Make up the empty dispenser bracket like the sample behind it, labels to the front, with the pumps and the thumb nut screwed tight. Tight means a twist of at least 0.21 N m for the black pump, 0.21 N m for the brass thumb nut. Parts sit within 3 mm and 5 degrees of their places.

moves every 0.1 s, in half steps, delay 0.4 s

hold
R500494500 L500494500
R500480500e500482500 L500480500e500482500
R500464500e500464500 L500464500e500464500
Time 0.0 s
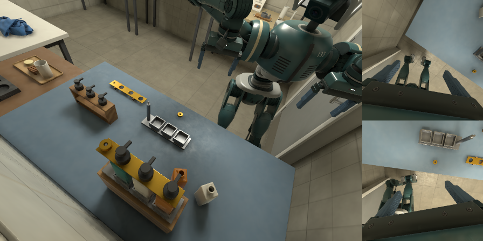C553 R548595380500600501402500518110e526552451 L632591337501600501402501518110e705547349

R500454500e500454500 L500454500e500456500
R500454500e500454500 L500454500e500456500
R500460500e500458500 L500460500e500458500
R500474500e498470499 L500474500e501468498
hold
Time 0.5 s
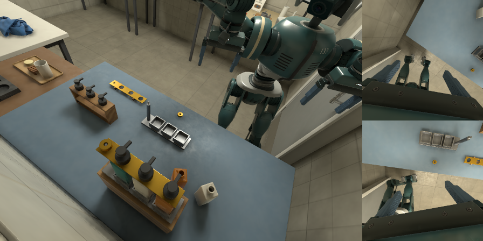C553 R548589380500600501402500518110e526548451 L632585337501600500402501518110e704543349

hold
hold
hold
hold
hold
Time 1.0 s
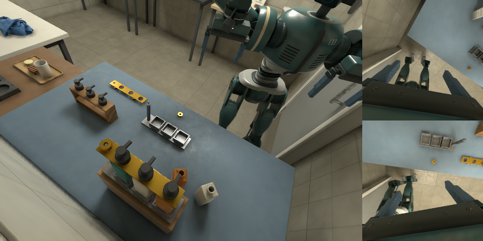C553 R548582380500600501402500518110e526539450 L632578337501600501402501518110e705534349

B503497497
B506492494
B510487490
B513482486
B516478483
B519474480
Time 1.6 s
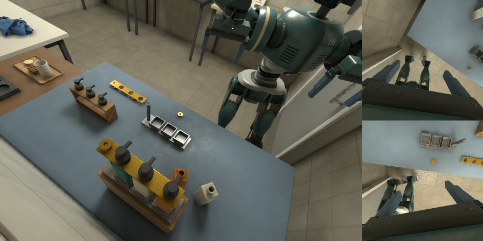C553 R548582380500600501402500518110e526539451 L631578337501600500402501518110e704534349

B522471477
B524468475
B525466474
B526464472
B527463471
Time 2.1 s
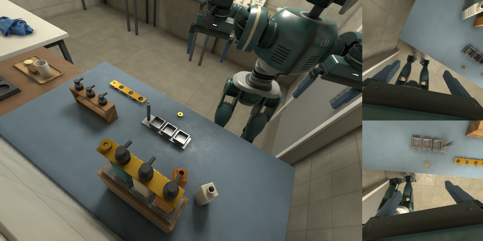C553 R533582380500600501403500524110e515539452 L614578332501600500403501523110e687534341

B528462470
B529462470
B528462470
B527463471
B525465473
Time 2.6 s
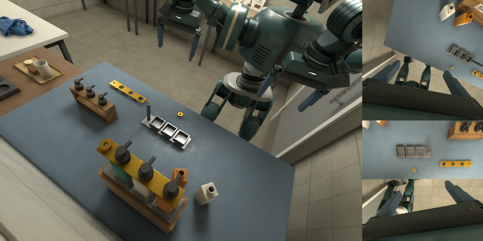C553 R507582383500600501406500534110e496539456 L582578327501600500406501533110e656534328

B524468475
B522470477
B520474479
B517478482
B514482485
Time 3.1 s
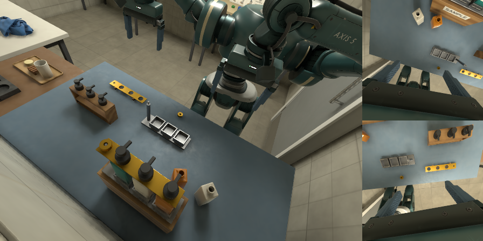C553 R478582389500600501410500544110e476539463 L547578325501600500410501543110e621534318

B511486489
B507490493
B503495496
hold
hold
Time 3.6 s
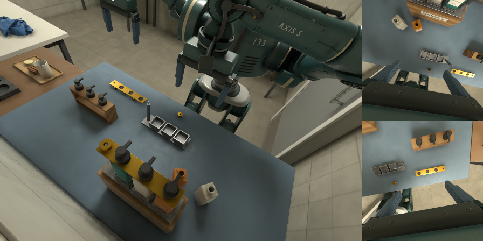C553 R460582395500600501414500550110e463539469 L524578326501600500413501550110e597534313

hold
hold
hold
hold
R497500503499502502500 L502500496500500500497
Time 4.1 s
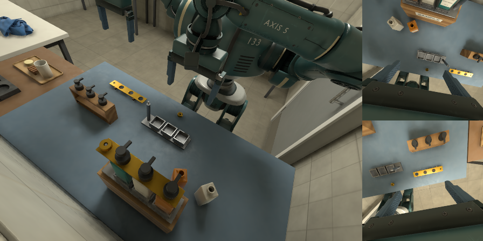C553 R457582396500600501414500552110e461539470 L520578327501600500414501551110e592534313

R477498512497510512500 L510506478497498501500
R452496525492522523500 L518512453493496501493
R437506536488532532500e513536545 L528520429490494502500
R428522541484536537500e534522558 L536526413488492503493
R425538542482538536500e545512561 L542532403487492505500
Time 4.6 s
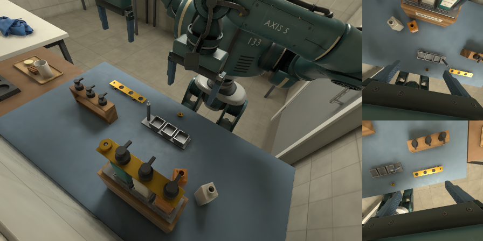C553 R456582397499600500415499553110e461541472 L520578326501600500414501551107e593534312

R428550541479540532500e551506557 L542534398484492506493
R433554534479538524500e545498541 L543538396484492506500
R437550525482534516500 L542542394485492504494
R443544501483532508500 L543544390484490506500
R447538472483532504500 L543546390484490506495e547526488
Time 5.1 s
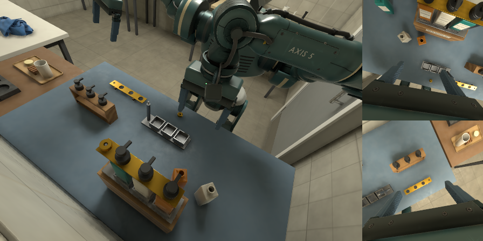C553 R438588407468595492438486577110e469547486 L529585304498599490411503545088e606539306

R451534448485534495500 L543544396484492506500
R454536430487536485500 L540542404484492506500
R459538423489536480500 L536542413487492505500
R466538433493530475500 L531540424489494506500
R475536443497522472500e447646396 L528536431489494506500
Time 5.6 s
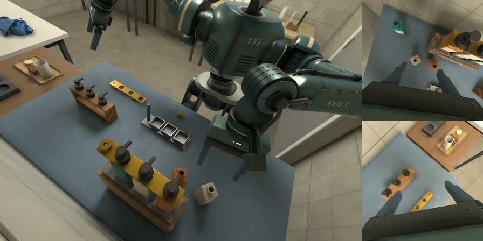C553 R422600407456589489467495594110e465551483 L540597275494597475407503537075e619546301

R479532443501518472500e465602389 L529536434489494504500
R479530434505510469500e472554383 L532548422489492506500
R480534430509502465500e480522386 L536562413486492507500
R483526445508498471500e486498411 L531568424489494506500
R490516463504498480500e492490442 L522564444491496505500
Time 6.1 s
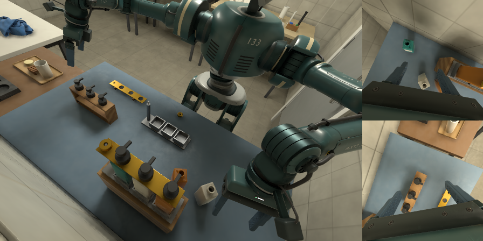C553 R412610389474596493495506600110e447585457 L549608254491593464405502531075e625554299

R494508484502498490500e497492472 L514552469494498504500
L507538488
L502520496
hold
hold
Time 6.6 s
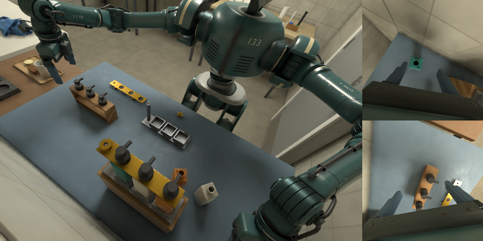C553 R408616375500600500498500600110e443587436 L557624235488589455403500526075e627563298

hold
hold
L507520499500498500493
L516544494500498500486e503512499
L516560487
L510560482500500500496
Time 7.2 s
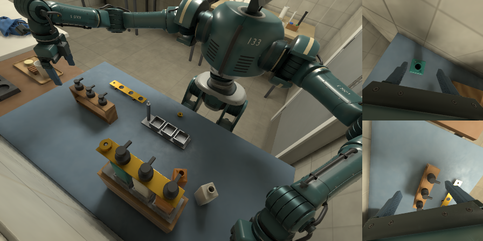C553 R408616375500600500498500600110e443586436 L557628234488588455403500526075e627564298

L502554481
L497538481
L496520489
hold
hold
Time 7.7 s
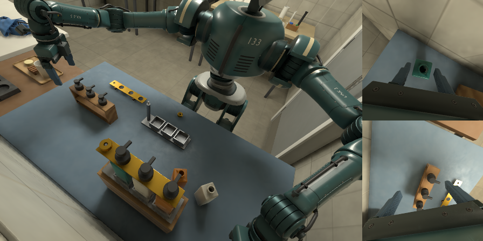C553 R408616375500600500498500600110e443586436 L560639232488588455403500525059e626569297

L500500500500500500479
hold
hold
hold
hold
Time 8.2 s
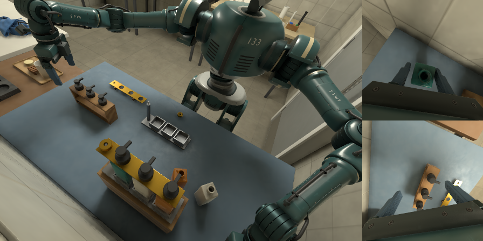C553 R408616375500600500498500600110e443586436 L560644230488588455403500525059e624572297

hold
L500476500
L502454501500500500490
L505452504
L510466513
L520478535500502500500e539478506
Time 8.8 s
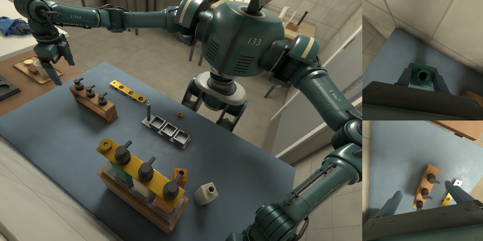C553 R408616375500600500498500600110e443586436 L560644230488588455403500525045e624572297

L531488559500504500500e560474513
L535492589500506500500
L533492610503506499500
L524492621503506499500
L512494627500506500500
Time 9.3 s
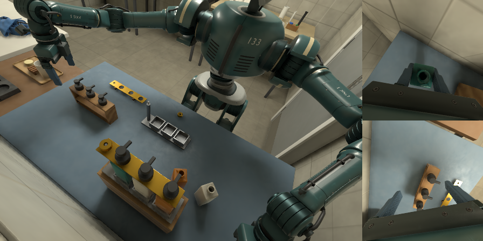C553 R408616375500600500498500600110e443586436 L563634235488588454403500526045e630567298

L499496628500506500500e529492513
L488496628503508499500e505486504
L478496626503508499500
L470496624502506501500
L464498624502506501500
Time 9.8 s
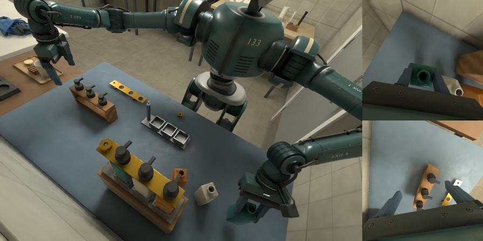C553 R408616375500600500498500600110e443587436 L569632266485588455405500532045e648564303

L456498622501508498500
L446498618501508498500e393486475
L440498613502506501500e375486483
L433496608502506501500e361490494
L428498606500508500500e354498504
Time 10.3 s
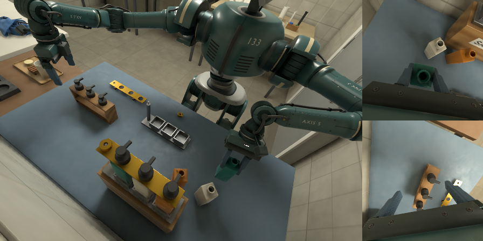C553 R408616375500600500498500600110e443587436 L562631299482588457407500538045e643562302

L421500601500508500500e352504521
L413500595502506501500e359506535
L407500588502506501500e368510547
L401500581500508500500e384510552
L395500570500508500500e395510561
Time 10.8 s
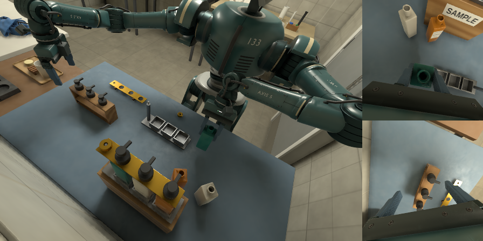C553 R408616375500600500498500600110e443587436 L544630329480588458410500544045e608560299

L391502560502508501500e413512560
L396504544501506503500
L409504528
L432504512
L455506502
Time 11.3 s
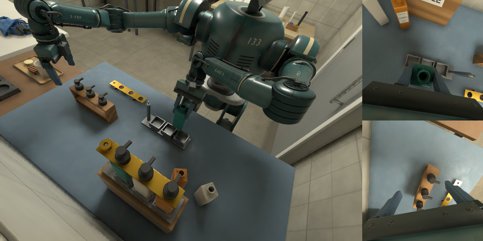C553 R408616375500600500498500600110e443586436 L518630351478588459413501549045e574562312

L477504497500502500500
hold
hold
hold
hold
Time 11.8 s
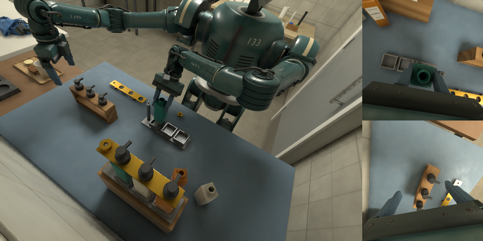C553 R408616375500600500498500600110e443587436 L499632356476588460414500550045e560566323

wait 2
L498502499
L495504496
L493506495
L494506493
L495508496500498500500
L495508496
L496508498
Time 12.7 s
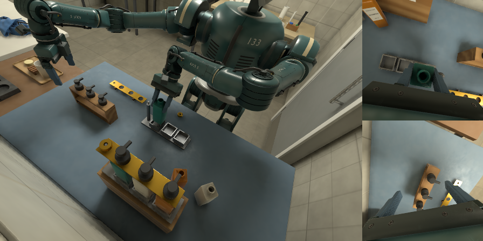C553 R408616375500600500498500600110e443587436 L498632356476588460414500551045e560566323

L498510499
L500510500
L500510500
L500510500
L501512498
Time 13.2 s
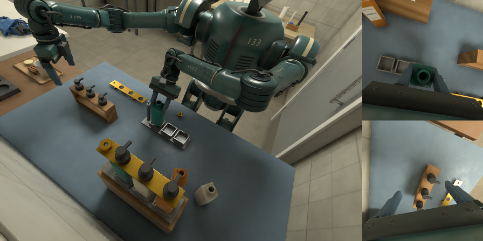C553 R408616375500600500498500600110e443587436 L497634355477588459413500550045e559568324

L501510498
L501510498
L501510498
L501510498
L501510498
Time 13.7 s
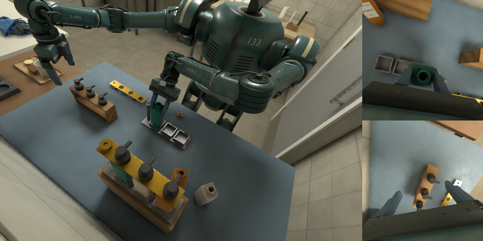C553 R408616375500600500498500600110e443587436 L497637355476588460413500550045e559569324

L501510498e496500505
L501512498e496500505
L501512498e496502505
L501508498
L500500500500500500500
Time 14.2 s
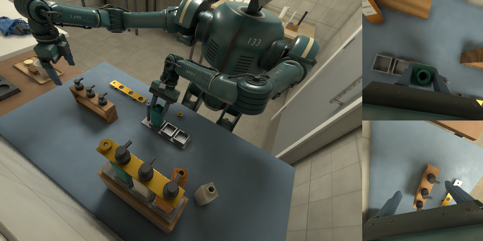C553 R408616375500600500498500600110e443586436 L497640355476589460413500550045e559571324

L501500498
hold
hold
hold
hold
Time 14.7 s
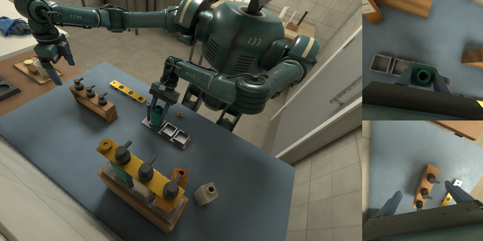C553 R408616375500600500498500600110e443586436 L497642355476588460414500550045e559571324

L501500498498500499510
L501500498498500499507
hold
hold
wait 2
L500478500
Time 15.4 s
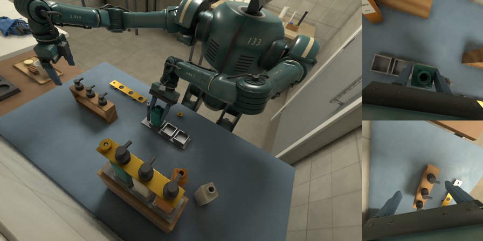C553 R408616375500600500498500600110e443586436 L497642354476588460414500550052e559571324

L500458500
L500454496499506497500
L502462486500514491505
L503466462498528484500
L507468438499542478504
L515470421499554473500
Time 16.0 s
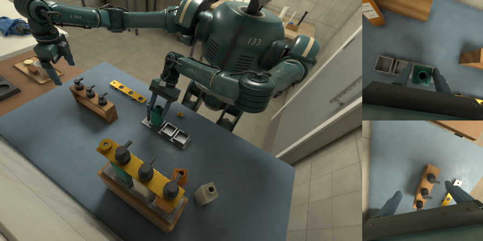C553 R408616375500600500498500600110e443586436 L497636354476588460414500551052e559568324

L524474414499560471504
L540480413498564471500e571478452
L556488415499566471504e576480455
L571496422501570472500
L583502429501572472505
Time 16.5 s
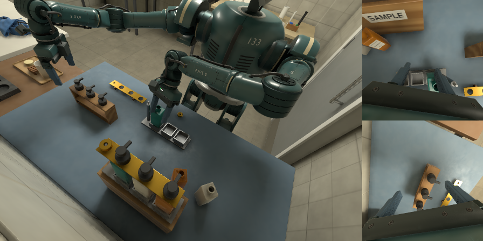C553 R408616375500600500498500600110e443586436 L500626337481593468444516581065e572561313

L591506437502574475500
L593506442504572476500
L588506442503570477500e589502480
L581504439503568482500e582502488
L568500434505564485500e573504492
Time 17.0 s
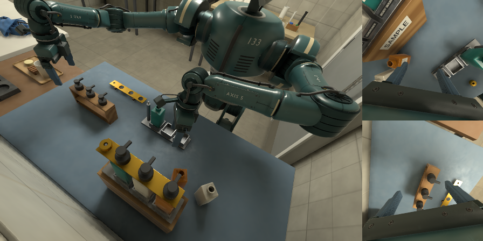C553 R408616375500600500498500600110e443586436 L517625319487597479503522598074e590559303

L559496430506562485500
L545496426508560486500
L537500425507560488500
L531506424508558491500
L527510429508550492500
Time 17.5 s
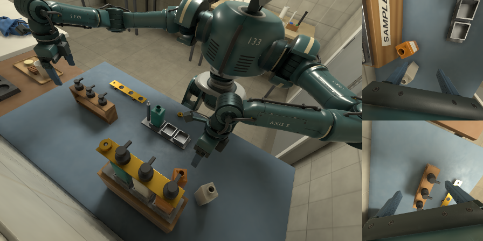C553 R408616375500600500498500600110e443586436 L539626302494599490563512577074e615560298

L517518451503530497500
L508522471
L503514488498502499500
hold
hold
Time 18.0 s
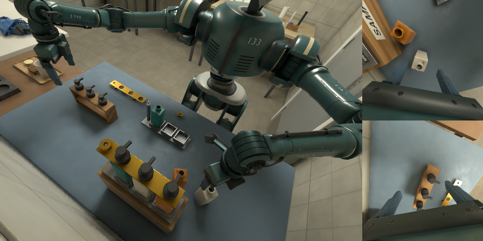C553 R408616375500600500498500600110e443586436 L548627283500600500593500538074e621564297

L500500500
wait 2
L496518500500502500492e494502499
L493538501500504500487e492512499
L493552501500504500500e492520499
L496556500500504500496e492526499
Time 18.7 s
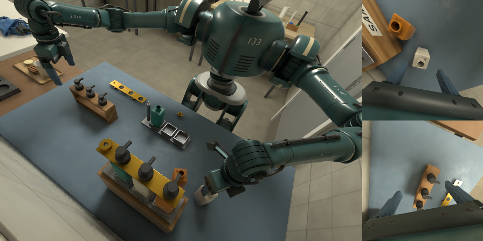C553 R408616375500600500498500600110e443586436 L548630280500600500594500535074e621566297

L498550499e494520499
L498536499
L498518499
hold
hold
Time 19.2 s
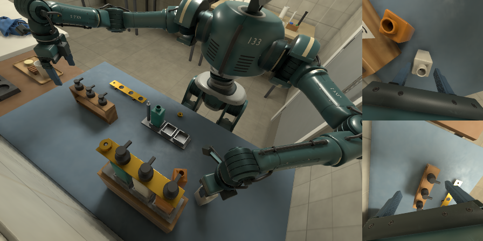C553 R408617375500600500498500600110e443586436 L547640280500600500595500533059e619570297

L502500501500500500479
hold
L500500500
hold
hold
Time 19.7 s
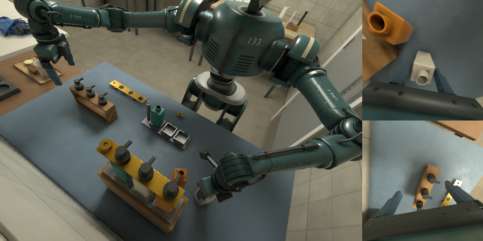C553 R408616375500600500498500600110e443586436 L547645280500600500595500532058e618572297

hold
L500476500500500500490
L499454502
L502452505500498500500
L504462517500494500500
L503474543502488501500
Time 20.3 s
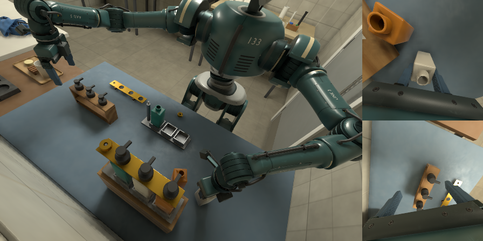C553 R408616375500600500498500600110e443586436 L547644280500600500595500532045e619571297

L499482572502482501500
L487488599500474500500e493484501
L474488615500468500500e473480501
L461490620503468499500e449484502
L454492622503466499500
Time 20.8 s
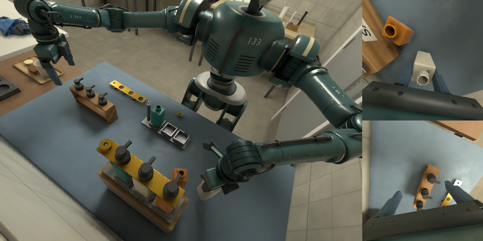C553 R408616375500600500498500600110e443586436 L548634287500600500592500539045e622567297

L445492618502466501500
L438494613502466501500
L431496609502466501500e398494523
L427498603502468501500e393492534
L426500586502472501500e403498538
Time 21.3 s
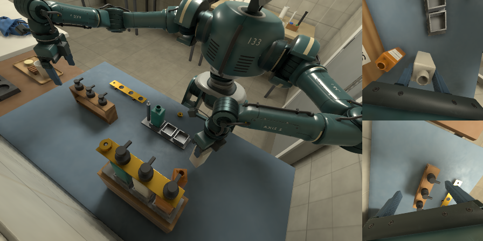C553 R408616375500600500498500600110e443586436 L539631318500600500577500564045e607563298

L431504568502476501500e415504540
L446508544502486501500
L462508523499494502500
L479506508
hold
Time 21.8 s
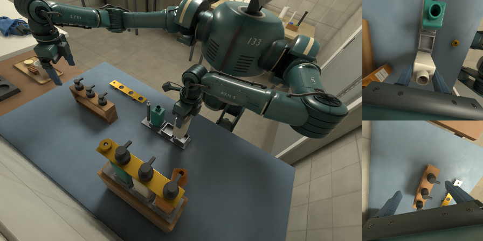C553 R408617375500600500498500600110e443586436 L522631343500600500557500582045e585562305

hold
hold
hold
hold
hold
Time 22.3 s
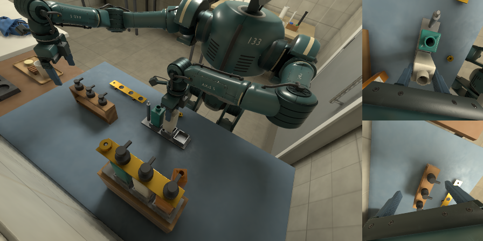C553 R408616375500600500498500600110e443586436 L513632349500600500552500586045e575564310

L500502500
L502506501500502500500
L503508499
L503510499
L502510501
L500510500500502500500
L500510500
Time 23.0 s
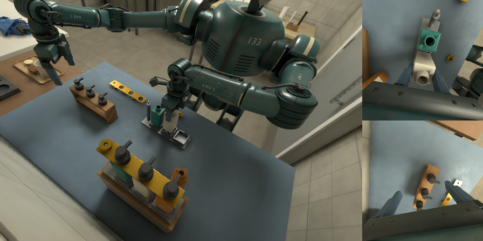C553 R408616375500600500498500600110e443586436 L513633349500600500552500585045e576564310

L500510500
L500510500
L500512500
L500512500
L500510500
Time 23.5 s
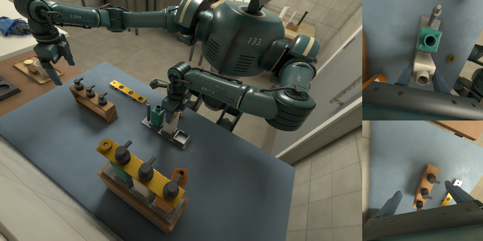C553 R408616375500600500498500600110e443586436 L513636349500600500553500585045e575566310

L500508500
L500510500
L500510500
L500510500
L500510500
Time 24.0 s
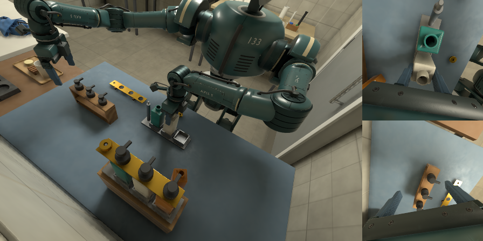C553 R408616375500600500498500600110e443586436 L513639349500600500553500585045e575567310

L500510500
L500508500
hold
hold
L500500500
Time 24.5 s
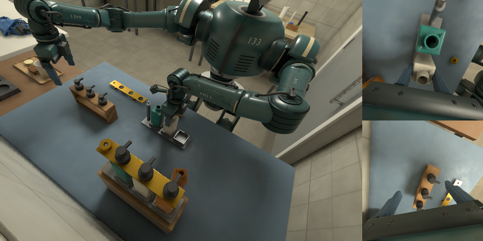C553 R408616375500600500498500600110e443586436 L513642349500600500553500585045e575569310

hold
hold
hold
L500500500500500500510
L500500500500500500507
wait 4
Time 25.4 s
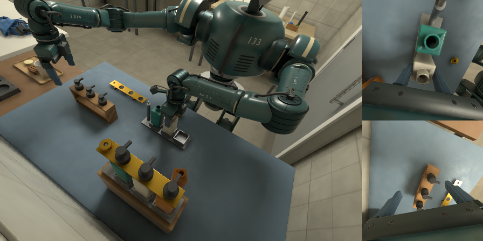C553 R408616375500600500498500600110e443586436 L513642349500600500553500585053e575569310

hold
hold
L500478500
L501456498500496500504
L505442489496476500500
L508440477490450502508
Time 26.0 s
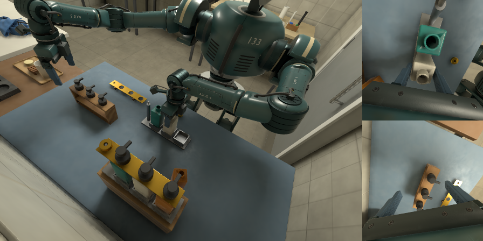C553 R408616375500600500498500600110e443586436 L513642349500600500553500585052e575569310

L516438457485426504500e521446496
L523442436480408506506e531440494
L525458417479400513500e539452491
L525480406479400517506e541470487
L519500401478400521500e536484487
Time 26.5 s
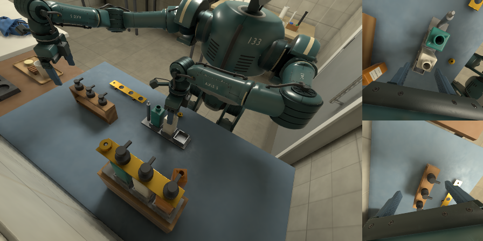C553 R408616375500600500498500600110e443586436 L515627344499600493522507597063e578559309

L513510401478402525500e526494490
L511516398478402532500e527502488
L513516399478404536500e525506487
L515518411480412535500e523512488
L514520423483426534500e517514490
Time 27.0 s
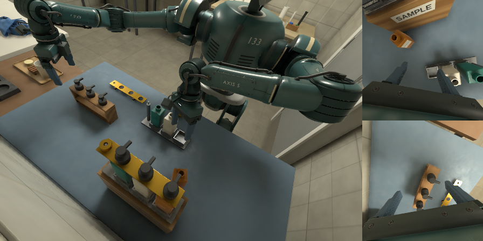C553 R408616375500600500498500600110e443586436 L520623322499596473441521578075e587552306

L508524447488452523500
L505524469493476512500
L501516487
L501504498499498502500
hold
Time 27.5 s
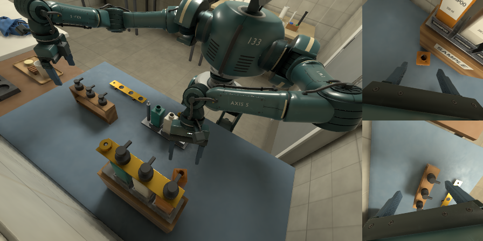C553 R408616375500600500498500600110e443586436 L524628297499589454400502506075e593555303

L500500500
hold
L500500500
hold
hold
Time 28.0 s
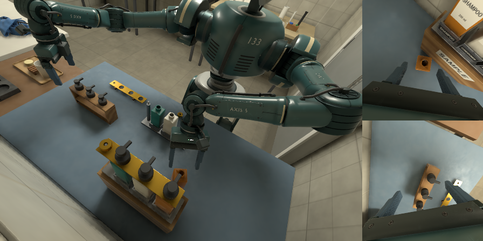C553 R408616375500600500498500600110e443586436 L524630296499588453400500502075e593556303

L498518490500498500492
L495536481500496500486
L496548474500496500500
L497550472500496500494
L500546476
L500534480
L500518489
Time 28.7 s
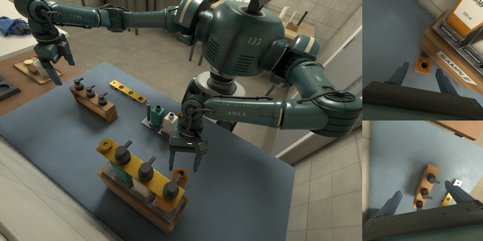C553 R408616375500600500498500600110e443586436 L523635293500588453400500500061e592561302

hold
hold
L500500500500500500479
hold
hold
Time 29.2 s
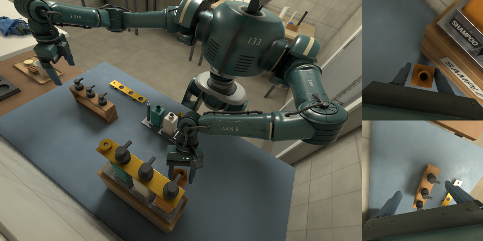C553 R408616375500600500498500600110e443586436 L523644288501588453400500499058e591566302

hold
hold
hold
hold
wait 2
L500500500500500500490
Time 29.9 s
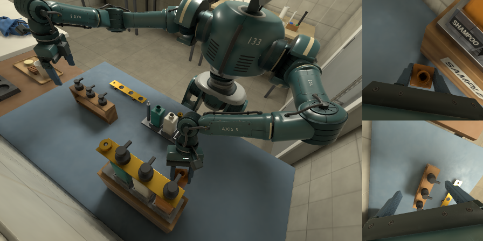C553 R408616375500600500498500600110e443586436 L523644288501588453400500499045e591566302

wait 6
L500476500e504478502
L500454500
L500450504500502500500
L501462513500506500500
L501472538503514499500
L503480564503522499500
L503482593502532501500e502474505
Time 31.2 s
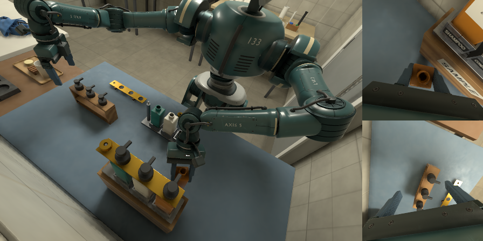C553 R408616375500600500498500600110e443586436 L523637288500588453400500499045e592561302

L503484615502538501500
L505488624500540500500
L505492624500542500500
L504496611498538499500e467490516
L502500595498530499500e464490517
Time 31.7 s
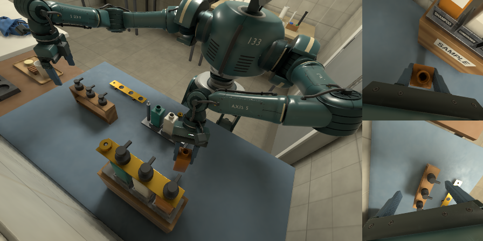C553 R408616375500600500498500600110e443586436 L524631305491589455402500519045e594556302

L502508566500518500500e467498516
L501512542500508500500
L502508520500504500500
hold
hold
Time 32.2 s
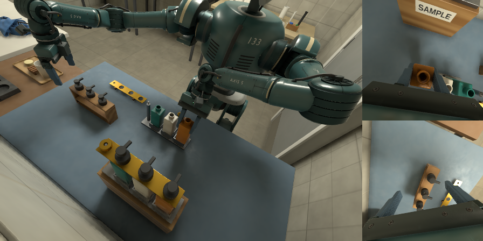C553 R408617375500600500498500600110e443586436 L525630334477588460414500550045e587553306

hold
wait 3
L500504500
L498508499500498500500
L498510499
L498510499500498500500
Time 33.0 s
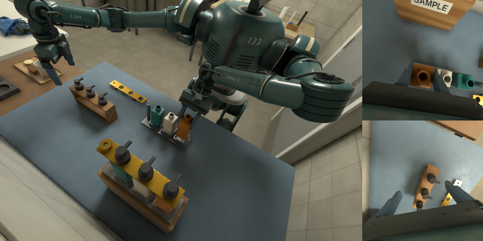C553 R408616375500600500498500600110e443586436 L525631338476588460415500552045e584553307

L498510499500496500500
L499510497
L499510497
L500510500
L500510500
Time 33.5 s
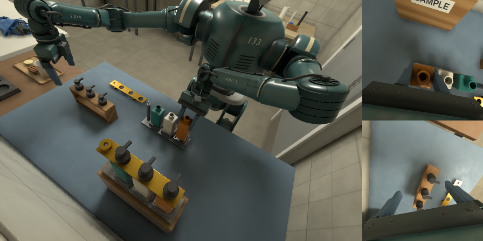C553 R408616375500600500498500600110e443586436 L525634338476588459414500551045e583555307

L500510500
L501510498
L498512499
L498512499
L500510500
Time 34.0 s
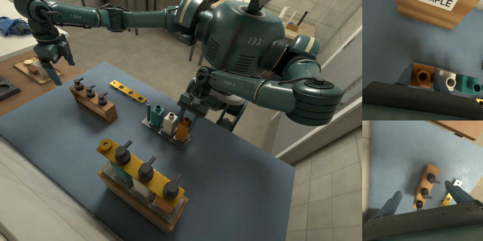C553 R408616375500600500498500600110e443586436 L525636337477588460414500550045e582556307

L501510498
L501510498
L498510499
L498510499
L498512499
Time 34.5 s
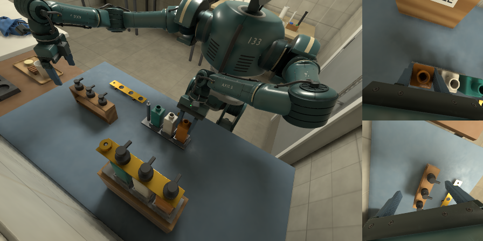C553 R408616375500600500498500600110e443586436 L525639337477588460414500550045e581559307

L501512498
L500500500500500500500
hold
hold
hold
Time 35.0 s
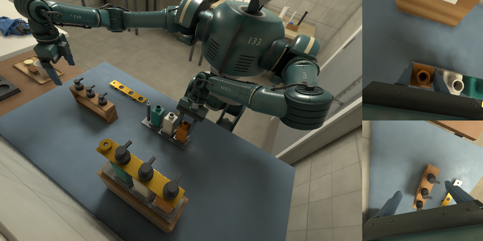C553 R408616375500600500498500600110e443586436 L525642338477588460414500550045e581560307

hold
hold
L501500498500500500510
L501500498500500500507
hold
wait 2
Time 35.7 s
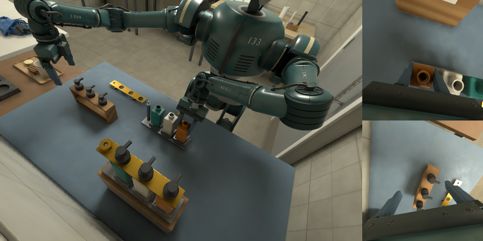C553 R408616375500600500498500600110e443586436 L525642337477588460414500550045e581560307

hold
L500474500
L502448501
L509430495
L521426487
L547434472e570452485
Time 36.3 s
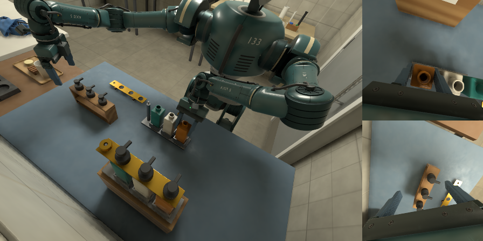C553 R408616375500600500498500600110e443586436 L525641337477589460414500550052e582559307

L570448459e596460479
L580466452e607478479
L575480454e603490484
L559492465
L538498477
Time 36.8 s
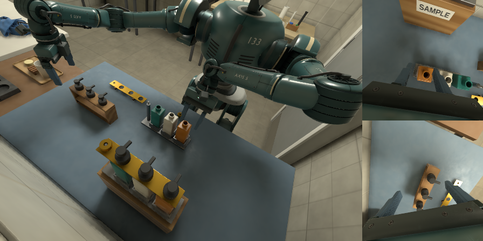C553 R408617375500600500498500600110e443586436 L530625334477589460414500550052e592550305

L518500488
hold
hold
L500500500
hold
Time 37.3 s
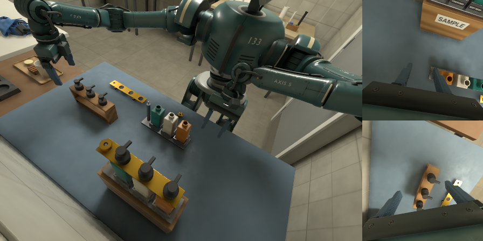C553 R408616375500600500498500600110e443586436 L548619324477589460414500551052e617547301

L500500500499500502500 B498497500
B494490500
B490483499
B486477499
B483473499
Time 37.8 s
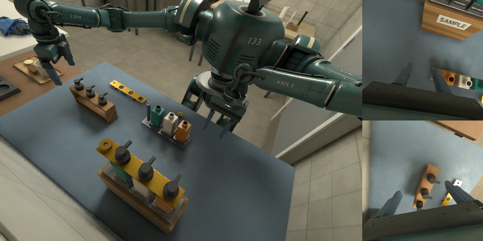C553 R408616375500600500498500600110e443586437 L548619324476588460414500550052e617547301

B481469499
B480467499
B480466499
B480467499
B481469499
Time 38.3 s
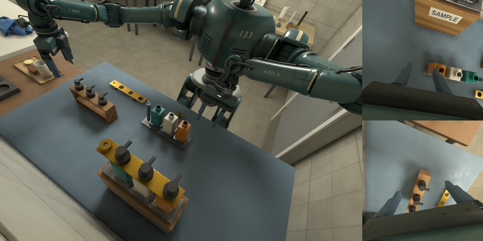C553 R402616387500600500498500600110e438586446 L542619335476588460414500551052e611547311

B483472499
B487477499
B490483500
B494490500
hold
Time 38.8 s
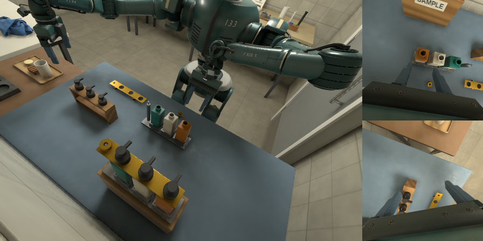C553 R392616406500600500498500600110e429586465 L532619354476588460414500551052e601547329

hold
R505502498500500500494 B500500500
R524508500500506500500e499492517
R547518503500514500486e502496531
R574530500500520500500e505506539
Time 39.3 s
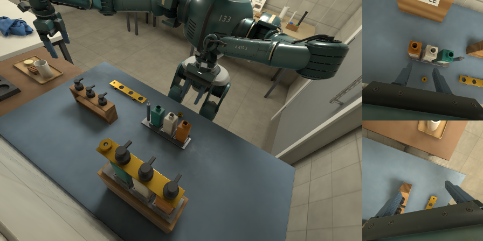C553 R388616413500600500498500600110e424586474 L528619360476588460414500551052e597547337

R597544497500524500482
R607552499500528500500
R611554500500530500484
R614558499501532498500
R613558497499532497500
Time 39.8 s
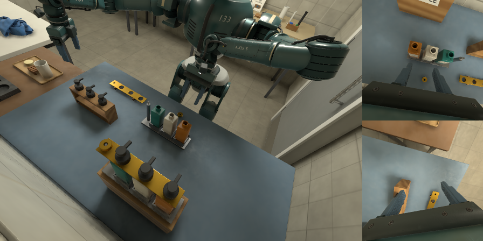C553 R401622413499600500510500600087e425586480 L528619361476588460414500551052e597547337

R611558496498530499500
R608558497500528500500
R597552497501526498500
R583544499499522497500
R559534499498514499500
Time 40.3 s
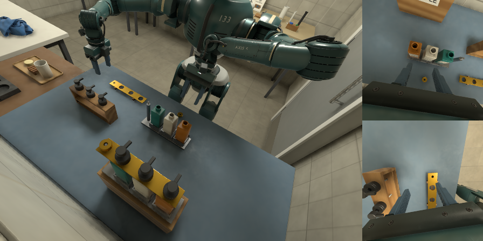C553 R431637413499600500537500593066e427590487 L528619361476588460414500551052e597547337

R537524501
R518514499
hold
hold
hold
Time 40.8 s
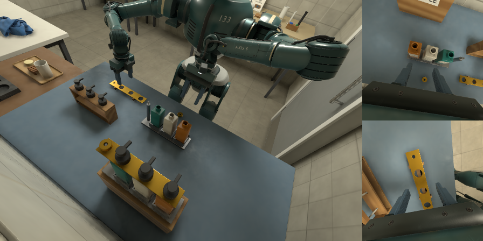C553 R454649412500600500554500584066e429599483 L528619361476588460414500551052e597547337

hold
R493516495500498500494
R489532491500496500489
R489546491
R492550492500498500500
R497544497
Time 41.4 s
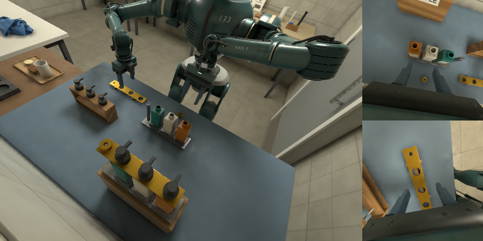C553 R454650412500600500554500584066e429600483 L528619361476588460414500551052e597547337

R499534497
R500518500
R500506500500500500497
R500500500
R500500500500500500476
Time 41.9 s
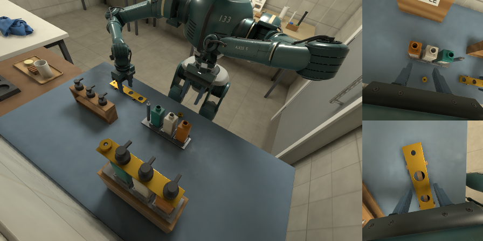C553 R452662410500600500552500585055e431604482 L528619361476588460414500551052e597547337

hold
hold
hold
hold
hold
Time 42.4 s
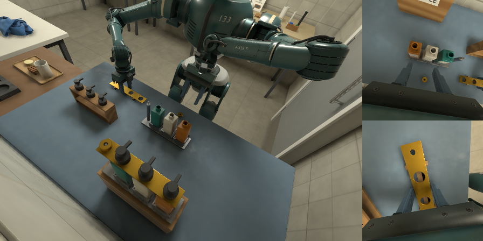C553 R452663410500600500552500585040e431604482 L528619361476588460414500551052e597547337

R500484500 L512486497503500497500
R503468497 L529470493509500495500
R518464488 L557462485514500493500
R535466476 L582462477517500490503
R555462458 L600464469519500486500
R571454446 L608464466522500485500
R583448440e509510393 L613468466522500485500e630536552
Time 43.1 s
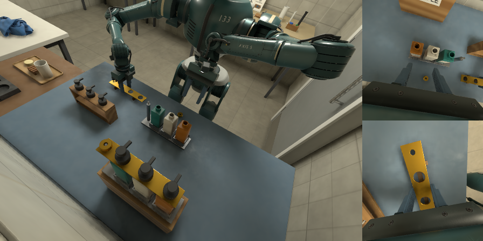C553 R453659410500600500552500585039e430604480 L532615359478591464414500551052e608546338

R586446437e503476383 L615470467522500485500e613540556
R587444435e502448379 L615470467522500485500
R586446437e510432382 L612472468522500485500
R589446436e520422384 L600478471519500486500
R589448436e534430391 L585484476516500487500
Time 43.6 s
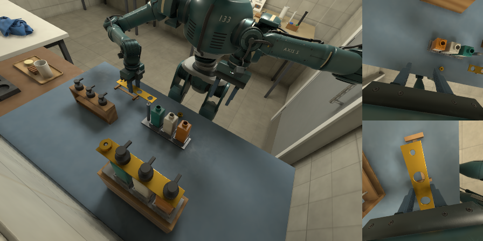C553 R468649399500600500552500585039e432608463 L557606352487597480414499551055e637552346

R587450435e546434398 L563488480
R586452437e558450407 L541492485502498494500
R579460445e559464423 L521496492
R566472453e551462442 L508500497
R548486464e539470460 L501500498500500500500
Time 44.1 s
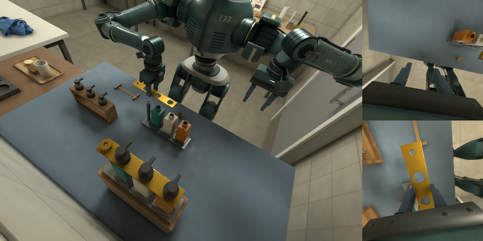C553 R494633380500600501552500585039e439587425 L586599344498600500414499552055e658565361

R530496476e526486476
R514502489
hold
hold
hold
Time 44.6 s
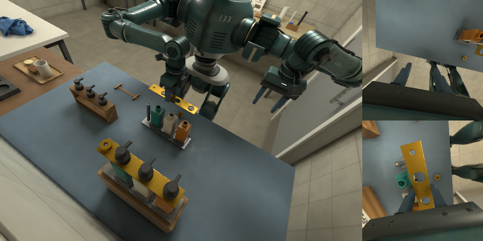C553 R511625367500600501552500585039e451579411 L590598342500600500414500551055e659566362

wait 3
R490502483
R479504463
R473506451
R471510450
R478518464
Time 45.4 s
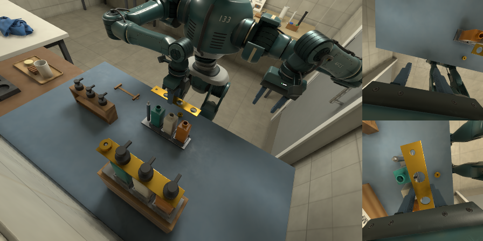C553 R513626366500600500552500585039e452579410 L590598342500600500414500551055e659567362

R486524481
R494518493
hold
hold
hold
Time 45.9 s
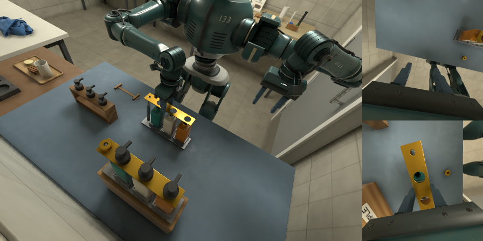C553 R506629355500600501552500585039e454580408 L590598342500600500414500551055e659567362

R500502500
R500506500
R500510500
R501510498
R500510500
R502512501
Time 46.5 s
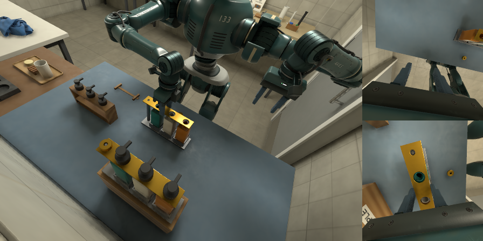C553 R506631354500600500552500585039e454581409 L590598342500600500414500551055e659567362

R500512500
R500510500
R500510500
R500512500
R500500500
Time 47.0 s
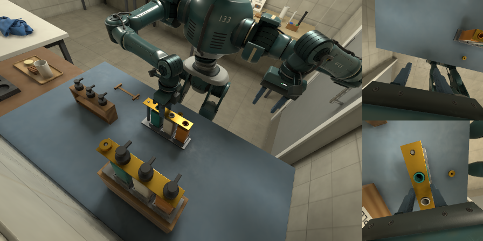C553 R506634354500600500552500585039e454582409 L590598342500600500414500551055e659567362

hold
hold
hold
hold
hold
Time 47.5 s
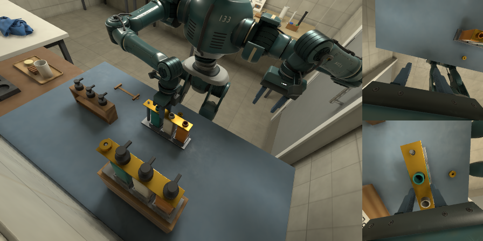C553 R506635354500600500552500585039e454583409 L590598342500600500414500551055e659567362

R500500500500500500513
hold
hold
hold
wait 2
R500480500
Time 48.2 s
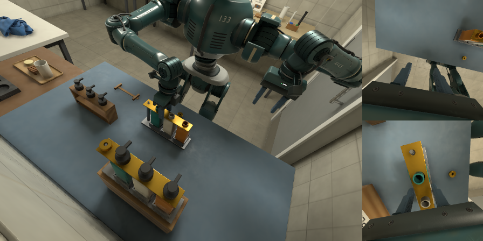C553 R506635354500600500552500585052e454583409 L590598342500600500414500551055e659567362

R502460501
R508458508500492500500
R516470518500482500500
R533480538500466500500
R551492559500450500500
R564510574500436500500
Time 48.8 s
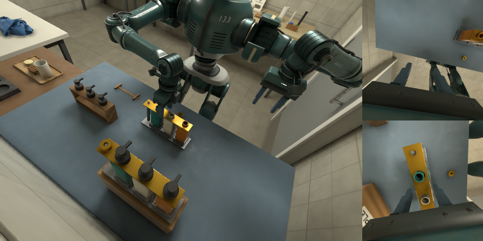C553 R506630354500600500551500586052e454580408 L590598342500600500414500551055e659567362

R569532578502430501500
R560558568502430501500
R545576552502432501500
R530584532501438498500
R516582518501448498500
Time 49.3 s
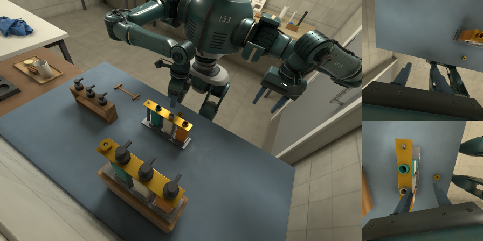C553 R516627366500600500517500599052e454579408 L590598342500600500414500551055e659567362

R508566508500466500500
R501544503500486500500
R500520500500496500500
hold
hold
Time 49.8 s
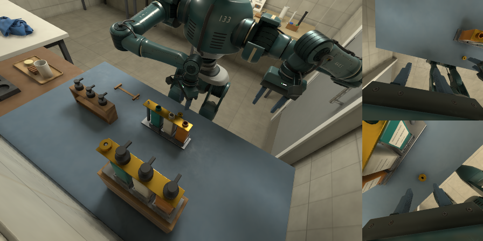C553 R527647379500600500458500591052e458589407 L590598342500600500414500551055e659567362

hold
hold
R494514498500502500496
R491530496500502500490
R491542496
R493546497
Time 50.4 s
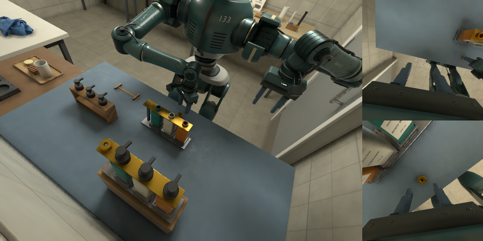C553 R528653379500600500452500588052e458591408 L590598342500600500414500551055e659567362

R495540496
R498530499
R502516501
R500504500500500500497
R500500500
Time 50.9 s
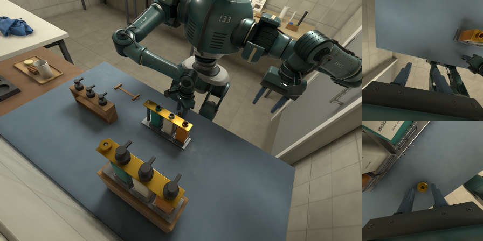C553 R526663378500600500453500588042e458596409 L590598342500600500414500551055e659567362

R500500500500500500479
hold
hold
hold
hold
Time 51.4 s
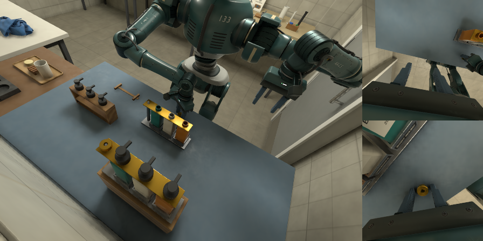C553 R526665378500600500453500588030e459597410 L590598342500600500414500551055e659567362

hold
R500478500500494500500
R496454498500486500500
R485430494500470500500
R474416491500456500500
R454410485500446500500
R440414478502442501500
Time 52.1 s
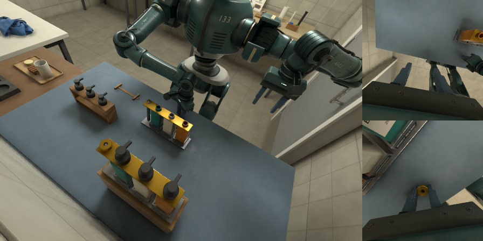C553 R526662378500600500450500587027e458594409 L590598342500600500414500551055e659567362

R427420473502440501500
R421428470502440501500
R418436469500440500500
R418444469500442500500
R423456471500450500500
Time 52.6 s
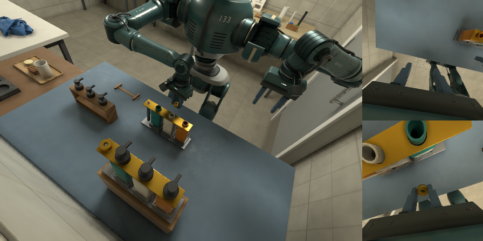C553 R516642375500600500420500560027e451581411 L590598342500600500414500551055e659567362

R437470475500462500500
R453488482501478503500
R468500488
R485502494
hold
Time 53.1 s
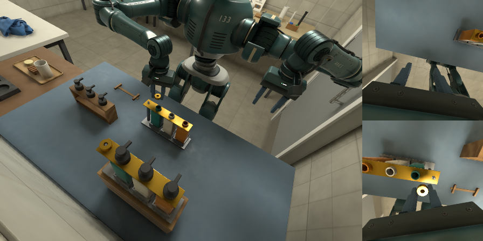C553 R493624366501600500400501508027e441572421 L590598342500600500414500551055e659567362

R500500500
hold
hold
hold
hold
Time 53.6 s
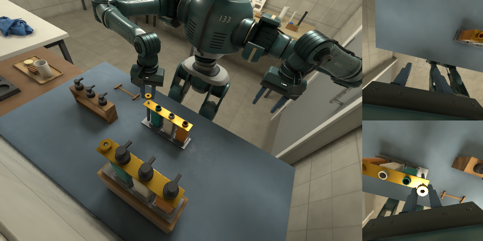C553 R487624363500600500400500502027e440571422 L590598342500600500414500551055e659567362

R502502501
R501506503
R501510503
R499512502
R499512502
R498512504
R500510504
R500510504
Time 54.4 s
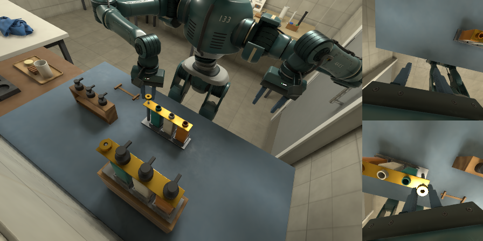C553 R487625364500600500400500502027e440572422 L590598342500600500414500551055e659567362

R499510502
R499512502
R499512502
R499510502
R500510500
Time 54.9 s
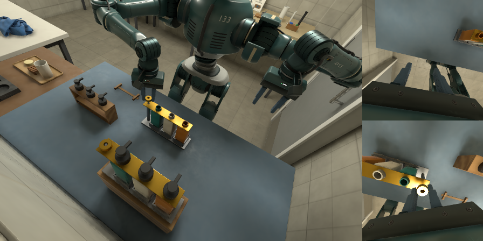C553 R487629365500600500400500502027e440573422 L590598342500600500414500551055e659567362

R500512500
R501514498
R501512498
R501510498
R501500498
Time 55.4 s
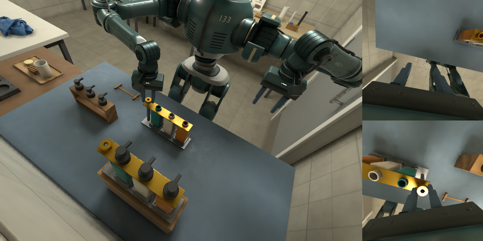C553 R487631365500600500400500502027e439575423 L590598342500600500414500551055e659567362

hold
hold
hold
hold
hold
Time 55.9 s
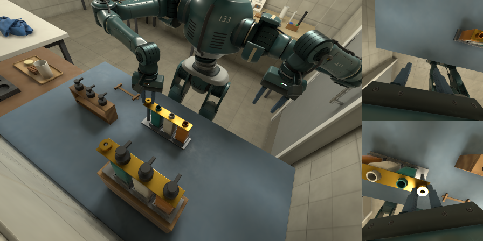C553 R487632365500600501400500502026e439576423 L590598342500600500414500551055e659567362

R501502498
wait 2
R501502498498544499500
R501502498498590499500
R501502498498608499500
R500502500498610499500
R500502500498610499500
R500502500501610498500
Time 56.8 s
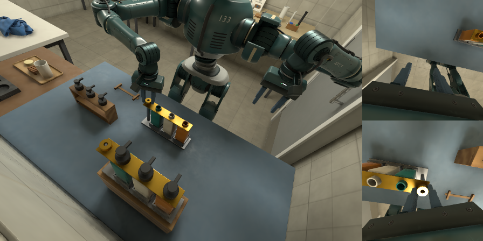C553 R487632365500600500406500533026e439576423 L590598342500600500414500551055e659567362

R500502500501610498500
R500502500498610499500
R500502500500608500500
R499502502500608500500
R499502502500610500500
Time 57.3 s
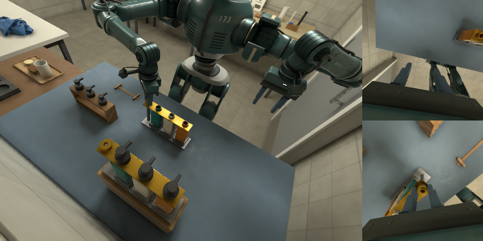C553 R487632365500600500470500595026e439577423 L590598342500600500414500551055e659567362

R499502502500610500500
R499502502500608500500e500498500
R501502503500608500500
R501502503500610500500
R501502503500608500500
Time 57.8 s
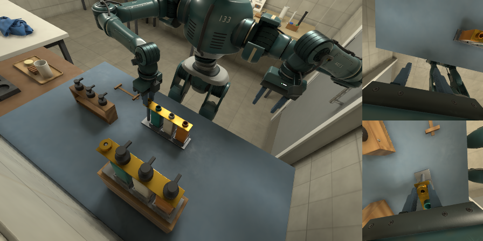C553 R487632365500600500573500568026e439579423 L590598342500600500414500551055e659567362

R501502503500608500500
R502502501500610500500
R502502501500610500500
R502502501501610498500
R502502501501608498500
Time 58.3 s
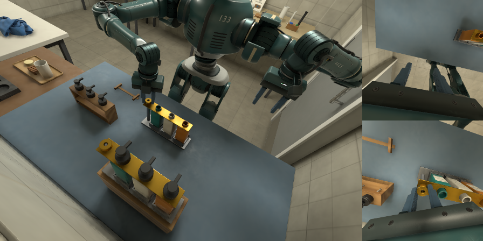C553 R487633365500600500599500484026e439579423 L590598342500600500414500551055e659566362

R502502501498608499500
R502502501498608499500
R502502501500608500500
R503502499501610498500e500502500
R503502499499602497500
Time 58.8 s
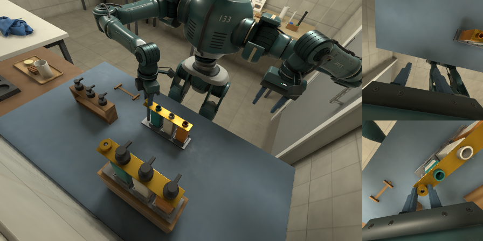C553 R487633365500600500538500407026e440581423 L590598342500600500414500551055e659566362

R503502499498564499500
hold
hold
R503502499500500500500
hold
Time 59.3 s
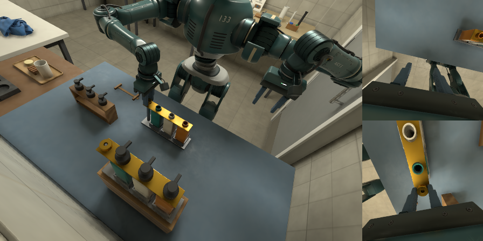C553 R487633365500600500446500416026e440582423 L590598342500600500414500551055e659567362

R500500500
hold
hold
hold
R500500500500500500510
R500500500500500500507
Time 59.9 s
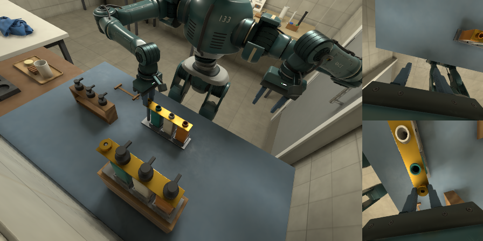C553 R487633365500600500442500419026e440582423 L590598342500600500414500551055e659567362

R500500500500496500500
R501498498500460500500
R503496499500418500500
R502496501500394500500
R500498500500388500500
R498500499500388500500
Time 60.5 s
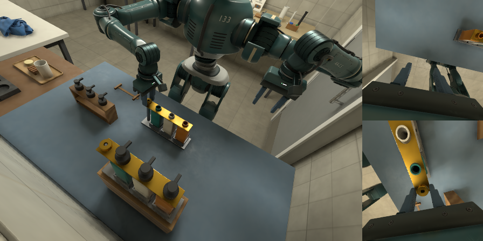C553 R487633365500600500443500418033e440582423 L590598342500600500414500551055e659567362

R500500500500388500500
R500500500500388500500
R500500500500388500500
R500500500499388502500
R499500502499388502500
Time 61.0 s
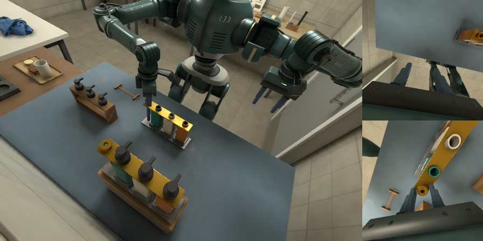C553 R487632365500600500531500405033e440581423 L590598342500600500414500551055e659567362

R500500500500388500500
R500500500500388500500
R500500500500388500500
R500500500500388500500
R498500499500388500500
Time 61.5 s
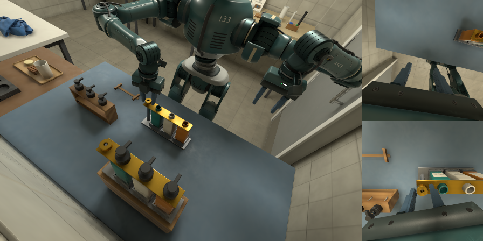C553 R487632365500600500599500490033e439579423 L590598342500600500414500551055e659567362

R498500499500388500500
R500500500500388500500
R500500500499388502500
R500500500499386502500
R500500500502386501500
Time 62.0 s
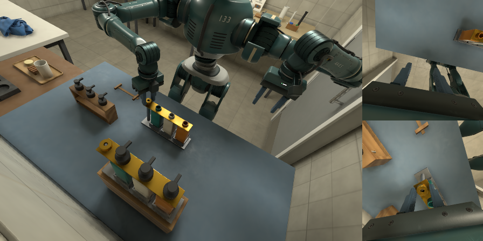C553 R487632365501600500559500581033e439578423 L590598342500600500414500551055e659567362

R500500500502388501500e501490498
R500500500500388500500
R500500500500388500500
R499500502500388500500
R500500500500388500500
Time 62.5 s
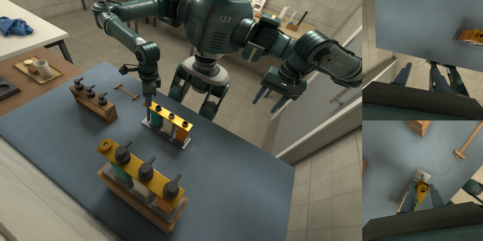C553 R487632365500600500468500595033e439578423 L590598342500600500414500551055e659567362

R500500500500388500500
R500500500499388502500
R500500500499390502500
R500500500502426501500
R500500500502470501500
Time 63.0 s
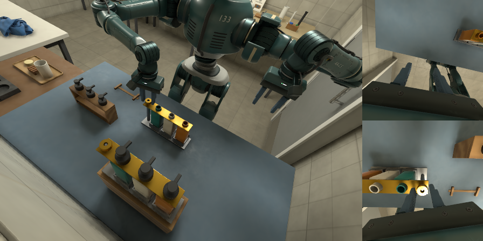C553 R487632365501600500402501520033e439576423 L590598342500600500414500551055e659566362

hold
hold
R500500500498502499485
hold
R500500500500500500500
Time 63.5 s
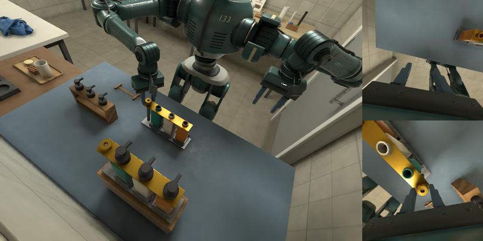C553 R487632365500600500415500447033e439576423 L590598342500600500414500551055e659566362

hold
R500500500500504500500
R500500500500538500500
R500500500500582500500
R500500500500606500500
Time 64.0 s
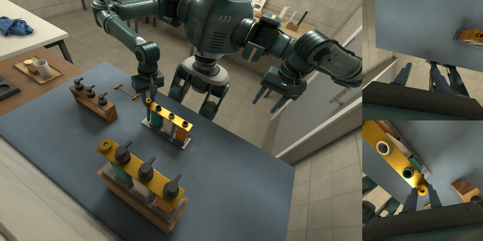C553 R487632365500600500415500447027e439576423 L590598342500600500414500551055e659566362

R500500500500612500500
R500500500500612500500e501494498
R500500500498612499500
R498500499498612499500
R498500499501612498500
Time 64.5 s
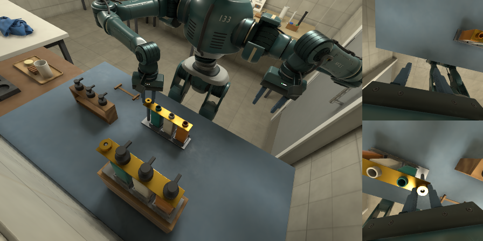C553 R487632365500600500401500516027e439577423 L590598342500600500414500551055e659566362

R498500499501614498500
R498500499500614500500
R498500499499612502500
R498500499499612502500
R498500499498612499500
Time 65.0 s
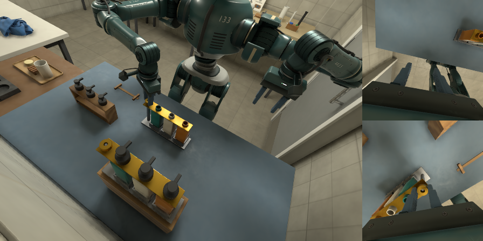C553 R487632365501600501465500593026e439577423 L590598342500600500414500551055e659567362

R498500499498612499500
R497500501500614500500
R497500501500612500500
R497500501500612500500
R497500501500612500500
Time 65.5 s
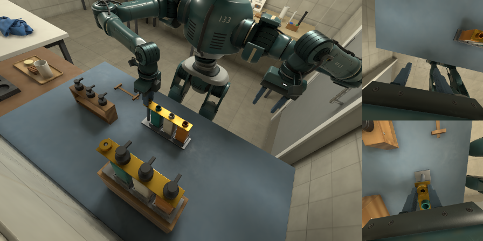C553 R487632365501600500555500584026e439578423 L590598342500600500414500551055e659567362

R497500501500612500500
R497500501500612500500
R499500502500614500500
R499500502500612500500
R499500502500612500500
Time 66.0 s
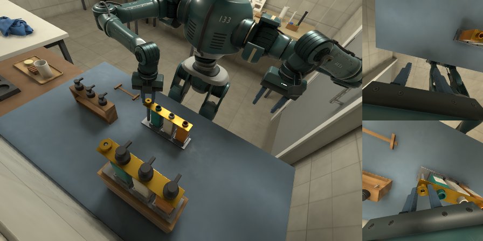C553 R487632365501600500600499494026e439579423 L590598342500600500414500551055e659567362

R499500502501612498500e499502502
R499500502501612498500
R499500502500612500500
R499500502500612500500
R499500502500610500500
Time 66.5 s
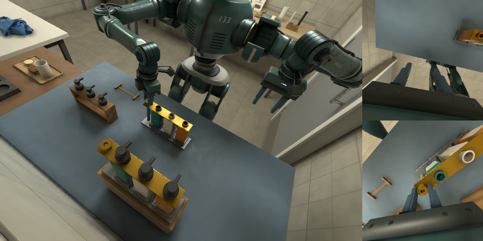C553 R487632365500600500544500410026e439581423 L590598342500600500414500551055e659567362

R500500500500576500500
hold
R500500500500506500500
hold
hold
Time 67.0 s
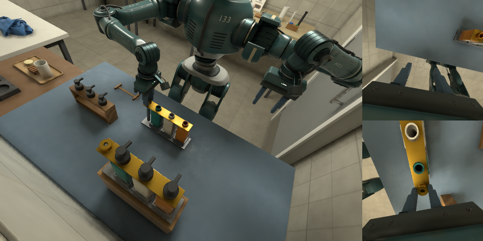C553 R487632365500600500448500415026e440582423 L590598342500600500414500551055e659566362

R500500500500500500510
R500500500500500500507
hold
hold
R500500500500496500500
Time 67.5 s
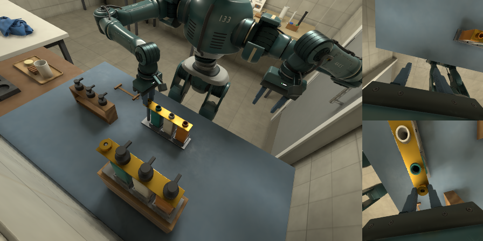C553 R487632365500600500442500418027e440582423 L590598342500600500414500551055e659566362

R500500500500462500500
R500500500500418500500
R500500500500394500500
R500500500500388500500
R500500500500388500500
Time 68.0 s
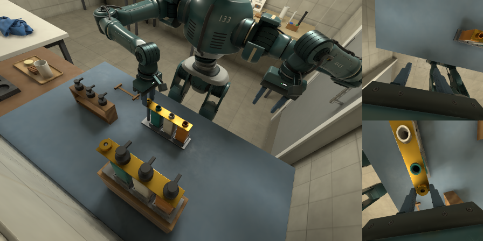C553 R487632365500600500446500416033e440582423 L590598342500600500414500551055e659566362

R500500500500388500500
R500500500500388500500
R500500500500388500500e497486501
R500500500500388500500
R500500500499386502500
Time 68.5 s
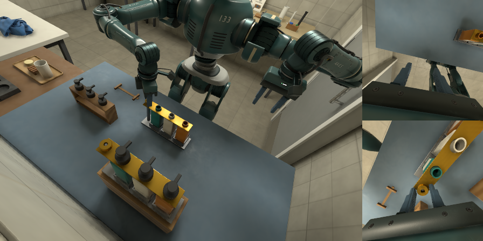C553 R487632365500600500540500408033e439581423 L590598342500600500414500551055e659566362

R500500500500386500500
R500500500500388500500
R500500500500388500500
R500500500500388500500
R500500500500388500500
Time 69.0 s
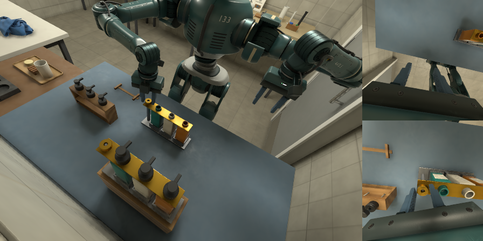C553 R487632365500600500600500501033e439579423 L590598342500600500414500551055e659567362

R500500500500388500500
R500500500500388500500
R500500500500388500500
R500500500500388500500
R500498500500388500500
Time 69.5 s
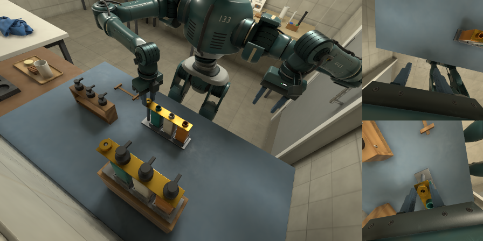C553 R487633365500600500549500587033e439578423 L590598342500600500414500551055e659567362

R500500500500388500500
R500500500499388502500
R500500500499388502500
R500500500502388501500
R500500500502388501500
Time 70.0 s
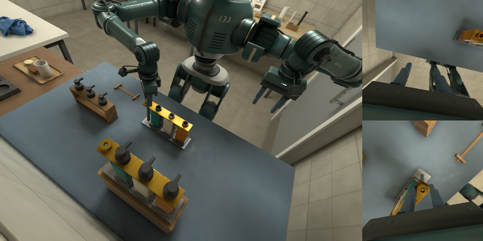C553 R487632365501600500459500591033e439577423 L590598342500600500414500551055e659567362

R500500500500386500500e501488498
R500500500500386500500
R500500500500392500500
R500500500500426500500
hold
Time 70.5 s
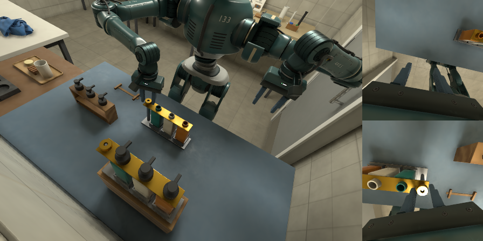C553 R487632365500600500400500509033e439577423 L590598342500600500414500551055e659567362

R500500500500494500500
hold
hold
R500500500500502500485
hold
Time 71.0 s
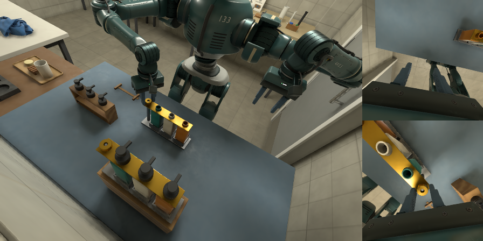C553 R487632365501600500415500447033e439575423 L590598342500600500414500551055e659567362

hold
hold
R500500500500502500500
R500500500500538500500
R500500500500582500500
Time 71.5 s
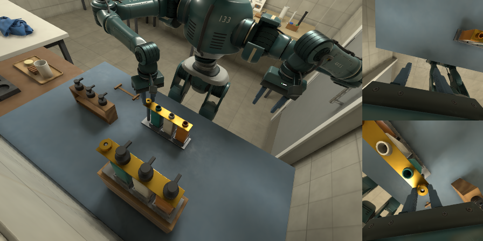C553 R487632365501600500415501447027e439575423 L590598342500600500414500551055e659567362

R500500500500606500500
R500500500500612500500
R500500500500612500500
R498500499500612500500
R498500499500612500500
R498500499500614500500
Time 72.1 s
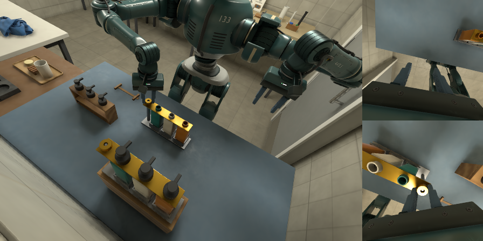C553 R487632365500600500400500495027e439576423 L590598342500600500414500551055e659567362

R498500499500614500500
R498500499498612499500
R497500501498612499500
R497500501500612500500
R497500501500612500500
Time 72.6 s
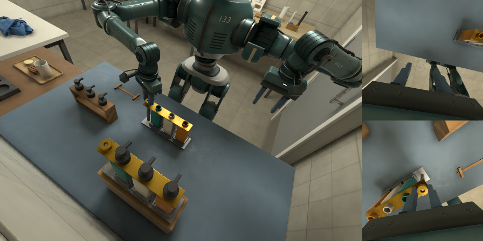C553 R487632365500600500455500589027e439577423 L590598342500600500414500551055e659567362

R499500502500612500500
R499500502500612500500e500496500
R499500502500612500500
R499500502500614500500
R499500502500612500500
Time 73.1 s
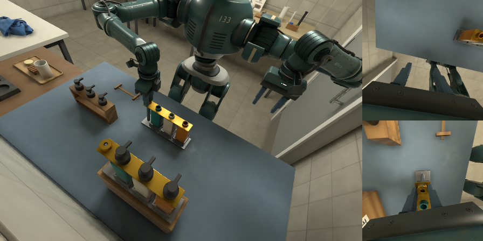C553 R487632365501600500555500584027e439579423 L590598342500600500414500551055e659567362

R499500502500612500500
R499500502501612498500
R499500502501614498500
R499500502500612500500
R500500500500612500500
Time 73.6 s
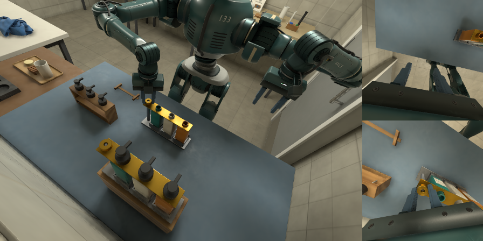C553 R487633365500600500600500494027e439579423 L590598342500600500414500551055e659566362

R499500502500612500500
R499500502501612498500
R499500502501612498500
R497500501500614500500e500502500
R497500501500610500500
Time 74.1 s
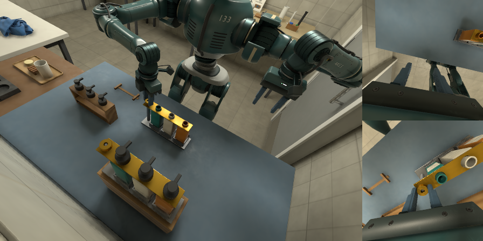C553 R487633365500600500554500416027e439581423 L590598342500600500414500551055e659566362

R500500500500574500500
R500500500500530500500
R500500500500506500500
hold
R500500500500500500510
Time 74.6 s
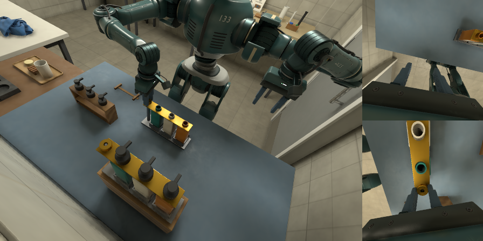C553 R487633365500600500448500415027e440582423 L590598342500600500414500551055e659566362

R500500500500500500507
R500500500500496500500
R500500500500462500500
R500500500500418500500
R500500500500394500500
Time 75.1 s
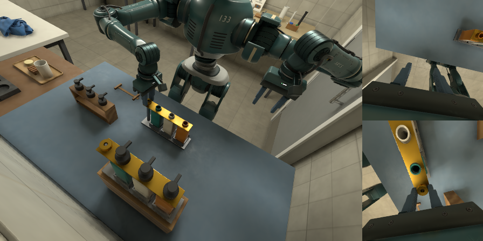C553 R487633365500600500443500418032e440582423 L590598342500600500414500551055e659566362

R500500500500390500500
R500500500500388500500
R500500500500388500500
R500500500499388502500
R500500500499388502500
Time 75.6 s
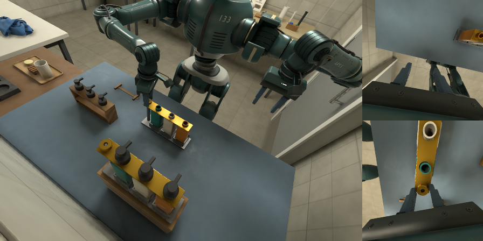C553 R487633365500600500489500401033e439582423 L590598342500600500414500551055e659566362

R500500500500386500500
R500500500502388501500
R500500500500388500500
R500500500500388500500
R500500500500388500500
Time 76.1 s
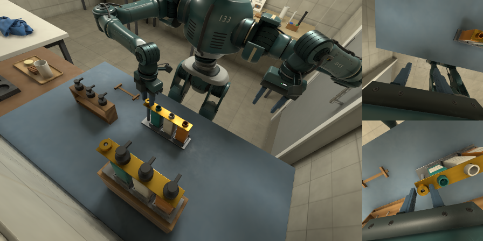C553 R487633365500600500581500441033e439580423 L590598342500600500414500551055e659566362

R500500500500388500500
R500500500500388500500e501490498
R500500500500388500500
R500500500500388500500
R500500500500386500500
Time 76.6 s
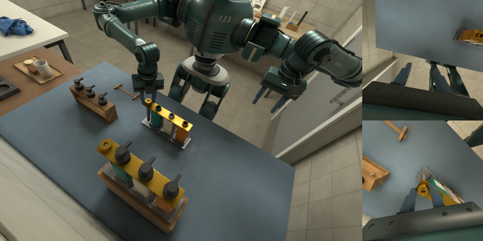C553 R487633365500600500591500541033e439579423 L590598342500600500414500551055e659566362

R500500500500386500500
R500500500500388500500
R500500500500390500500
R500500500500388500500
R500500500499388502500
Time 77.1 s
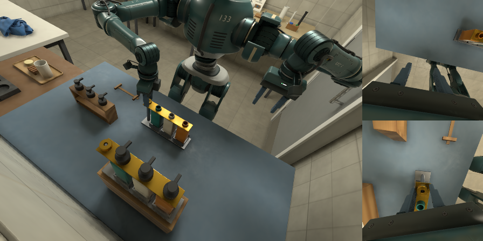C553 R487633365500600500499500600033e439577423 L590598342500600500414500551055e659566362

R500500500499388502500
R500500500502388501500
R500500500502388501500
R500500500500388500500
R500500500500390500500
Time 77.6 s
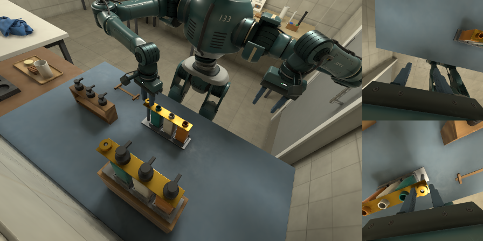C553 R487633365500600500419500558033e439577423 L590598342500600500414500551055e659566362

R500500500500424500500
R500500500500470500500
R500500500500494500500
hold
hold
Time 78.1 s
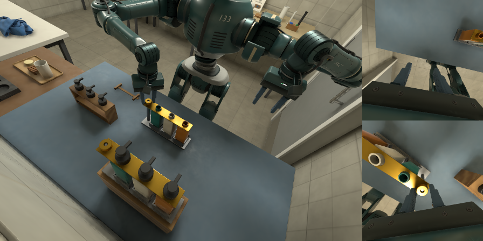C553 R487633365501600500412501452033e439576423 L590598342500600500414500551055e659566362

R500500500500502500485
hold
hold
hold
R500500500499502502500
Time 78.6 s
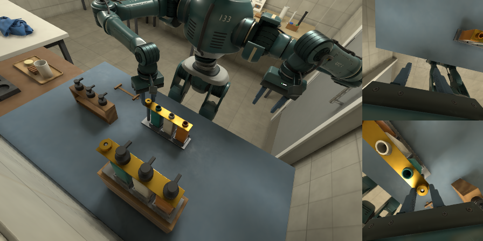C553 R487633365501600500415501447033e439576423 L590598342500600500414500551055e659566362

R500500500500538500500
R500500500500582500500
R500500500500606500500e501494498
R500500500500610500500
R500500500500612500500
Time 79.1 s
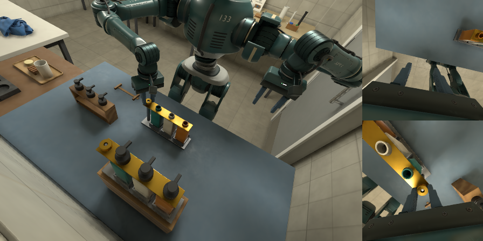C553 R487633365500600500415500448027e439576423 L590598342500600500414500551055e659566362

R498500499500614500500
R498500499500612500500
R498500499498612499500
R498500499498612499500
R498500499500612500500
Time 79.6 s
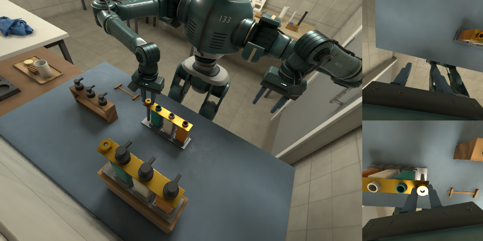C553 R487633365500600500411500545027e439576423 L590598342500600500414500551055e659567362

R497500501500614500500
R497500501500614500500
R497500501500612500500
R497500501500612500500
R497500501500612500500
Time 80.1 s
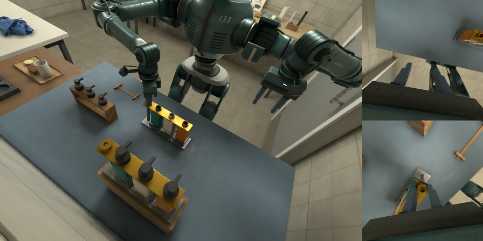C553 R487633365500600500495500600027e439578423 L590598342500600500414500551055e659567362

R499500502500612500500
R499500502500612500500
R499500502500612500500
R499500502500614500500
R499500502500612500500e500500500
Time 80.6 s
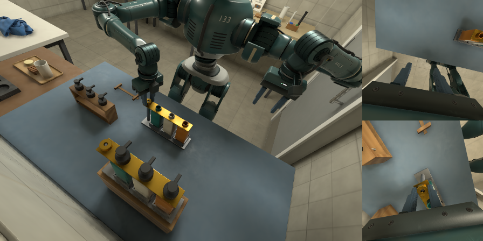C553 R487633365501600500578500563027e439579423 L590598342500600500414500551055e659567362

R499500502500612500500
R499500502501612498500
R499500502501612498500
R499500502500612500500
R499500502500612500500
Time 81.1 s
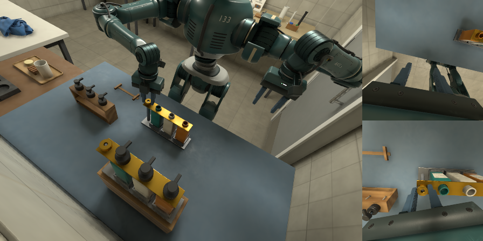C553 R487633365500600500593500463027e439580423 L590598342500600500414500551055e659566362

R499500502500612500500
R499500502501612498500
R499500502501610498500e500502500
R500500500500576500500
hold
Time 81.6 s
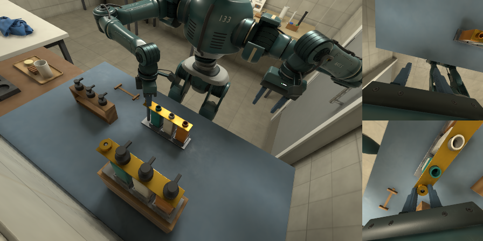C553 R487633365500600500515500401027e439582423 L590598342500600500414500551055e659566362

R500500500500506500500
hold
hold
R500500500500500500510
R500500500500500500507
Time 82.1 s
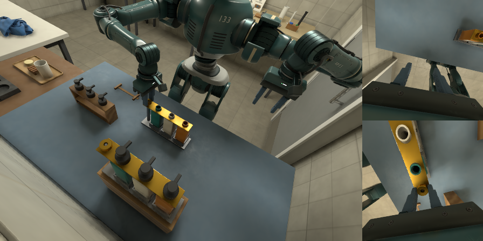C553 R487633365500600500443500418026e440582423 L590598342500600500414500551055e659567362

R500500500500496500500
R500500500500460500500
R500500500500414500500
R500500500500390500500
R500500500500384500500
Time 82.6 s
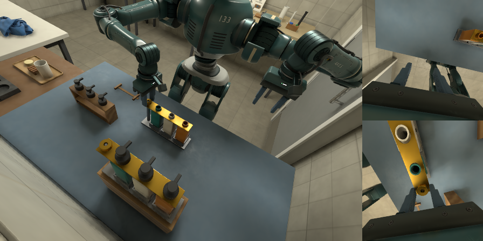C553 R487633365500600500442500418033e440582423 L590598342500600500414500551055e659567362

R500500500500384500500
R500500500499382502500
R500500500499384502500
R500500500502384501500
R500500500502384501500
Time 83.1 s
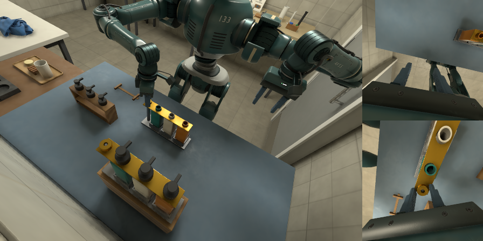C553 R487633365501600500513500401033e439581423 L590598342500600500414500551055e659567362

R500500500500382500500
R500500500500382500500
R500500500500384500500
R500500500500384500500
R500500500500386500500
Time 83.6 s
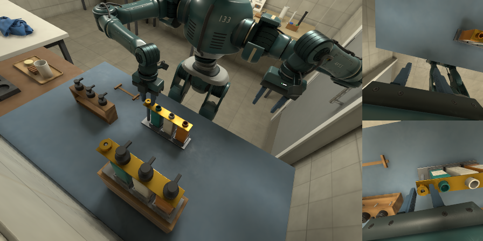C553 R487633365500600501594500466033e439580423 L590598342500600500414500551055e659567362

R500500500500422500500e497490503
R500500500500468500500
hold
hold
R500500500500502500466
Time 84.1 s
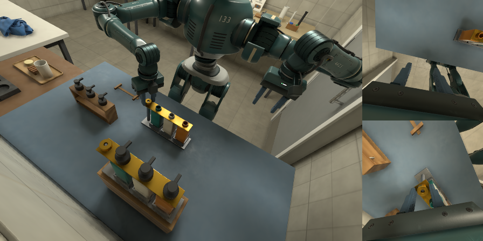C553 R487633365500600500574500567033e439579423 L590598342500600500414500551055e659567362

hold
hold
hold
R500500500500504500500
R500500500500540500500
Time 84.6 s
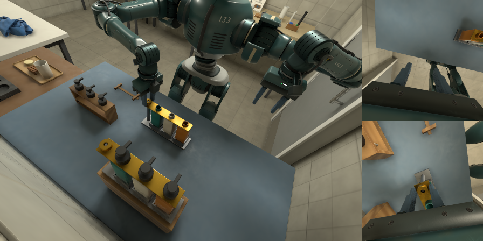C553 R487633365500600500564500577027e439578423 L590598342500600500414500551055e659567362

R500500500500586500500
R500500500500610500500
R500500500500616500500
R500500500498618499500
R500500500498618499500
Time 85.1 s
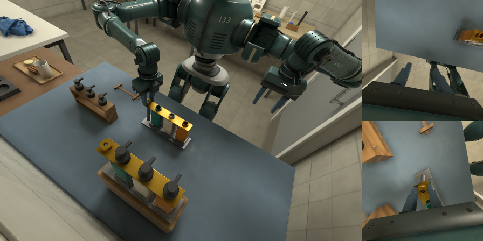C553 R487633365500600500579500561026e439578423 L590598342500600500414500551055e659567362

R498500499500618500500
R498500499501618498500
R498500499500618500500
R498500499500616500500
R498500499500588500500
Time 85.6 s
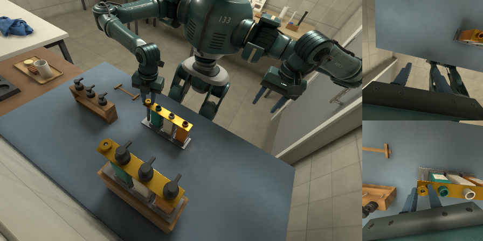C553 R487633365500600500591500459026e439580423 L590598342500600500414500551055e659567362

R497500501500552500500
R497500501500532500500
R497500501500528500500
R497500501499528502500
R497500501499528502500
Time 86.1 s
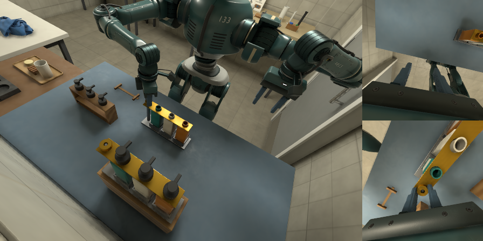C553 R487633365501600500520500402026e440582423 L590598342500600500414500551055e659567362

R497500501500518500500
hold
hold
R497500501500512500500
R497500501500524500500
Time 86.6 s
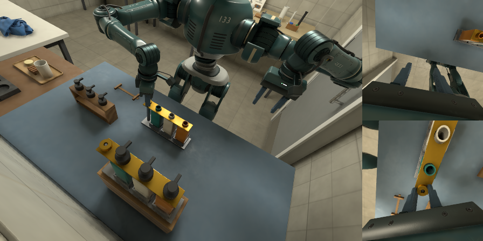C553 R487633365500600500496500400026e440582423 L590598342500600500414500551055e659567362

R497500501500528500500
R497500501500526500500
R497500501500518500500
hold
hold
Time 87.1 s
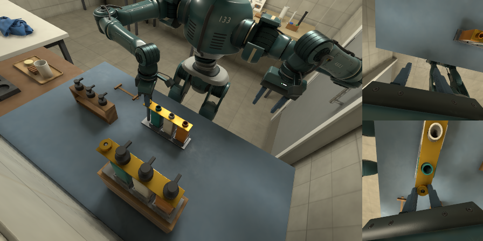C553 R487633365501600500482500402026e440582423 L590598342500600500414500551055e659567362

R497500501499500502510
R497500501499500502507
hold
hold
hold
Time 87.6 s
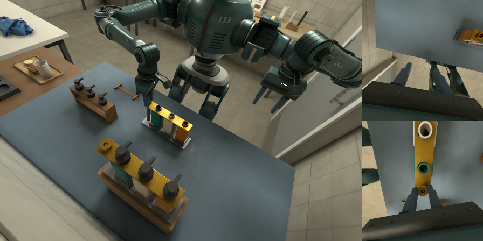C553 R487633365501600500473500404027e439583423 L590598342500600500414500551055e659567362

hold
R500480500500494500500
R497460501500484500503
R487464501500450500500
R473480501502416501504
R467490501502398501500
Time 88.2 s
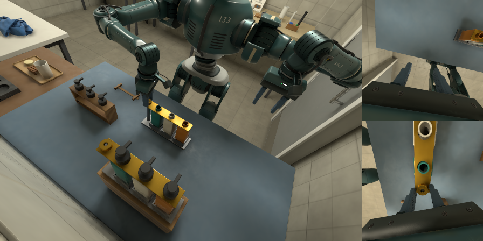C553 R487633365500600500473500404033e439582423 L590598342500600500414500551055e659567362

R464494502500394500503
R464496502500392500500e484486521
R462496501500392500503
R462496501500392500500
R464498502500392500503
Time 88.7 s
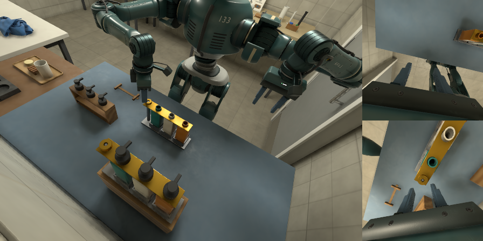C553 R481626366500600500537500407043e437578427 L590598342500600500414500551055e659567362

R464498502500392500500
R462498501499392502504
R462498501499392502500
R464500502500392500500
R463500504502394501500
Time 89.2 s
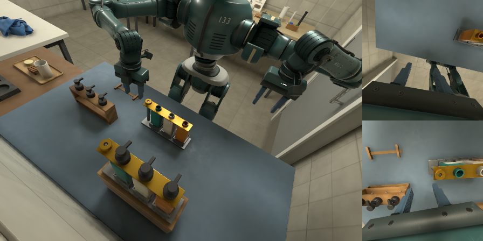C553 R472625366501600500596499472049e434576431 L590598342500600500414500551055e659567362

R464500502500394500500
R462500501500392500500
R462500501500392500503e493494517
R462500501499392502500e494492515
R464502502499392502500e494496515
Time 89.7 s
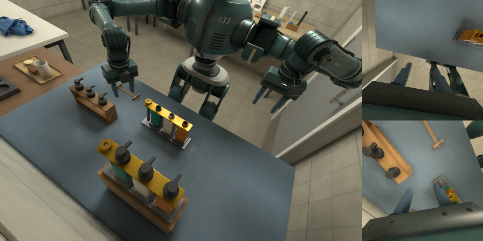C553 R461625367500600500569500573053e431576436 L590598342500600500414500551055e659567362

R463506504502392501500e494500513
R464502502502394501500
R467502501500402500500
R469504502500414500500
R473510501500442500500
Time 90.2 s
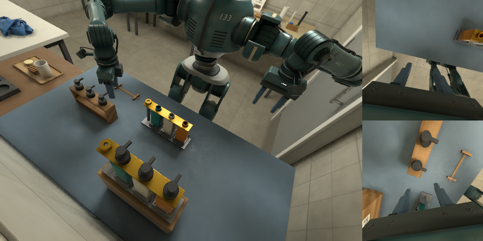C553 R451625367500600500475500597056e430575439 L590599343500600500414500551055e659566362

R476512500500472500500
R487508501500490500500
R496502500
hold
hold
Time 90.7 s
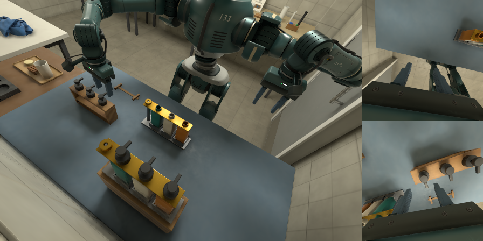C553 R443626367500600500418500557056e429575441 L590598342500600500414500551055e659566362

hold
R496514494500500500495
R491530490500498500490
R491544490
R493548491
R495542496499498502500
R498530499
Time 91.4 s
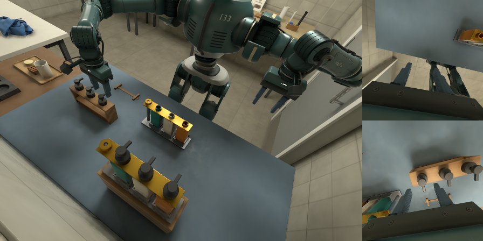C553 R441629367500600500416500554052e429576441 L590598342500600500414500551055e659566362

R500516500
hold
hold
R502500501500500500477
hold
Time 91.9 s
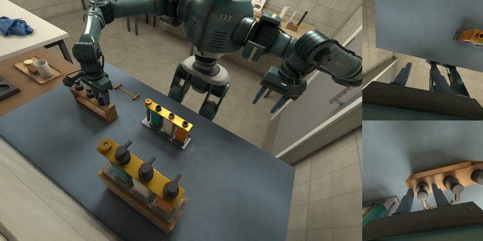C553 R440640365500600500415500552046e430581440 L590598342500600500414500551055e659566362

hold
hold
hold
hold
R500476500
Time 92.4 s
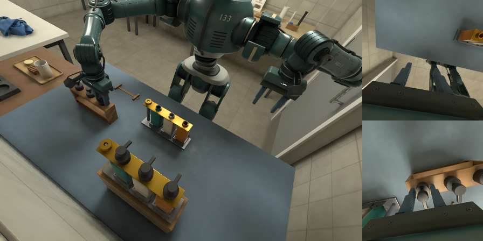C553 R440640365500600500415500552033e430581440 L590598342500600500414500551055e659566362

R500448500
R500424500
R499416502
R500420500
R503434499
R515454496
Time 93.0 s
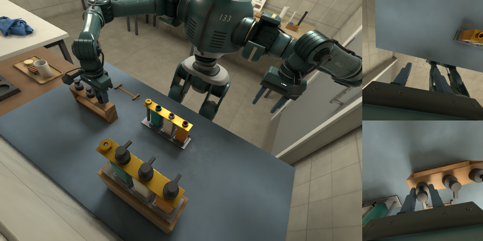C553 R440635365500600500415500552032e430579440 L590598342500600500414500551055e659566362

R531470489500496500500
R558480482500492500500
R582482472500492500500
R602486466500490500500
R612488463501488498500
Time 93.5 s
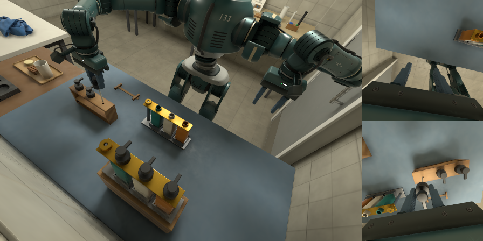C553 R441616365500600500415500552032e430571439 L590598342500600500414500551055e659566362

R614490462501488498500
R614490462500488500500
R612488463498488499500
R611484465498488499500
R612480468
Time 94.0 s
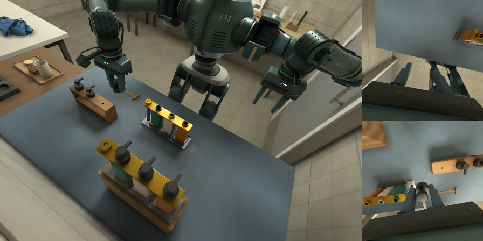C553 R464611357500600500410500544032e437569426 L590598342500600500414500551055e659566362

R614476473500496500500
R615476476
R613478477
R600486480
R583494486
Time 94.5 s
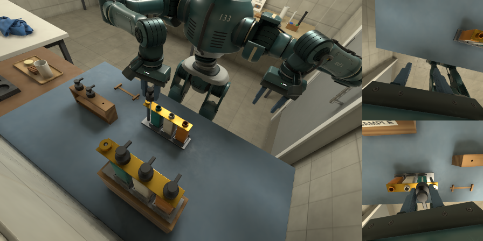C553 R494607348500600500407500536032e453566409 L590598342500600500414500551055e659566362

R555504489
R532512492
R514510497
hold
R500500500
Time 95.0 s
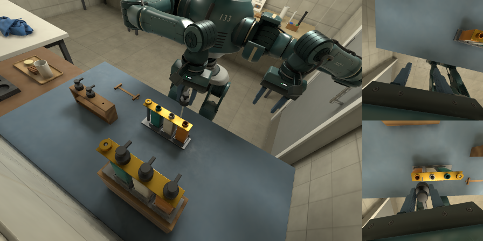C553 R522603342500600500406500535032e474562398 L590598342500600500414500551055e659566362

hold
hold
hold
hold
R498522499
R496548498
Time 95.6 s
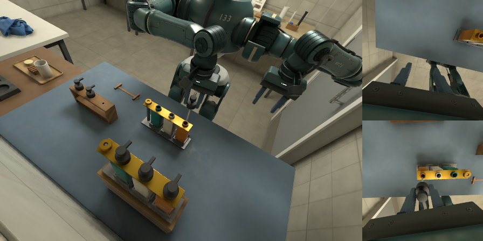C553 R527604341500600500406500535032e478562397 L590598342500600500414500551055e659566362

R496566498
R498570499
R500560500
R500546500
R500526500
R500508500
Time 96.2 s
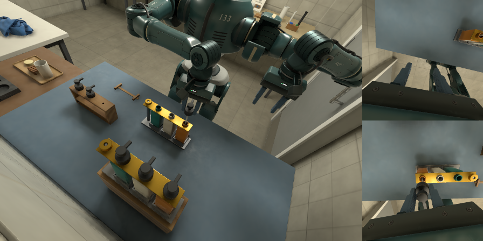C553 R526615341500600500406500535032e476567397 L590598342500600500414500551055e659566362

hold
hold
hold
R500502500
R500506500
R500510500
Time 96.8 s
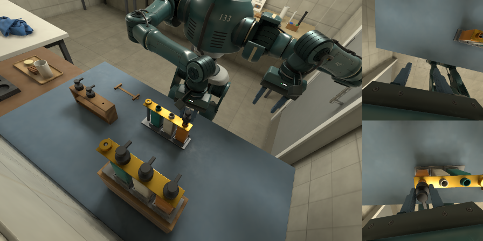C553 R526623341500600500406500535032e476572397 L590598342500600500414500551055e659566362

R500512500
R500512500
R500512500
R500510500
R500510500
R500512500
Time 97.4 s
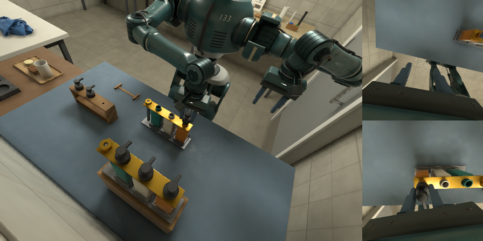C553 R526626341500600500406500535032e476573397 L590598342500600500414500551055e659566362

R502512501
R500510500
R500510500
R500512500
R500514500
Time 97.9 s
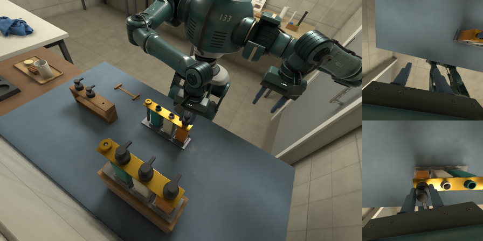C553 R526629341500600500406500535032e476574397 L590598342500600500414500551055e659566362

R500512500
hold
hold
R498510499500546500500
R498510499500592500500
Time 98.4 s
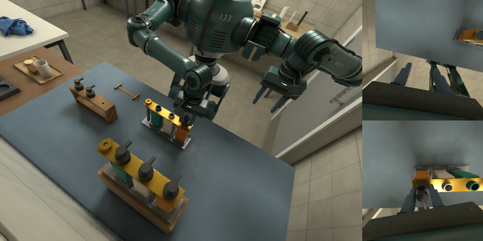C553 R526631341500600500406500534032e476576397 L590598343500600500414500551055e659566362

R498510499500610500500
R498510499500612500500
R498510499500610500500
R498508499500610500500
R498508499500612500500
R498508499500612500500
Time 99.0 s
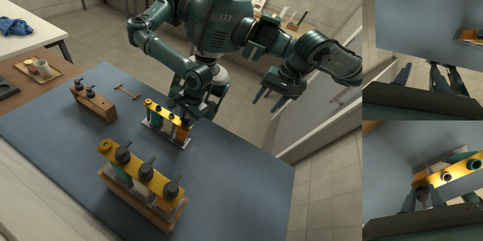C553 R526631341500600500445500584032e476576397 L590598343500600500414500551055e659566362

R497508501500612500500
R497506501500610500500
R497506501500610500500
R497506501500612500500
R497506501500612500500
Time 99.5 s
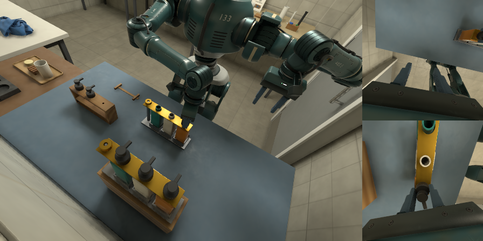C553 R527631341500600500533500594032e476577397 L590598342500600500414500551055e659566362

R497506501500612500500e499514502
R498506504500612500500
R498506504500610500500
R499506502501610498500
R499506502501612498500
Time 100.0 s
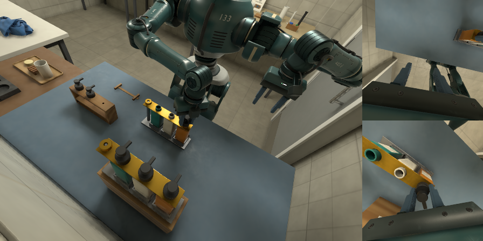C553 R526631341500600500599500510032e476578397 L590598342500600500414500551055e659566362

R499506502500612500500
R501506503500612500500
R501506503500610500500
R502506501501610498500
R502506501501612498500e504518500
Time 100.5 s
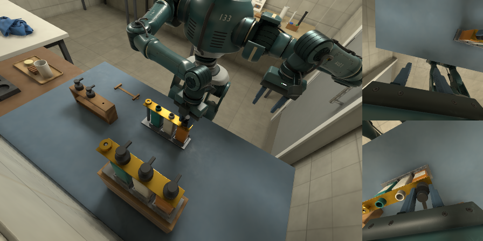C553 R526631341500600500568500427032e476580397 L590598343500600500414500551055e659566362

R502506501500604500500
R502504501500564500500
R500504500500524500500
hold
hold
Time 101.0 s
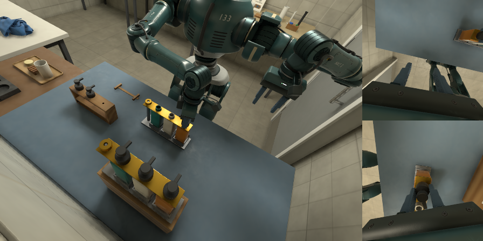C553 R526631341500600500472500404032e476582397 L590598343500600500414500551055e659566362

R500500500
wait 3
R500500500500500500510
R500500500500500500509
hold
hold
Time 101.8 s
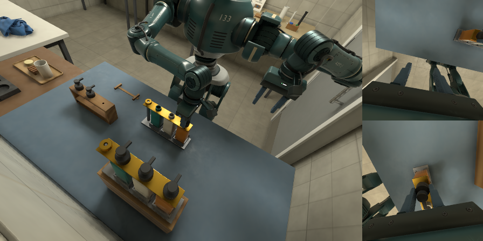C553 R526631341500600500446500416032e476583397 L590598342500600500414500551055e659566362

R500498500500498500500
R500482500500470500500
R500460500500434500500
R500450500500408500500
R502452501500394500500
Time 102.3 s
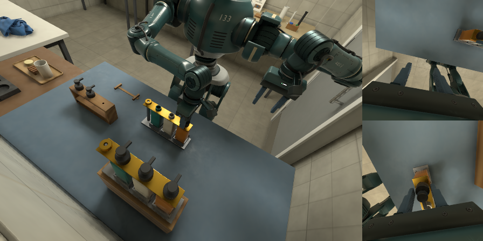C553 R526631341500600500446500416041e476583397 L590598342500600500414500551055e659566362

R502470501500388500500
R500488500500388500500
R500500500500388500500
R498500499500388500500
R500500500500390500500
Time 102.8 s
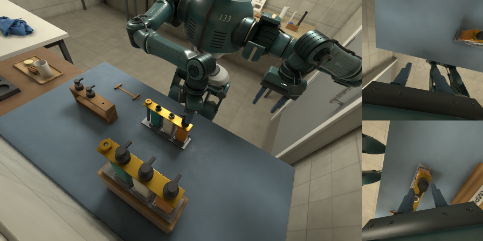C553 R526620341500600500527500404041e476575397 L590598342500600500414500551055e659566362

R500500500500390500500
R500500500500388500500
R500500500500388500500
R500500500500388500500
R500500500500388500500
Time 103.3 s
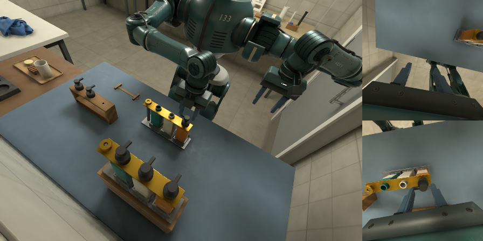C553 R526620341500600500594500465041e476574397 L590598342500600500414500551055e659566362

R500500500500388500500
R500500500500388500500
R500500500500388500500
R500500500500388500500
R501500498500388500500e501502498
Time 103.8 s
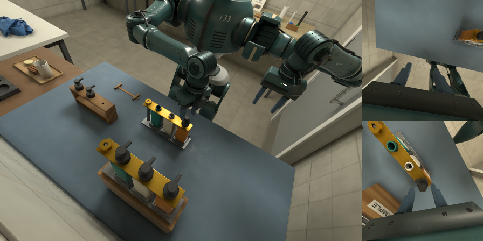C553 R526620341500600500570500571041e476572397 L590598342500600500414500551055e659566362

R501498498500388500500
R500500500500388500500
R500500500500388500500
R500500500500388500500
R500500500500388500500
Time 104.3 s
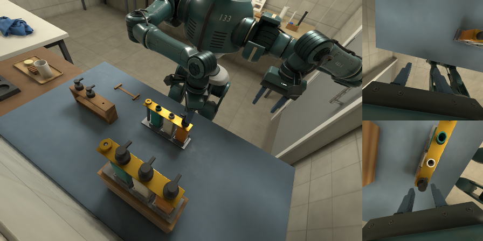C553 R526620341500600500484500599041e476572397 L590598342500600500414500551055e659566362

R500500500500388500500
R500500500502388501500
R500510500502394501500
R500524500500402500500
R500546500500422500500
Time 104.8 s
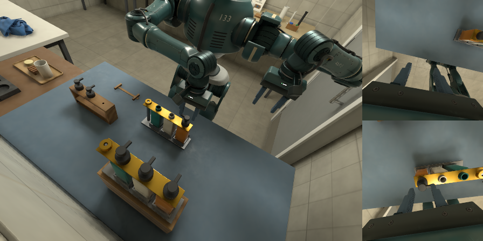C553 R526620341500600500406500535041e476571397 L590598342500600500414500551055e659566362

R500562500500448500500
R500548500500472500500
hold
hold
hold
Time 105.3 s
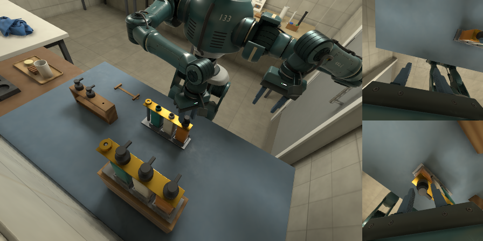C553 R526629341500600501414500449041e476575397 L590598342500600500414500551055e659566362

hold
R500498500500500500482
hold
hold
hold
R500500500500508500500
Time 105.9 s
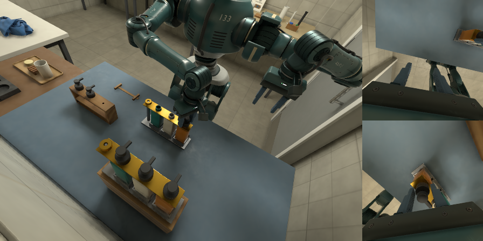C553 R526631341500600500416500445039e476576397 L590598342500600500414500551055e659566362

R500500500500546500500
R500500500500588500500e499512502
R500500500500608500500
R498500499499612502500
R498500499499612502500
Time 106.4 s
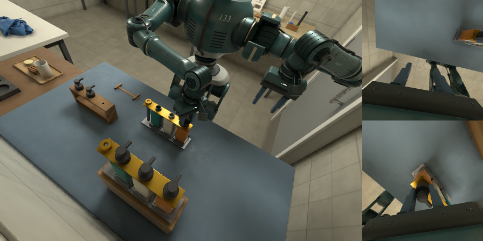C553 R526631341500600500410500457032e476576397 L590598342500600500414500551055e659566362

R497500501500612500500
R497500501500612500500
R497500501499612502500
R497500501499612502500
R497500501500612500500
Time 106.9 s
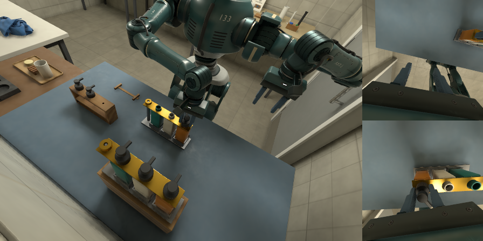C553 R526631341501600500417500556032e476578397 L590598342500600500414500551055e659566362

R497500501500612500500
R497500501500612500500e503510499
R497500501500612500500
R497500503500614500500
R498500504500612500500
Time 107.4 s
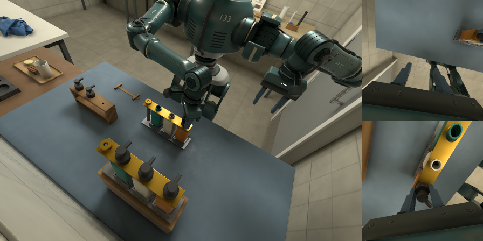C553 R526631341501600500496500600032e476579397 L590598342500600500414500551055e659566362

R498500504502612501500
R498500504502612501500
R498500504502612501500e504516502
R498500504502612501500
R498500504502612501500
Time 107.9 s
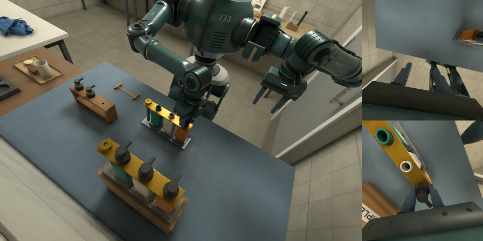C553 R526632341501600500584500553032e476581397 L590598342500600500414500551055e659566362

R498500504500612500500
R499500502502612501500
R499500502502612501500
R501500503500612500500
R499500502500610500500
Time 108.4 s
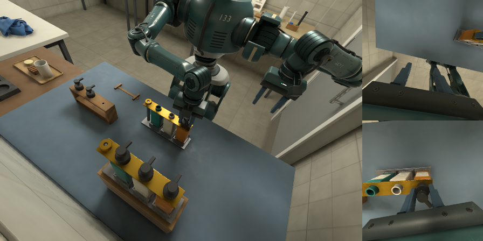C553 R526632341501600500583499444032e477585398 L590598342500600500414500551055e659566362

R499500502500612500500
R500500500500612500500e508520501
R500500500500604500500
R500500500500566500500
hold
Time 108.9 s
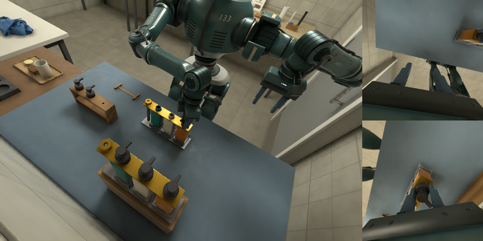C553 R526632341500600500504500400032e477587398 L590598342500600500414500551055e659566362

hold
R500500500500500500500
R500500500500500500510
R500500500500500500509
hold
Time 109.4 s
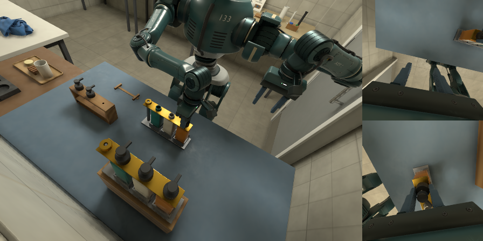C553 R526632341500600500446500416032e479590398 L590598342500600500414500551055e659566362

hold
R500498500500494500500
R500486500500462500500
R500472500500428500500e494464493
R500462500500406500500e490448493
R500460500500396500500e491450496
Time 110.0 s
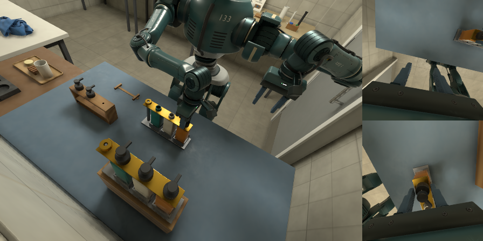C553 R526632341500600500446500416041e479590398 L590598342500600500414500551055e659566362

R500464500500390500500e493450497
R500470500500390500500
R500482500500390500500
R500494500500390500500
R500500500500390500500
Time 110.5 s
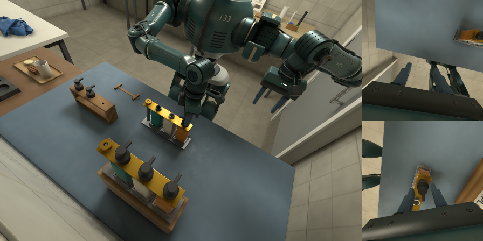C553 R526625341500600500509500400041e477581397 L590598342500600500414500551055e659566362

R500500500500390500500
R500500500500390500500
R500500500500388500500
R500500500500388500500
R500502500500390500500
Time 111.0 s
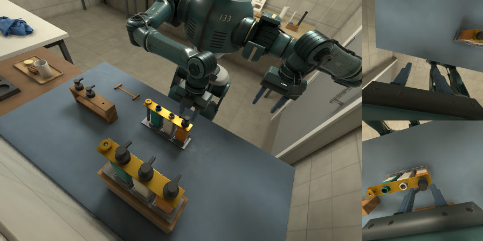C553 R526620341500600500590500457041e476575397 L590598342500600500414500551055e659566362

R500512500500390500500
R500524500500390500500
R500536500500390500500
R500542500500392500500
R500538500500402500500
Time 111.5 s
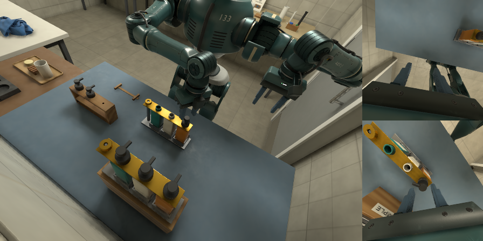C553 R526621341500600500583500556041e476573397 L590598342500600500414500551055e659566362

R500532500499418502500
R500520500500450500500
hold
hold
hold
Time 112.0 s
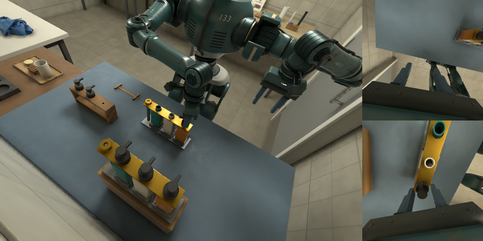C553 R526630341500600500491500600041e476577397 L590598342500600500414500551055e659566362

R500498500
R500496500500500500483
hold
hold
hold
R500500500499508502500
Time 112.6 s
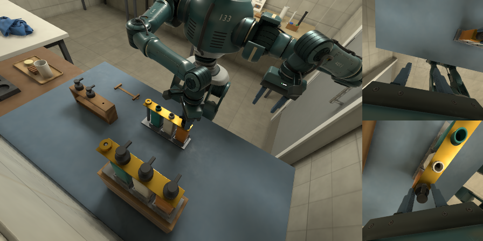C553 R526632341500600500477500597041e476577397 L590598342500600500414500551055e659566362

R500500500500548500500
R500500500500592500500e499508502
R500500500500614500500
R500500500500618500500
R500500500498618499500
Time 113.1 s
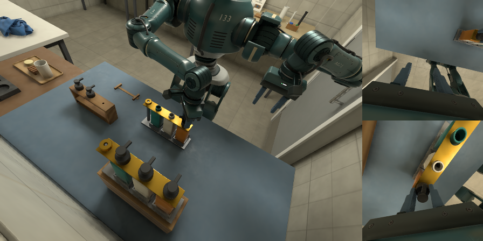C553 R526632341500600500483500599032e476577397 L590598342500600500414500551055e659566362

R500500500498618499500
R498500499500616500500e502512501
R498500499500616500500
R498500499499618502500
R498500499499618502500
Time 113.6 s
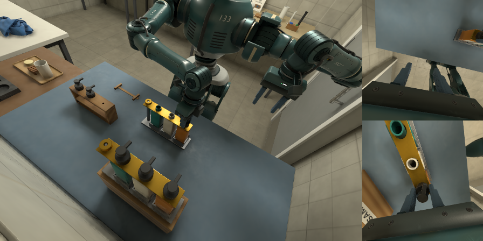C553 R526632341500600500578500563032e476579397 L590598342500600500414500551055e659566362

R498500499499618502500
R497500501499618502500
R497500501500618500500
R499500502500616500500e504516502
R499502502500618500500
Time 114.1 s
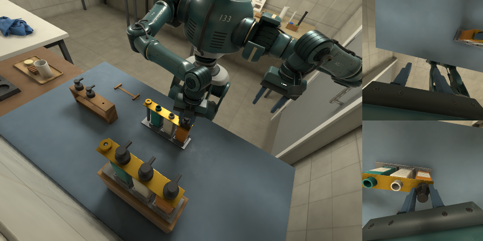C553 R526632341500600500595500470032e476581397 L590598342500600500414500551055e659566362

R499502502500618500500
R497500501500616500500
R497500501500608500500
R497500501500570500500
hold
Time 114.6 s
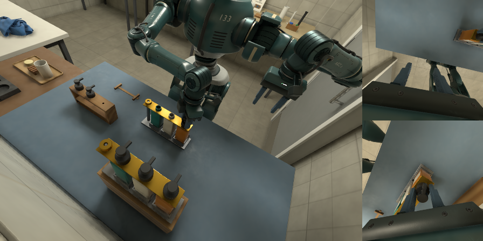C553 R526632341500600500506500400032e477585397 L590598342500600500414500551055e659566362

hold
hold
R497500501500500500510
R497500501500500500509
hold
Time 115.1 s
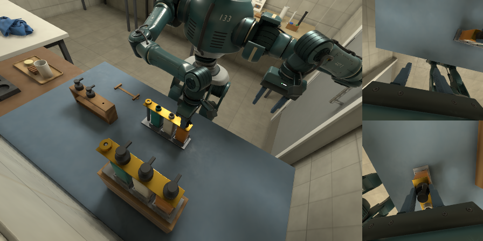C553 R526632341500600500446500416032e477586398 L590598342500600500414500551055e659566362

hold
R502482501500488500500
R502446501500470500500
R502436501500442500500
R502456501500414500500e498456495
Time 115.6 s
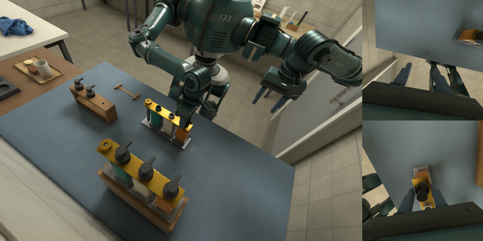C553 R526632341500600500445500416041e477586398 L590598342500600500414500551055e659566362

R500480500500396500500e494462498
R498492499500388500500e496476498
R500498500500384500500e501494498
R500500500499384502500
R500500500500384500500
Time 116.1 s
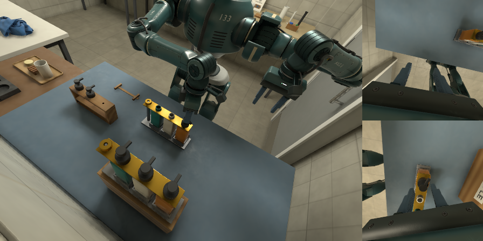C553 R526621341500600500494500400041e477579397 L590598342500600500414500551055e659566362

R500500500502382501500
R500500500502382501500
R500500500500384500500
R500500500500384500500
R500500500500384500500
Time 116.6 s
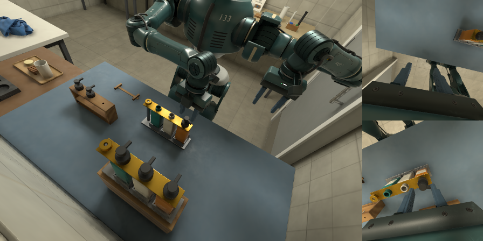C553 R526621341500600500591500458041e476575397 L590598342500600500414500551055e659566362

R500500500500384500500
R500500500500384500500
R500500500500382500500
R500500500500382500500
R500500500500384500500
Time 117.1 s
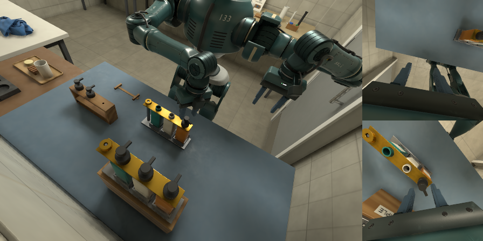C553 R526621341500600500580500560041e476573397 L590598342500600500414500551055e659566362

R500500500502384501500
R500500500502384501500
R500500500500384500500
R500500500500384500500
R500500500500382500500
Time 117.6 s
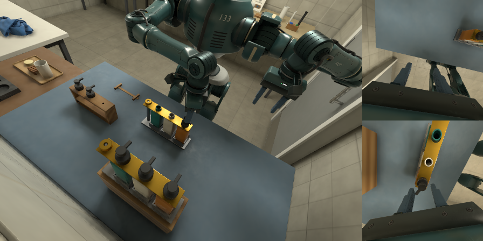C553 R526621341500600500483500598041e476572397 L590598342500600500414500551055e659566362

R500506500502382501500
R500516500502386501500
R500536500500394500500
R500560500500406500500
R500558500500432500500
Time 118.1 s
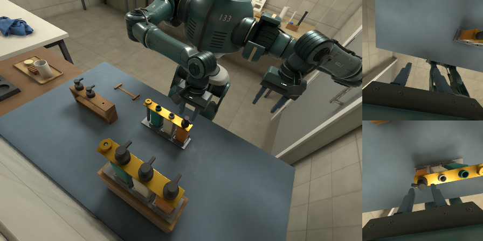C553 R526621341500600500408500540041e476571397 L590598342500600500414500551055e659566362

R501530498500468500500
hold
hold
hold
R500500500500500500460
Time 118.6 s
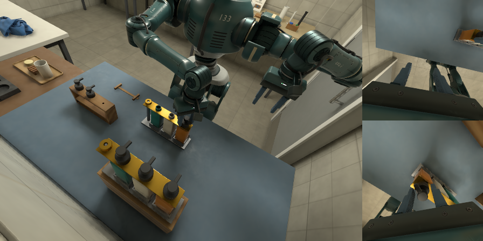C553 R526632341500600500408500461041e475576397 L590598342500600500414500551055e659566362

hold
hold
hold
hold
hold
R500500500500524500500e499510502
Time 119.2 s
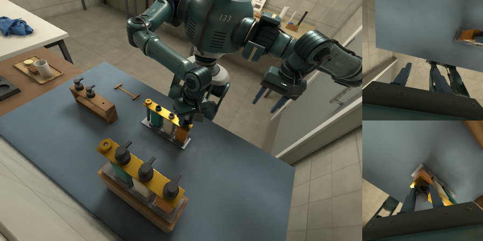C553 R526632341500600500408500460032e476576397 L590598342500600500414500551055e659566362

R500500500500568500500
R500500500500596500500
R500500500500606500500
R500500500500608500500
R499500502498608499500
R499500502497606501500
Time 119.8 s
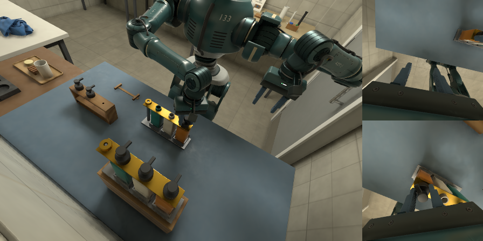C553 R526632341500600500400500501032e476578397 L590598342500600500414500551055e659566362

R500500500500606500500
R500500500500606500500
R499500502500608500500
R499500502500608500500e499512502
R499500502500606500500
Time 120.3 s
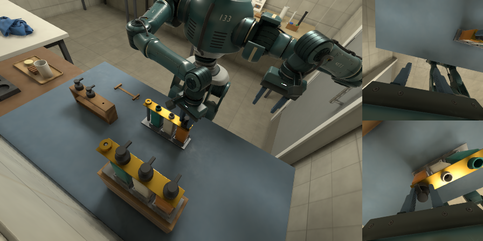C553 R526632341500600500439500579032e476578397 L590598342500600500414500551055e659566362

R499500502498606499500
R499500502497608501500
R500500500499608502500
R500500500500606500500
R500500500500608500500
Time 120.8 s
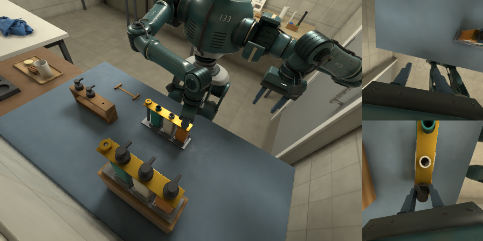C553 R526632341500600500534500594032e476580397 L590598342500600500414500551055e659566362

R499500502499608502500e501514503
R499500502499606502500
R500500500499606502500
R500500500500590500500
R500500500500558500500
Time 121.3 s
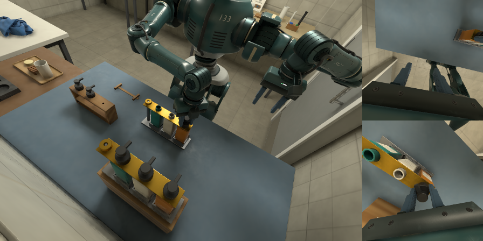C553 R526632341500600500598500522032e476582397 L590598342500600500414500551055e659566362

R500500500499536502500
R500500500499530502500
R500500500500528500500
R500500500500528500500
R500500500500522500500
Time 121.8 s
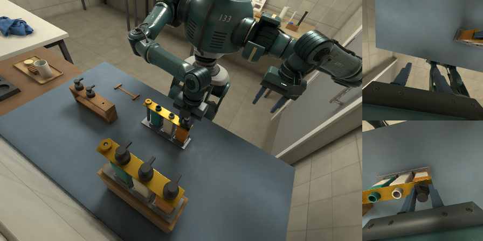C553 R526633341500600500586500449032e477585397 L590598342500600500414500551055e659566362

R500500500500512500500
hold
hold
R500500500500502500510
R500500500500502500509
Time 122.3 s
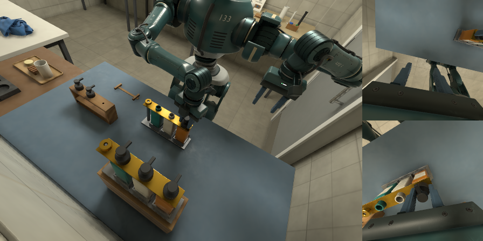C553 R526633341500600500573500431032e477585397 L590598342500600500414500551055e659566362

hold
hold
hold
hold
R499476502
R499454502
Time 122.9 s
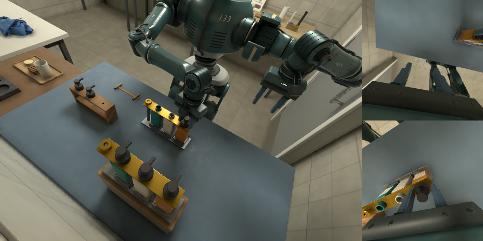C553 R526632341500600500572500430041e477585397 L590598342500600500414500551055e659566362

R497448501500496500500
R492454503500488500503e489462500
R472462510500466500500e472462505
R446470518500444500500
R423478526500424500500
R409480528502412501504
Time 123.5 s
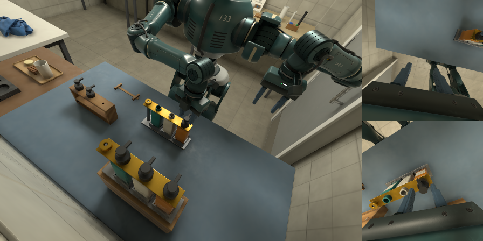C553 R526624341500600500573500432041e477581397 L590598342500600500414500551055e659566362

R405486528502408501500
R406492527502410501500
R412502523502416501500
R416510518500418500505
R416512522500418500500
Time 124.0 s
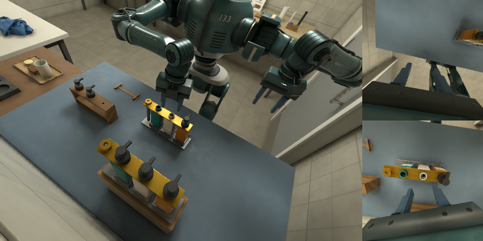C553 R505616348500600500600500498048e458575405 L590598342499600500414500551055e659566362

R414510528502418501500
R415508531502418501500
R419508530502418501503
R419506530500418500500
R417506530500418500500
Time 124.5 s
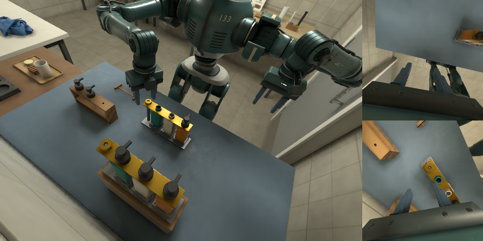C553 R484618354500600499578500563053e446575415 L590598342499600500414499551055e659566362

R417508530500418500500
R417508530502418501500
R419508530502420501500
R419508530499420502500
R420510529499420502500
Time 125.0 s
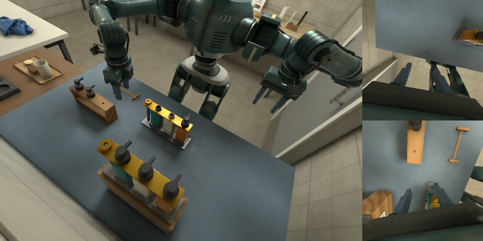C553 R461620362500600500513500599056e435576430 L590598342499600500414500551055e659566362

R421512527500422500500
R425516526502426501500
R430518526502434501500
R447520521500460500500
R467520512
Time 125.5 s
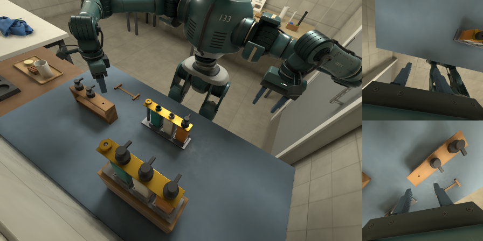C553 R437623371500600500436500577056e427576445 L590598342500600500414500551055e659566362

R485512504499498502500
R495504502
hold
R500500500
hold
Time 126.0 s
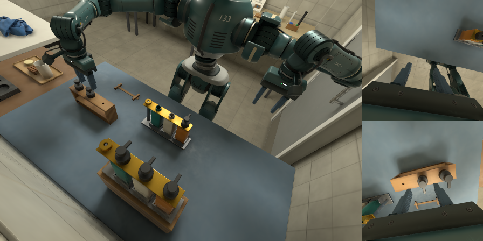C553 R425628375500600500416500554056e426578450 L590598342500600500414500551055e659566362

hold
R501514498500500500496
R501530498500498500491
R499544497
R498548499
R500540500
R500528500
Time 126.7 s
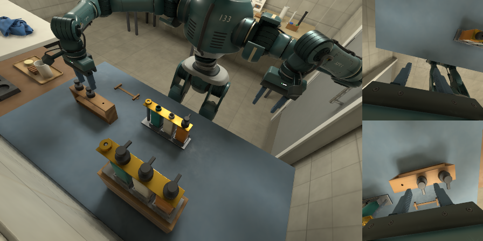C553 R425630375500600500416500553048e426579450 L590598342500600500414500551055e659566362

R501516498
R500506500500500500497
hold
R500498500500500500480
hold
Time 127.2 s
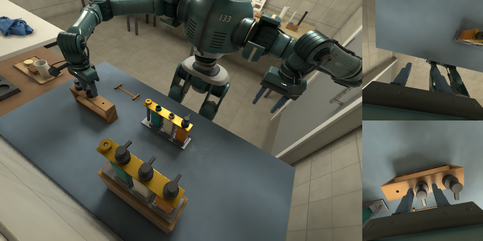C553 R425639375500600500415500553047e426582450 L590598342500600500414500551055e659566362

R500500500
hold
hold
hold
R500476500
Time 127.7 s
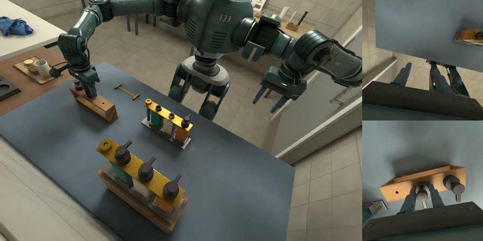C553 R425640375500600500415500553032e426583450 L590598342500600500414500551055e659566362

R500450500
R502426501
R502416501
R500420500
R503432499
R514452497
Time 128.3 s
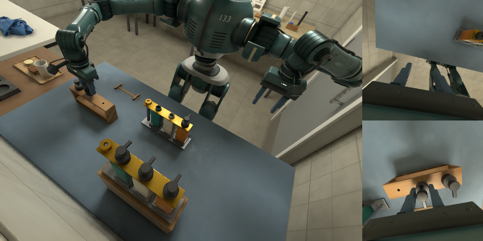C553 R425635375500600500415500553032e426581450 L590598342500600500414500551055e659566362

R532470492500496500500
R558478482500494500500
R583480475500492500500
R602482470500492500500
R612482468501492498500
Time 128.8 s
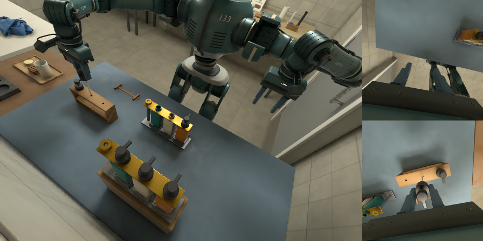C553 R426616375500600500415500553032e426573449 L590598342500600500414500551055e659566362

R615482467501490498500e527482442
R615482465500490500500e533462438
R613480466500490500500e538466438
R613476466500490500500e547474433
R613480466501490498500
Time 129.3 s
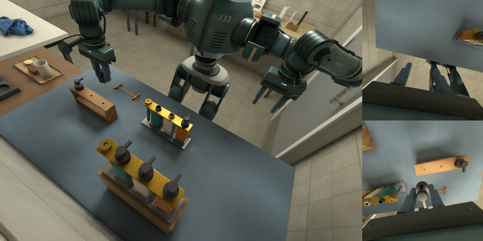C553 R449610368500600500412500547032e430572439 L590598342500600500414500551055e659566362

R615482467500492500500
R616486470498494499500
R611488470498496499500
R599494473
R581500479
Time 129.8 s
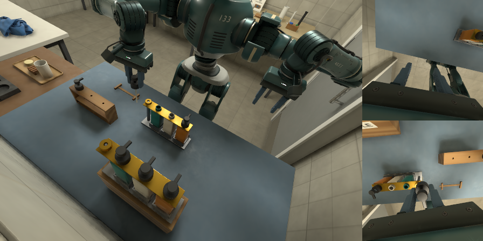C553 R480605359500600501408500539032e441564421 L590598342500600500414500551055e659566362

R557510485
R533514490
R514512497
hold
R500500500
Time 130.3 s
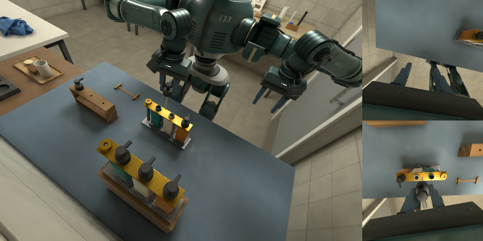C553 R509603351500600500407500536032e460561405 L590598342500600500414500551055e659566362

hold
hold
hold
hold
R499522502500498500500
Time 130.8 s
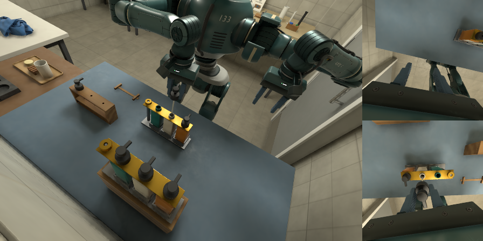C553 R512605350500600500407500536032e462562404 L590598342500600500414500551055e659566362

R499546502
R500564500500498500500
R501568498
R500560500
R500544500
R500524500
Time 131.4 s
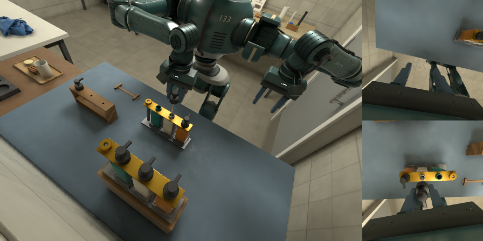C553 R512613350500600500406500534032e461567404 L590598342500600500414500551055e659566362

hold
hold
hold
hold
R500502500
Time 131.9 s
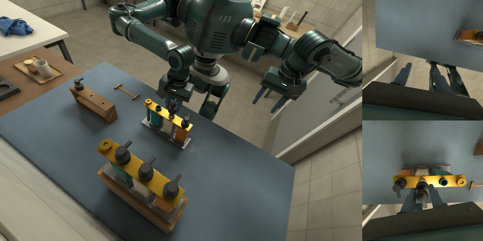C553 R512623350500600500406500534032e460572404 L590598342500600500414500551055e659566362

R500508500
R500512500
R500512500
R500510500
R500510500
R500512500
R500512500500502500500
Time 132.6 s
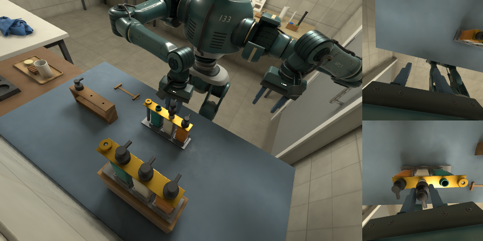C553 R512625350500600500406500534032e460572404 L590598342500600500414500551055e659566362

R502510501
R502510501
R500512500
R500512500
R500512500
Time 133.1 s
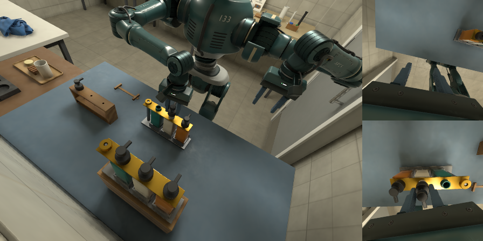C553 R512628350500600500406500535032e460574404 L590598342500600500414500551055e659566362

R500512500
R500510500
hold
R498508499
hold
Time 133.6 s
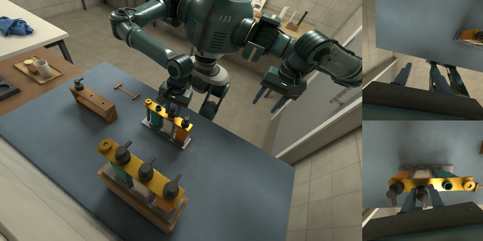C553 R513630350500600500406500535032e460575404 L590598342500600500414500551055e659566362

hold
R500508500500544500500
R501508498500590500500
R501508498500608500500
R501508498500610500500
R499508497500610500500
R498508499500612500500
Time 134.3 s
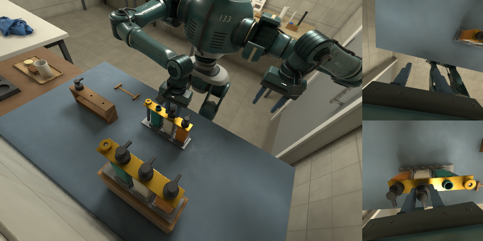C553 R513631350500600500411500546032e460576404 L590598343500600500414500551055e659566362

R498508499500610500500
R498508499500610500500
R498506499500610500500
R498506499500610500500
R498506499500610500500
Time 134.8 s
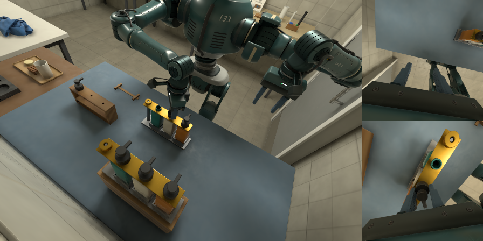C553 R513631350500600500502500600032e461577404 L590598343500600500414500551055e659566362

R497506501500612500500
R497506501500612500500e498518504
R497506501500610500500
R499506502500610500500
R499506502500610500500
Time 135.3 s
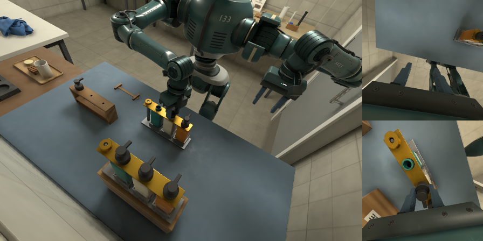C553 R513631349500600500586500551032e461577404 L590598342500600500414500551055e659566362

R499506502500610500500
R499506502500610500500
R501506503500610500500
R501506503500610500500
R501506503500610500500
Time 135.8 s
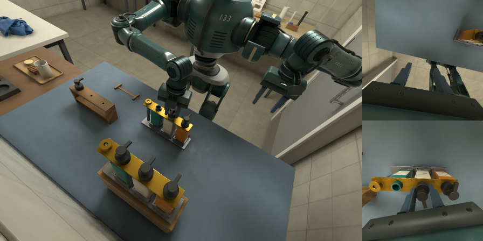C553 R512631349500600500588500453032e461580404 L590598342500600500414500551055e659566362

R501506503500610500500
R501506503501610498500
R502506501501604498500
R502506501500566500500
hold
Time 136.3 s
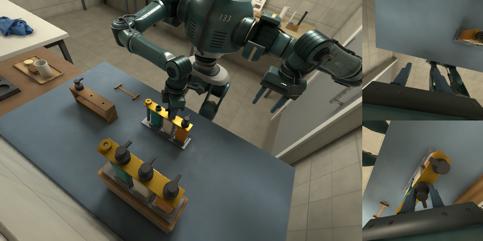C553 R512631350500600500517500401032e461582404 L590598343500600500414500551055e659566362

hold
R502504501500502500500
hold
hold
R500500500
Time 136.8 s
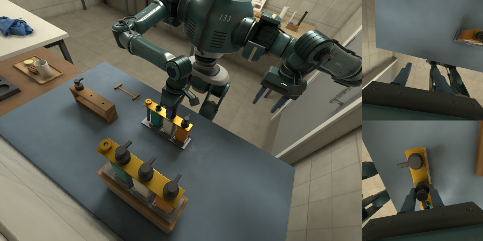C553 R512631350500600500450500413032e461584405 L590598343500600500414500551055e659566362

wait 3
R500500500500500500510
R500500500500500500509
hold
hold
R500498500500498500500
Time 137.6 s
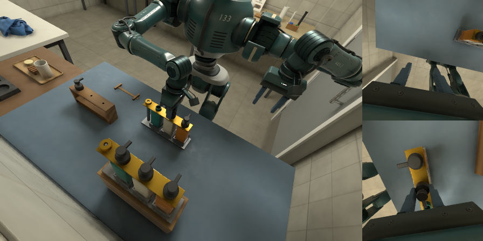C553 R512631350500600500449500414032e461584405 L590598342500600500414500551055e659566362

R500482500500470500500
R502460501500432500500
R502450501500406500500
R502452501500394500500
R500470500502390501500
R500488500502388501500
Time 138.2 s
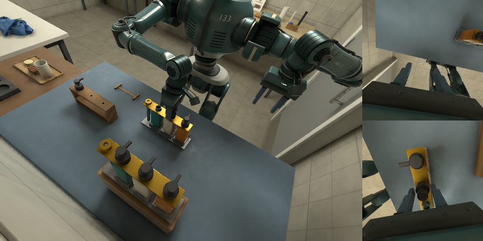C553 R512630350500600500457500410041e461583405 L590598342500600500414500551055e659566362

R500498500500388500500
R500500500500388500500
R500500500500390500500
R501500498500390500500
R500500500500388500500
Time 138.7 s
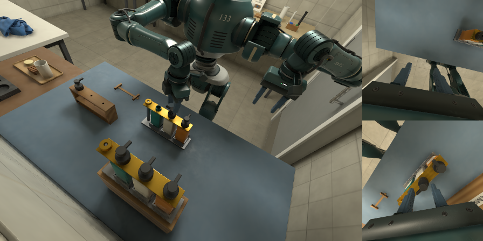C553 R512620350500600501559501419041e461575404 L590598342500600500414500551055e659566362

R500500500500388500500
R500500500500388500500
R500500500500388500500
R500500500500388500500
R501500498500388500500
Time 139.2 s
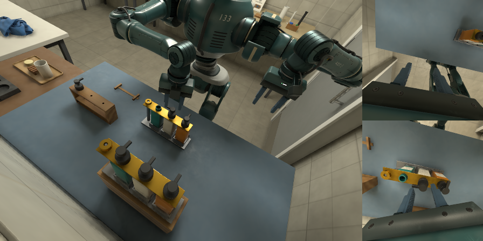C553 R512620350500600500600500500041e461574404 L590598342500600500414500551055e659566362

R501500498502388501500
R500500500502388501500
R500500500500388500500
R500500500500388500500
R500500500500388500500
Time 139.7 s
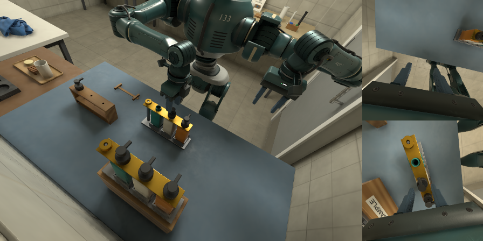C553 R512620350500600500541500591041e461573404 L590598342500600500414500551055e659566362

R500500500500388500500
R500500500502388501500
R500500500502388501500
R500500500500388500500
R500500500500388500500
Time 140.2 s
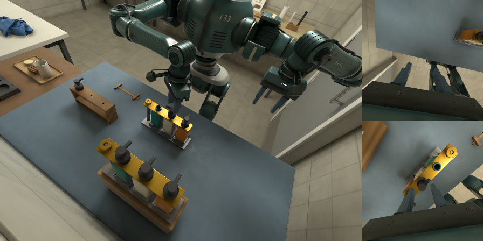C553 R512620350500600500441500581041e460572404 L590598342500600500414500551055e659566362

R500510500500394500500
R501524498500402500500
R500546500502422501500
R500562500502448501500
R500548500500472500500
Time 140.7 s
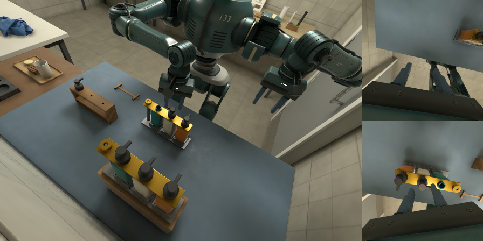C553 R512620350500600500400500500041e460572404 L590598342500600500414500551055e659566362

hold
R500502500
hold
hold
hold
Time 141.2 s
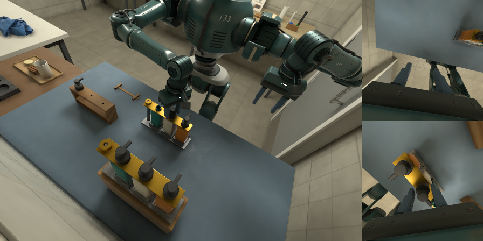C553 R512631350500600501419500442041e461577404 L590598342500600500414500551055e659566362

R500498500500500500482
hold
R500498500
hold
R500498500500504500500
R500498500500538500500
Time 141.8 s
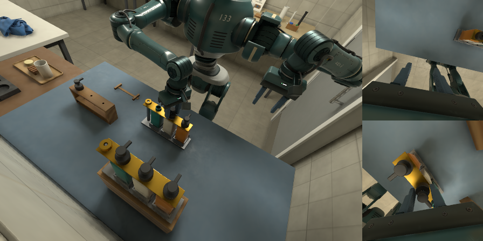C553 R512631350500600500419500441033e460577404 L590598342500600500414500551055e659566362

R500498500500582500500e499508502
R500500500500606500500
R500500500500612500500
R500500500500612500500
R500500500500612500500
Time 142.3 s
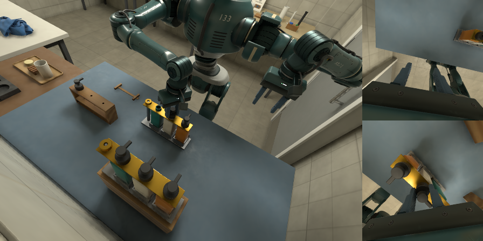C553 R512631350500600501405500468032e460578404 L590598342500600500414500551055e659566362

R500500500499612502500
R500500500499612502500
R500500500500612500500e502514501
R500500500500612500500
R500500500500612500500
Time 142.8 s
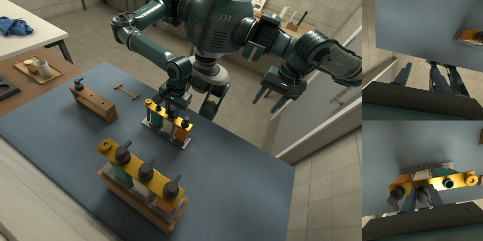C553 R512631350500600501425500566032e461579404 L590598342500600500414500551055e659566362

R499500502499612502500
R499500502499612502500
R500500500500612500500
R500500500500612500500
R500500500500612500500
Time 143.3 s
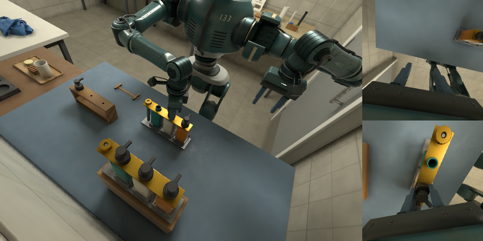C553 R513631350500600500519500598032e461582404 L590598342500600500414500551055e659566362

R499500502500612500500e501516503
R499500502500612500500
R499500502500612500500
R500500500500612500500
R500500500500612500500
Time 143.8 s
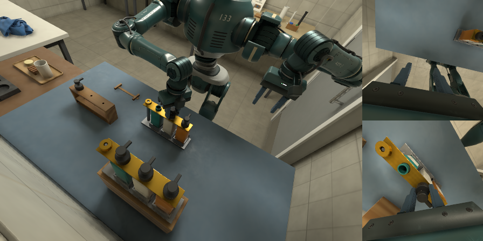C553 R512632350500600500595500532032e462585404 L590598342500600500414500551055e659566362

R499500502500612500500
R499500502500612500500e497498501
R500500500500612500500
R500500500502612501500
R500500500502612501500
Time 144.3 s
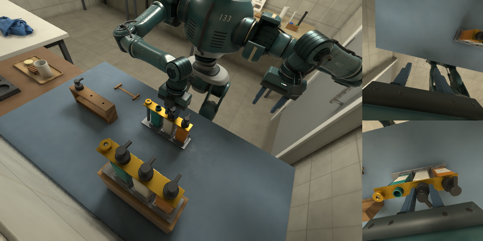C553 R512632350501600500575500434032e462588405 L590598342500600500414500551055e659566362

R501500503500612500500
R501500503500608500500
R500500500500574500500
R500500500502530501500
hold
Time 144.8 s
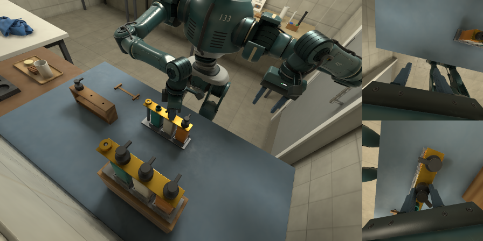C553 R512632350500600500491500400032e463589405 L590598342500600500414500551055e659566362

hold
R499498502500500500510
R500498500500500500509
R500500500
hold
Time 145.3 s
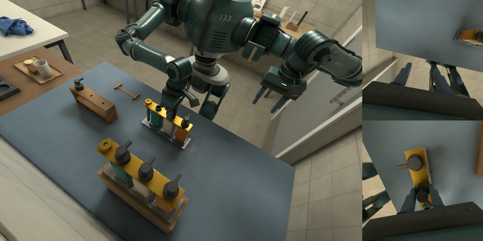C553 R512632350500600500450500413032e463591405 L590598342500600500414500551055e659566362

R500496500500486500500
R500482500500452500500
R500468500500420500500e494460493
R500460500500400500500e489444495
R500460500500392500500
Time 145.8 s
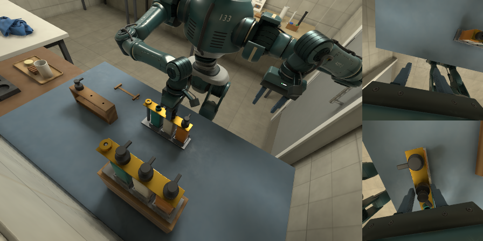C553 R512632350500600500451500413041e463591405 L590598342500600500414500551055e659566362

R500464500500390500500
R500474500502388501500
R500486500500388500500
R502496501500390500500
R500500500500390500500
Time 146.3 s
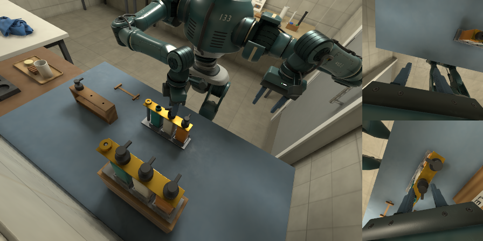C553 R512622350500600500540500408041e461579404 L590598342500600500414500551055e659566362

R500500500500388500500
R500500500500388500500
R500500500500388500500
R500500500500388500500
R500506500500390500500
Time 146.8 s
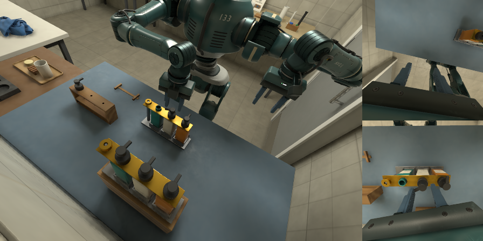C553 R512620350500600500599500488041e461576404 L590598342500600500414500551055e659566362

R500518500500390500500
R500530500500388500500
R500538500500388500500
R500540500500394500500
R500536500500404500500
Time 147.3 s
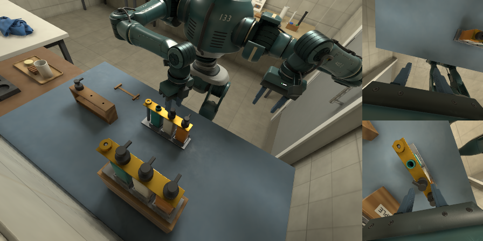C553 R512621350500600500568500573041e461575404 L590598342500600500414500551055e659566362

R500526500500426500500
R500514500500460500500
hold
hold
R500500500500502500483
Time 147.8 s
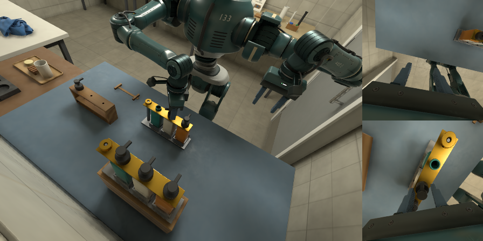C553 R512631350500600500479500598041e460578404 L590598342500600500414500551055e659566362

hold
hold
hold
R500500500500502500500
R500500500500536500500
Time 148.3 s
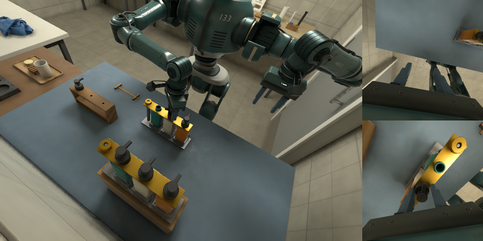C553 R512632350500600500470500595035e460579404 L590598342500600500414500551055e659566362

R500500500500578500500e503510499
R500500500500600500500
R500500500500606500500
R500500500500608500500
R500500500500606500500
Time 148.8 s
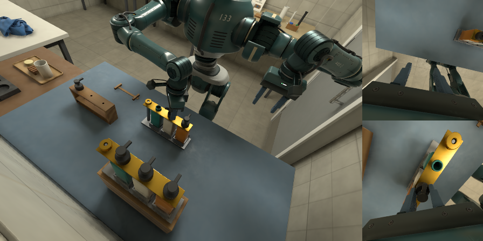C553 R512632350500600500497500600032e461580404 L590598342500600500414500551055e659566362

R502500501500606500500
R501500503500608500500
R499500502500608500500
R499500502500606500500e501516503
R500500500500606500500
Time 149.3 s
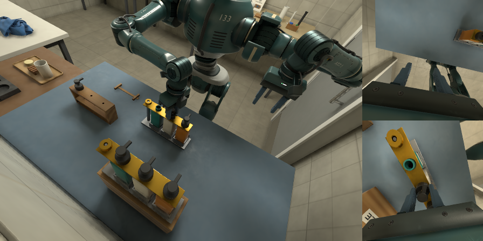C553 R512632350500600500576500565032e461581404 L590598342500600500414500551055e659566362

R502500501500608500500
R502500501500606500500
R502500501500606500500
R502502501500608500500
R500502500500608500500
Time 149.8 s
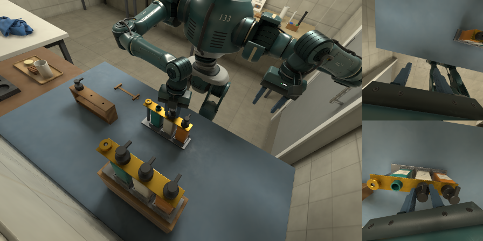C553 R512632350500600500592500461032e461585405 L590598342500600500414500551055e659566362

R500502500500606500500
R500502500500606500500
R500502500500608500500
R500502500500604500500e508522501
R500502500500570500500
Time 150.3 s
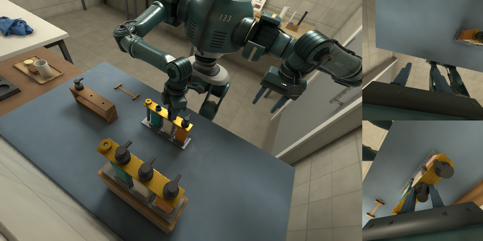C553 R512632350500600500527500404032e462587405 L590598342500600500414500551055e659566362

R500500500500530500500
hold
hold
R500500500500500500510
R500500500500500500509
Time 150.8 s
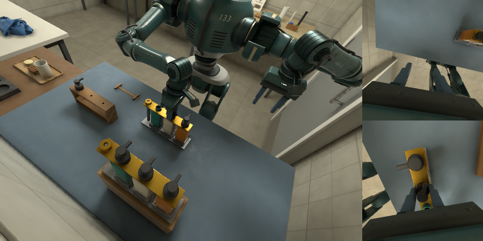C553 R512632350500600500448500415032e464592405 L590598342500600500414500551055e659566362

hold
hold
R500498500500498500500
R500472500500484500500
R502438501500468500500e493446491
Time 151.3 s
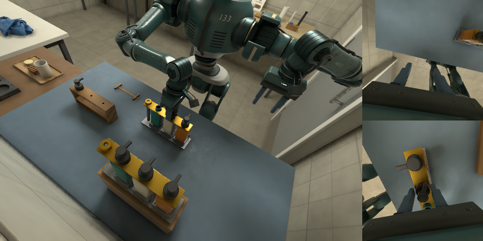C553 R512632350500600500448500415041e464592405 L590598342500600500414500551055e659566362

R502438501500438500500e486418492
R500462500502410501500e491438496
R498484499502394501500e496468498
R500496500500386500500e498488499
R500500500500384500500
R500500500500384500500
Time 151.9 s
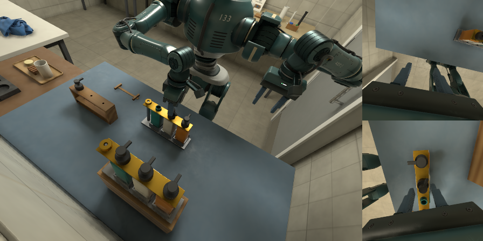C553 R512622350500600500480500402041e462579403 L590598342500600500414500551055e659566362

R498500499500384500500
R500500500500384500500
R500500500502382501500
R500500500502382501500
R500500500500384500500
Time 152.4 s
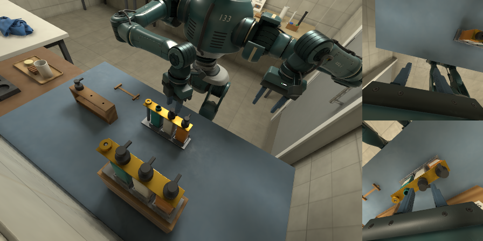C553 R512621350500600500576500435041e461576404 L590598342500600500414500551055e659566362

R500500500500384500500
R500500500500382500500
R500500500500384500500
R500500500500384500500
R500500500502382501500
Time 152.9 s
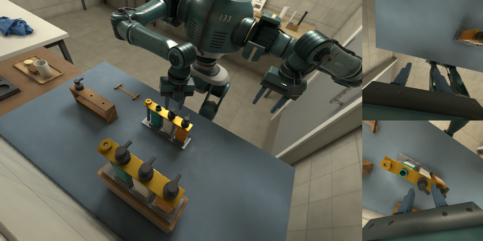C553 R512621350500600500593500537041e461575404 L590598342500600500414500551055e659566362

R500500500502382501500
R500500500500384500500
R500500500500384500500
R500500500502384501500
R500500500502384501500
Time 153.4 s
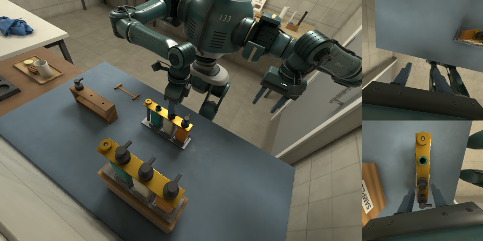C553 R512621350500600500520500598041e461573404 L590598342500600500414500551055e659566362

R500500500500384500500
R500508500500384500500
R500520500502386501500
R500544500502398501500
R500564500500412500500
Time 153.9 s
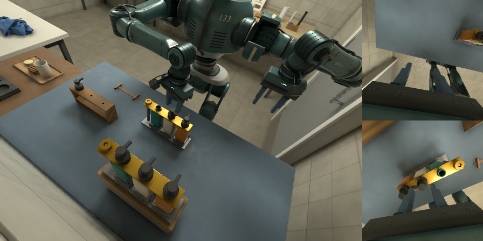C553 R512621350500600500416500554041e461572404 L590598342500600500414500551055e659566362

R500552500500444500500
R500522500
hold
R500498500500500500500
hold
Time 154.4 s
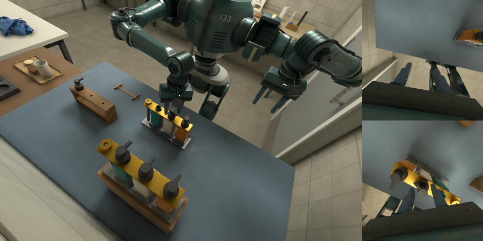C553 R512630350500600500404500470041e460576404 L590598342500600500414500551055e659566362

hold
hold
R500498500500500500460
hold
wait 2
R500500500500504500500
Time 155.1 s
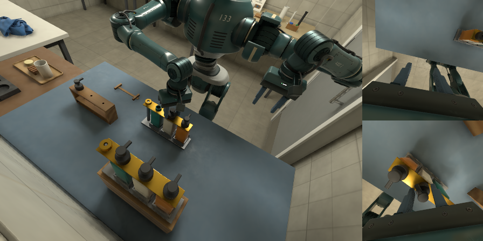C553 R512632350500600500408500461041e461577404 L590598342500600500414500551055e659566362

R500500500500536500500
R500500500500578500500
R500500500498600499500e499512502
R500500500498606499500
R500500500500608500500
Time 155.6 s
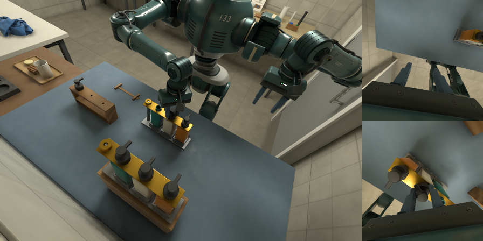C553 R512632350500600500406500465032e461577404 L590598342500600500414500551055e659566362

R500500500500608500500
R500500500500606500500
R500500500500606500500
R500500500500608500500
R500500500499608502500
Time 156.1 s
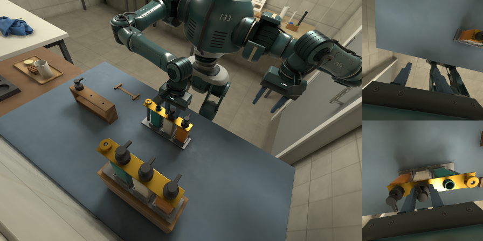C553 R512632350500600500423500563032e461580404 L590598342500600500414500551055e659566362

R500500500499606502500
R500500500500606500500e502514501
R500500500498606499500
R499500502498608499500
R500502500500608500500
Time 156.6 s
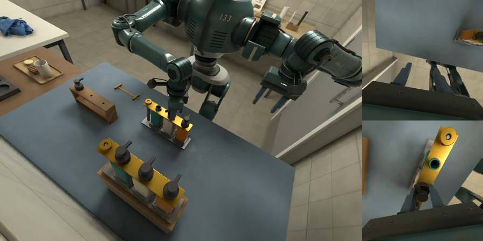C553 R513632350500600500511500599032e461581404 L590598342500600500414500551055e659566362

R500502500500606500500
R499502502499606502500
R499502502500608500500
R499502502500608500500e504518502
R499502502500604500500
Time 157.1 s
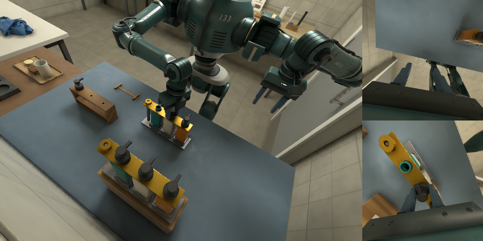C553 R512632350500600500590500545032e461584404 L590598342500600500414500551055e659566362

R500500500500580500500
R500500500502550501500
R500500500501532503500
R500500500499528502500
R500500500500528500500
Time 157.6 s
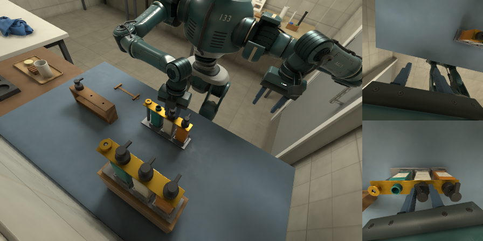C553 R512632350501600500592499460032e462587405 L590598342500600500414500551055e659566362

R500500500500528500500
R500500500500522500500
hold
hold
R500500500500502500510
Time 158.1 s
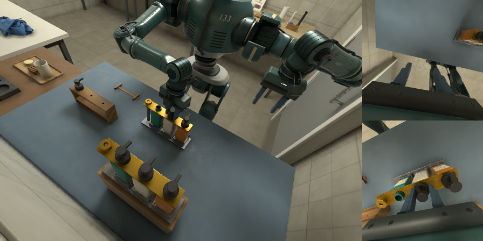C553 R512632350500600500576500435032e462588405 L590598342500600500414500551055e659566362

R500500500500502500509
hold
hold
hold
hold
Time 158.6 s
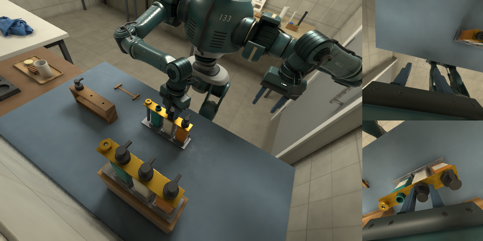C553 R512632350500600500572500431041e462589405 L590598342500600500414500551055e659566362

R500478500e497480497
R500454500e497458492
R499448502500496500500e496458494
R494454504502490501503e491460500
R477462512502472501500e476460511
R458468521500452500504e457456525
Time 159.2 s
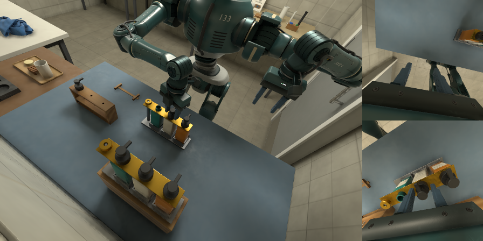C553 R512628350500600500572500430041e462584404 L590598342500600500414500551055e659566362

R436474533501430498500e442466538
R420476539500416500503
R413480541500412500500
R413486539502414501500
R415496535502416501500
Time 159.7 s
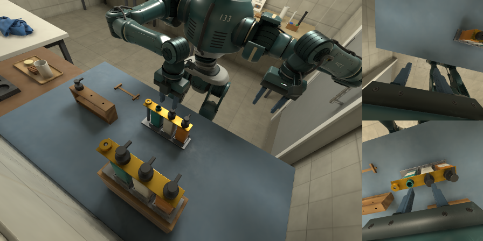C553 R504618354500600500591500459045e453574409 L590598342500600500414500551055e659566362

R417504531502418501505
R419512526502422501500
R422518523500424500500
R423516521500426500500
R423510521502426501503
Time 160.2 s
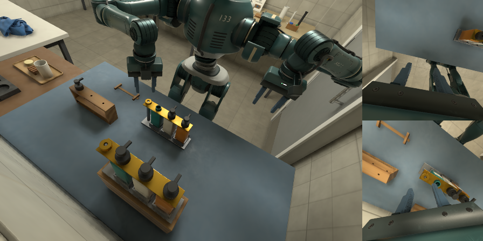C553 R480615364500600500593500537052e438573425 L590598342499600500414500551055e659566362

R423508521502428501500
R423508521500428500500
R423506521500428500500
R423506521500426500500
R423508521500426500500
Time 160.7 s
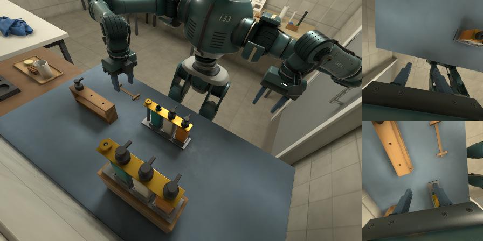C553 R461618370500600500554500584055e431575436 L590598342500600500414500551055e659566362

R422508523500426500500
R422508523499426502500
R423508521499428502500
R425510522502428501500
R426512520502428501500
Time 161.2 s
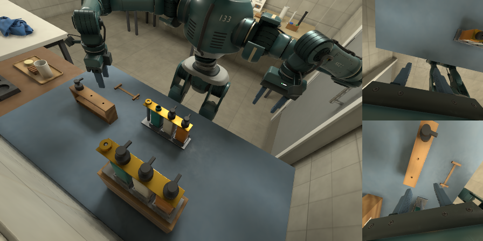C553 R440621376501600500489500599055e427576448 L590598342500600500414500551055e659566362

R428514519499432502500
R435516520499442502500
R450520515500464500500
R468520508
R486512503
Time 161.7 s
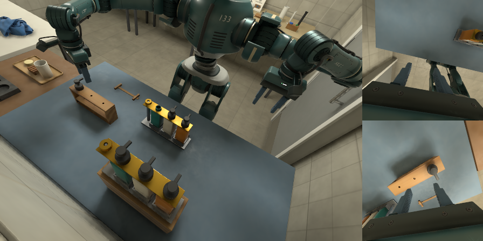C553 R420623381500600500429500571055e425576455 L590598342500600500414500551055e659566362

hold
R500500500
hold
hold
R498516499500500500496
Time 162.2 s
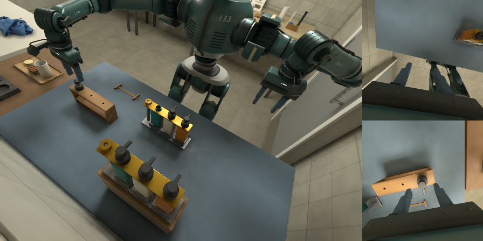C553 R410627384500600500416500554055e424577458 L590598342500600500414500551055e659566362

R499532497500500500492
R499544497e501506498
R499548497e502508501
R499540497
R500530500500498500500
R500516500
R500504500499500502497
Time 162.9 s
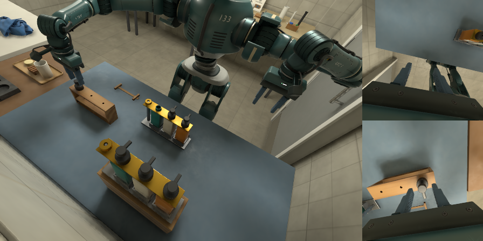C553 R410635384500600500416500554047e424579457 L590598342500600500414500551055e659566362

hold
R500500500500500500500
hold
R500500500500500500480
hold
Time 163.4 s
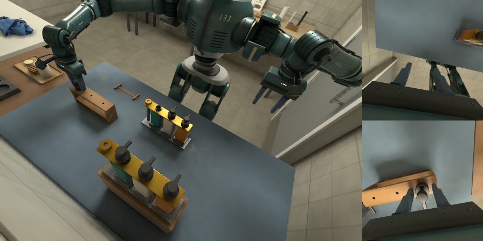C553 R410640384500600500415500553044e425581457 L590598342500600500414500551055e659566362

hold
hold
hold
hold
R500476500
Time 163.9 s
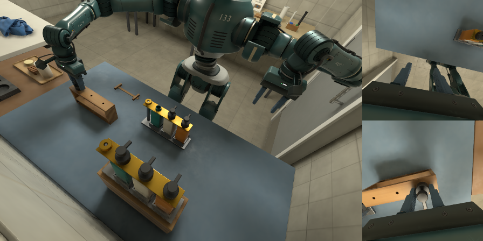C553 R410640384500600500415500553032e425581457 L590598342500600500414500551055e659566362

R500448500
R500424500
R502416501
R502420501
R504432500
R515454496501498498500
R533470490500496500500
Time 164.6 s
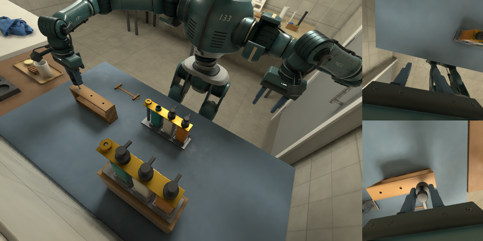C553 R410630384499600500415500553032e424577458 L590598342500600500414500551055e659566362

R561482485500494500500
R588484479500492500500
R605486474502490501500
R614490473500488500500
R619492473501488498500
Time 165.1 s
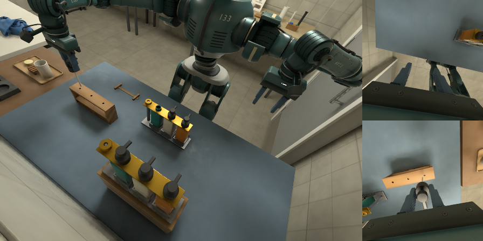C553 R415614382500600500414500552032e424572456 L590598342500600500414500551055e659566362

R617492472501490498500
R616488468501490498500
R616486463500488500500e530484430
R615482461500490500500e534468432
R613478462500494500500e541462431
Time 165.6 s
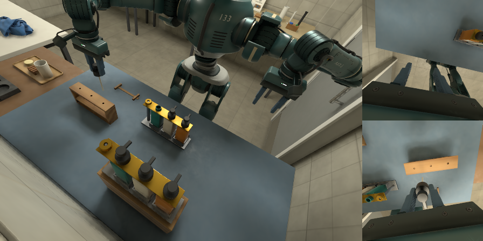C553 R441611376499600500410499544032e426571448 L590598342500600500414500551055e659566362

R612474463499496497500e548468429
R608478466
R599484469
R581492474500500500500
R555502483
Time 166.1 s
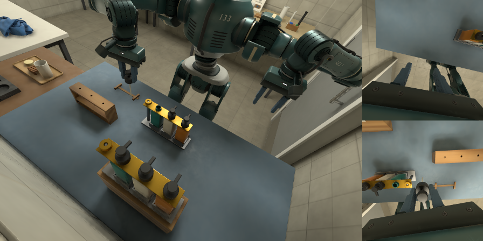C553 R476606365499600500406499535032e438564426 L590598342500600500414500551055e659566362

R533510490
R515510496
hold
hold
hold
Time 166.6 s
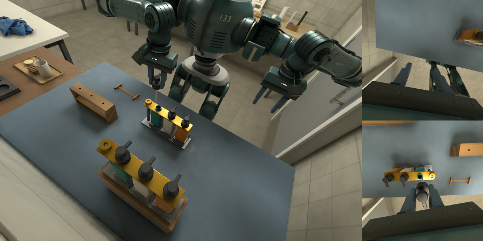C553 R496603359500600501406500535032e448562414 L590598342500600500414500551055e659566362

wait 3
R498522499
R497548501
R497564501
R500568500
R500560500
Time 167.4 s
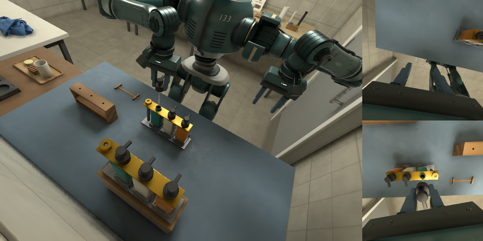C553 R498605358500600500406500535032e449562413 L590598342500600500414500551055e659566362

R500544500
R500524500
hold
hold
R500500500
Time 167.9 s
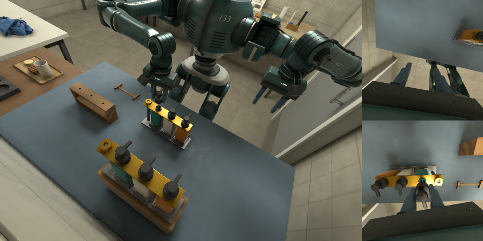C553 R498621359500600501406500535032e448570414 L590598342500600500414500551055e659566362

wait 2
R500502500
R500506500
R500510500
R500512500
R500512500
R498510499
R498510499
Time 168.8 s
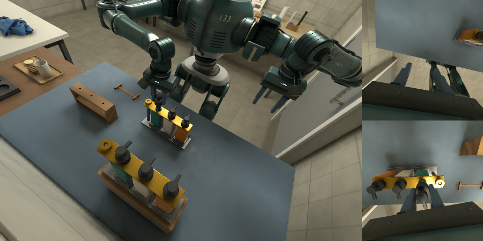C553 R498624359500600500406500535032e447572414 L590598342500600500414500551055e659566362

R500510500
R503512499
R501512498
R500510500
R500510500
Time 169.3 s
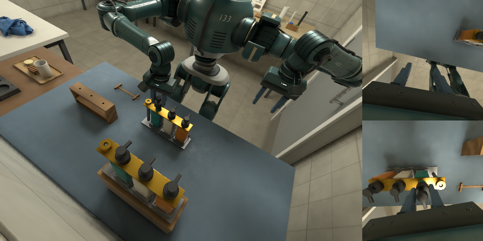C553 R498627358500600500406500535032e447574414 L590598342500600500414500551055e659566362

R500510500
R500512500
R498514499
hold
hold
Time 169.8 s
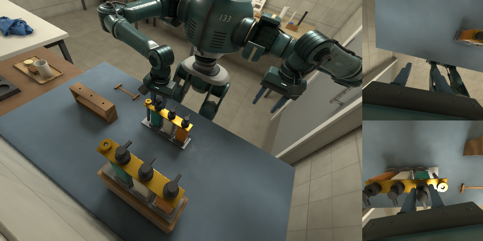C553 R498630358500600500406500535032e448575414 L590598342500600500414500551055e659566362

hold
R498508499500546500500
R498508499500592500500
R498508499500610500500
R498508499500610500500
R498508499499612502500
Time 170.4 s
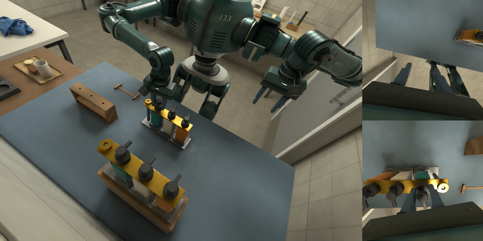C553 R498631359500600500406500535032e448576414 L590598343500600500414500551055e659566362

R497506501499612502500
R497506501500612500500
R497506501500612500500
R499506502500612500500
R499506502500610500500
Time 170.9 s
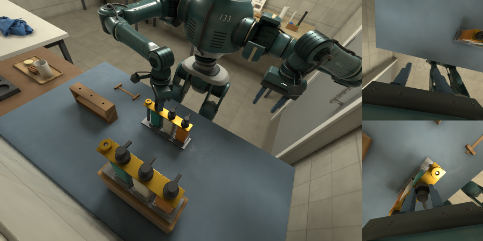C553 R499631358500600500473500596032e448577414 L590598343500600500414500551055e659566362

R499504502500610500500
R499504502500612500500
R499504502500612500500
R501504503500610500500
R501504503500610500500
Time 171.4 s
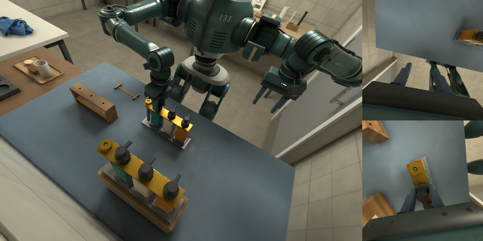C553 R498631358500600500568500573032e448578414 L590598342500600500414500551055e659566362

R501504503500610500500
R501504503500612500500
R501504503500612500500
R503504503500610500500
R504504502500610500500
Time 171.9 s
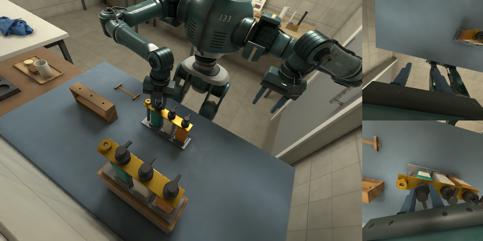C553 R498631358500600500598500480032e448580414 L590598342500600500414500551055e659566362

R504504502500610500500
R504504502501612498500
R503504499499612497500
R503504499498604499500
R503504499500566500500
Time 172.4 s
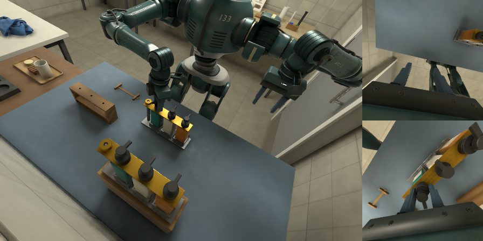C553 R498631358499600500524500403032e448582414 L590598342500600500414500551055e659566362

R503504499500524500500
hold
hold
R500500500
hold
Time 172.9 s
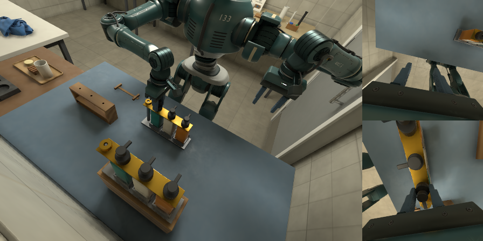C553 R498631359500600500448500415032e449584414 L590598343500600500414500551055e659566362

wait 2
R501500498500500500510
R501500498500500500509
R500500500
hold
R500498500500498500500
R500482500500470500500
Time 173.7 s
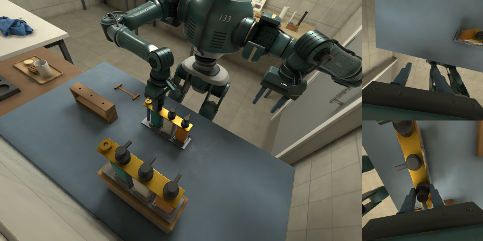C553 R498631358500600500446500416042e449584414 L590598342500600500414500551055e659566362

R502460501500434500500
R502450501500408500500
R502452501500394500500
R500468500502388501500
R500488500502388501500
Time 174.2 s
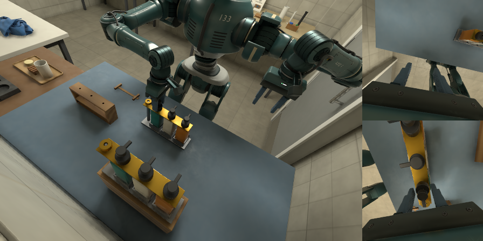C553 R498628358500600500460500408041e448583414 L590598342500600500414500551055e659566362

R500498500500388500500
R500500500500388500500
R500500500500388500500
R500502500500388500500
R500500500500390500500
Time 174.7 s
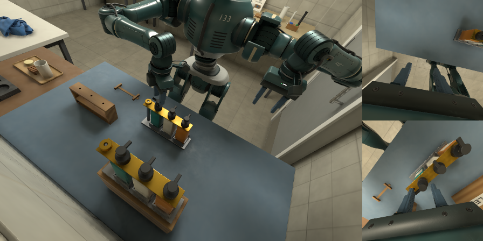C553 R498620358500600500555500417041e448576413 L590598342500600500414500551055e659566362

R500500500500388500500
R500500500500388500500
R498500499500388500500
R498500499499388502500
R500500500499390502500
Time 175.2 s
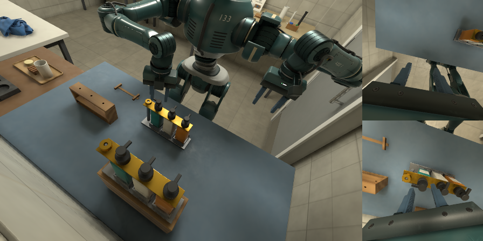C553 R498620358500600500599500517041e448575413 L590598342500600500414500551055e659566362

R500500500502388501500
R500500500502388501500
R500500500500388500500
R500500500500388500500
R500500500502388501500
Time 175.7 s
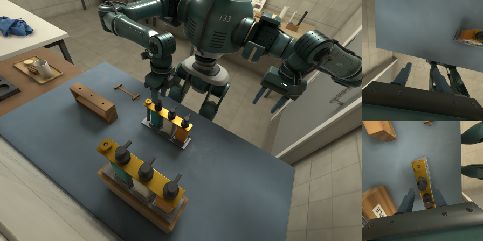C553 R498620358500600500535500594041e448574413 L590598342500600500414500551055e659566362

R500500500502388501500
R500498500500388500500
R500498500500390500500
R500500500500388500500
R501502498502388501500
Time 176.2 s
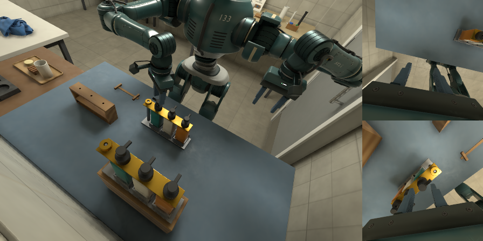C553 R498620358500600500436500577041e448574413 L590598342500600500414500551055e659566362

R500510500502394501500
R500522500500402500500
R500546500500422500500
R500564500500448500500
R500548500500472500500
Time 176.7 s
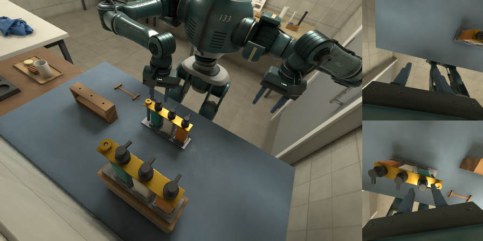C553 R498620358500600500400500494041e448573413 L590598342500600500414500551055e659566362

R500518500
R500502500
hold
R500500500500500500482
hold
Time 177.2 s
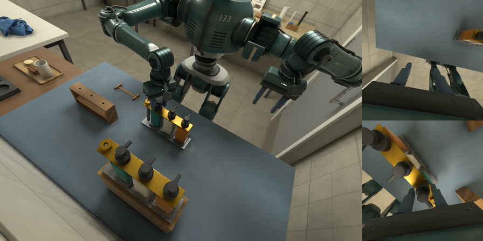C553 R498631358500600500417500445041e448579414 L590598342500600500414500551055e659566362

hold
hold
hold
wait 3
R500500500499504502500
R500500500500538500500
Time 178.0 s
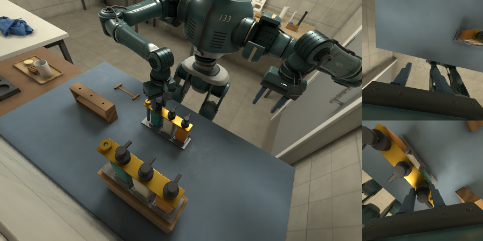C553 R498631358500600500417500445033e448579414 L590598342500600500414500551055e659566362

R500500500500582500500
R500500500500606500500
R500500500500610500500
R500500500500612500500
R500500500500612500500
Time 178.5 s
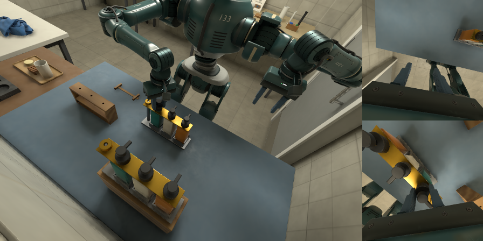C553 R498631358500600500407500463032e448579414 L590598342500600500414500551055e659566362

R500500500500612500500
R500500500498612499500
R500500500498612499500
R500500500500612500500
R500500500500612500500e502514501
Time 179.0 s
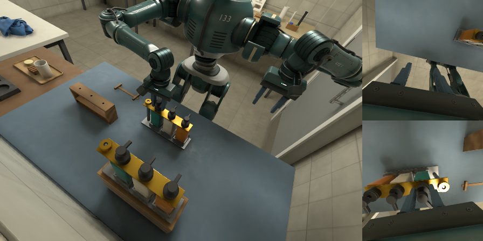C553 R498631358500600500415500552032e448580414 L590598342500600500414500551055e659566362

R500500500500612500500
R500500500500612500500
R500500500497612501500
R500500500497612501500
R500500500500612500500
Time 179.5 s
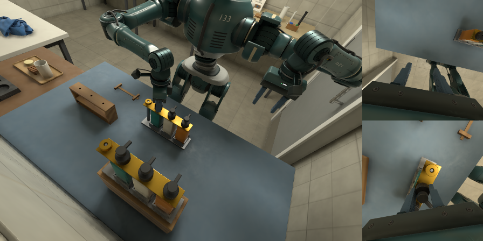C553 R498632358500600500513500599032e448584414 L590598342500600500414500551055e659566362

R500500500500612500500
R500500500498612499500
R500500500498612499500
R500500500500612500500e503502497
R500500500500612500500e501494498
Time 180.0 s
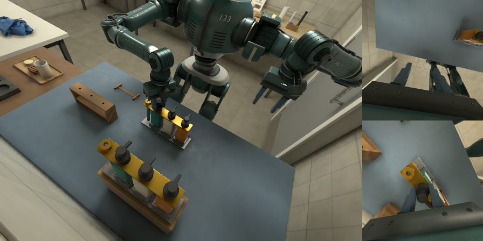C553 R498632358500600500592500538032e449586414 L590598342500600500414500551055e659566362

R500500500500612500500
R500500500500612500500
R500500500500612500500
R500500500500612500500e497496501
R500500500500612500500e496488500
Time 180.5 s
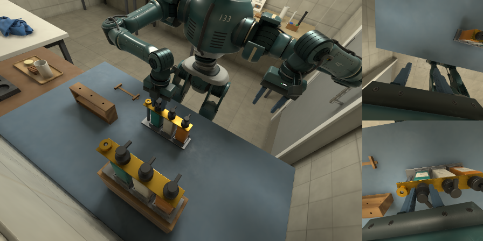C553 R498632358500600500579500439032e449587414 L590598342500600500414500551055e659566362

R500500500500612500500
R500500500500610500500
R500500500500576500500
hold
R500500500499506502500
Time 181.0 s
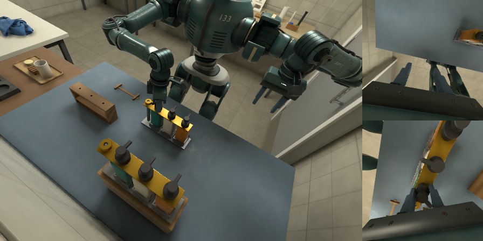C553 R498632358500600500498500400032e449587414 L590598342500600500414500551055e659566362

hold
hold
R500500500500500500510
R500500500500500500509
hold
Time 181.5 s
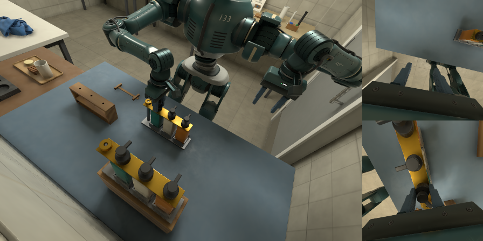C553 R498632358500600500446500416032e450589414 L590598342500600500414500551055e659566362

hold
R500500500500496500500
R500488500500468500500
R500474500500434500500
R500464500500408500500
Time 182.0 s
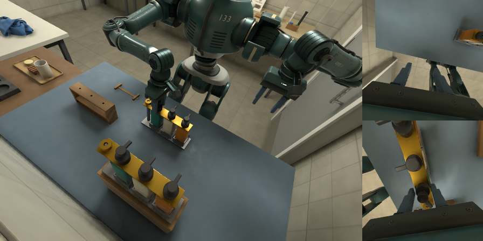C553 R498632358500600500445500416041e450589414 L590598342500600500414500551055e659566362

R500460500500396500500e492454499
R500462500500390500500e492444499
R500468500500388500500e496462498
R500480500500390500500
R500492500499390502500
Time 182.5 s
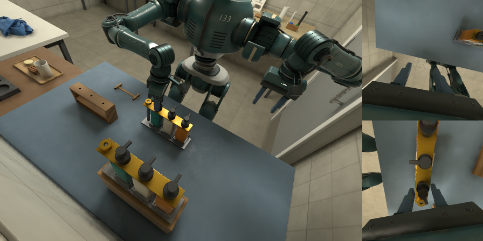C553 R498627358500600500486500401041e449585414 L590598342500600500414500551055e659566362

R500500500501388503500
R500502500502388501500
R500500500500388500500
R498500499500388500500
R499500502502390501500
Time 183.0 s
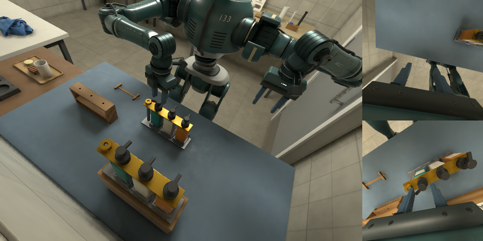C553 R498620358500600500578500437041e448576413 L590598342500600500414500551055e659566362

R500500500502390501500
R500510500500388500500
R500524500500388500500
R500536500500388500500
R500540500500390500500
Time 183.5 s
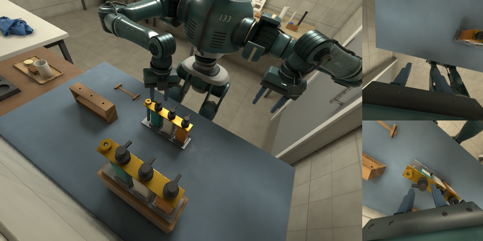C553 R498621359500600500590500545041e448575413 L590598342500600500414500551055e659566362

R500538500500400500500
R498534499500412500500
R498522499500444500500
R500508500502478501500
hold
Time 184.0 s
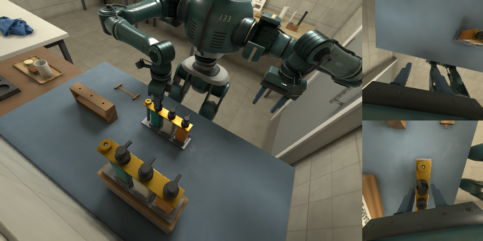C553 R498627359500600500517500599041e448578414 L590598342500600500414500551055e659566362

hold
R500500500500500500483
hold
hold
hold
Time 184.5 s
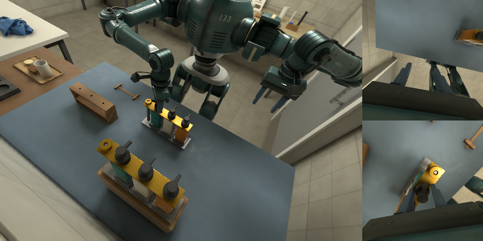C553 R498632358500600500474500596041e448579414 L590598342500600500414500551055e659566362

R500500500500504500500
R500500500498536499500
R500500500498578499500
R500500500498600499500
R500500500498606499500
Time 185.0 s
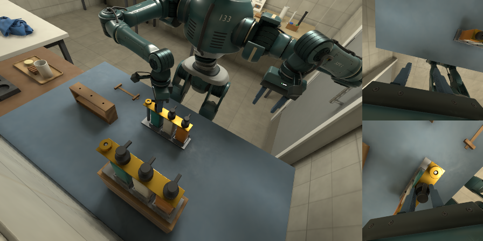C553 R498632358500600500473500596032e448579414 L590598342500600500414500551055e659566362

R500500500498608499500
R500500500500606500500
R500500500500606500500
R500500500498606499500
R500500500497606501500
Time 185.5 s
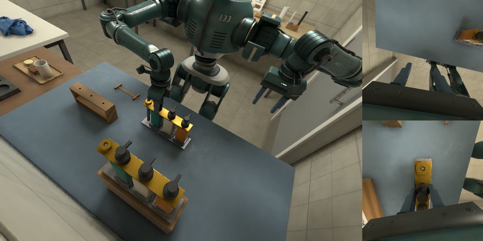C553 R498632358500600500540500592032e448581414 L590598342500600500414500551055e659566362

R500500500500606500500
R500500500500606500500
R499500502500606500500
R499500502500606500500
R499500502500606500500
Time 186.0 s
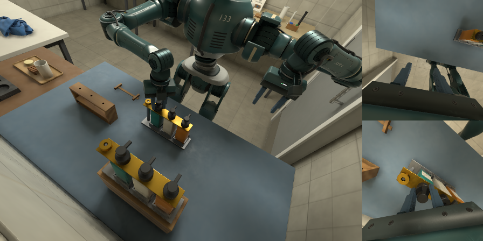C553 R498632358500600500599500517032e448583414 L590598342500600500414500551055e659566362

R500500500500608500500
R500500500500606500500
R500500500500606500500
R500500500500606500500
R500500500500606500500
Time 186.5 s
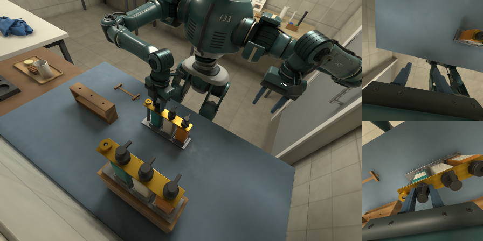C553 R498632358500600500568500426032e448585414 L590598342500600500414500551055e659566362

R500500500498604499500
R500500500498572499500
R500500500500528500500
hold
hold
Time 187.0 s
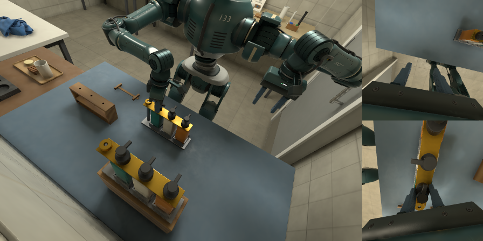C553 R498633358500600500476500403032e449588414 L590598342500600500414500551055e659566362

R499500502499500502510
R499500502499500502509
R500500500500500500500
hold
R500486500500494500500
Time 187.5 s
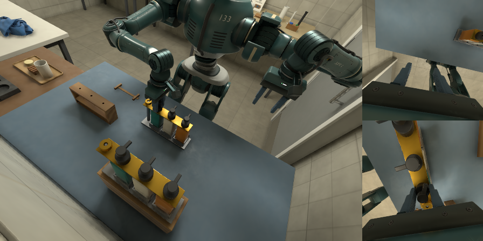C553 R498633359500600500446500416033e450589414 L590598342500600500414500551055e659566362

R500454500500478500500
R502434501500454500500e498450490
R502450501500422500500e493444495
R500474500500398500500e491446500
R500492500502390501500e496464500
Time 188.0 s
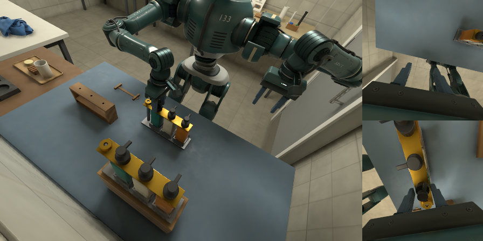C553 R498628359500600500452500412041e449587414 L590598342500600500414500551055e659566362

R500498500502386501500
R500500500500384500500
R500500500500384500500
R500500500500382500500
R500500500500382500500
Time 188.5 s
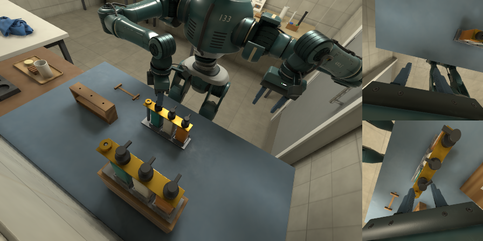C553 R498621359500600500540500408041e448576413 L590598342500600500414500551055e659566362

R498500499499384502500
R498500499499384502500
R500500500502384501500
R500500500502384501500
R500500500500384500500
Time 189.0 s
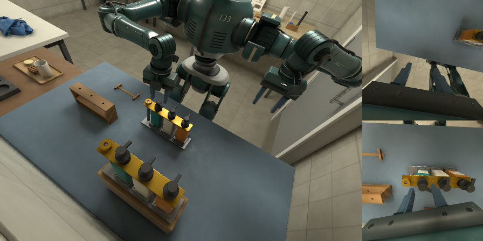C553 R498621359500600500600500493041e448575414 L590598342500600500414500551055e659566362

R500500500500382500500
R500500500500382500500
R500500500502384501500
R500500500502384501500
R500500500500384500500
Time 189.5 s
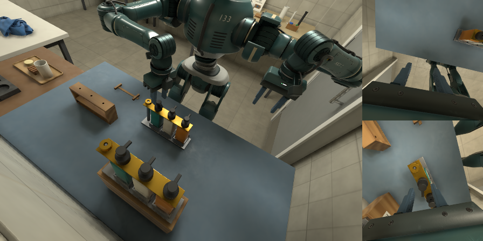C553 R498621359500600500552500585041e448574414 L590598342500600500414500551055e659566362

R500500500500384500500
R500500500501384503500
R502500501501382503500
R500504500500384500500
R500514500500386500500
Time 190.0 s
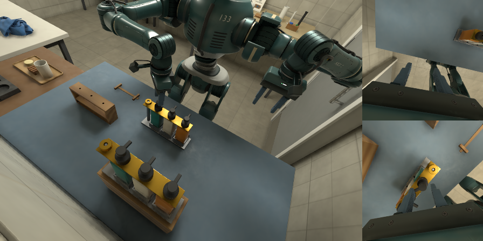C553 R498621359500600500449500586041e448574414 L590598342500600500414500551055e659566362

R500532500502390501500
R500556500502404501500
R498560499500428500500
R498536499500462500500
hold
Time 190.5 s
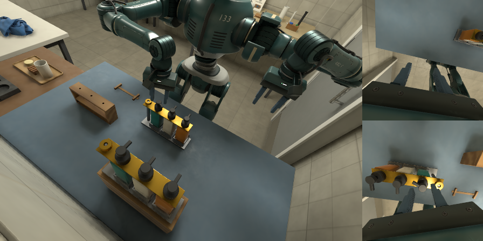C553 R498623359500600499400500506041e447574414 L590598342500600500414500551055e659566362

hold
hold
R500500500500502500460
hold
R500500500500500500500
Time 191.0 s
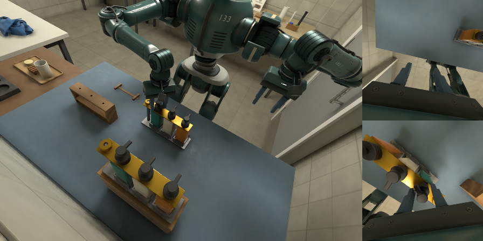C553 R498633359500600500407500463041e448579414 L590598342500600500414500551055e659566362

hold
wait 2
R500500500500516500500
R500500500500558500500
R500500500498592499500
R500500500498604499500
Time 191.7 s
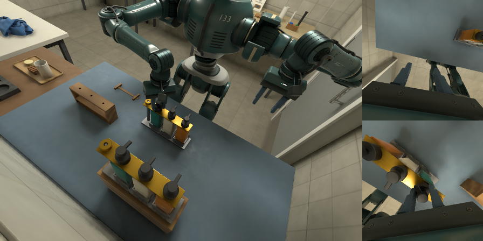C553 R498633359500600500407500464032e448579414 L590598342500600500414500551055e659566362

R500500500498606499500
R500500500498606499500
R500500500498606499500
R500500500498606499500
R500500500498606499500
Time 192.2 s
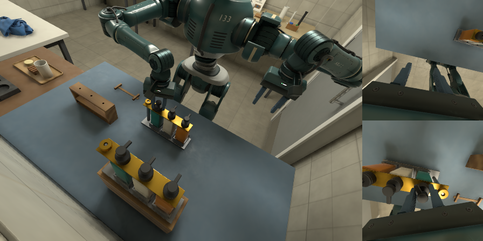C553 R498633359500600500402500520032e448580414 L590598342500600500414500551055e659566362

R500500500498606499500
R500500500498606499500
R500500500498608499500
R500500500498608499500
R500500500497606501500
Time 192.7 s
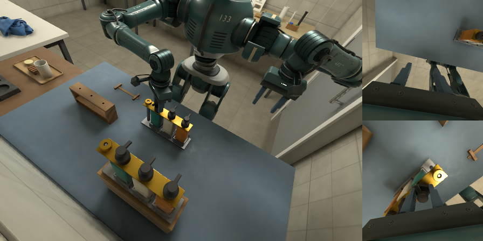C553 R498633359500600500464499593032e448581414 L590598342500600500414500551055e659566362

R500500500497606501500
R500500500497606501500
R500500500497606501500
R500500500497606501500
R499502502499606502500e504518502
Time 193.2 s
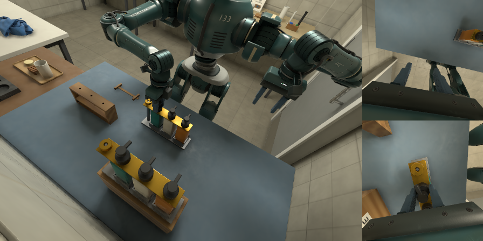C553 R498633358500600501559499581032e448583414 L590598342500600500414500551055e659566362

R500502500499606502500
R500500500499594502500
R500500500500566500500
R500500500500540500500
R500500500499530502500
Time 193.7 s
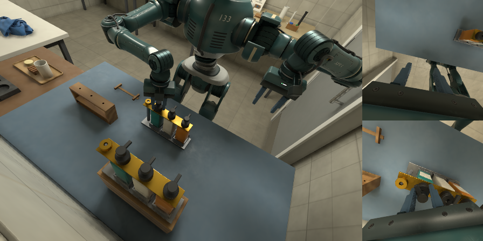C553 R498633358500600500599500486032e449588414 L590598342500600500414500551055e659566362

R500500500500528500500
R500500500500528500500
R500500500500524500500
R500500500500514500500
hold
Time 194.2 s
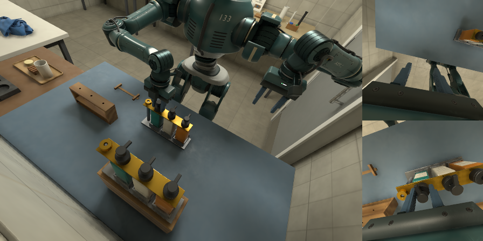C553 R498633358500600500581500442032e449589414 L590598342500600500414500551055e659566362

hold
R500500500500502500510
R500500500500502500509
hold
hold
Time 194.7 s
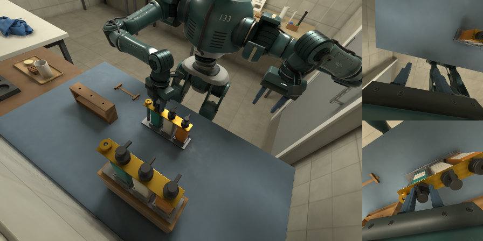C553 R498633358500600500572500430032e449589414 L590598342500600500414500551055e659566362

hold
hold
R502478501e497478497
R501454503e493458495
R499446502e493454495
R496454505500500500503e491458500
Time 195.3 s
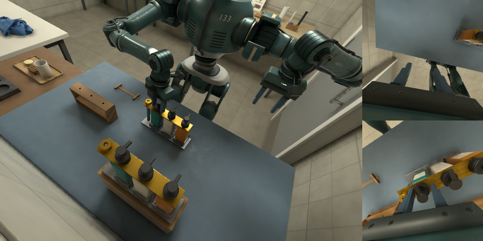C553 R498633358500600500571500430041e450589414 L590598342500600500414500551055e659566362

R481464514e481468514
R462472527500500500506e468474530
R437482545e452484551
R417490560502500501503e440494572
R407494569e438500588
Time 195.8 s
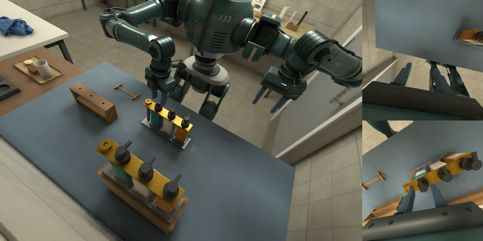C553 R498622359500600499571500430044e448580414 L590598342500600500414500551055e659566362

R404498572500500500504e443502597
R401502573e447498608
R402504571
R402504571
R401506573
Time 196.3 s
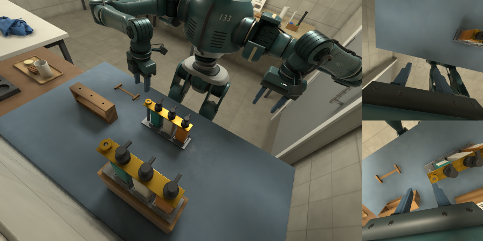C553 R475618376500600499571500430054e431577436 L590598342499600500414499551055e659566362

R403508573
R404508570
R416508562
R428506551
R447504538
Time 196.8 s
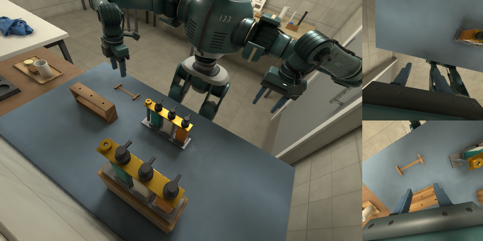C553 R448620395500600499571500430054e423577466 L590598342499600500414500551055e659566362

R465502524
R484500513
hold
hold
hold
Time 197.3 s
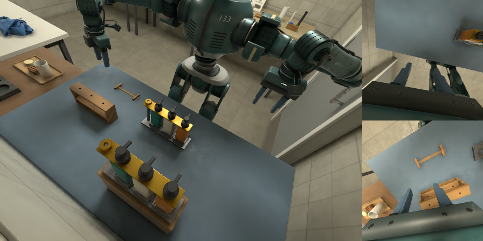C553 R432621407500600499571500430054e424576481 L590598342500600500414500551055e659566362

hold
hold
hold
hold
hold
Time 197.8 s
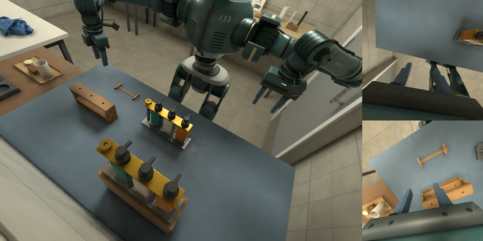C553 R430621408500600500571500430054e424576483 L590598342500600500414500551055e659566362

hold
hold
hold
hold
hold
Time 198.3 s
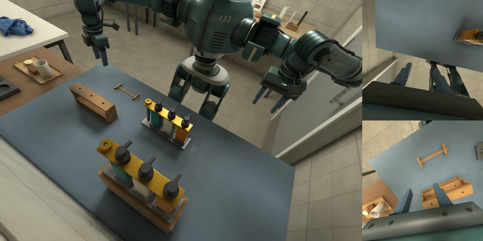C553 R430621408500600500571500430054e424576483 L590598342500600500414500551055e659566362

done
